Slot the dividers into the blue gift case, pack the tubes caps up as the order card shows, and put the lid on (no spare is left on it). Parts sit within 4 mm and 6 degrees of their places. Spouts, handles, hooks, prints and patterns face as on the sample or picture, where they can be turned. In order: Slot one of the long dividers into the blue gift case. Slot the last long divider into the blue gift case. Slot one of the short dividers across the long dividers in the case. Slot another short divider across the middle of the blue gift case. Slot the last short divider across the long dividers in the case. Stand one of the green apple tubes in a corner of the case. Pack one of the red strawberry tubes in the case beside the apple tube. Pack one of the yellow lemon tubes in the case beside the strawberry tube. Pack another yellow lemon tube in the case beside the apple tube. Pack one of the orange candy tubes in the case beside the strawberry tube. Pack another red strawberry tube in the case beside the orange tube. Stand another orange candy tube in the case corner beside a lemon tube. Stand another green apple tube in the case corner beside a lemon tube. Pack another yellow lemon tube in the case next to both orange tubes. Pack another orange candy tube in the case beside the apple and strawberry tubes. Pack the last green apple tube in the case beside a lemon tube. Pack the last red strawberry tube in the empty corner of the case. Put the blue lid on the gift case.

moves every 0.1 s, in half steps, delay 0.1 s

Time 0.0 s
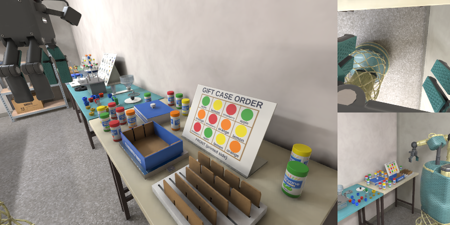C523 R443518329500600500525500403112e388434225

hold
B505500502
B518500509
B533500516
B545501521
R506504504 B549501524
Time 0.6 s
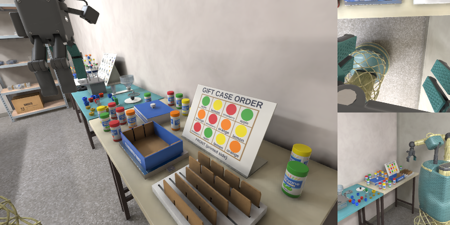C523 R455518339500600500529500404112e405434233

B545501521
B534501516
R492494496 B519500509
hold
hold
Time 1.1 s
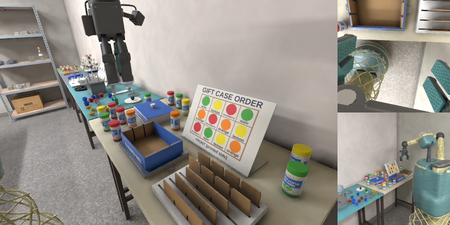C523 R469518352500600500533500406112e424434243

hold
R503504503
hold
hold
hold
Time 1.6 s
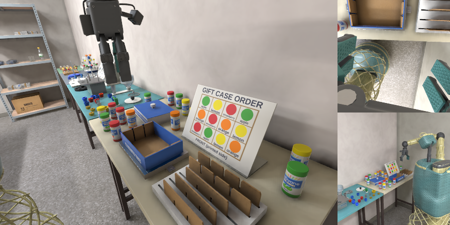C523 R469518352500600500533500406112e424434243

hold
R506500500500504500460
R511500496500510500460
R522498495500518500460
R532500494500526500460
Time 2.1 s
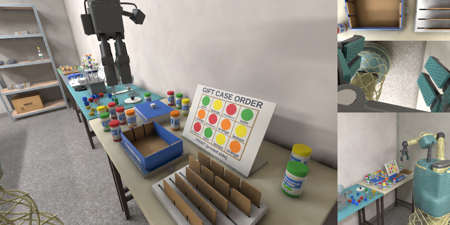C523 R471518351500600500526500403070e424434244

R541500490500532500460
R547500489500536500465e503496509
R549500488500538500500e504498511
R549502488499538498500e503496516
R549510488499538498500e506496517
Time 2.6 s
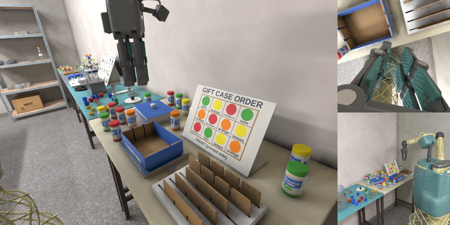C523 R484518348500600500493500400021e424432247

R547522489499538498500e511498520
R549544488500538500500e516504522
R549562488500540500500e523510524
R549578488500540500500e530516526
R549584488499538498500e532518527
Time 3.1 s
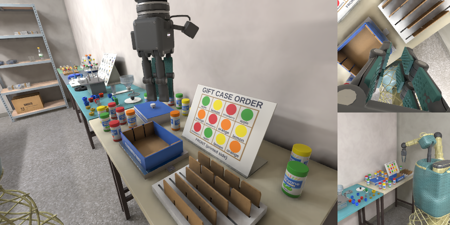C523 R497531344500600500457500410021e429434253

R547586489499538498500e534520531
R547584489499538498500e534522531
R549586488499538498500e536524532
R547586489499536498500e536526532
R543578490502534499500
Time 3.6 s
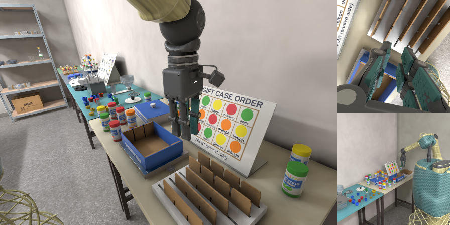C523 R510555341500600499428499430021e439441262

R537566492502530499500
R527546493499520498500
R514528497499512498500
R506510500
hold
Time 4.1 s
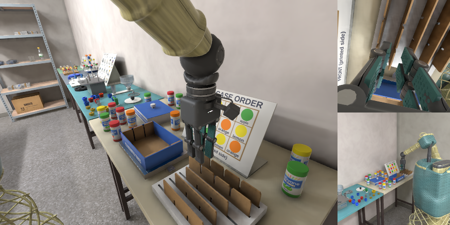C523 R517566339500600500417500444021e444445267

hold
R498500501
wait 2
R497514499
R497530499e511514501
R497544499e516520503
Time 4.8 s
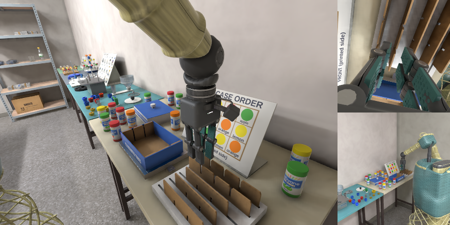C523 R516568339500600500418500443021e445446267

R500546500e517520507
R500536500e513516506
R499522503e508510504
hold
R498500501
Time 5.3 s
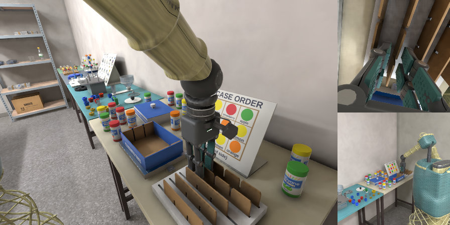C523 R516578339500600500418500443021e448450268

R500498500500500500480
hold
hold
R498500501
hold
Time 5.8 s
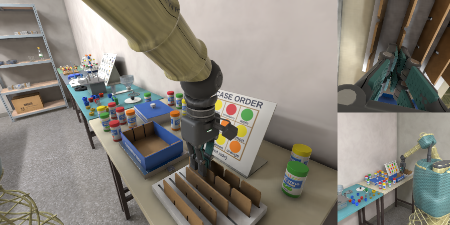C523 R516577339500600500418500443002e448450268

hold
R500498500
R500486500
R499470503
R495446504
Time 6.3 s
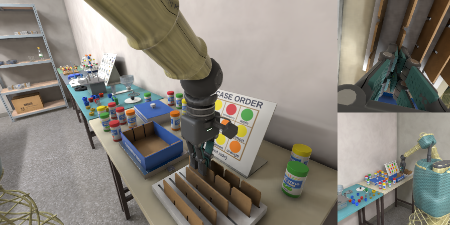C523 R516575339500600500418500443002e447448268

R491430509e475470489
R476436523e476470497
R460456537e479470513
R442478555e482468529
R429492570e485470543
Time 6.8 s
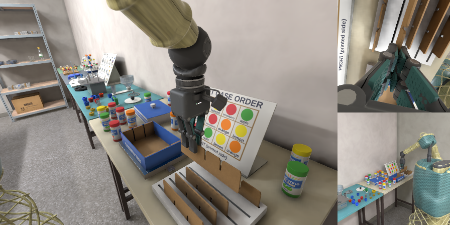C523 R508561346500600500418500443002e441440270

R420498577e485472551
R418500578e485472551
R418500576e486474553
R418500576e483476556
R418500576e482478561
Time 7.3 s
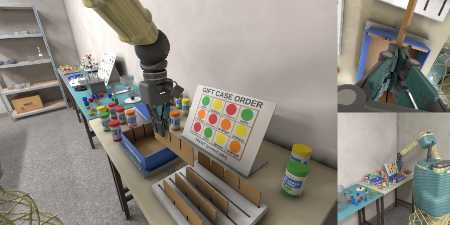C523 R486561367501600500418500443002e436432285

R422498575e482478561
R428498568e485482556
R438500561501502502500e487488549
R457502542e491494535
R474502523e494496521
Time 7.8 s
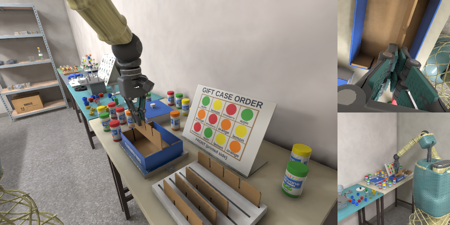C523 R469561384500600499417500444002e432427300

R489500510e500498506
R497500503
hold
hold
R500502500
R497506499499498498500
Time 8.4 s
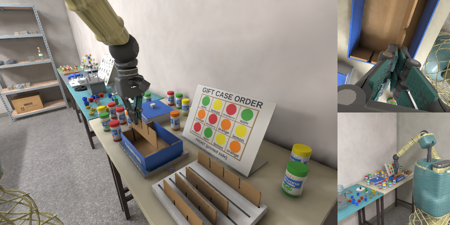C523 R467561386500600500417500444002e432427301

R497512499
R498516501500500500500
R500524500
R500530500e513514508
R500536500
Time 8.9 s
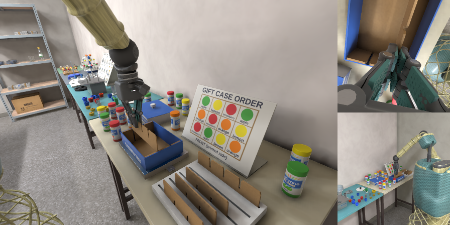C523 R467566386500600500417500444002e434429303

R500540500
R500540500
R498534501
R498526501
R500518500e510510505
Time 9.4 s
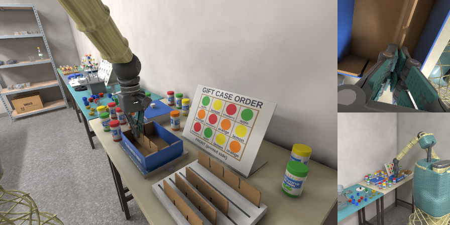C523 R467576386500600500417500444002e436432308

R500510500
hold
hold
hold
hold
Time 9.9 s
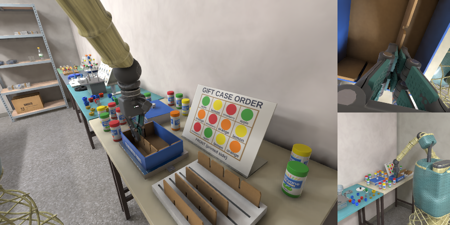C523 R467578386500600500417500444002e437433308

hold
hold
R500500500500500500514
hold
hold
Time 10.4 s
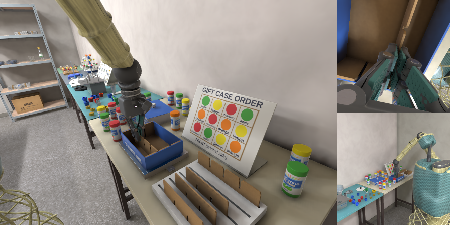C523 R467578386500600500417500444021e438433308

hold
R498494501
R500484500
R500470500
R500460500
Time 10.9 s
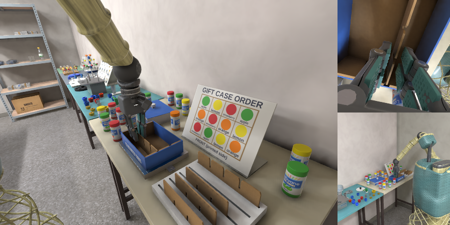C523 R467575386500600500417500444020e436432307

R503460497e490486476
R514474491e500496475
R531490479e508506472
R549500465e516514465
R564500453e520520453
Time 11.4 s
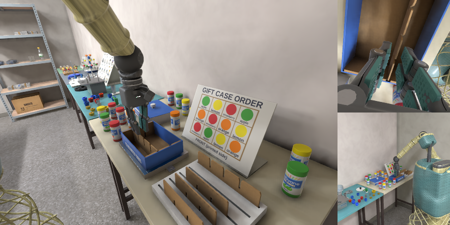C523 R473569381500600500417500443020e436431299

R578498442e524524446
R585500438e524526446
R587500437e523528448
R587502437e521528451
R587498439e521528455
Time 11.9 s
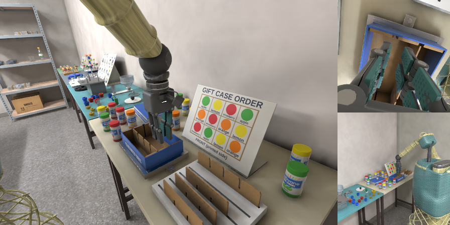C523 R496569364500600500417500443020e443439284

R587500437e520530458
R587500437e518532460
R583500441e518532465
R573500448e516528472
R558500459e513522481
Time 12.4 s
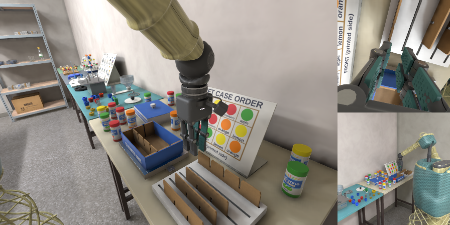C523 R518569348499600500417500444020e448448274

R539498472e506514487
R520498485
hold
R502498499
hold
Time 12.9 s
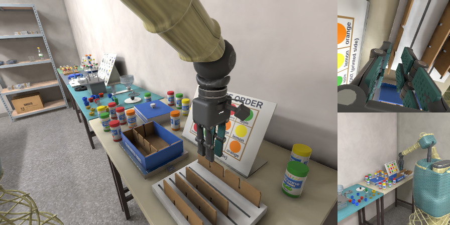C523 R524569343500600500417500444020e449450272

hold
R498512501
R496524501
R498534501
R501534502
R499526503
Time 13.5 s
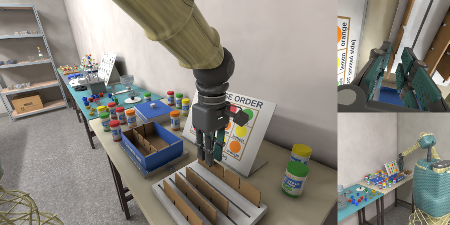C523 R524574343500600500417500444020e451452274

R498516501
R498506501
hold
R500498500500500500480
Re502504493
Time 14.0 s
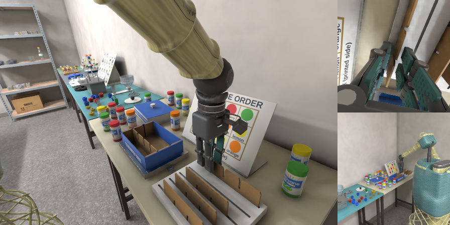C523 R524578344500600500417500444020e452453274

hold
hold
R499498503
R499486503
R498470501
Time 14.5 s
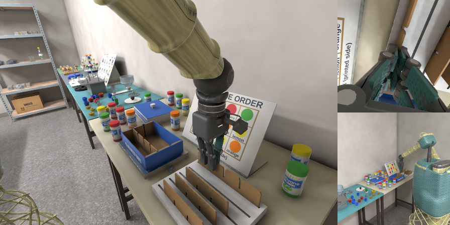C523 R524577344500600500417500444002e452453274

R497446503
R491430509e477470489
R477436525e478468497
R462456538e479468513
R445478556e482470529
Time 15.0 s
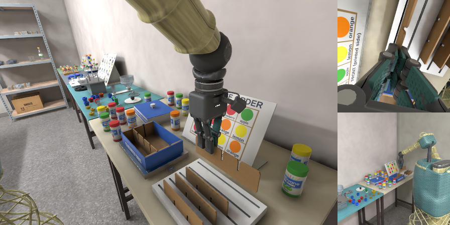C523 R520563347500600500417500444002e446445273

R431492572e484472541
R423498578e484472547
R423500578e485474551
R423500578e486476553
R423500578e484478554
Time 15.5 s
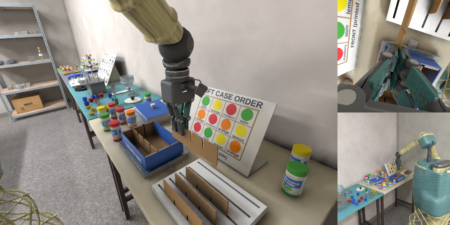C523 R501561367500600499417500444002e442437287

R420500577e483478556
R423500578e482480559
R431500572e483484556
R440500560e486488547
R457498542e489492531
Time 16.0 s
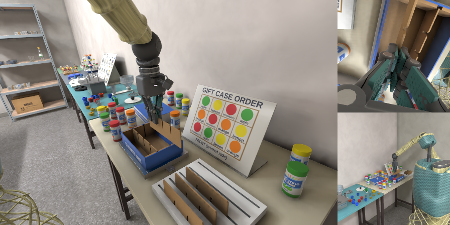C523 R481561387500600499417500444002e437432303

R475500525e496496518
R489500512e499500509
R497500503
hold
hold
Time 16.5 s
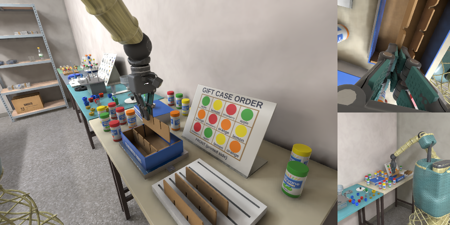C523 R477561392500600500417500444002e436431305

R502502499
R502508499
R500512500
R500516500
R500522500
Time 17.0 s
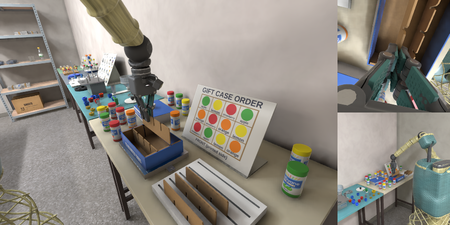C523 R477563392500600500417500444002e437432306

R500530500e511512509
R498536501e513516513
R498540501e513518515
R500540500e512516517
R500536500e511514515
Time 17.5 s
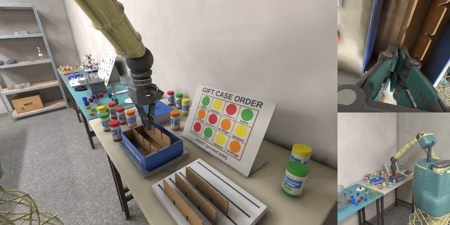C523 R477573392500600500417500444002e440436310

R500528500e508512512
R500518500e507508508
R500508500e503504503
Re501502502
R498500501
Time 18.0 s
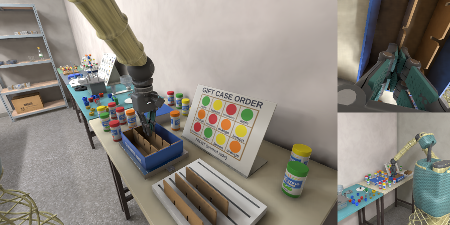C523 R477578392500600500417500444002e441438312

hold
R500500500500500500514
hold
hold
hold
R500496500
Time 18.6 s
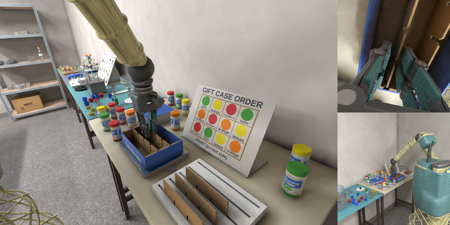C523 R477578392500600500417500444020e441438312

R500488500
R498476501
R498464501e491486484
R499458498e489484479
R505470490e492488477
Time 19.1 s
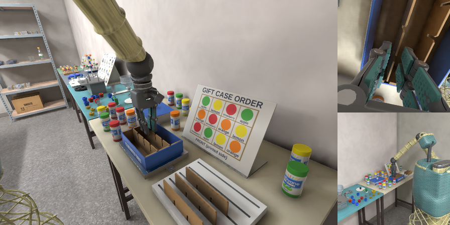C523 R477572392500600500417500444020e439435309

R507486477e496494476
R513496456e500496462
R521498436e501496447
R525498418e501496434
R528500406e500498424
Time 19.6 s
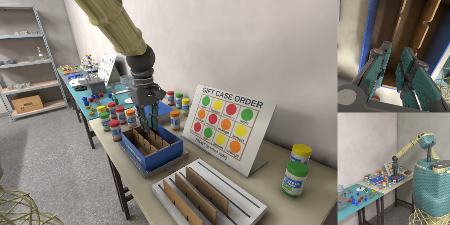C523 R480569381500600500417500444020e439433296

R529500404e497500421
R528500402e494502420
R528498402e492504420
R529498404e491504423
R529500404e489506423
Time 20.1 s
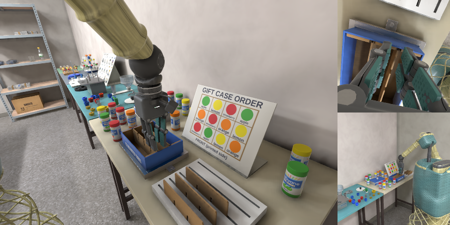C523 R488569354500600500417500444020e437434274

R529500404e487508424
R528500402e485512425
R529498404e484512427
R527498415e485512437
R521500432e488510451
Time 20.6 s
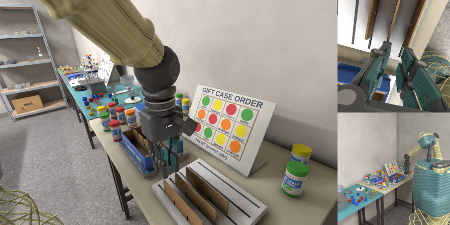C523 R496569327500600500417500444020e434438254

R516500453e491506467
R508498472e494502481
R503498489
R501500497
hold
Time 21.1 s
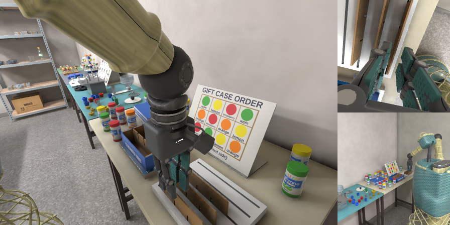C523 R499569318500600500417500444020e432439248

hold
R498510501
R496522501
R499532503
R499534503
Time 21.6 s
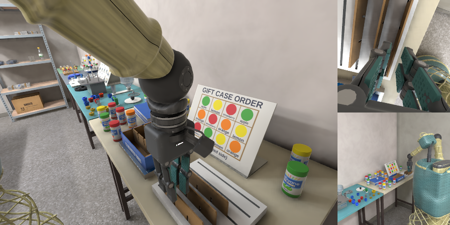C523 R498572318500600500417500444020e434440250

R500526500e511512503
R498514501
R498506501
hold
hold
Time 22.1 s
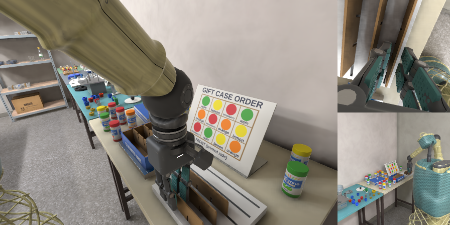C523 R498577318500600500417500444020e436442251

R500498500500500500480
hold
hold
hold
R500496500
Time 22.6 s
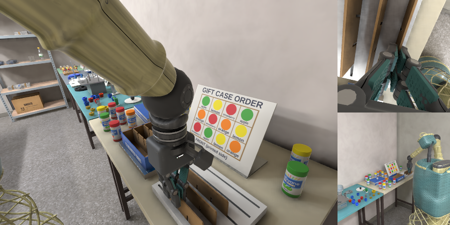C523 R498577318500600500417500444002e436442251

R500488500
R499474503
R497450503500498500500e478484486
R497434505500496500500e472480480
R494436513500490500500e474480485
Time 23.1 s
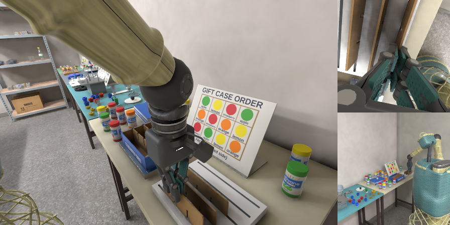C523 R498569318500600500418500443002e431439248

R489452523500484500500e484486497
R483474537500476500500e497494505
R480490547500470500500e509500514
R477498552500466500500e512504517
R475500553500464500500e515506518
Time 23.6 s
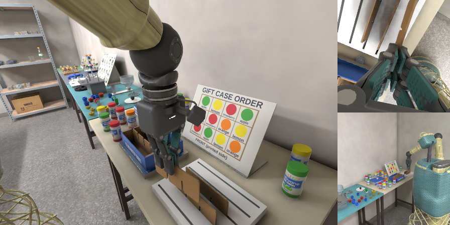C523 R494561327500600500431500427002e431437250

R473500553500464500500e515506518
R474498555500464500500e515506520
R474500555500464500500
R476500554502464499500
R475500553503464501500
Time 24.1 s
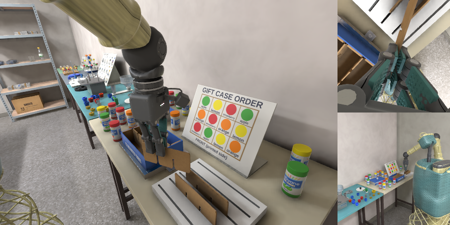C523 R488561341501600499460499409002e435438257

R473500553501464502500e520510521
R476500554500464500500e518510523
R476500554500464500500e517508526
R473498553502464499500e515508527
R473498553502464499500e516508528
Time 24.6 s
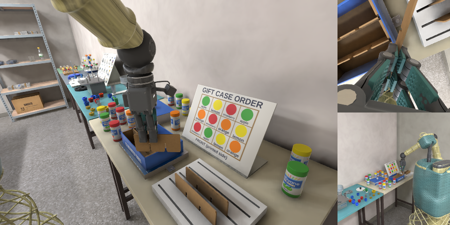C523 R481561356501600499493500400002e439440264

R475500553501464502500e518510530
R476500554501464502500e517510532
R476500554500464500500e517510532
R473500553500464500500
R473500553502464499500
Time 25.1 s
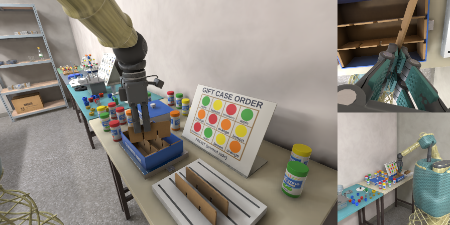C523 R474561371500600500527499404002e444442273

R475500553502464499500
R480498547500468500500
R482500540501474502500e514514523
R486502528501482502500e513514513
R492502515502488499500
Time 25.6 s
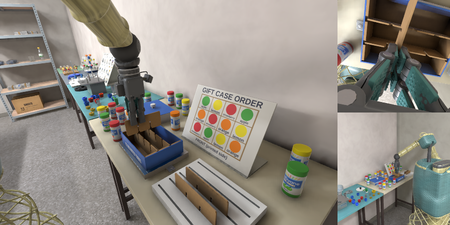C523 R469561383500600500553500415002e447444281

R496500508
hold
hold
hold
R498504501
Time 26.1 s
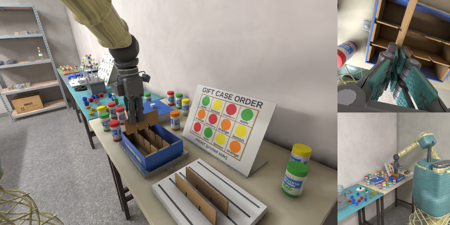C523 R468561385500600501556500417002e447445282

R498508501
R498512501
R498516501
R500522500
R500530500
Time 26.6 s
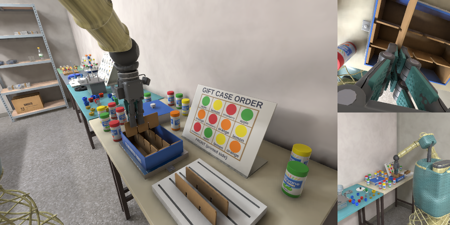C523 R468565385500600501556500417002e448446283

R500538500e513516513
R500544500e515520514
R498544501e515520514
R498540501
R500532500
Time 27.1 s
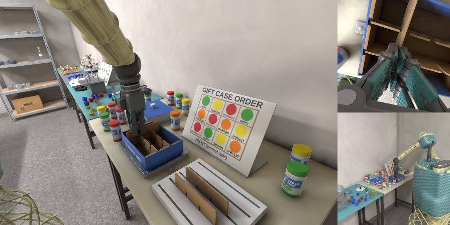C523 R468575385501600501556500417002e451450287

R500522500
R500512500
hold
hold
R500500500
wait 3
R500500500500500500514
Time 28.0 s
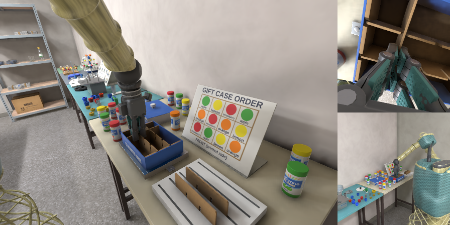C523 R468578385500600501556500417002e452451288

hold
hold
hold
R498494501
R498486501
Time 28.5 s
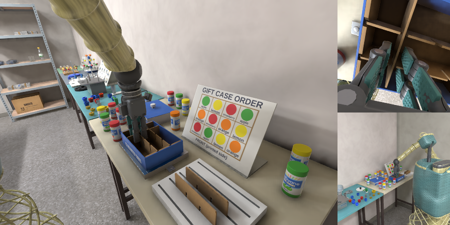C523 R468578385500600501556500417020e452450287

R500474500
R500460500
R501458497500502500500
R504472492500506500500e492492484
R509490484498514501500e496498482
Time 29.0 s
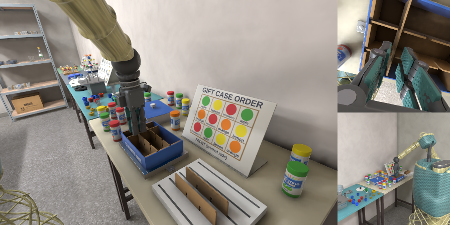C523 R468569384500600501555500416020e449447284

R520498472498522501500
R525500462500528500500
R527498455500532500500
R530500450500536500500e490492465
R532500449500538500500e490494465
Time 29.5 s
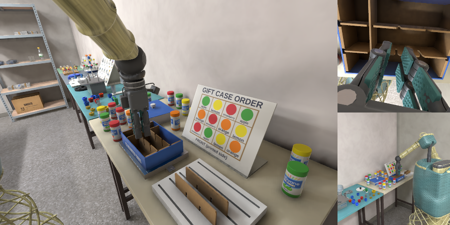C523 R475569373500600500530500405020e447445277

R532500449500538500500e487492468
R532498449499538498500e486492471
R532500449497538499500e489494472
R532500449498538501500
R532500451500536500500
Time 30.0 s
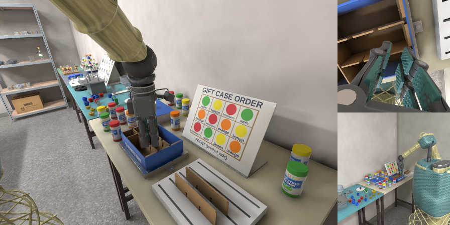C523 R484569359500600500495500400020e444443268

R532498451500536500500
R532498449500538500500e488494477
R532500449497538499500e490496476
R532500449497538499500e489496480
R530500452500536500500
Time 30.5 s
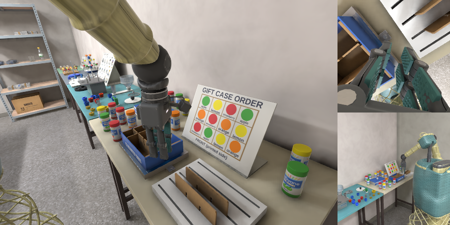C523 R492569345500600500460500408020e441442261

R530498452500536500500
R532498449500538500500
R532500449498538501500e492496484
R532500449498536501500e492498484
R530500452497534499500e492498488
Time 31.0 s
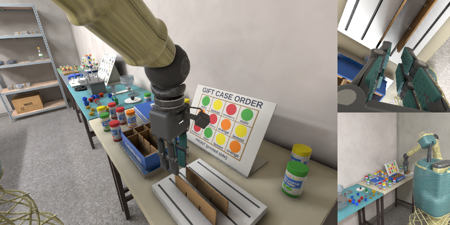C523 R501569331500600500431500427020e438441256

R527498460499532498500
R520500466500526500500
R514500478500518500500
R508500487
R503498497497504499500
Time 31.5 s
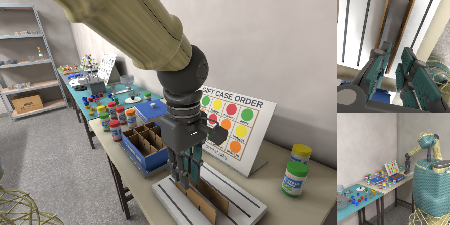C523 R506569323500600500418500443020e437441254

R500498500
R499498503500500500500
hold
hold
R499510498
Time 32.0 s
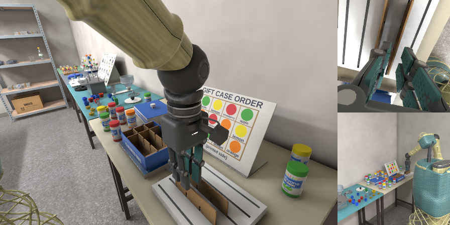C523 R506569323500600500417500444020e436441255

R497522499
R497532499e516514503
R500536500e518516503
R500528500
R500514500
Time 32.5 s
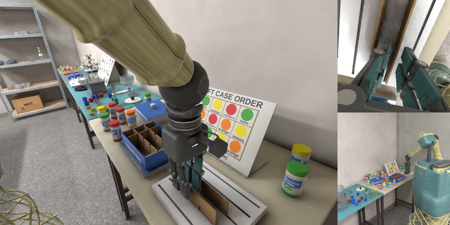C523 R506577323500600500418500443020e440444256

R498504501
hold
hold
R500500500500500500480
hold
hold
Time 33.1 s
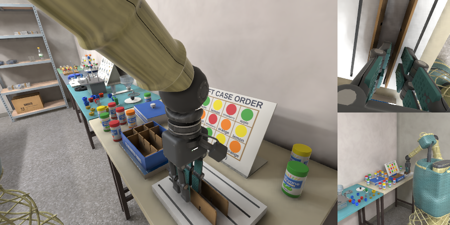C523 R506577322500600500418500443016e440444256

hold
hold
hold
R499498503
R499488503
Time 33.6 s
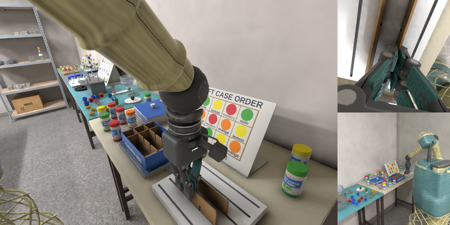C523 R506577323500600500418500443002e440444256

R500472500
R498450501e478484486
R497434505500496500500e473480484
R493436511500490500500e477480487
R489450518500484500500e483484493
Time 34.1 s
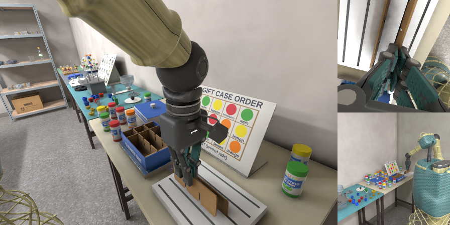C523 R505564324500600500419501441002e435439253

R482474529498476501500e494494502
R479490537498470501500e504502505
R476498542500466500500
R474500542500466500500
R472500543500464500500
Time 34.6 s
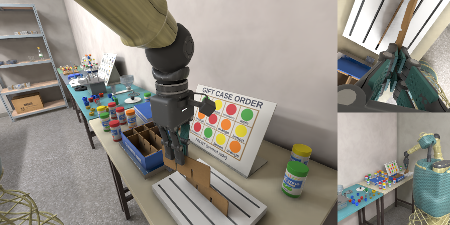C523 R500561333501600499439500421002e435439255

R474500542503464501500
R474500542503464501500e512512504
R475500540500464500500e513510506
R474500542500464500500e512508511
R473498545500464500500e511506513
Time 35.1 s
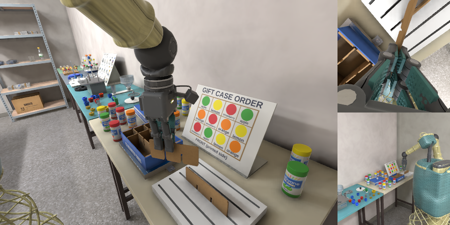C523 R493561344500600500469500405002e438440258

R475498544500464500500
R474500542500464500500
R474500542503464501500
R472500543503462501500e515512512
R473500540500462500500e515512514
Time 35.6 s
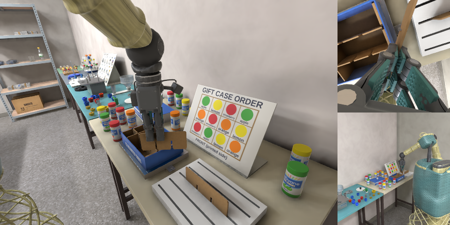C523 R486561356500600500503500400002e441442263

R474500542500464500500
R475500544500464500500
R474498542500464500500
R474498542502464499500e513510519
R476500542503466501500e515514518
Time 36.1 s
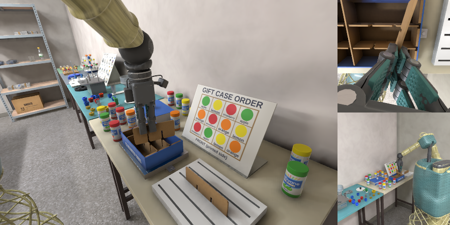C523 R479561368501600500537500407002e444444269

R479502537501470502500e513510519
R481500532500474500500e510508518
R486500522500480500500
R491500511500488500500
R496500506
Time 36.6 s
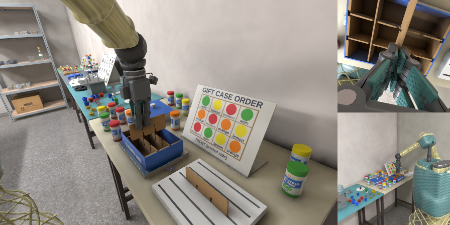C523 R475561375500600500556500417002e447446273

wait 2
R500500500
hold
R502504499
R502508499
R502512499
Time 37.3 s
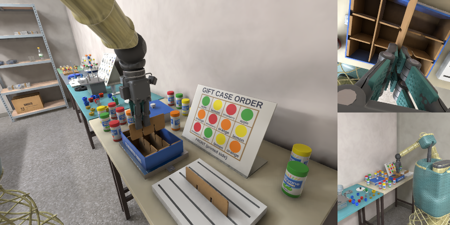C523 R475562375500600500556500417002e447446274

R500516500
R498522501
R498530501
R500538500e515518508
R500544500
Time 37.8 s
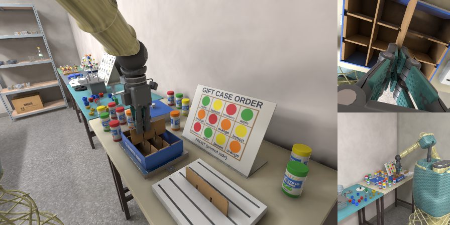C523 R475567375500600500556500417002e449448276

R500544500
R498540501
R498532501
R500524500
hold
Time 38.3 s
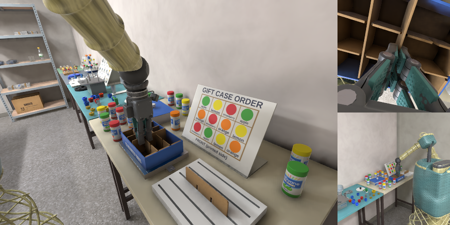C523 R475577375500600500556500417002e452451279

hold
hold
R500502500500500500514
hold
hold
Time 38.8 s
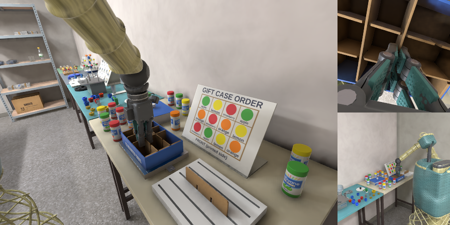C523 R475578375500600500556500417017e452452279

hold
R499492503
R499482503e497498491
R500468500e492492484
R499456498e487486481
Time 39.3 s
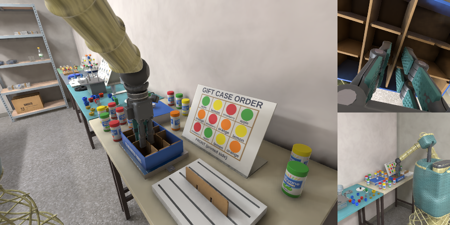C523 R475576375500600500556500417020e451451278

R501460497500502500500
R504478494500508500500
R512492485500516500500
R520498477500522500500
R525498468500530500500
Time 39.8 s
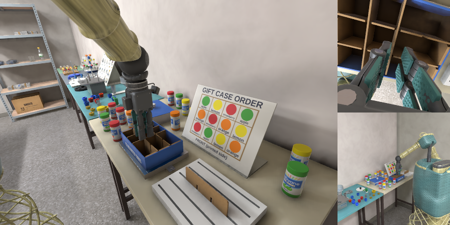C523 R477569373500600500549500413020e448448274

R530500465500534500500e493496479
R532500462500536500500e494498477
R532500462500538500500e491496480
R532500462498538501500e491494484
R532498462498536501500e491494484
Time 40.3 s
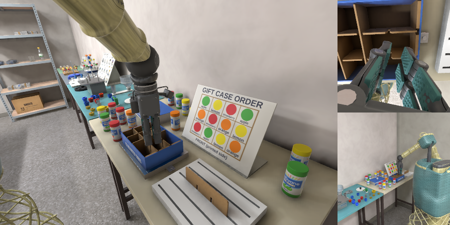C523 R485569363500600501518501402020e446447268

R532500462499536498500e491494484
R533500461499538498500e491494486
R532498462500538500500e492494488
R530498463500536500500e492494488
R530500463500538500500e494496489
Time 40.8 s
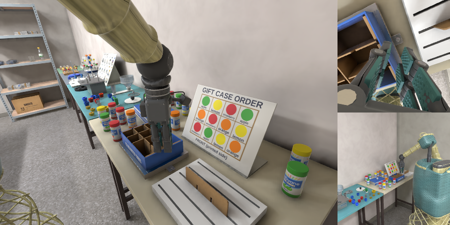C523 R494569352500600501483501401020e444445264

R532500462498538501500e495496491
R532500462497536499500e493496492
R532500462499536498500e493494492
R532498462500538500500e493494492
R533498461500538500500e496496493
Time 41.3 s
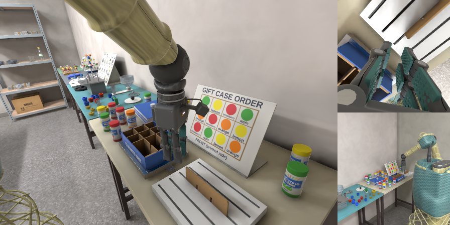C523 R502569341500600500450500413020e442444261

R532502462498538501500e496498495
R532500462498536501500
R528500463500534500500
R526498470499530498500
R520498477499524498500
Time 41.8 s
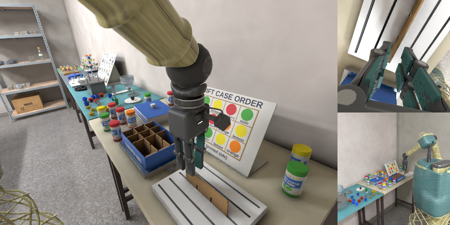C523 R511569331500600500424500435020e441444260

R512498485500516500500
R508500491500508500500
hold
hold
hold
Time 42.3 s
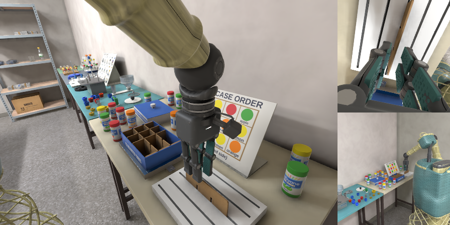C523 R513569328500600500418500443020e441443260

hold
hold
R498510501e504506499
R497520499e509510501
R499530498e512512504
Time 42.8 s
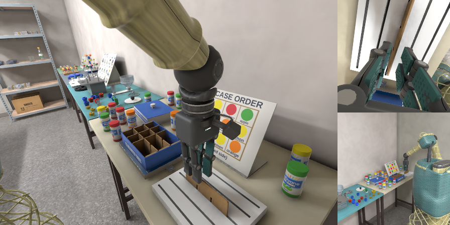C523 R513571328500600500418500443020e442444260

R500534500e513514508
R498528501e511512507
R498514501e507506502
R498504501e503502501
Re501502502
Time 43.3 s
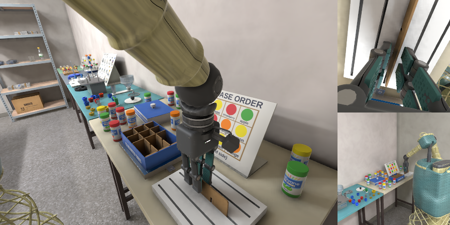C523 R513577328500600500418500443020e444447261

hold
R500500500500500500480
hold
hold
hold
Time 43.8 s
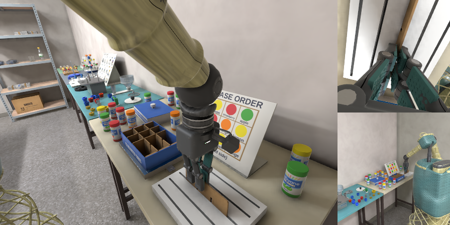C523 R513577328500600500418500443002e444447261

hold
hold
R500496500
R500486500
R499470503
R497448503500498500500e482480489
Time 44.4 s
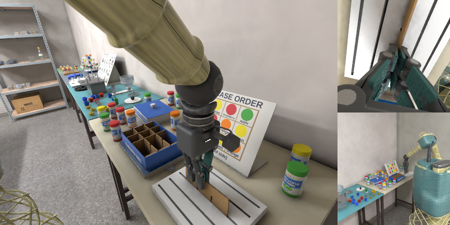C523 R513574328500600500418500443002e443445261

R496432506500494500500e475476483
R489438512498486501500e478480486
R484456520498478501500e487488492
R479478526500470500500e494496496
R475492532500464500500e499502498
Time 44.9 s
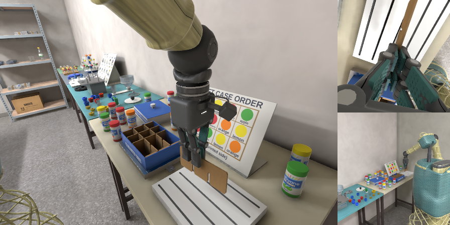C523 R510561332500600500428500431002e438441258

R471498533500462500500e504506499
R472498535500462500500e506506498
R473500532500462500500
R471502533500462500500
R471500533501462502500
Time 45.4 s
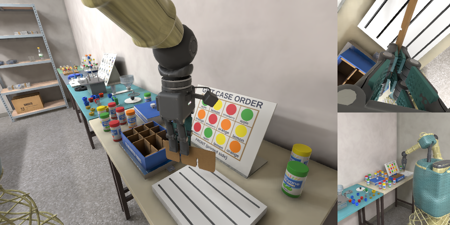C523 R502561340501600499457500410002e440442258

R471498533501462502500
R471500533502462499500e508510497
R473500532502462499500e508512499
R472500530500462500500e508510504
R471500533500462500500e508508506
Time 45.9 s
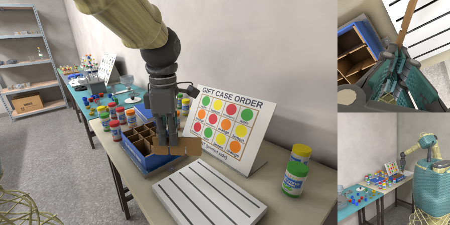C523 R495561349500600500492500400002e441444259

R473498534500462500500
R473500532501462502500
R471500533501462502500
R470500531500462500500e509508508
R471498533502462499500e511510507
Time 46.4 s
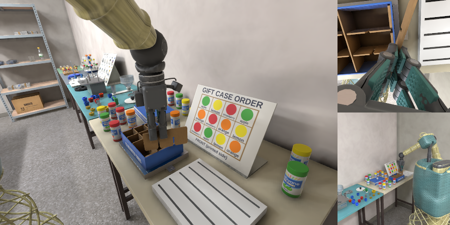C523 R487561358500600500528500404002e444446262

R473500532502462499500e511510509
R476500529500466500500e510508511
R479500524500472500500
R485500518501480502500
R491500511501488502500
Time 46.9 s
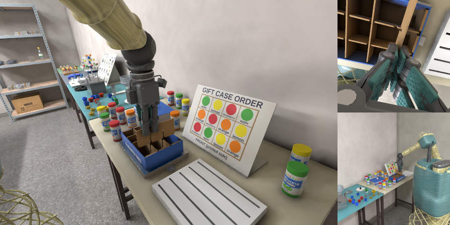C523 R481561365500600500554500416002e446447265

R497500505500494500500
hold
hold
R499502498
R499506498
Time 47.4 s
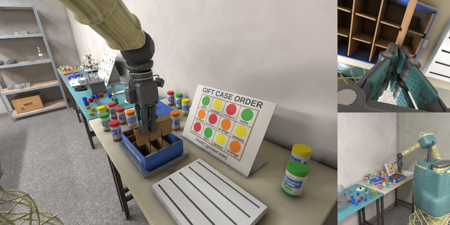C523 R481561366500600500556500417002e446448265

R499512498
R500516500
R500522500
R500528500
R498536501e513516506
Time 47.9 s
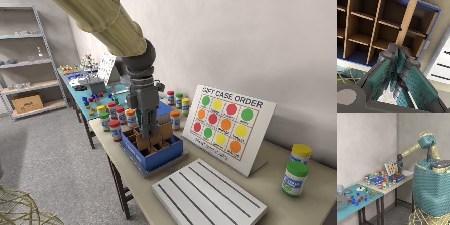C523 R481567365500600500556500417002e448449267

R498542501e515520508
R500546500e516520511
R500540500e515516512
R498532501e512512511
R498524501e507510508
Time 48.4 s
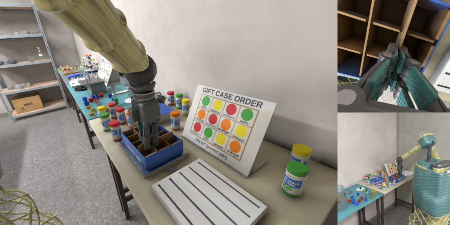C523 R481576365500600500556500417002e451453269

hold
hold
R500500500
hold
R500500500500500500514
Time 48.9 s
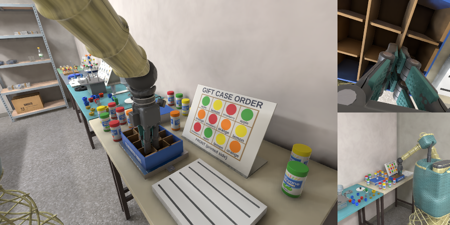C523 R481578365500600500556500417002e452454270

hold
hold
hold
R499498503
R499488503
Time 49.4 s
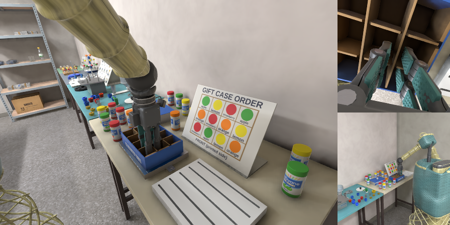C523 R481578365500600500556500417020e452454270

R500472500
R500452500
R496442501500500500532e483480480
R489450510500504500500e485480492
R479468520500508500500e487478513
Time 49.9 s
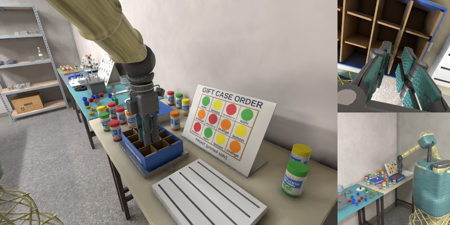C523 R480566366500600501555500417032e448449267

R460486539500514500500e491476537
R444496554498522501500e493472555
R431500565498526501500e490468571
R425500572500528500500e485466581
R421500573500528500500e480464585
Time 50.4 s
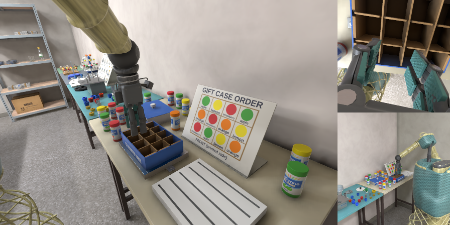C523 R465565381500600500538500407052e445441283

R419500573500530500500e477466588
R421500573500530500500e472468587
R423500572501528502500e470470588
R420500575501528502500e467472589
R422500575500530500500e462474589
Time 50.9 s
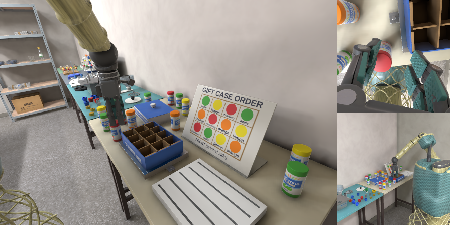C523 R443565401500600500511499401052e436432308

R423500572502530499500e459478585
R424498570502528499500e456480584
R430500563501526502500
R441500556501522502500
R460500539501514502500
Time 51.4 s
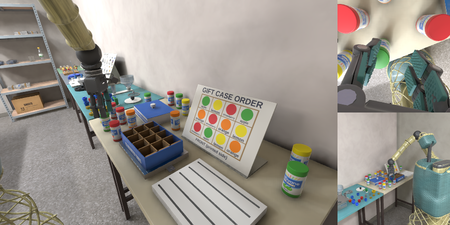C523 R424565419501600499485500401052e424427330

R476498523502508499500
R489500510
hold
R500500500501500502500
hold
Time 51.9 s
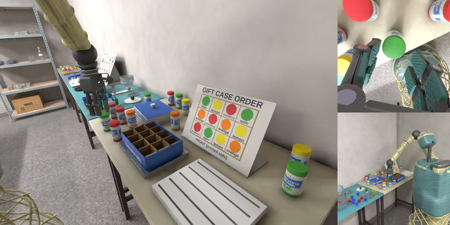C523 R421565423500600500482500402052e422426334

hold
R497500505
R496500508
R497508505
R499514503e505508509
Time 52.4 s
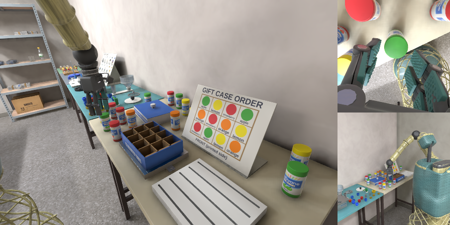C523 R421565424500600500482500402052e422426335

R498520501e506512513
R498522501e504510513
R500516500e501506510
R500508500e500504506
R500504500e501502502
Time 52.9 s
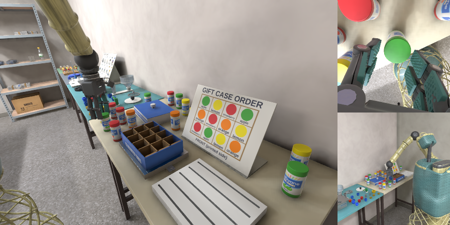C523 R420570424500600500482500402052e423428337

Re501502502
hold
R500498500500500500484
hold
hold
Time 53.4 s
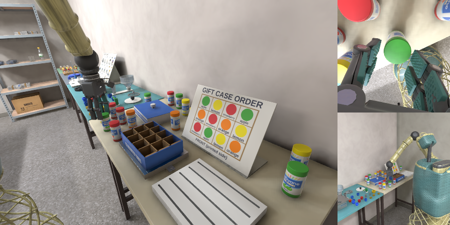C523 R421570424500600500482500402039e423428337

hold
R500498500
R500488500
R500474500
R507450496e497482465
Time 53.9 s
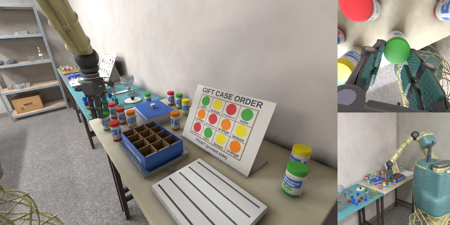C523 R421567424500600500482500402038e422427336

R517430488e499478448
R536420475e504480429
R553426463e511484420
R568446452e520496422
R581468446e525504424
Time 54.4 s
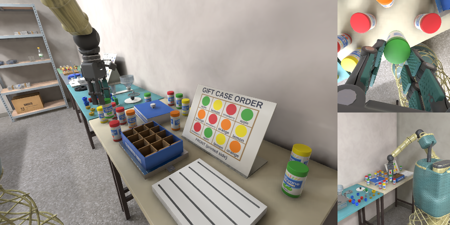C523 R432549416500600501482501402038e425423317

R586486442e528512432
R587496439e530516437
R585500440e528518440
R586500442e525520443
R586500442e523520444
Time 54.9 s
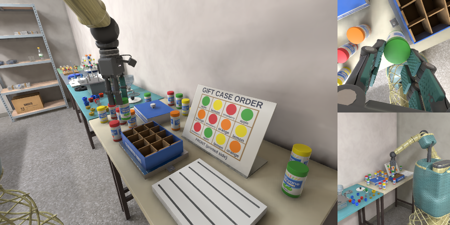C523 R455547399500600501482500402038e433427299

R585500440e522520446
R586500442e520520447
R586500442e519522449
R586500442e520524451
R585502440e519526456
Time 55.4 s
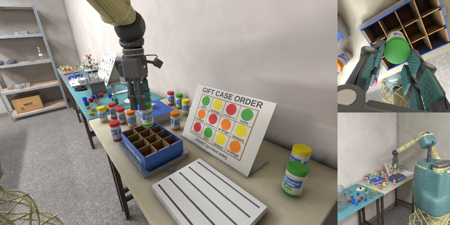C523 R479547383500600500482500402038e439434284

R575512447e518526465
R564524458e519526475
R544526473e516520486
R526518483
R510508492
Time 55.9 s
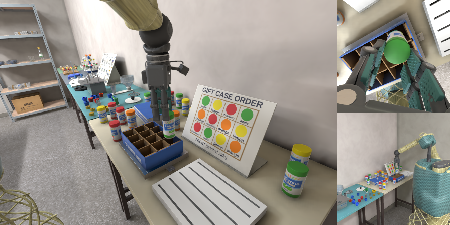C523 R494552372500600500482500402038e443440277

hold
hold
R498500501
hold
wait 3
R497504499
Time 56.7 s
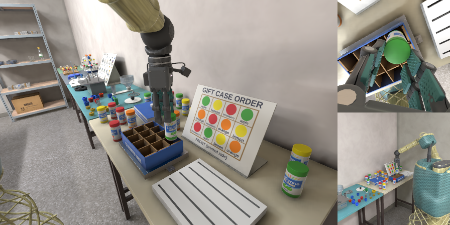C523 R494553372500600500482500402038e443440277

R499508498
R499512498
R500518500
R500528500
R500536500e513514506
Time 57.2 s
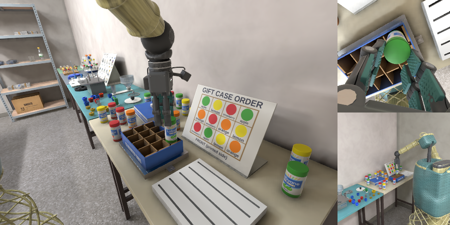C523 R494558371500600500482500402038e445442278

R500542500e515518508
R500546500e516518509
R500542500e514516510
R498530501e509512508
R498516501
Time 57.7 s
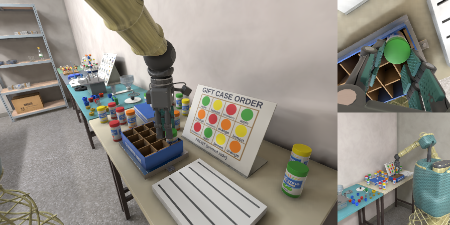C523 R494569371500600500482500402038e448446281

hold
hold
hold
R498500501500500500506
hold
hold
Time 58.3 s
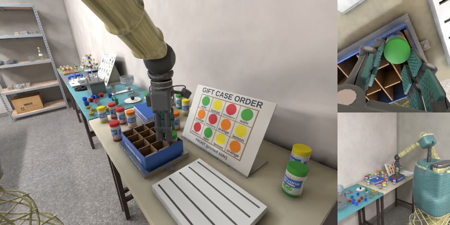C523 R494569371500600500482500402044e448446281

R500500500
R500498500
R500488500
R501476502500500500507
R497466503
R491464505
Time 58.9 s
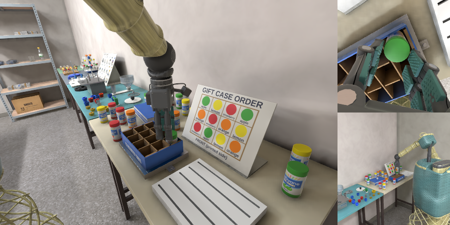C523 R494566371500600500482500402051e447444280

R477476512e489484499
R457490523e491486509
R436500534e487480525
R420500546e482474535
R409498549e479470543
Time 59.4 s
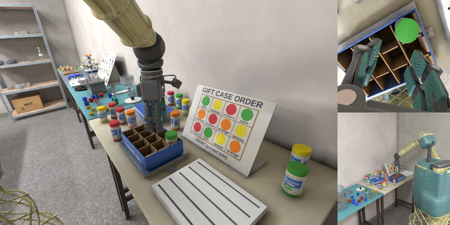C523 R483562377500600500482500402051e443439285

R405500551e478470547
R405500551e477472550
R404500553e475474553
R403500551e474476555
R409500549e474478555
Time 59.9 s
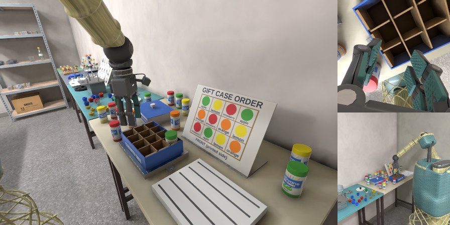C523 R457562391501600500482500402051e436431300

R418502544e477482552
R430506538e482488546
R450512527e489494537
R472514516e496500527
R487510506e502504512
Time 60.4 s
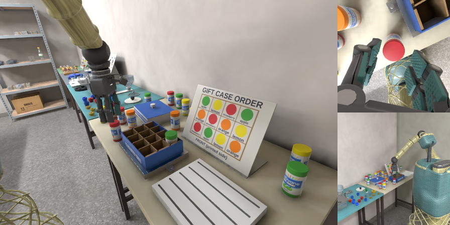C523 R439564402501600500482500402051e431427312

Re503504501
hold
hold
hold
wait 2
R503500501
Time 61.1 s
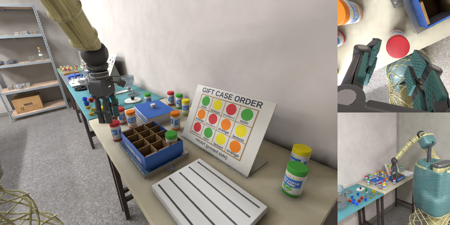C523 R438565402500600500482500402051e432428312

hold
R500500500
hold
hold
R497508499
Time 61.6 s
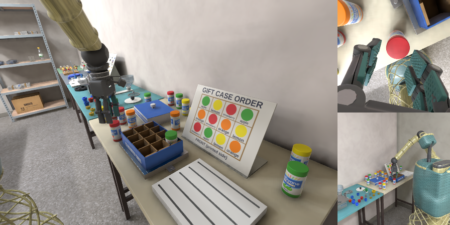C523 R438565402500600500482500402051e432428312

R494516496
R495522497
R498522501
R500516500
R500508500e505504503
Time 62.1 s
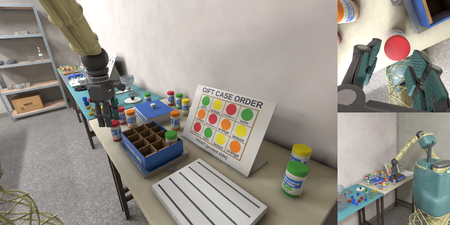C523 R438569402500600500482500402051e432429315

R500502500e504504501
Re502502499
R500500500500500500485
hold
hold
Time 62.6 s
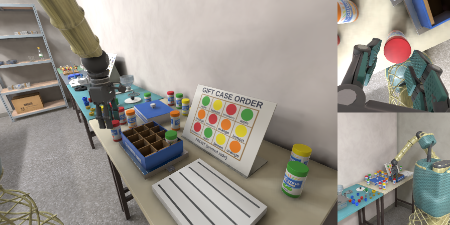C523 R438570402500600500482500402043e433429315

hold
hold
R500490500
R500474500
R508450497e491486467
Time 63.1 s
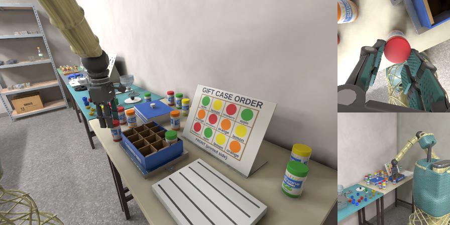C523 R438569402500600500482500402038e432428313

R519432494e490484453
R537428485e496490442
R556436477e504498437
R577454470e514510441
R589476464e523518448
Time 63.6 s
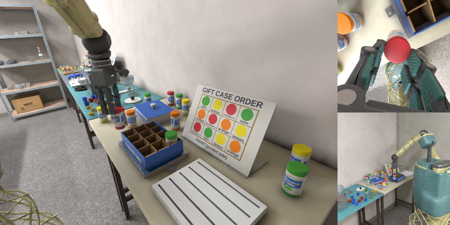C523 R448552398500600500482500402038e432427298

R595492462e527526455
R597498463e527528461
R595500462e527528466
R593500463e525528468
R584504468e521526476
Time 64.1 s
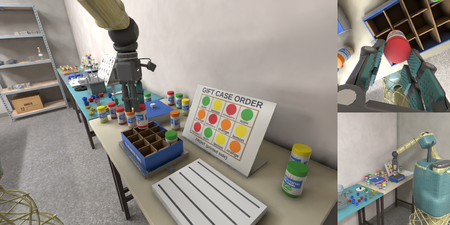C523 R473550387499600500482500402038e440435287

R569510473e520524483
R547512482e514516491
R528512490e509510497
R511508496e504506501
R504502499
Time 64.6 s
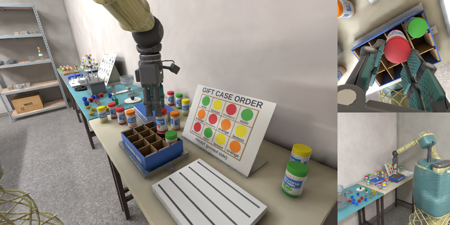C523 R487553381500600500482500402038e443439284

hold
hold
hold
hold
R498504501
R497508499
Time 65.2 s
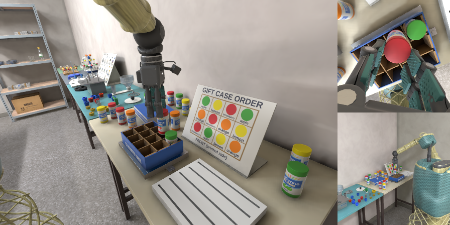C523 R488553381500600500482500402038e443439284

R499514498
R500518500
R498528501
R498536501
R498544501e516518509
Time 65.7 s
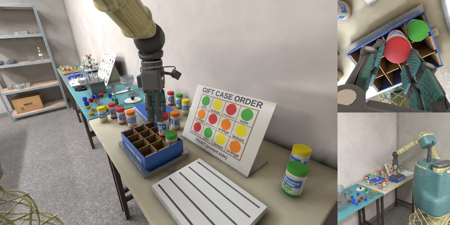C523 R487558381500600500482500402038e445441286

R500548500e518520511
R500544500e514518510
R498532501e509512509
R498516501e506506504
hold
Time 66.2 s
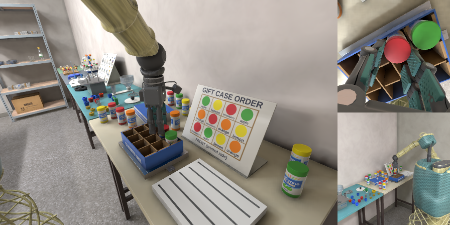C523 R487569381500600500482500402038e448445289

hold
hold
R500502500500500500506
hold
hold
hold
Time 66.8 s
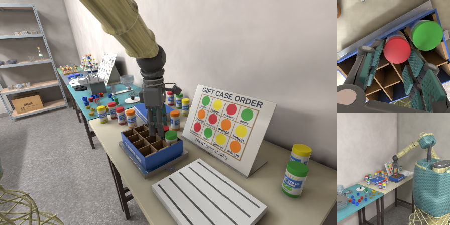C523 R487570381500600500482500402045e449445289

R500492500
R500480500
R501468502500500500507
R500462506
R504470518e495494504
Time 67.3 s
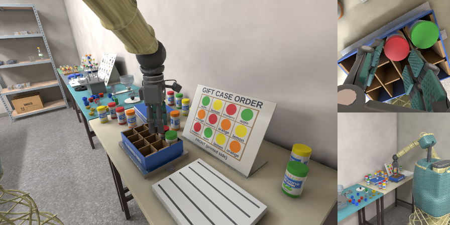C523 R488565381500600500482500402050e447443288

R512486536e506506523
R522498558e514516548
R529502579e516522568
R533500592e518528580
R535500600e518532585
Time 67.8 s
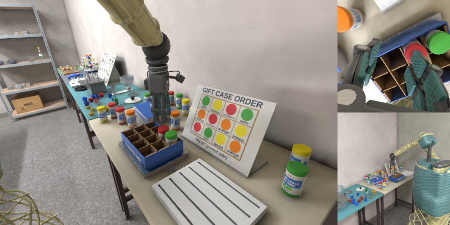C523 R493562395500600500482500402051e450447302

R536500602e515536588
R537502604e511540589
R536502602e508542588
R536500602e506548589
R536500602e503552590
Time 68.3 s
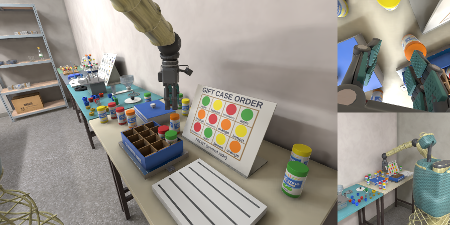C523 R503562423499600499482499402051e453459326

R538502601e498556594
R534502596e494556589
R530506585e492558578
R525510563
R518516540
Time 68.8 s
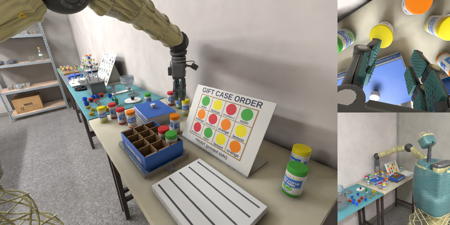C523 R512563447499600499482499402052e452475349

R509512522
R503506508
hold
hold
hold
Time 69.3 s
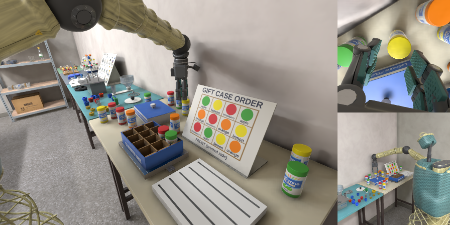C523 R514565451500600500482500402052e452478353

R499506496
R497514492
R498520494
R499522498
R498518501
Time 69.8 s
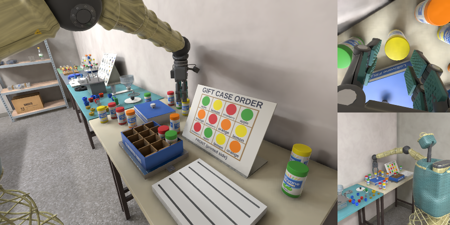C523 R513568450500600500482500402051e453479352

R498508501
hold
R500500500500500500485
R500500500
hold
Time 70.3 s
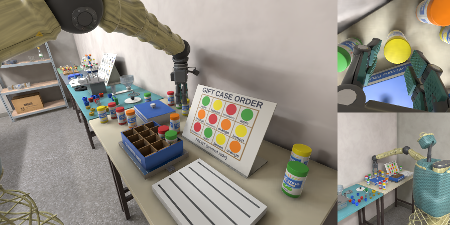C523 R513570450500600500482500402039e453479352

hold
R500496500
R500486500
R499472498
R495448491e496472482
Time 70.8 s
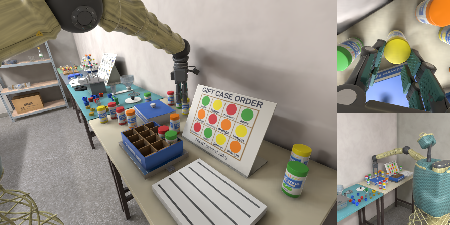C523 R513567450500600500482500402038e452477352

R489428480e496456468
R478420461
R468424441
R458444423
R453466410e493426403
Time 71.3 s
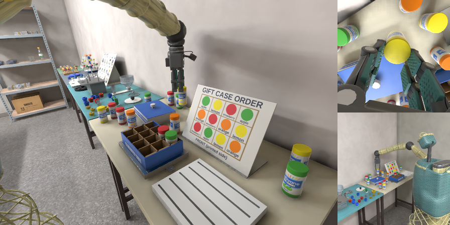C523 R507549438501600500482500402038e450459337

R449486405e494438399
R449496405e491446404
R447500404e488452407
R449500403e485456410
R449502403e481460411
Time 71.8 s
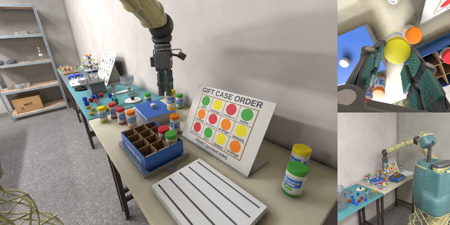C523 R493547413501600500482500402038e447444311

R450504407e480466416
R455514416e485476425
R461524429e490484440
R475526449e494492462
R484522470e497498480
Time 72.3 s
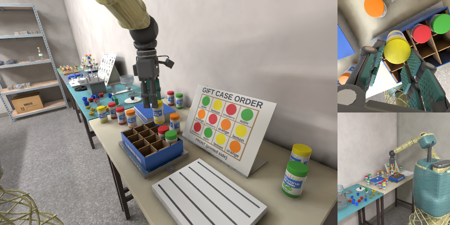C523 R482551392500600500482500402038e443438293

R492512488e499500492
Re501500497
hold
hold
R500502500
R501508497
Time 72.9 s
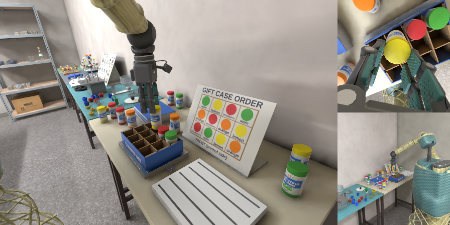C523 R481553391500600500482500402038e443438292

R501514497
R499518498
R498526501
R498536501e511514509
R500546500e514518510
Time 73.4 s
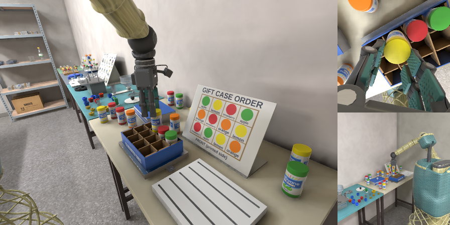C523 R481558390500600500482500402038e445440294

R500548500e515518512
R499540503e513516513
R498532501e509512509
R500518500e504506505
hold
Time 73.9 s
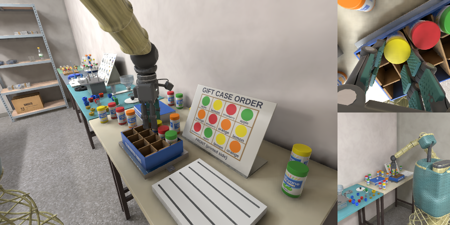C523 R481569390500600500482500402038e448444296

hold
R498500501500500500506
hold
hold
R500498500
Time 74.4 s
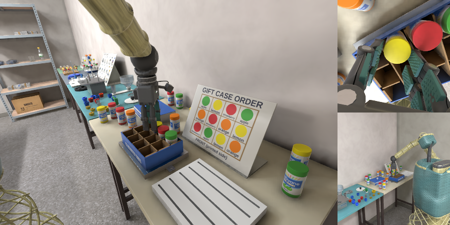C523 R481569390500600500482500402044e448444297

R500496500
R500486500
R500474500499500498507
R497466503
R490466508e491488492
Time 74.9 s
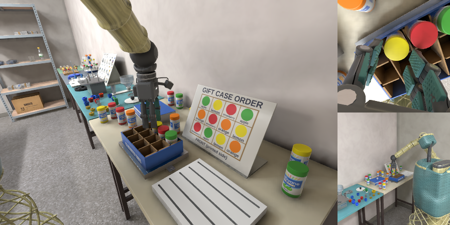C523 R481564390501600500482500402051e446442296

R475478521
R456492534
R435498551
R419500561e482484553
R412500565e481486557
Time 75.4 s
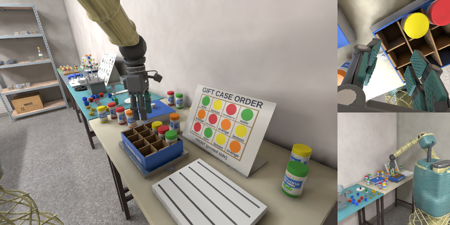C523 R467562401501600499482500402051e442437304

R412500565e477484563
R411500568e474482568
R411500568e472486568
R413500567e470488567
R413500567e468490568
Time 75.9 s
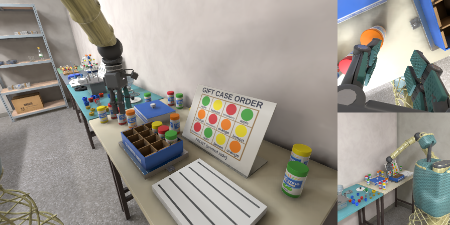C523 R444562419501600499482500402051e434433323

R411498568e466492568
R411500568e464494569
R413500567e464496569
R413500567e461498568
R421504560e464502563
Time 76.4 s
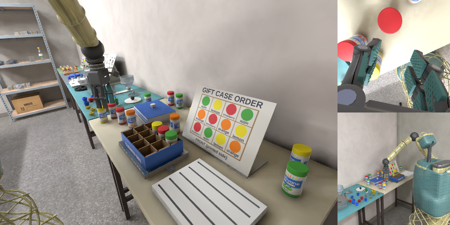C523 R420562438501600500482500402051e424431343

R432508550e470504554
R453512535
R471516520
R489510510
R497502503
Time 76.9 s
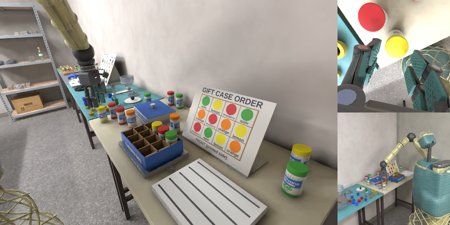C523 R408565447501600499482500402051e418433353

hold
hold
R501508497
R501518496
R501522497
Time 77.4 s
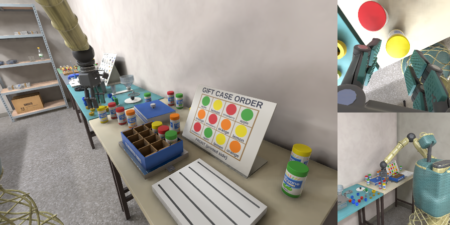C523 R408566446501600500482500402051e418433354

R499522498
R500516500
R500510500
hold
hold
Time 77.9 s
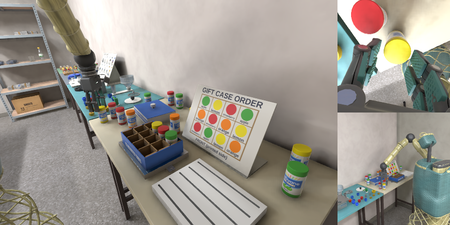C523 R409570446501600500482500402051e418434355

R498500501500500500485
hold
hold
hold
R500498500
R500488500e505500490
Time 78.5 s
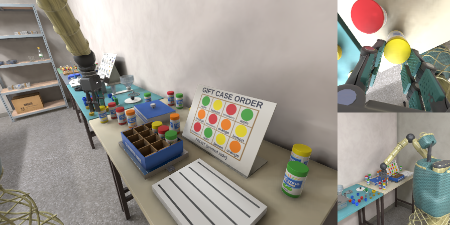C523 R408570446501600500482500402038e418434355

R501474497
R506452494
R514432485
R528432470e511472439
R542446454e523480431
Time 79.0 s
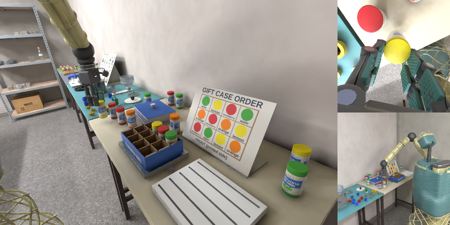C523 R410558444501600500482500402038e419429345

R559468442e528488427
R568486431e532494424
R570496426e533498423
R572498425e530498425
R571500423e528502425
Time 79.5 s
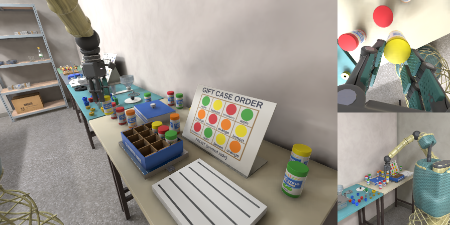C523 R427552426500600500482500402038e427427325

R572500425e527504423
R571500423e525506424
R572500425e521506425
R572498425e520508426
R572498425e518510427
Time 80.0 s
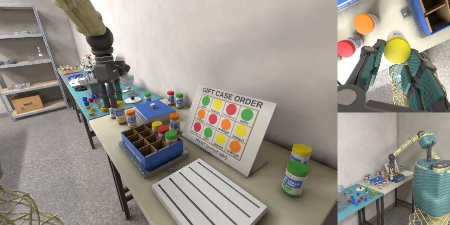C523 R447553405500600500482500402038e434429303

R572500425e516512427
R570500426e514514428
R570500426e514516428
R570498426e511516431
R570498426e508516434
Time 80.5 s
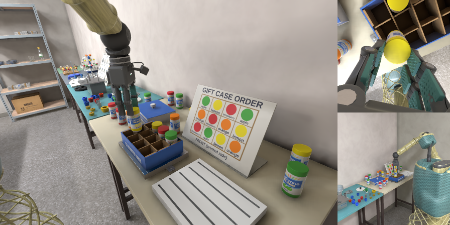C523 R466553385500600500482500402038e439434283

R571498428e506518437
R563500435e505518446
R552500447e504514456
R537498465
R521498480
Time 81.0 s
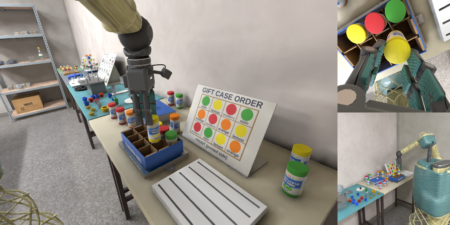C523 R483553367500600500482500402038e440439269

R508500491
hold
hold
hold
hold
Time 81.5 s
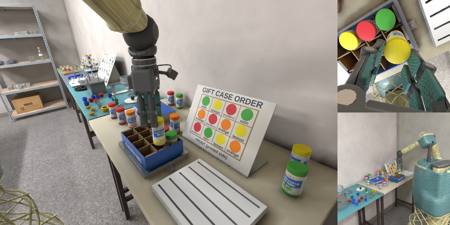C523 R484553365500600500482500402038e440439269

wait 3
R500502500
R500508500
R500514500
R500518500
R500526500
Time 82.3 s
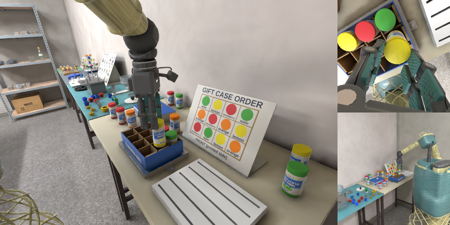C523 R484555365500600500482500402038e441439270

R500538500e514516504
R500546500
R499550498
R500542500502500499500
R498532501
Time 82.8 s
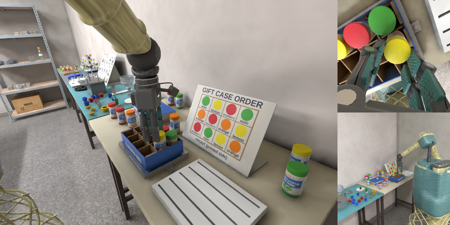C523 R484567365500600500482500402038e445443273

R500516500
hold
hold
R498500501500500500506
hold
hold
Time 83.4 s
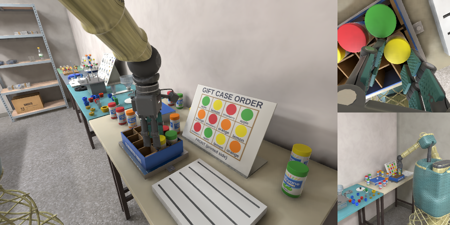C523 R484569365501600500482500402045e445444273

hold
R501498502
R501488502e500500494
R498478501e495496491
R498466501e491490491
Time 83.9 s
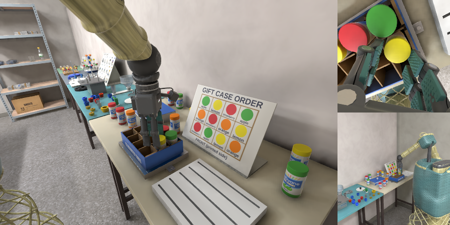C523 R484567365500600500482500402044e445443272

R496462508500500500507e488488496
R489472523500502500500e491488511
R479490537e497490530
R467498558498502501500e501488552
R455500574500504500500e501488567
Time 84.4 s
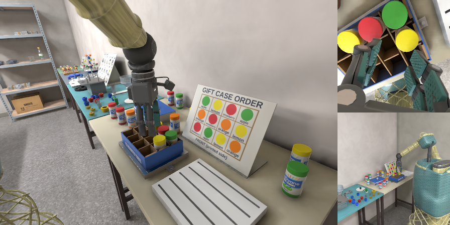C523 R480562373500600500481500402051e443440278

R451500586500504500500e498488577
R449500589500504500500e496488582
R448500589500504500500e494490582
R448500589500504500500e493492580
R448500589501504502500e491494581
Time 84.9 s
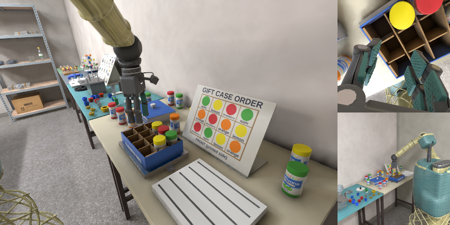C523 R466562397501600499476499403051e442437300

R449500589503504501500e489496580
R448500589502506499500e485498581
R448500585e484500579
R454504577500504500500e486504572
R463508565e489508561
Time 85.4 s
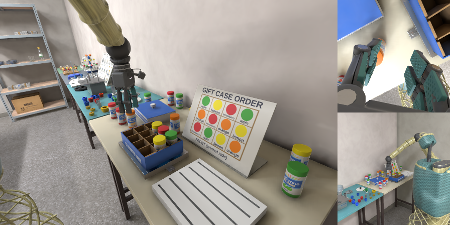C523 R453562420501600499472499404051e438437322

R475514544
R484514527503502501500
R492508513
hold
hold
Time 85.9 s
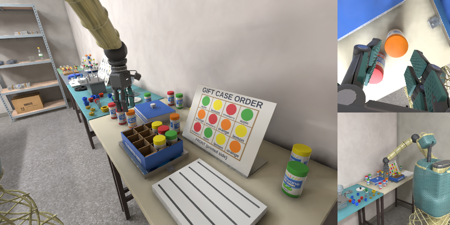C523 R449564427500600500471500404051e437438329

hold
hold
hold
R501500497
hold
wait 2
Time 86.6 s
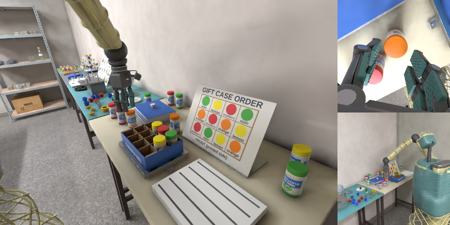C523 R449565427500600500471500404051e437438329

R499508503
R497516503
R497524503
R499524503
R500518500
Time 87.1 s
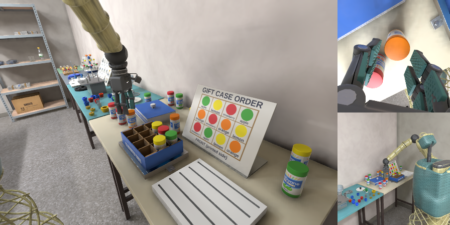C523 R449569427500600500471500404051e437440331

R500508500
hold
R500500500
R500500500499500498485e504502499
Re504504499
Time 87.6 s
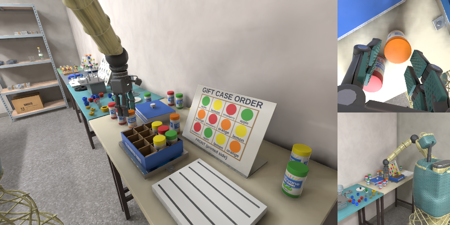C523 R449570427500600500471500404051e438440332

R500500500500500500500
hold
R500494500
R500484500
R501464496
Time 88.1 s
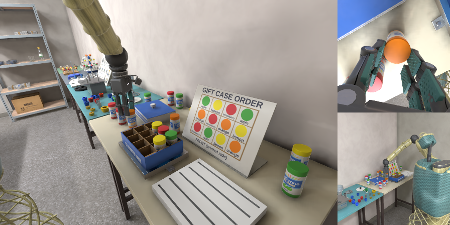C523 R449569427500600500471500404038e438440331

R505440490
R513424477500498500500e491470448
R522420459e496472430
R533428441500496500500e499476420
R539438428e501480413
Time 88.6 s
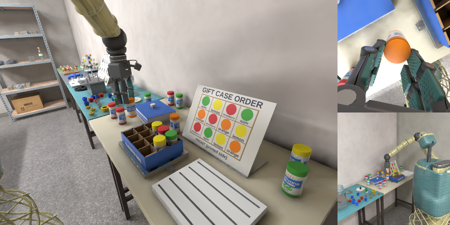C523 R454550418501600500473501404038e435432316

R545456420498496501500e504490412
R548476416498494501500e507498413
R549490414500494500500e510504417
R549496412500496500500e510508417
R551504411498496501500e509512421
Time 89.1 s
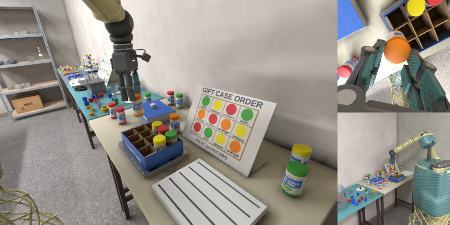C523 R466544395500600501477501403038e437432292

R549512412498494501500e509516425
R544524422e508518436
R535534435499496498500e511522452
R525536456
R513528475
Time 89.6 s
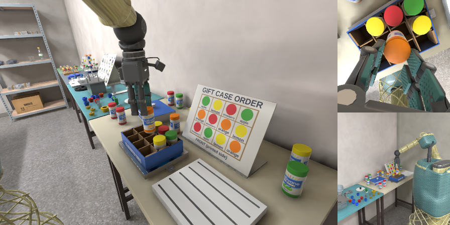C523 R477551376500600501481501402038e440437276

R506516487
R501504497
hold
hold
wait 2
R499504498
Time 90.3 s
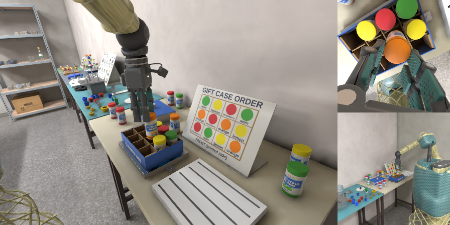C523 R478553374501600500481500402038e441438275

R501508497
R502514499
R500518500
R500528500
R500536500e515516508
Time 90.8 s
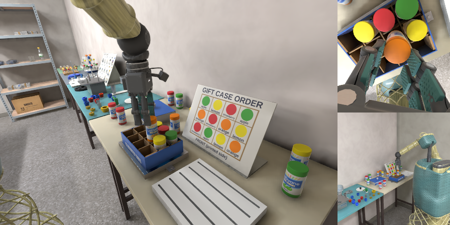C523 R478557374501600500481500402038e442439277

R500544500e518520511
R498548501e517520513
R498542501e515516514
R498532501
R498518501
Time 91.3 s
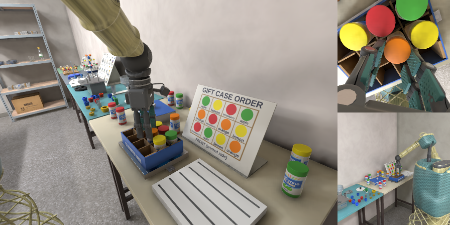C523 R478569374501600500481500402038e446443280

hold
hold
R500500500
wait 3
R500500500500500500506
hold
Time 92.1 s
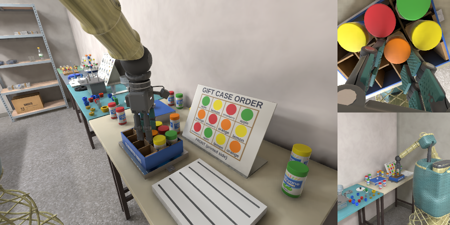C523 R478569374501600500481500402039e446444280

hold
hold
R498494501
R500484500
R501474502500500500507
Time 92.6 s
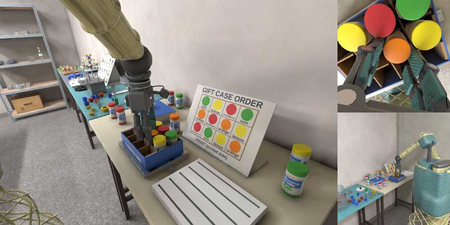C523 R478568374501600500481500402044e446443280

R497466505
R490466514
R479480530e497492516
R466492549
R453500566
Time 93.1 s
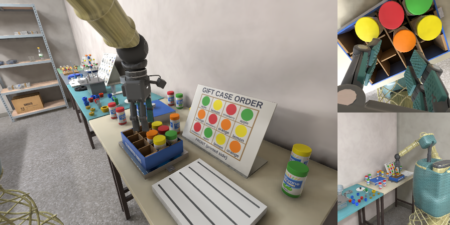C523 R474562380501600500481500402051e444440283

R441500583e496488575
R435500589e495492580
R437500589e492494583
R437500589e488494584
R437500590e486496585
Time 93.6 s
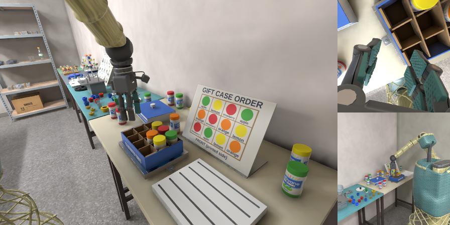C523 R458562404501600500481500402051e441437306

R437500590e484498583
R435500589e482500584
R437500589e481502582
R440500585e480504578
R448504577
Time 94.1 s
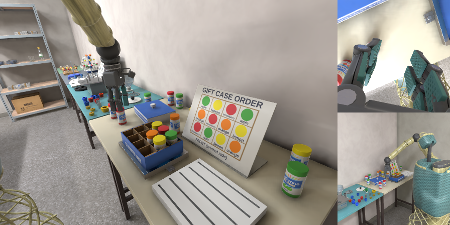C523 R441562428501600500481500402051e436437329

R457510561
R472514541
R482514523
hold
R499502503
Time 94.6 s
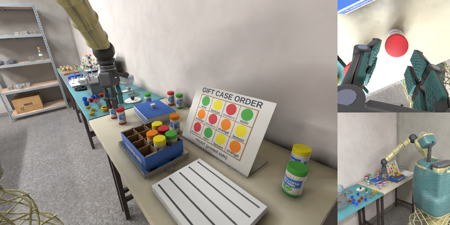C523 R434565438501600500481500402051e433438340

hold
R500500500
R502502499
R501510497e510510499
R501518497e511514503
R502524499e507512508
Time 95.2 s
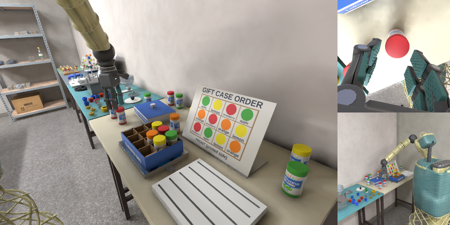C523 R434567438501600500481500402051e434440340

R500520500e501510510
R498514501e500506506
R500508500e501504504
Re501500502
hold
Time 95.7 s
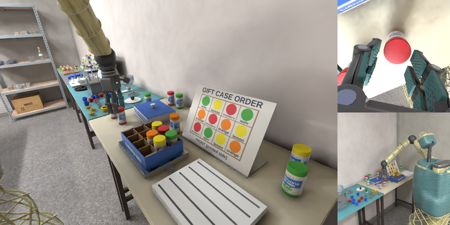C523 R434570438501600500481500402051e435441341

hold
R498498501500500500485
hold
R500500500
hold
R500496500
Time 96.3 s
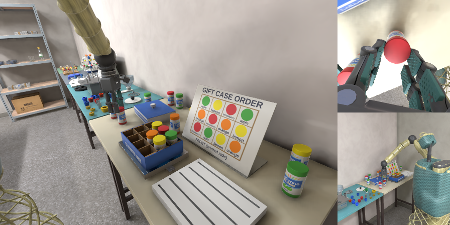C523 R434570438501600500481500402038e434441341

R500486500
R501468497
R505444490
R514430478e499474452
R527436461
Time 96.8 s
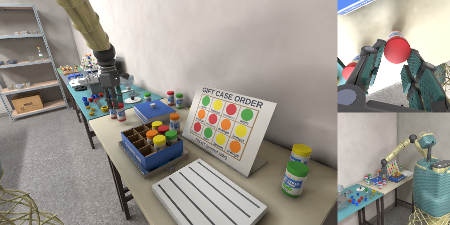C523 R435561437501600500481501402038e433436335

R540454444
R550474429e516490423
R557488418e523500417
R560498415e521502419
R560500415e518502420
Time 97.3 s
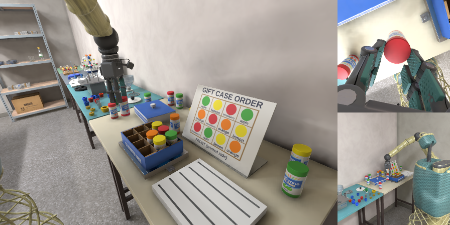C523 R447553419501600501481501402038e437434313

R558498415e516504421
R559498417e514508422
R561500416e512508422
R558500420e509510425
R548500429
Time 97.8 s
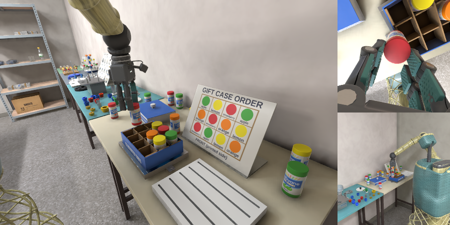C523 R464553395500600501481501402038e441436291

R538500443
R526498464
R515498480
hold
hold
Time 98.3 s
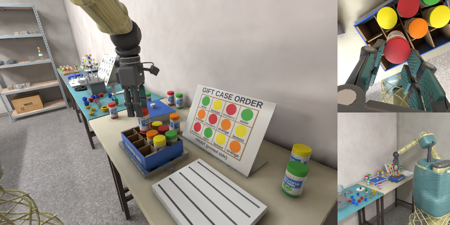C523 R471553384500600500481500402038e441437283

hold
hold
R502502499
R504508499
R502514499e510512499
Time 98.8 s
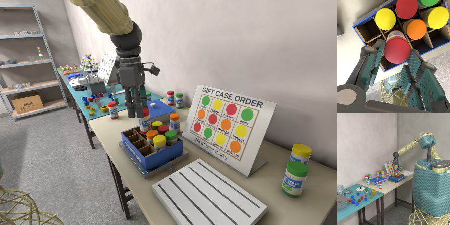C523 R472554384501600500481500402038e441437284

R500518500e511512501
R500526500
R498536501
R498544501
R500548500e517520513
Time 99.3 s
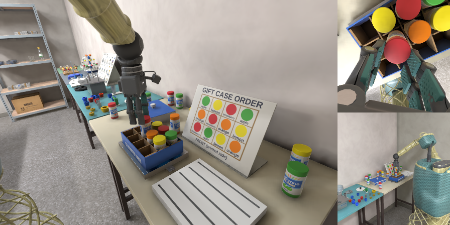C523 R472562384501600500481500402038e444440286

R500542500
R498534501
R498516501
hold
hold
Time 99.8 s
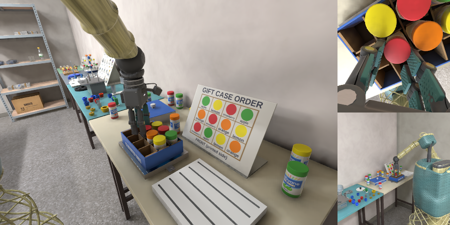C523 R472569384501600500481500402038e447443288

R500500500500500500506
hold
hold
hold
R500496500
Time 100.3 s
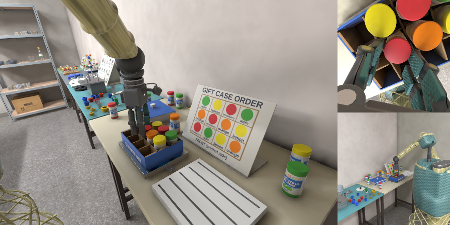C523 R472569384501600500481500402044e447443288

R500488500
R500476500500500500507
R501466504
R504464507500504500500
R511478513500512500500e497496505
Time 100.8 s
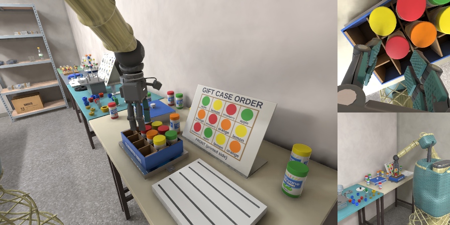C523 R472563384501600500480500402051e444440287

R518492523500520500500
R528500533500526500500
R532500540500532500500
R534500544500536500500e504506549
R535500543500536500500e506508549
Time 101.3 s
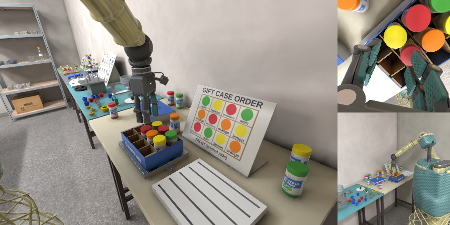C523 R480562393500600500456500410051e445441297

R535500543500536500500e503506552
R535500543500536500500e501506552
R534500544500536500500e500508551
R535500543499536498500e500508551
R535500543499536498500
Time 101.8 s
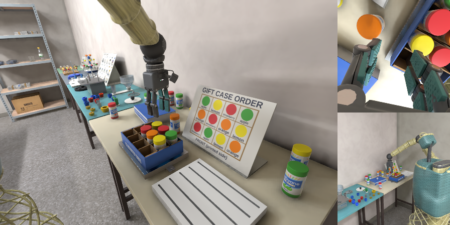C523 R490562405500600499428499431051e446443311

R535500543502536499500
R536500545502536499500
R535500543499536498500
R531504536499532498500e500518544
R525508532500526500500e505520534
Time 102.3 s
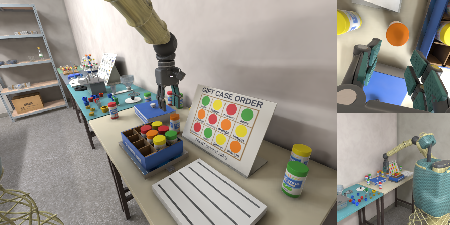C523 R499562416500600499409500458051e446447325

R518512521500518500500e504516526
R511514513501510497500
R504510507501504497500
hold
R500500500500500500500
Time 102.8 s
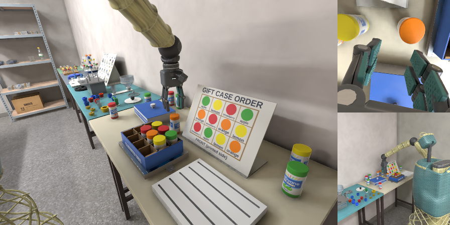C523 R502565419500600500406500467051e446450329

hold
hold
R499500498500498500500
R499498496500492500500
R498498494500484500500
R497500491500478500500
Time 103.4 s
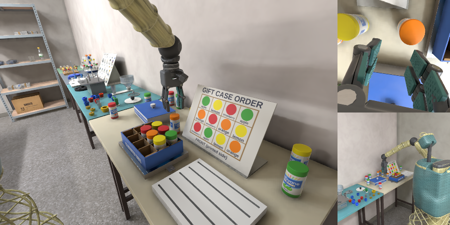C523 R502565419500600500408500461051e447450328

R496500489500472500500
R496498487500468500500e512506473
R494498487500466500500
R495500485500464500500
R496500487500464500500
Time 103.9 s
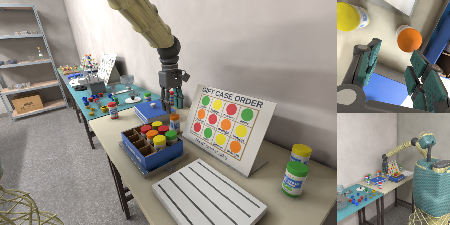C523 R501565415501600500424500435051e449451322

R494500487500464500500
R493500485500466500500e513510470
R495498485500466500500e513510470
R496500487501466502500
R496500487501464502500
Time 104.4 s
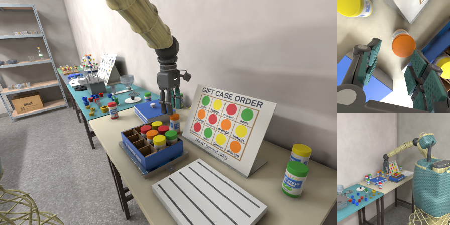C523 R499565411500600500449500414051e452453315

R496500487500464500500
R496500487500466500500
R494500487500470500500e509510476
R495500491500476500500
R498498494500482500500
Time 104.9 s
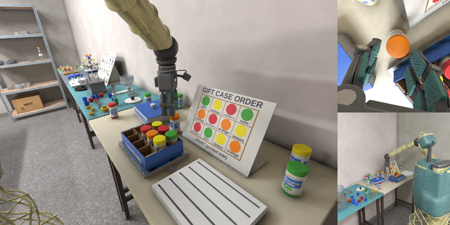C523 R498565408500600500477500403051e454455309

R499498496500490500500
R499500498500496500500
hold
hold
hold
R498506501
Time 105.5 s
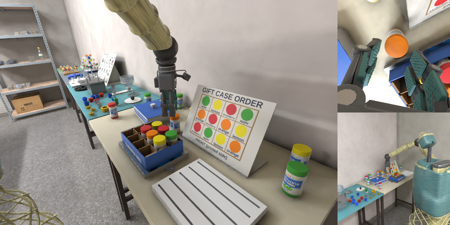C523 R498565407500600500481500402051e454455308

R498516501
R501522502
R500522500
R498516501
R498508501
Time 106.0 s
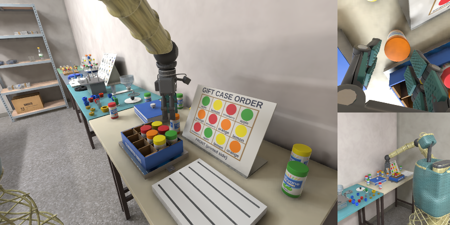C523 R498569407500600500481500402051e455457310

hold
R500502500500500500485
hold
hold
hold
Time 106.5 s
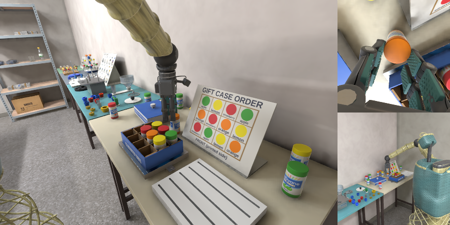C523 R498570408500600500481500402038e455457310

R498498501
R498488501e502500493
R500472500
R497450492
R492430482
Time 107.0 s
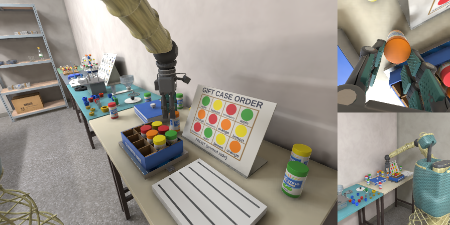C523 R498564407500600500481500402038e454454308

R482418466e475456451
R475418449e472456436
R472428434e470456423
R466440423e468458416
R459458415e468464411
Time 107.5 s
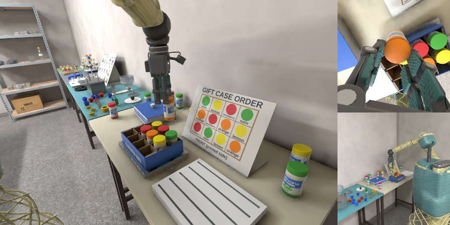C523 R491545392501600501481501402038e446442290

R457478409e468474410
R458492406e470482411
R458498406e470488411
R459500415e470492417
R464504423e473496427
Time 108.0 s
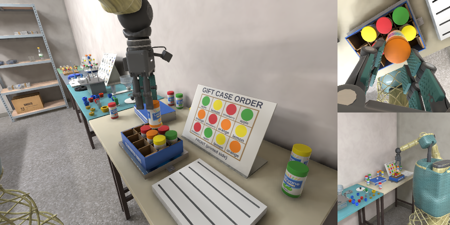C523 R479542368501600501481501402038e438437265

R472514440e482502445
R480526460e494506468
R489540480e505510490
R497544492e512512504
R499536498e513510508
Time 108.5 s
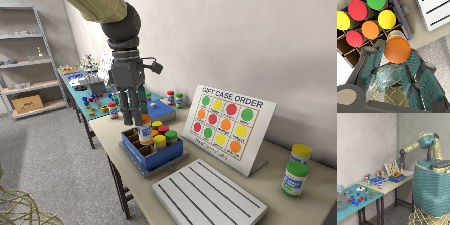C523 R475550359500600500481500402038e436439258

R501522502e509506508
R498510501e504502505
R498502501e500502500
hold
hold
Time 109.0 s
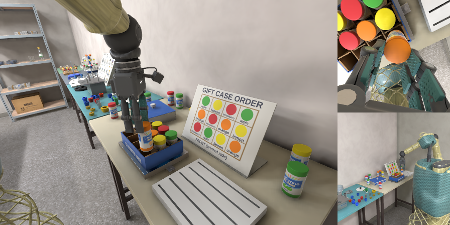C523 R475553358500600500481500402038e437440258

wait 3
R499498503
hold
hold
R500500500
hold
R500502500
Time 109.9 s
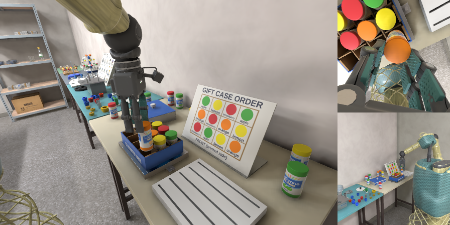C523 R475553359500600500481500402038e437440259

R499504498
R501510496
R501516497
R500524500
R498532501
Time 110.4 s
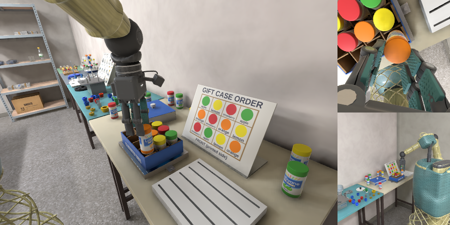C523 R475556358500600500481500402038e439441259

R498542501e518514511
R498548501e521518512
R500546500e517516513
R501538502e515514512
R498526501
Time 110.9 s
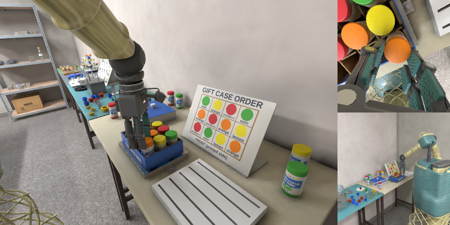C523 R475568358500600500481500402038e443445263

hold
hold
hold
R501500502500500500506
hold
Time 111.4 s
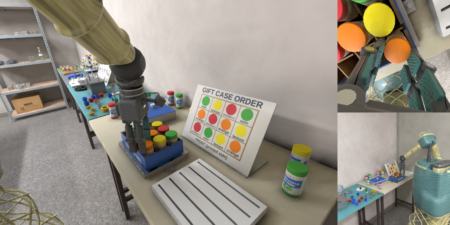C523 R475569358500600500481500402043e444445263

hold
R500500500
R500498500
R500486500
R500470500500500500507
R506446498e483486480
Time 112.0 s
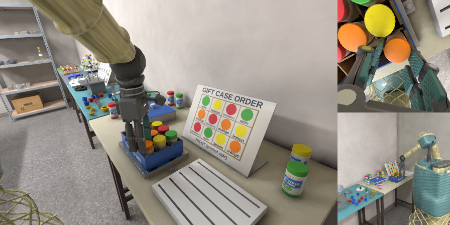C523 R475567358500600500481500402046e442444262

R515426495e478486473
R536426488e482492472
R558440483e490500476
R580464475e504514482
R597486470e517526488
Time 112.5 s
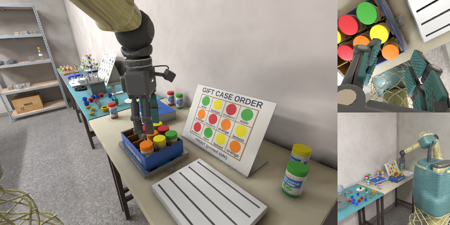C523 R487550354500600500481500402051e439443255

R605498467e523530494
R605500467e523530499
R603500468e524532503
R605500467e525532506
R605500467e527532512
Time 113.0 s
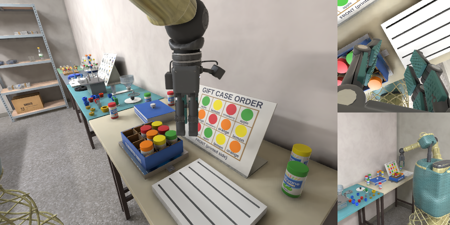C523 R516550345499600500481500402051e446452255

R603502468e527532516
R605502467e528534520
R605502467e529534524
R605504467e533538529
R604510470e534544533
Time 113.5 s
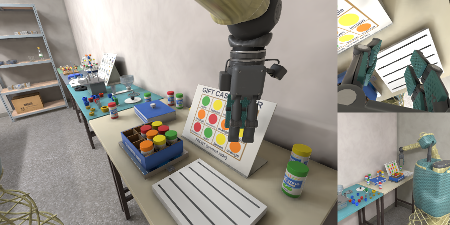C523 R544550335499600500481500402051e454462261

R600526471
R592542473
R575554477
R552556485
R527542493
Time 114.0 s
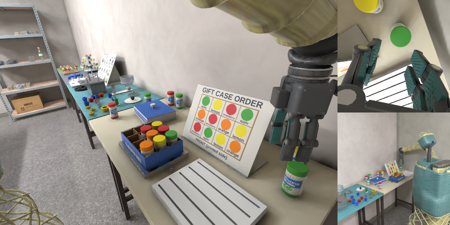C523 R566561327499600500481500402051e463476271

R510526499
R503512501
Re500508494
hold
hold
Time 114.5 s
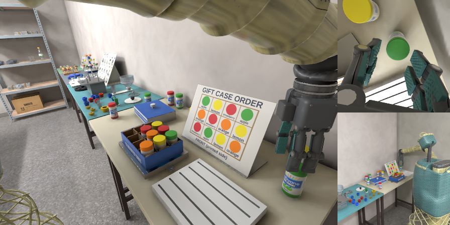C523 R567565327500600500481500402051e465479271

R494496500
R491498499
R493506498
R494516500
R496522501
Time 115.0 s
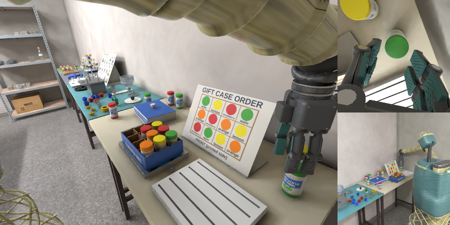C523 R566566327500600500481500402051e464479270

R498522501
R500516500
R500508500
hold
R498498501500500500485
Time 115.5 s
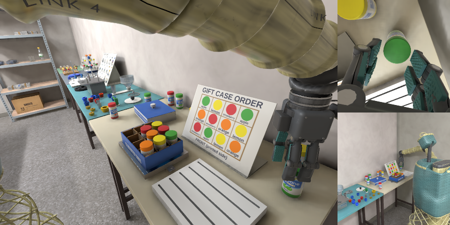C523 R566570327500600500481500402051e465480270

hold
hold
hold
hold
R498488501
R498472501
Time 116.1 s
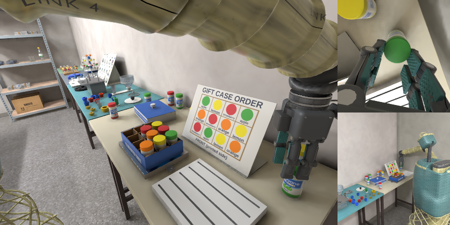C523 R566570326500600500481500402038e464480270

R501446502
R499424503e489472497
R489412510e484464495
R476410516e479456494
R462412532e476450497
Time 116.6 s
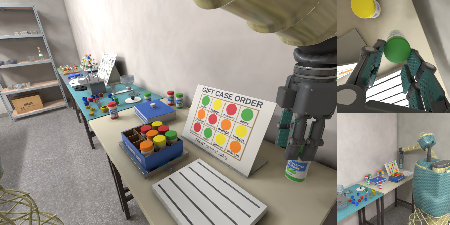C523 R564553328500600500481500402038e461471269

R449414542e473446496
R439422550
R433430552
R428446556
R424462561e475460500
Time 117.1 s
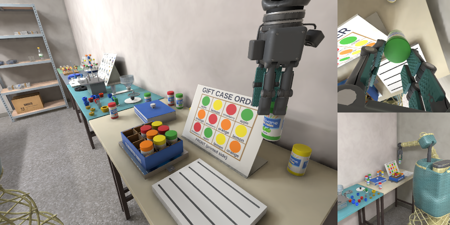C523 R549532340501600500481500402038e453456269

R418480565e477466501
R415494566e478468505
R415498566e482470510
R415500568e484472514
R415500566e483472518
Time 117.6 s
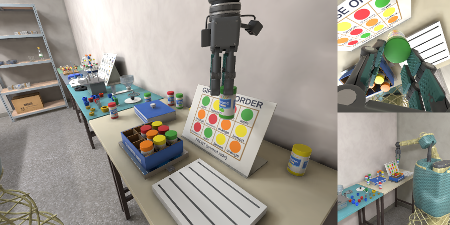C523 R527528358501600500481500402038e447447271

R417500566e484474522
R417498566e485474524
R415500568e484474528
R415500568e484474533
R417500566e484476535
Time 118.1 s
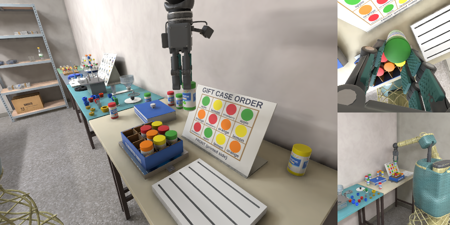C523 R505528376501600500481500402038e443439278

R417504566e487478538
R418514565e489480542
R422530562e492486547
R427546558e499494547
R442562547e506504544
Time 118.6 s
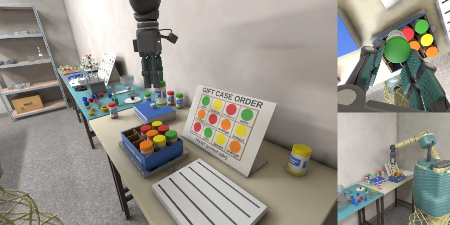C523 R483533393501600500481500402038e440435290

R456572534e511512540
R473572520e515518531
R488560508e515518520
R496540501e512514511
R500524500e508508506
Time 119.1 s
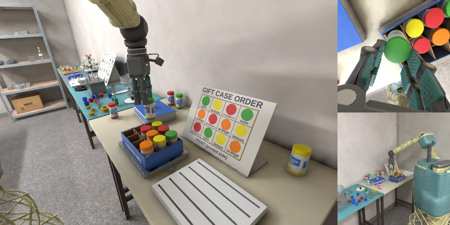C523 R474551400500600500481500402038e443438298

Re503504503
R500502500
hold
hold
R500504500
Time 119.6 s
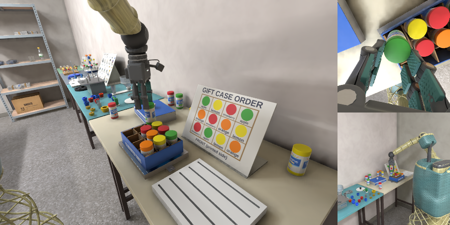C523 R474553400500600500481500402038e443439298

R499508498
R499512498
R499518498
R498528501
R499536503e512516511
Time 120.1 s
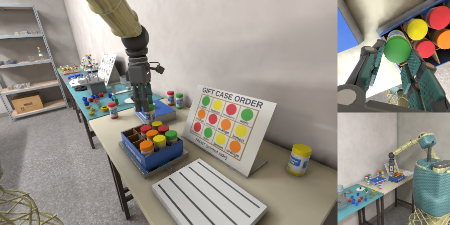C523 R474556400500600500481500402038e444440300

R498542501e515520512
R500548500e515520514
R500542500e511516513
R500532500e508512510
R500516500e506506504
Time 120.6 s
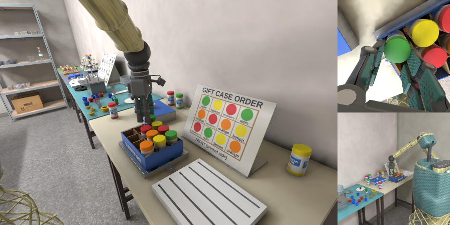C523 R474568400500600500481500402038e448445303

hold
hold
R498500501
hold
hold
R500500500500500500506
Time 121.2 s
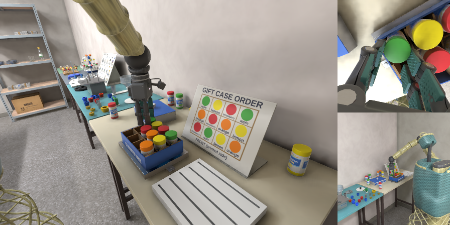C523 R474569400500600500481500402038e448445303

hold
hold
hold
R500492500
R500482500
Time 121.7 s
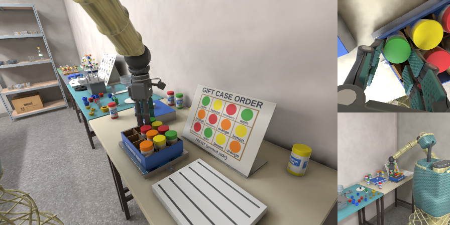C523 R474569400500600500481500402044e448444303

R501464502500500500508
R503444503e486482484
R513438508499504498500e486482490
R530452515497510497500e491490509
R549474528497516497500e499502534
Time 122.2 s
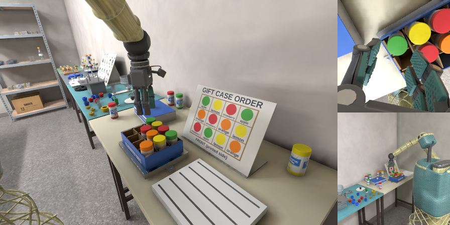C523 R478556401502600500478500402052e445440302

R570490540496522495500e505514553
R584498548496528493500e508522569
R589500551496530493500e508526575
R591502552497530492500e509532577
R593502551497530491500e509536577
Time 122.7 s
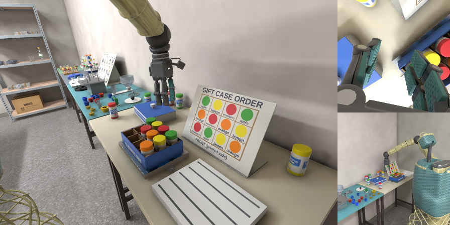C523 R500554413505600495454498411052e447447319

R588508549497528491500e509542577
R580514545497526491500e509546571
R565526535499520492500
R546538525500514494500
R525540513500508494500
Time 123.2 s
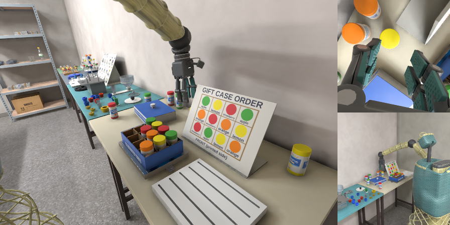C523 R519560424509599491437499423052e450459336

R510530505
R503516501
R499506498500500500500
hold
hold
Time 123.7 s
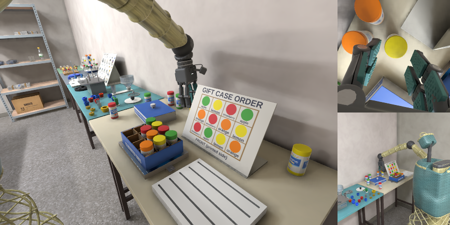C523 R520564424511599491436500423052e451461338

hold
R500508500
R501518502
R501526502
R501526502e507516502
R500520500e506514500
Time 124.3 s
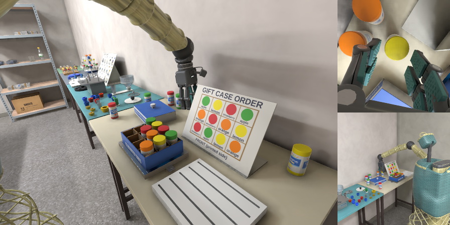C523 R521568425511599491436500423052e452464339

R500512500e504506499
hold
R498500501
R500500500500500500484
R500500500
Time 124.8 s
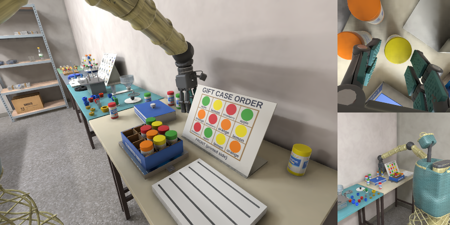C523 R521571425511599491436500423052e452465339

hold
hold
R500498500
R500488500
R500472500
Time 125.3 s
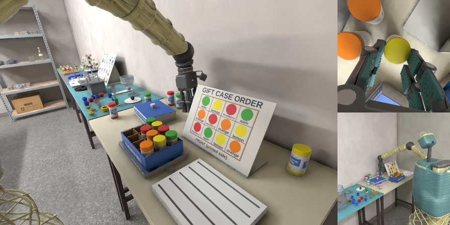C523 R521570425511599491436500423038e452464339

R498446501
R498424501e485468488
R500412500e485466486
R502408499e484466489
R500408500e482468491
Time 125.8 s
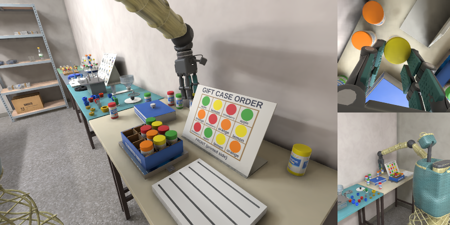C523 R521550425511599491436500423038e448456336

R498408501e480470492
R500408500e481470494
R500406500e482472496
R497408497e482472496
R493412492500498500500e480468490
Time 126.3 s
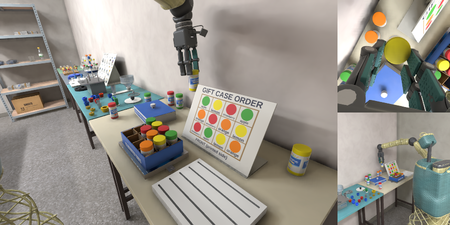C523 R520525424511599491436500424038e443448334

R480426479500494500500e480460471
R465444463500490500500e479452450
R447468444500486500500e477446425
R437486430500482500500e476444409
R430496422500480500500e475448401
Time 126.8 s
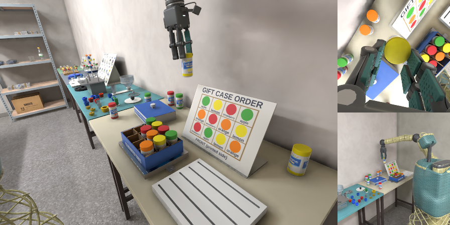C523 R509512413512599493444501417038e437434318

R427500421499480503500e473454401
R425508422499480503500e474464403
R426518424499480503500e477472405
R430534422499480503500e480480410
R434546427499482503500e485488418
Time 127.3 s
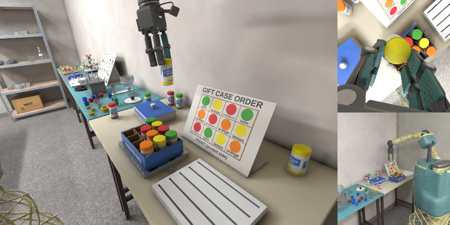C523 R490516392513599495461501408038e430425292

R437558432500482500500e490496427
R439566436500484500500e492502433
R441568437498484501500e496506442
R444570439499484503500
R453574448499486503500
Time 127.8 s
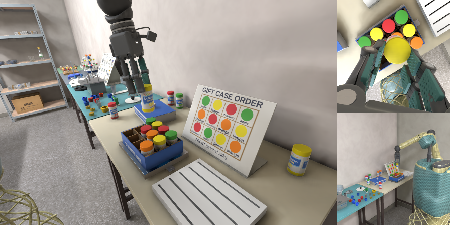C523 R474534374514599497476500403038e427425275

R461578460500490500500e508512480
R475574477500494500500e516514497
R488562489e520514510
R497542497e515510514
R498526501
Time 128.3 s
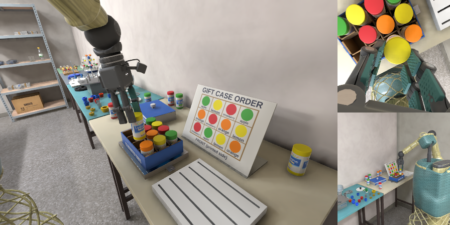C523 R468552368514599498481500402038e431428274

R498512501
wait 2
R500498500
hold
R499502498
R501508497
R502514499
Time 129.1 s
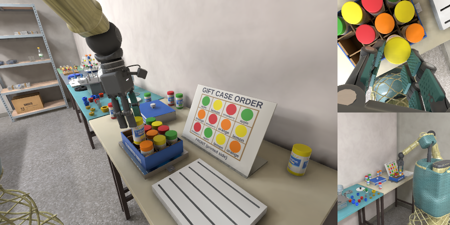C523 R468554368514599498481500402038e431428275

R500518500
R498526501
R498536501e517514513
R500544500
R502548499
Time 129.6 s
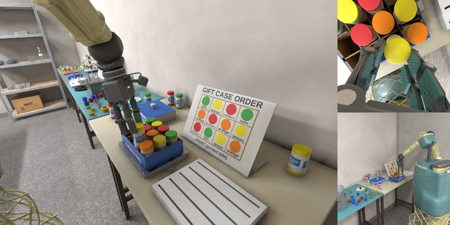C523 R468561368514599498481500402038e435431278

R498542501
R498532501
R500516500
hold
hold
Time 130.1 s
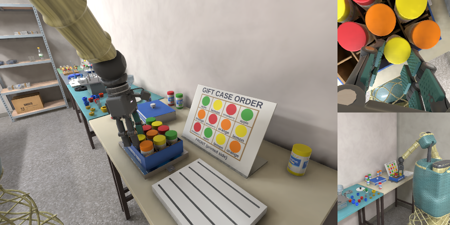C523 R468570368514599498481500402038e437432283

hold
R500500500500500500506
R500500500e504506494
hold
hold
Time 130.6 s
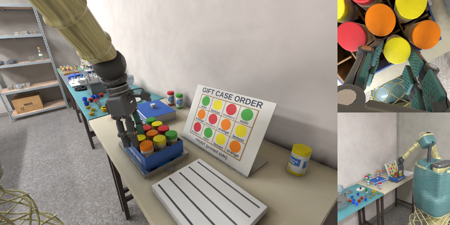C523 R468570368514599498481500402044e438433282

R499496503
R499486503
R500472500500500500507
R503446501
R507424508500498500500e477482470
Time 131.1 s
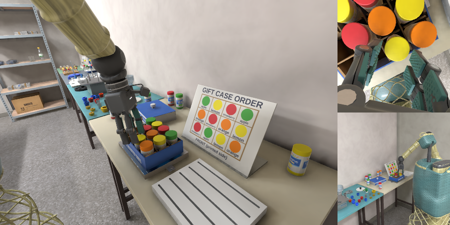C523 R468563368514599498481500402051e435431279

R518412521e484488476
R531412536500496500500e489492493
R542418551500494500500e498496513
R550424561500494500500e506500530
R557434570500494500500e515506544
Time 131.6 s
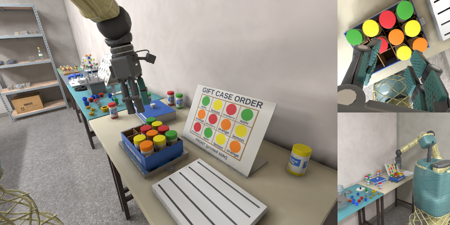C523 R477540378514599498485501401051e433429279

R560446573499494498500e520514554
R566466577499492498500e528522564
R570484582499492498500e533530573
R573496585501492497500e535536579
R573502585502492499500e534540582
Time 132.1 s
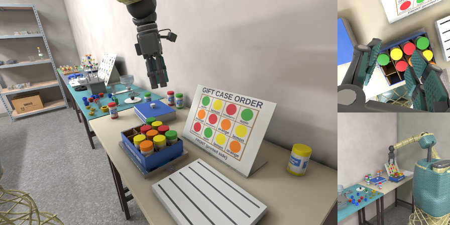C523 R495532399515599499492500400051e440435296

R573502585502492499500e532544584
R573502585501492497500e530548585
R573506585501492496500e529552585
R570510584501492496500e527558588
R567524581501492497500
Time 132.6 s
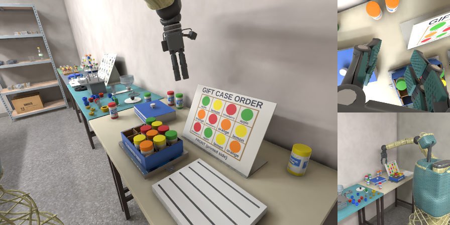C523 R515532422515599500499500400051e449449320

R566542577501492497500
R555562564501494497500
R539576548501496497500e519568557
R524584528e520558534
R512584511e516542516
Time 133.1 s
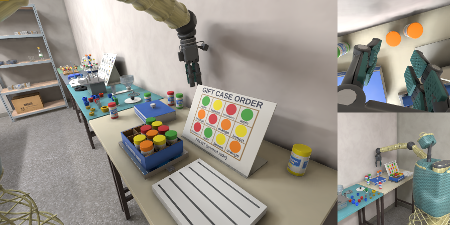C523 R528549436515599501504500400051e454468337

R503578503e513532506
R498566501499498498500e509526503
R498546501
R500526500
R500512500
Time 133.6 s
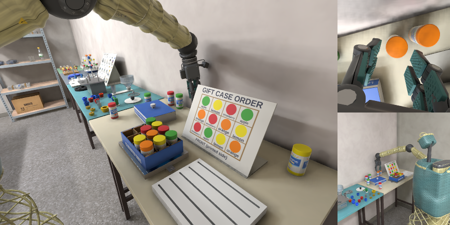C523 R528564437516599501505500400051e457474339

hold
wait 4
R499498498
hold
hold
hold
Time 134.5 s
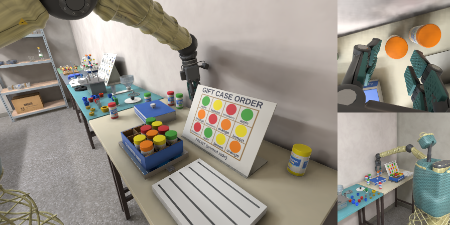C523 R528564437516599501505500400051e457474339

R500510500
R497520499
R497528499
R500526500
R501520502
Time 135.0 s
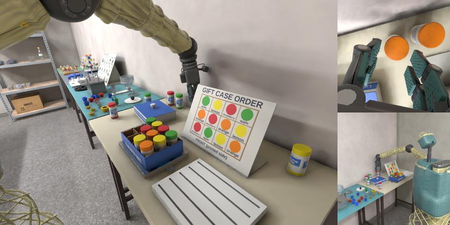C523 R528569436516599501505500400051e457476339

R500512500
hold
hold
R498500501500500500485
hold
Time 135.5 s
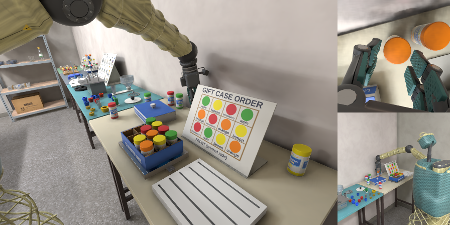C523 R528571436516599501505500400051e457476340

hold
hold
R500498500
R500488500
R500474500e499492492
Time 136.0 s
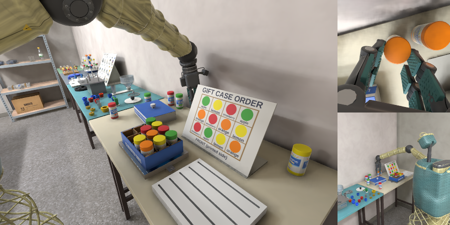C523 R528571436516599501505500400038e457476340

R492450496e495476485
R484432489500502500500e489456479
R468420479500504500500e482438466
R453420467500506500500e478426454
R439428457500506500500e475420443
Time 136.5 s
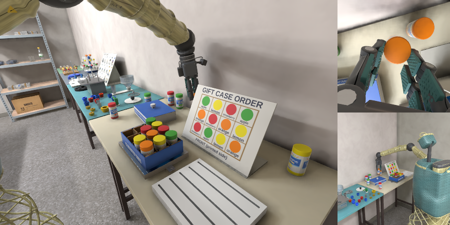C523 R523555433516599501503500400038e454463332

R429440452500508500500e472422440
R421460446501508502500e471430438
R416478444499508503500e472436440
R415492442499510503500e471442444
R415498440498510501500e469446445
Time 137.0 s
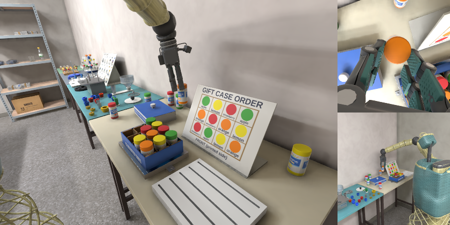C523 R503543420516599500496501400038e446443315

R413502441498510501500e468452448
R413500441499510503500e465452451
R413500442499508503500e463454453
R415500442499508503500e463456453
R420502444499508503500e465462459
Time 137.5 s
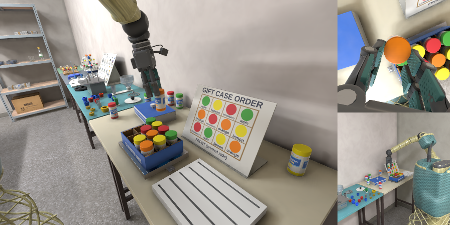C523 R479544404516599498488500401038e435430302

R429502452498508501500e467468465
R446510463498506501500
R463520477501504502500
R482534489501504502500
R494542494
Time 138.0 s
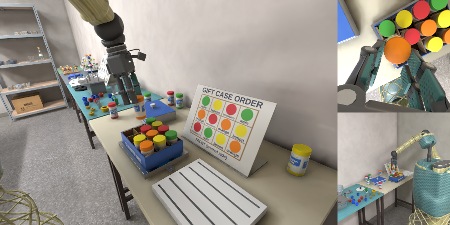C523 R465546394516599498482501402038e430425298

R497536499e513512515
R498522501
R500510500
hold
hold
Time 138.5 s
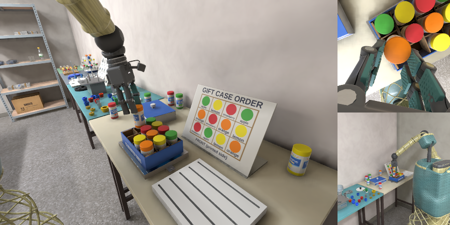C523 R464553394516599497482500402038e432427300

hold
R500502500
R500508500
R500514500
R500518500
R500528500
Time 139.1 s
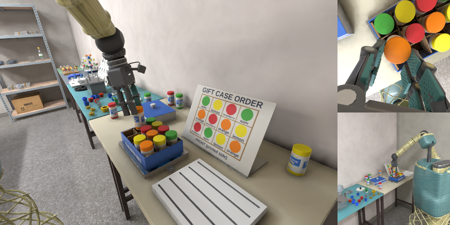C523 R464556394516599497482500402038e433428301

R498536501e514514516
R498544501
R500548500
R500544500
R498534501
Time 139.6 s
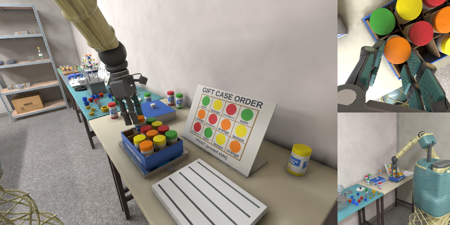C523 R464567394516599497481500402038e436431307

R498516501e508510506
Re506506498
hold
hold
R498500501
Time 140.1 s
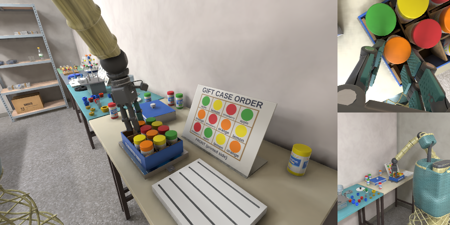C523 R464570394516599497481500402038e437432308

hold
hold
R500500500
hold
hold
R498500501500500500506
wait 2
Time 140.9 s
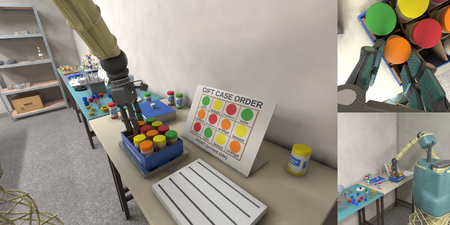C523 R464570394516599497482500402045e437432308

hold
R500498500
R500488500
R500476500
R501468502
R499468504500500500507
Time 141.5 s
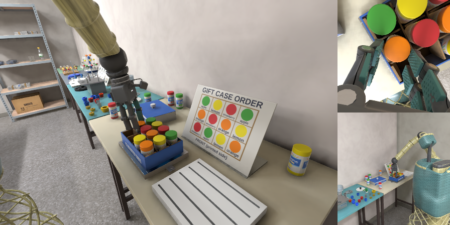C523 R464567394516599497482500402044e435430306

R498480520e501502502
R499494536499500503500e509512520
R499502561499500504500e512518542
R496502582501500504500e513522559
R496500596501500504500e513528570
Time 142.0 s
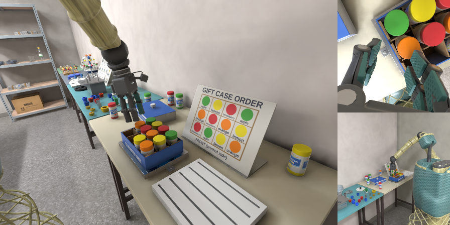C523 R464563404514599497482500402051e437433314

R494500603501500504500e512534574
R496500607501500504500e510536575
R498500606502500506500e508538575
R496500607502500506500e506540576
R496500607501500504500e502542575
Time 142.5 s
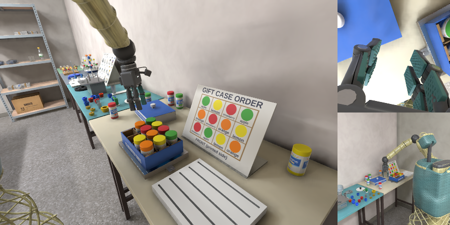C523 R463563432509600498481499402051e440444335

R495500605503498503500e499544574
R496500607504498505500e498548575
R497500604502500506500e494550578
R495502605501500504500e491552579
R495502605503500503500e488556578
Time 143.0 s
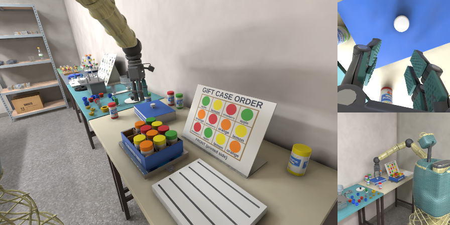C523 R462563460504600498482499402051e439457356

R495500605503500503500e484560577
R497500592503500503500
R498502577
R499506553503500501500
R498510532
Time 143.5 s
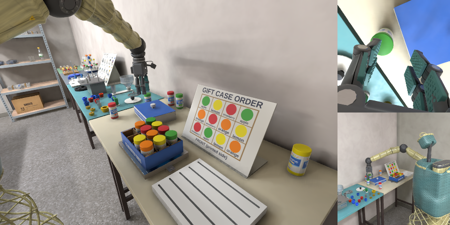C523 R461564485501600500482500402051e434471374

R501506515
R501502504
hold
hold
hold
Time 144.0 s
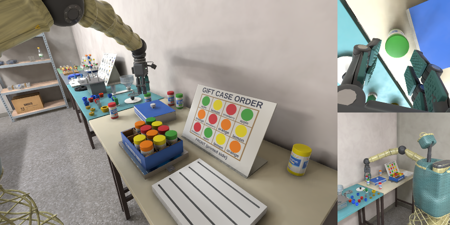C523 R461565488500600500482500402051e433473376

hold
R502498499
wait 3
R500508500
R498516501
R498522501
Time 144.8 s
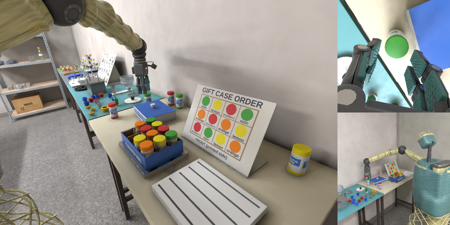C523 R461566488501600500482500402051e433474376

R498520501e507514502
R500514500
R500508500
hold
hold
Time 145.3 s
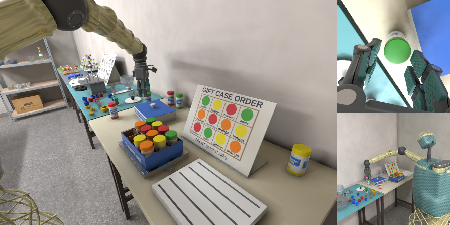C523 R461570488501600500482500402051e434476376

R499500498500500500485
hold
hold
hold
R500498500
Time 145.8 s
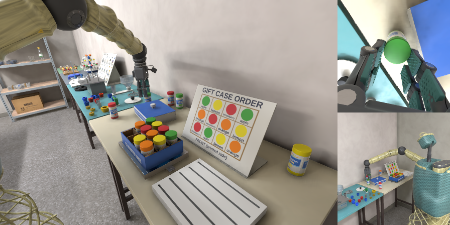C523 R461570488501600500482500402038e434476376

R500486500
R500472500
R499448490
R501426477
R502414455e506440449
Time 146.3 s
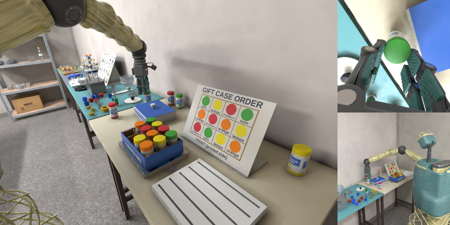C523 R461562487501600500482500402038e433469373

R499422435e513434432
R501438415e516430417
R501458401e518434410
R502478392e521442404
R503492389e519452405
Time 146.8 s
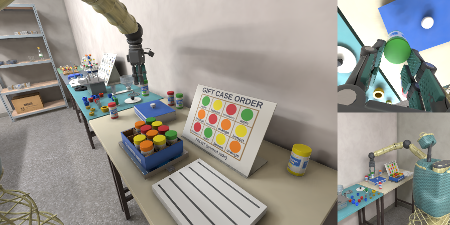C523 R461546466501600501482501402038e437451350

R501500390e517460406
R501500390e513464407
R501500390e511466406
R501500390e509470406
R501500390e506472405
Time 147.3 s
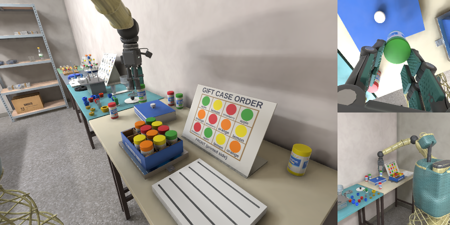C523 R462545436501600501482501402038e441440324

R501500390e502476406
R502500392e498480406
R501500390e497482404
R501498390e495484403
R501500390e492488401
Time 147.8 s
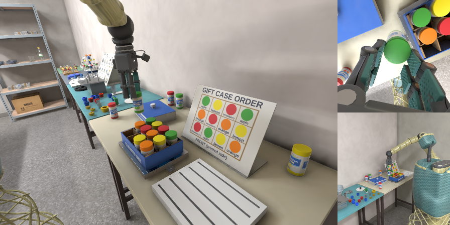C523 R462545407501600501482501402038e440434297

R501500396e490494406
R501500401e487496410
R500502418e488500426
R501508441e493502448
R501520466e503506476
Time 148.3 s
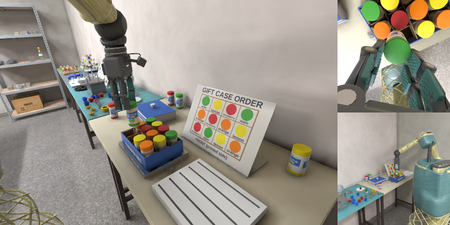C523 R462546381500600501482501402038e437434275

R501532485e508508499
R501532496e509508509
R500522500e508506510
R498510501e504502505
Re501500502
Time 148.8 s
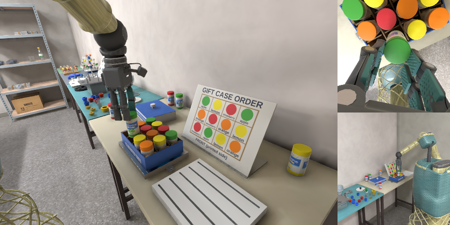C523 R462552378500600500482500402038e439435276

hold
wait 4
R499498503
hold
hold
R500500500
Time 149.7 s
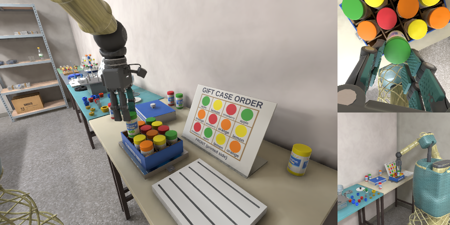C523 R462552378500600500482500402038e439435276

hold
R501504497
R501508497
R501514497
R500518500
R498528501
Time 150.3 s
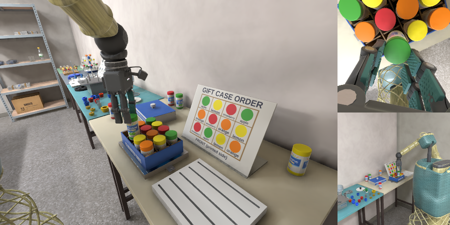C523 R462555377500600500482500402038e440436277

R498538501e515514512
R500546500e518520515
R502548499e516518518
R500542500e515514518
R498534501e511512515
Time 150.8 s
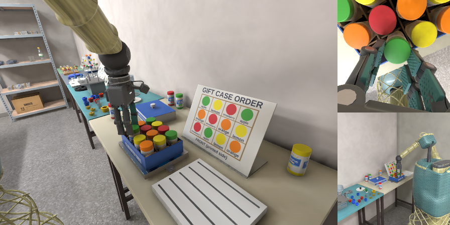C523 R462567377500600500482500402038e444440281

R498518501e507506508
Re501502502
hold
hold
R500500500500500500506
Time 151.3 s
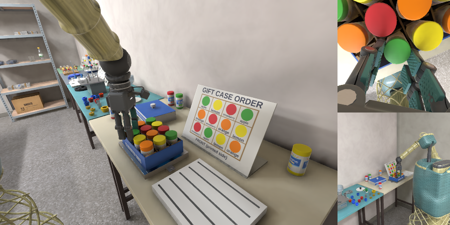C523 R462569377500600500482500402038e444441282

hold
hold
hold
R499498503
R499488503
R500476500500500500507
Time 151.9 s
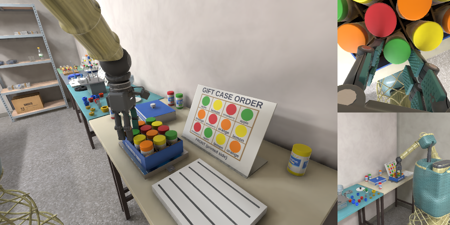C523 R462569377500600500482500402044e444440282

R499466503
R493462511e489488493
R484476528e495492516
R475492546e499492542
R462500570e499492568
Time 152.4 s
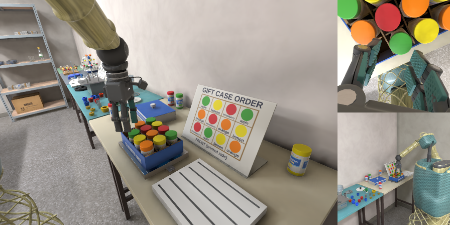C523 R460562381500600500482500402051e442437285

R453500585e496492583
R447500594e495494592
R446500596e493496593
R446500596e489498592
R446500596e486502591
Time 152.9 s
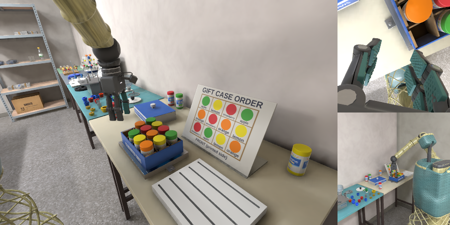C523 R447562405500600500482500402051e440436310

R446500596e486504589
R446500596e482506590
R447500594e479508587
R446500596e477512588
R444500599e476516586
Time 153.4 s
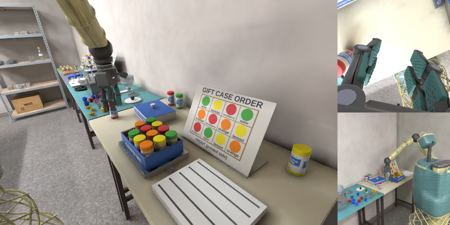C523 R432562431500600500482500402051e435438334

R448500596e473518585
R453502585e475518576
R458506571e477518565
R470514550e484518547
R483516531e492514532
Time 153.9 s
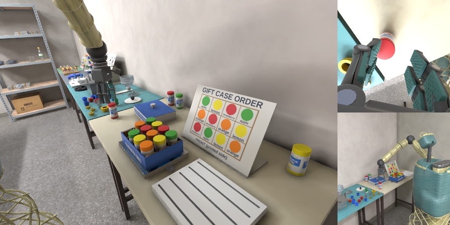C523 R420563454500600500482500402051e428443354

R494510513
R499502503
R500500500500500500500
hold
hold
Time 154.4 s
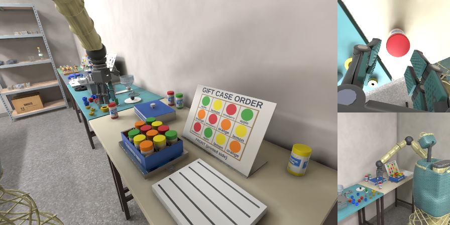C523 R418565457500600500482500402051e428444356

R501506497
R503514495
R501522497
R500524500
R500516500
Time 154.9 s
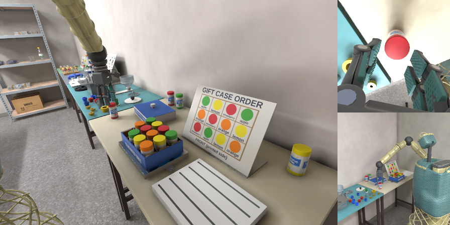C523 R419568457500600500482500402051e428445357

R500508500
hold
hold
R500500500500500500485
hold
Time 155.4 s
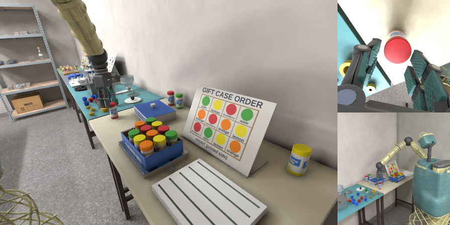C523 R419570457500600500482500402051e428445358

hold
hold
R500498500
R500488500e504498492
R502472499e502492487
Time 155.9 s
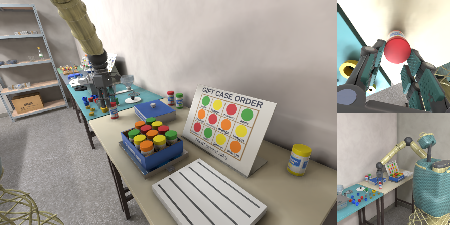C523 R419569457500600500482500402038e428445357

R506450492e499478473
R508432480e499468458
R518432460e504466442
R530448444e513470430
R542470425e520476422
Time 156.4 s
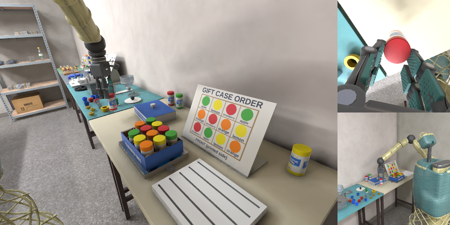C523 R423554449500600500482500402038e429438344

R547488413e525482416
R547496408e525486416
R549498408e522488415
R551500407e521492413
R549500408e518494414
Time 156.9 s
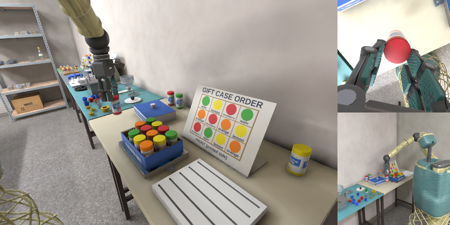C523 R436553424500600501482501402038e436434320

R549500408e515496413
R549498408e513498411
R550498410e511502412
R551500411e509504413
R543500420e506504422
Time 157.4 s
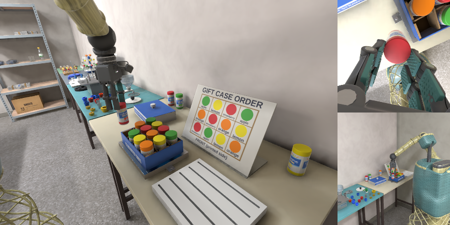C523 R449553399500600501482501402038e439434296

R535498434e503504434
R523498454
R514500472
R506500487
hold
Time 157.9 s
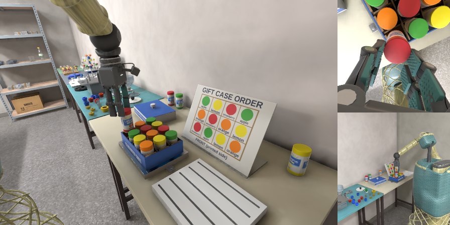C523 R455553387500600500482500402038e440435284

hold
R501500502
hold
hold
R499504498
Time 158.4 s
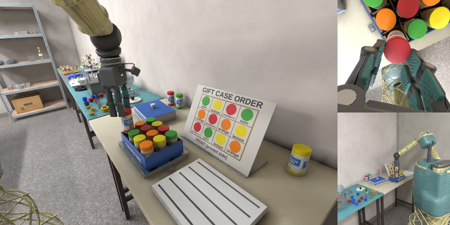C523 R455553387500600500482500402038e439435285

R501508497
R501512497
R500518500
R498528501e511512509
R499538503e515516512
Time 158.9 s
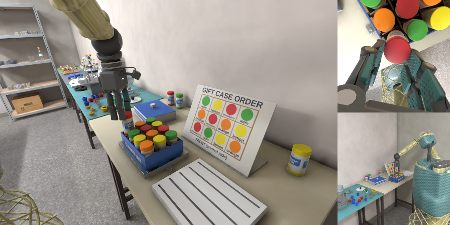C523 R455557387500600500482500402038e441436286

R500546500e516516516
R500548500e515516520
R500542500e512512517
R500532500e509510514
R498516501
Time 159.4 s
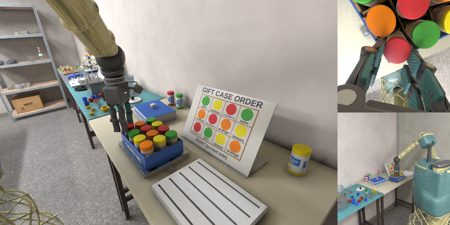C523 R456569387500600500482500402038e445440291

R498504501
hold
hold
R500502500500500500506
hold
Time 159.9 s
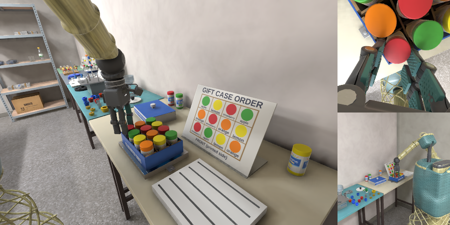C523 R455570387500600500482500402044e445440291

hold
hold
R500492500
R501480502
R501466502
R500454506500498500500e490488482
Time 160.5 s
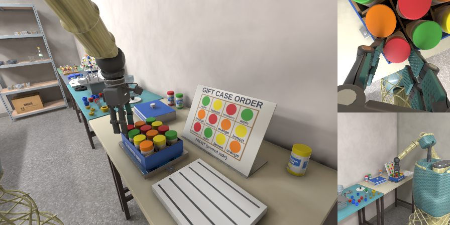C523 R456567387500600500482500402044e443439290

R504458520500494500500e497496492
R511476539500488500500e506506517
R516494562500482500500e517518545
R522500585500476500500e523528564
R525500601500470500500e526536578
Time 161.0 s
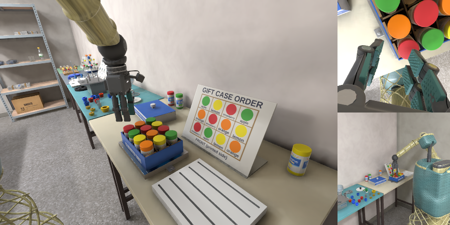C523 R458560397500600500493500400044e446442297

R527500605500468500500e525540580
R527500607502468499500e523542581
R525500606502468499500e519544582
R525502608502468499500e515548583
R527506607502468499500e512552587
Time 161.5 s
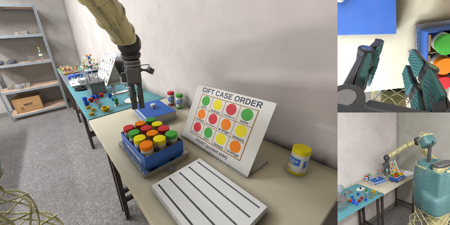C523 R466560425500600500522500402044e452454320

R527518601502470499500e509554583
R523532587502474499500e509556577
R518536568501478497500e506550563
R513530546501486497500
R506518523502492499500
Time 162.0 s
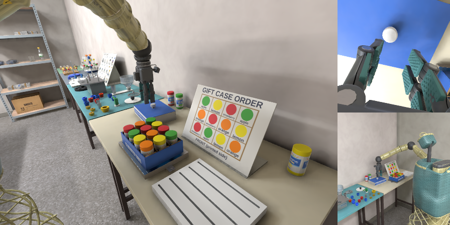C523 R472566449500600499545500411044e454467339

R503506508
hold
hold
hold
R498510501
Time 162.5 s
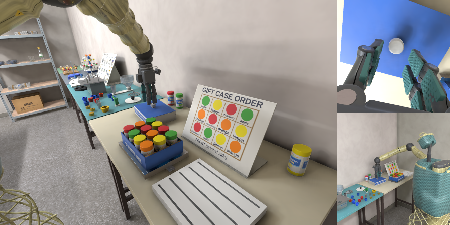C523 R473568451500600500547500412044e454468339

R496520501500502500500
R496530501
R499530498
R501522497
R500512500
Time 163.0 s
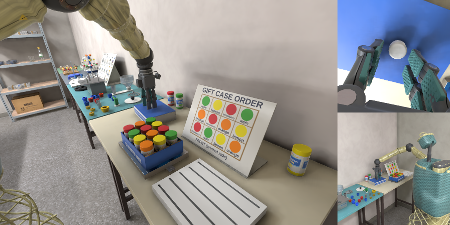C523 R472574450500600500546500411044e454471341

hold
hold
R500500500500500500479
Re503504497
hold
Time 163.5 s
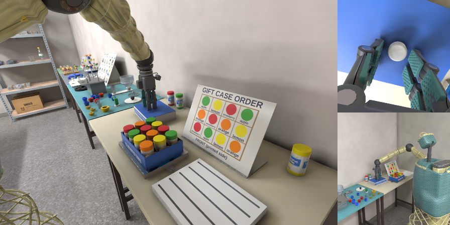C523 R472575451500600500546500411030e455471341

hold
R500498500
R500488500
R499474498
R499452492e494476483
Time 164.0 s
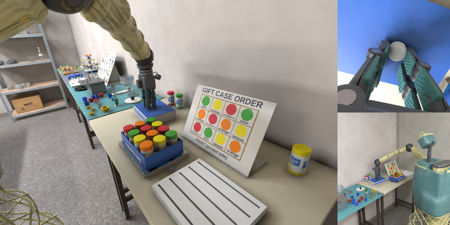C523 R472572450500600500546500411026e454470340

R501432483e494466470
R505422465499498498500e495456453
R505420446e496452436
R507434426500496500500e501456420
R509452413501496502500e504464410
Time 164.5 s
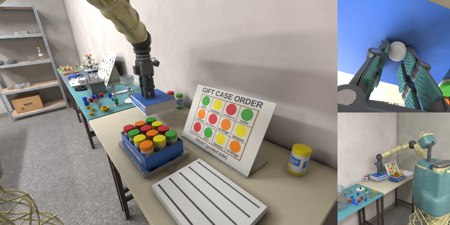C523 R473553439501600500548500412026e453459326

R510474404501496502500e505474408
R509490400498494501500e506482405
R510498398498494501500e504486406
R509500400498496501500e502490406
R509500400498496501500e501496407
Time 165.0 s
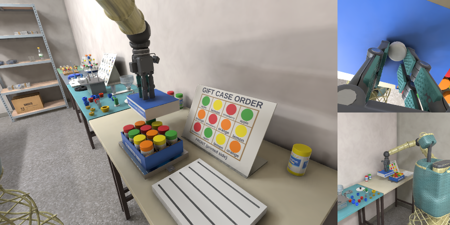C523 R476550412500600501552500414026e454453300

R511500399498494501500e498496406
R510500398e496500405
R508500404500496500500e492502408
R508500415500496500500e490504419
R506502429498496501500e490504434
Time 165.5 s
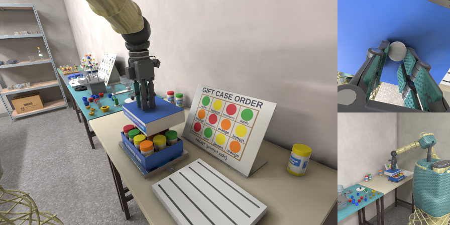C523 R478550386500600501555501417026e452453275

R505504452
R503508472
R500506487
hold
hold
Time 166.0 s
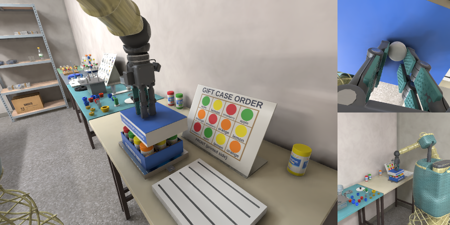C523 R478551378500600500556500417026e451454268

hold
R492500496
R486500490
R485502486
R485508488500498500500
R492520494
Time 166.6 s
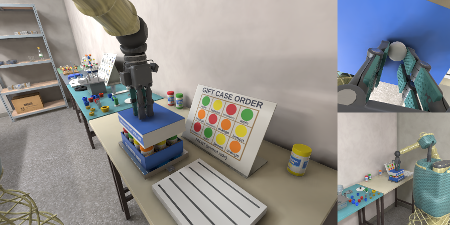C523 R476552376500600500556500417026e450453266

R497526499e509514501
R498528501e511516503
R498522501
R498514501
R500506500
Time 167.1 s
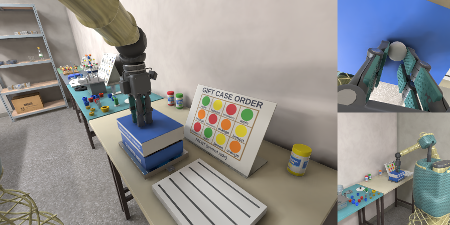C523 R475558376500600500557500418026e452456266

R500502500
hold
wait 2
R500500500
R500504500
R498508501
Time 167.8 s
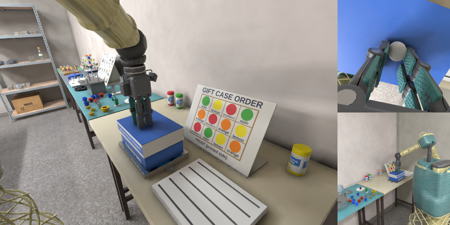C523 R475559376500600500557500418026e452456266

R498510501
R500510500
R500510500
R501512502
R499512503
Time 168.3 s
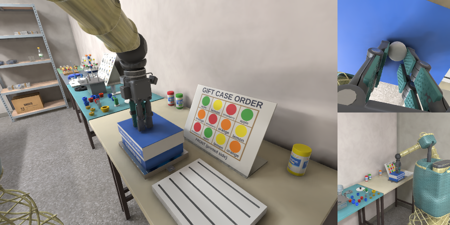C523 R475562375500600500557500418026e453457267

R498510501
R500510500
R500512500
R500512500
Re503508497
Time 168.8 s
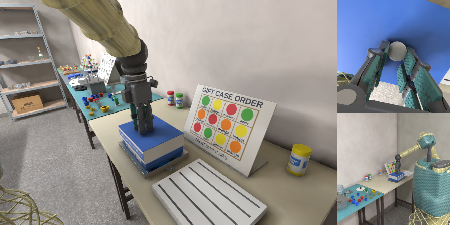C523 R475565376500600500557500418026e454458268

R500500500
hold
hold
R498500501
hold
hold
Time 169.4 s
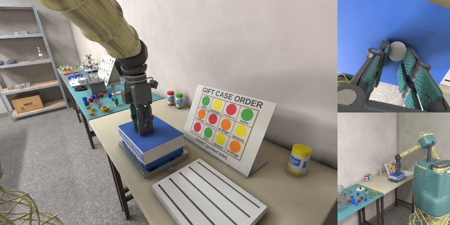C523 R475565376500600500557500418026e454458268

R500500500500500500518
hold
hold
hold
R498496501500500500526
R498486501
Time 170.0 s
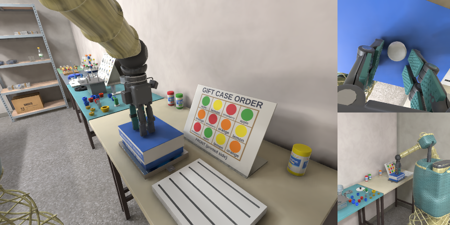C523 R475565376500600500557500418047e454458268

R500470500499500503500
R500450500
R501438502500500500500
R498430501
R498438501e484478489
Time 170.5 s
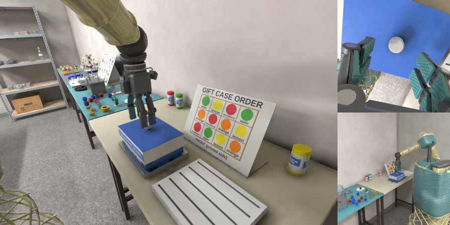C523 R475553376500600500557500418070e450452266

R500456500e491488492
R501478502e497494497
R501490502e497498499
hold
hold
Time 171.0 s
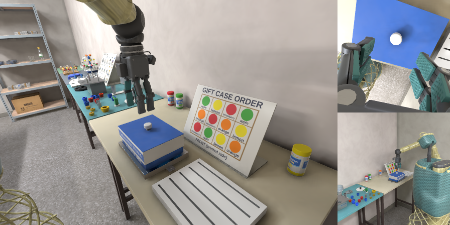C523 R475545376500600500557500418070e448451264

hold
hold
hold
hold
hold
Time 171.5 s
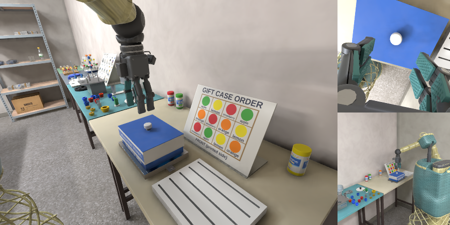C523 R475545376500600500557500418070e448451264

hold
hold
hold
hold
hold
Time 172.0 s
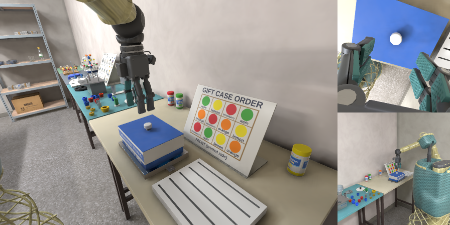C523 R475545376500600500557500418070e448451264

done
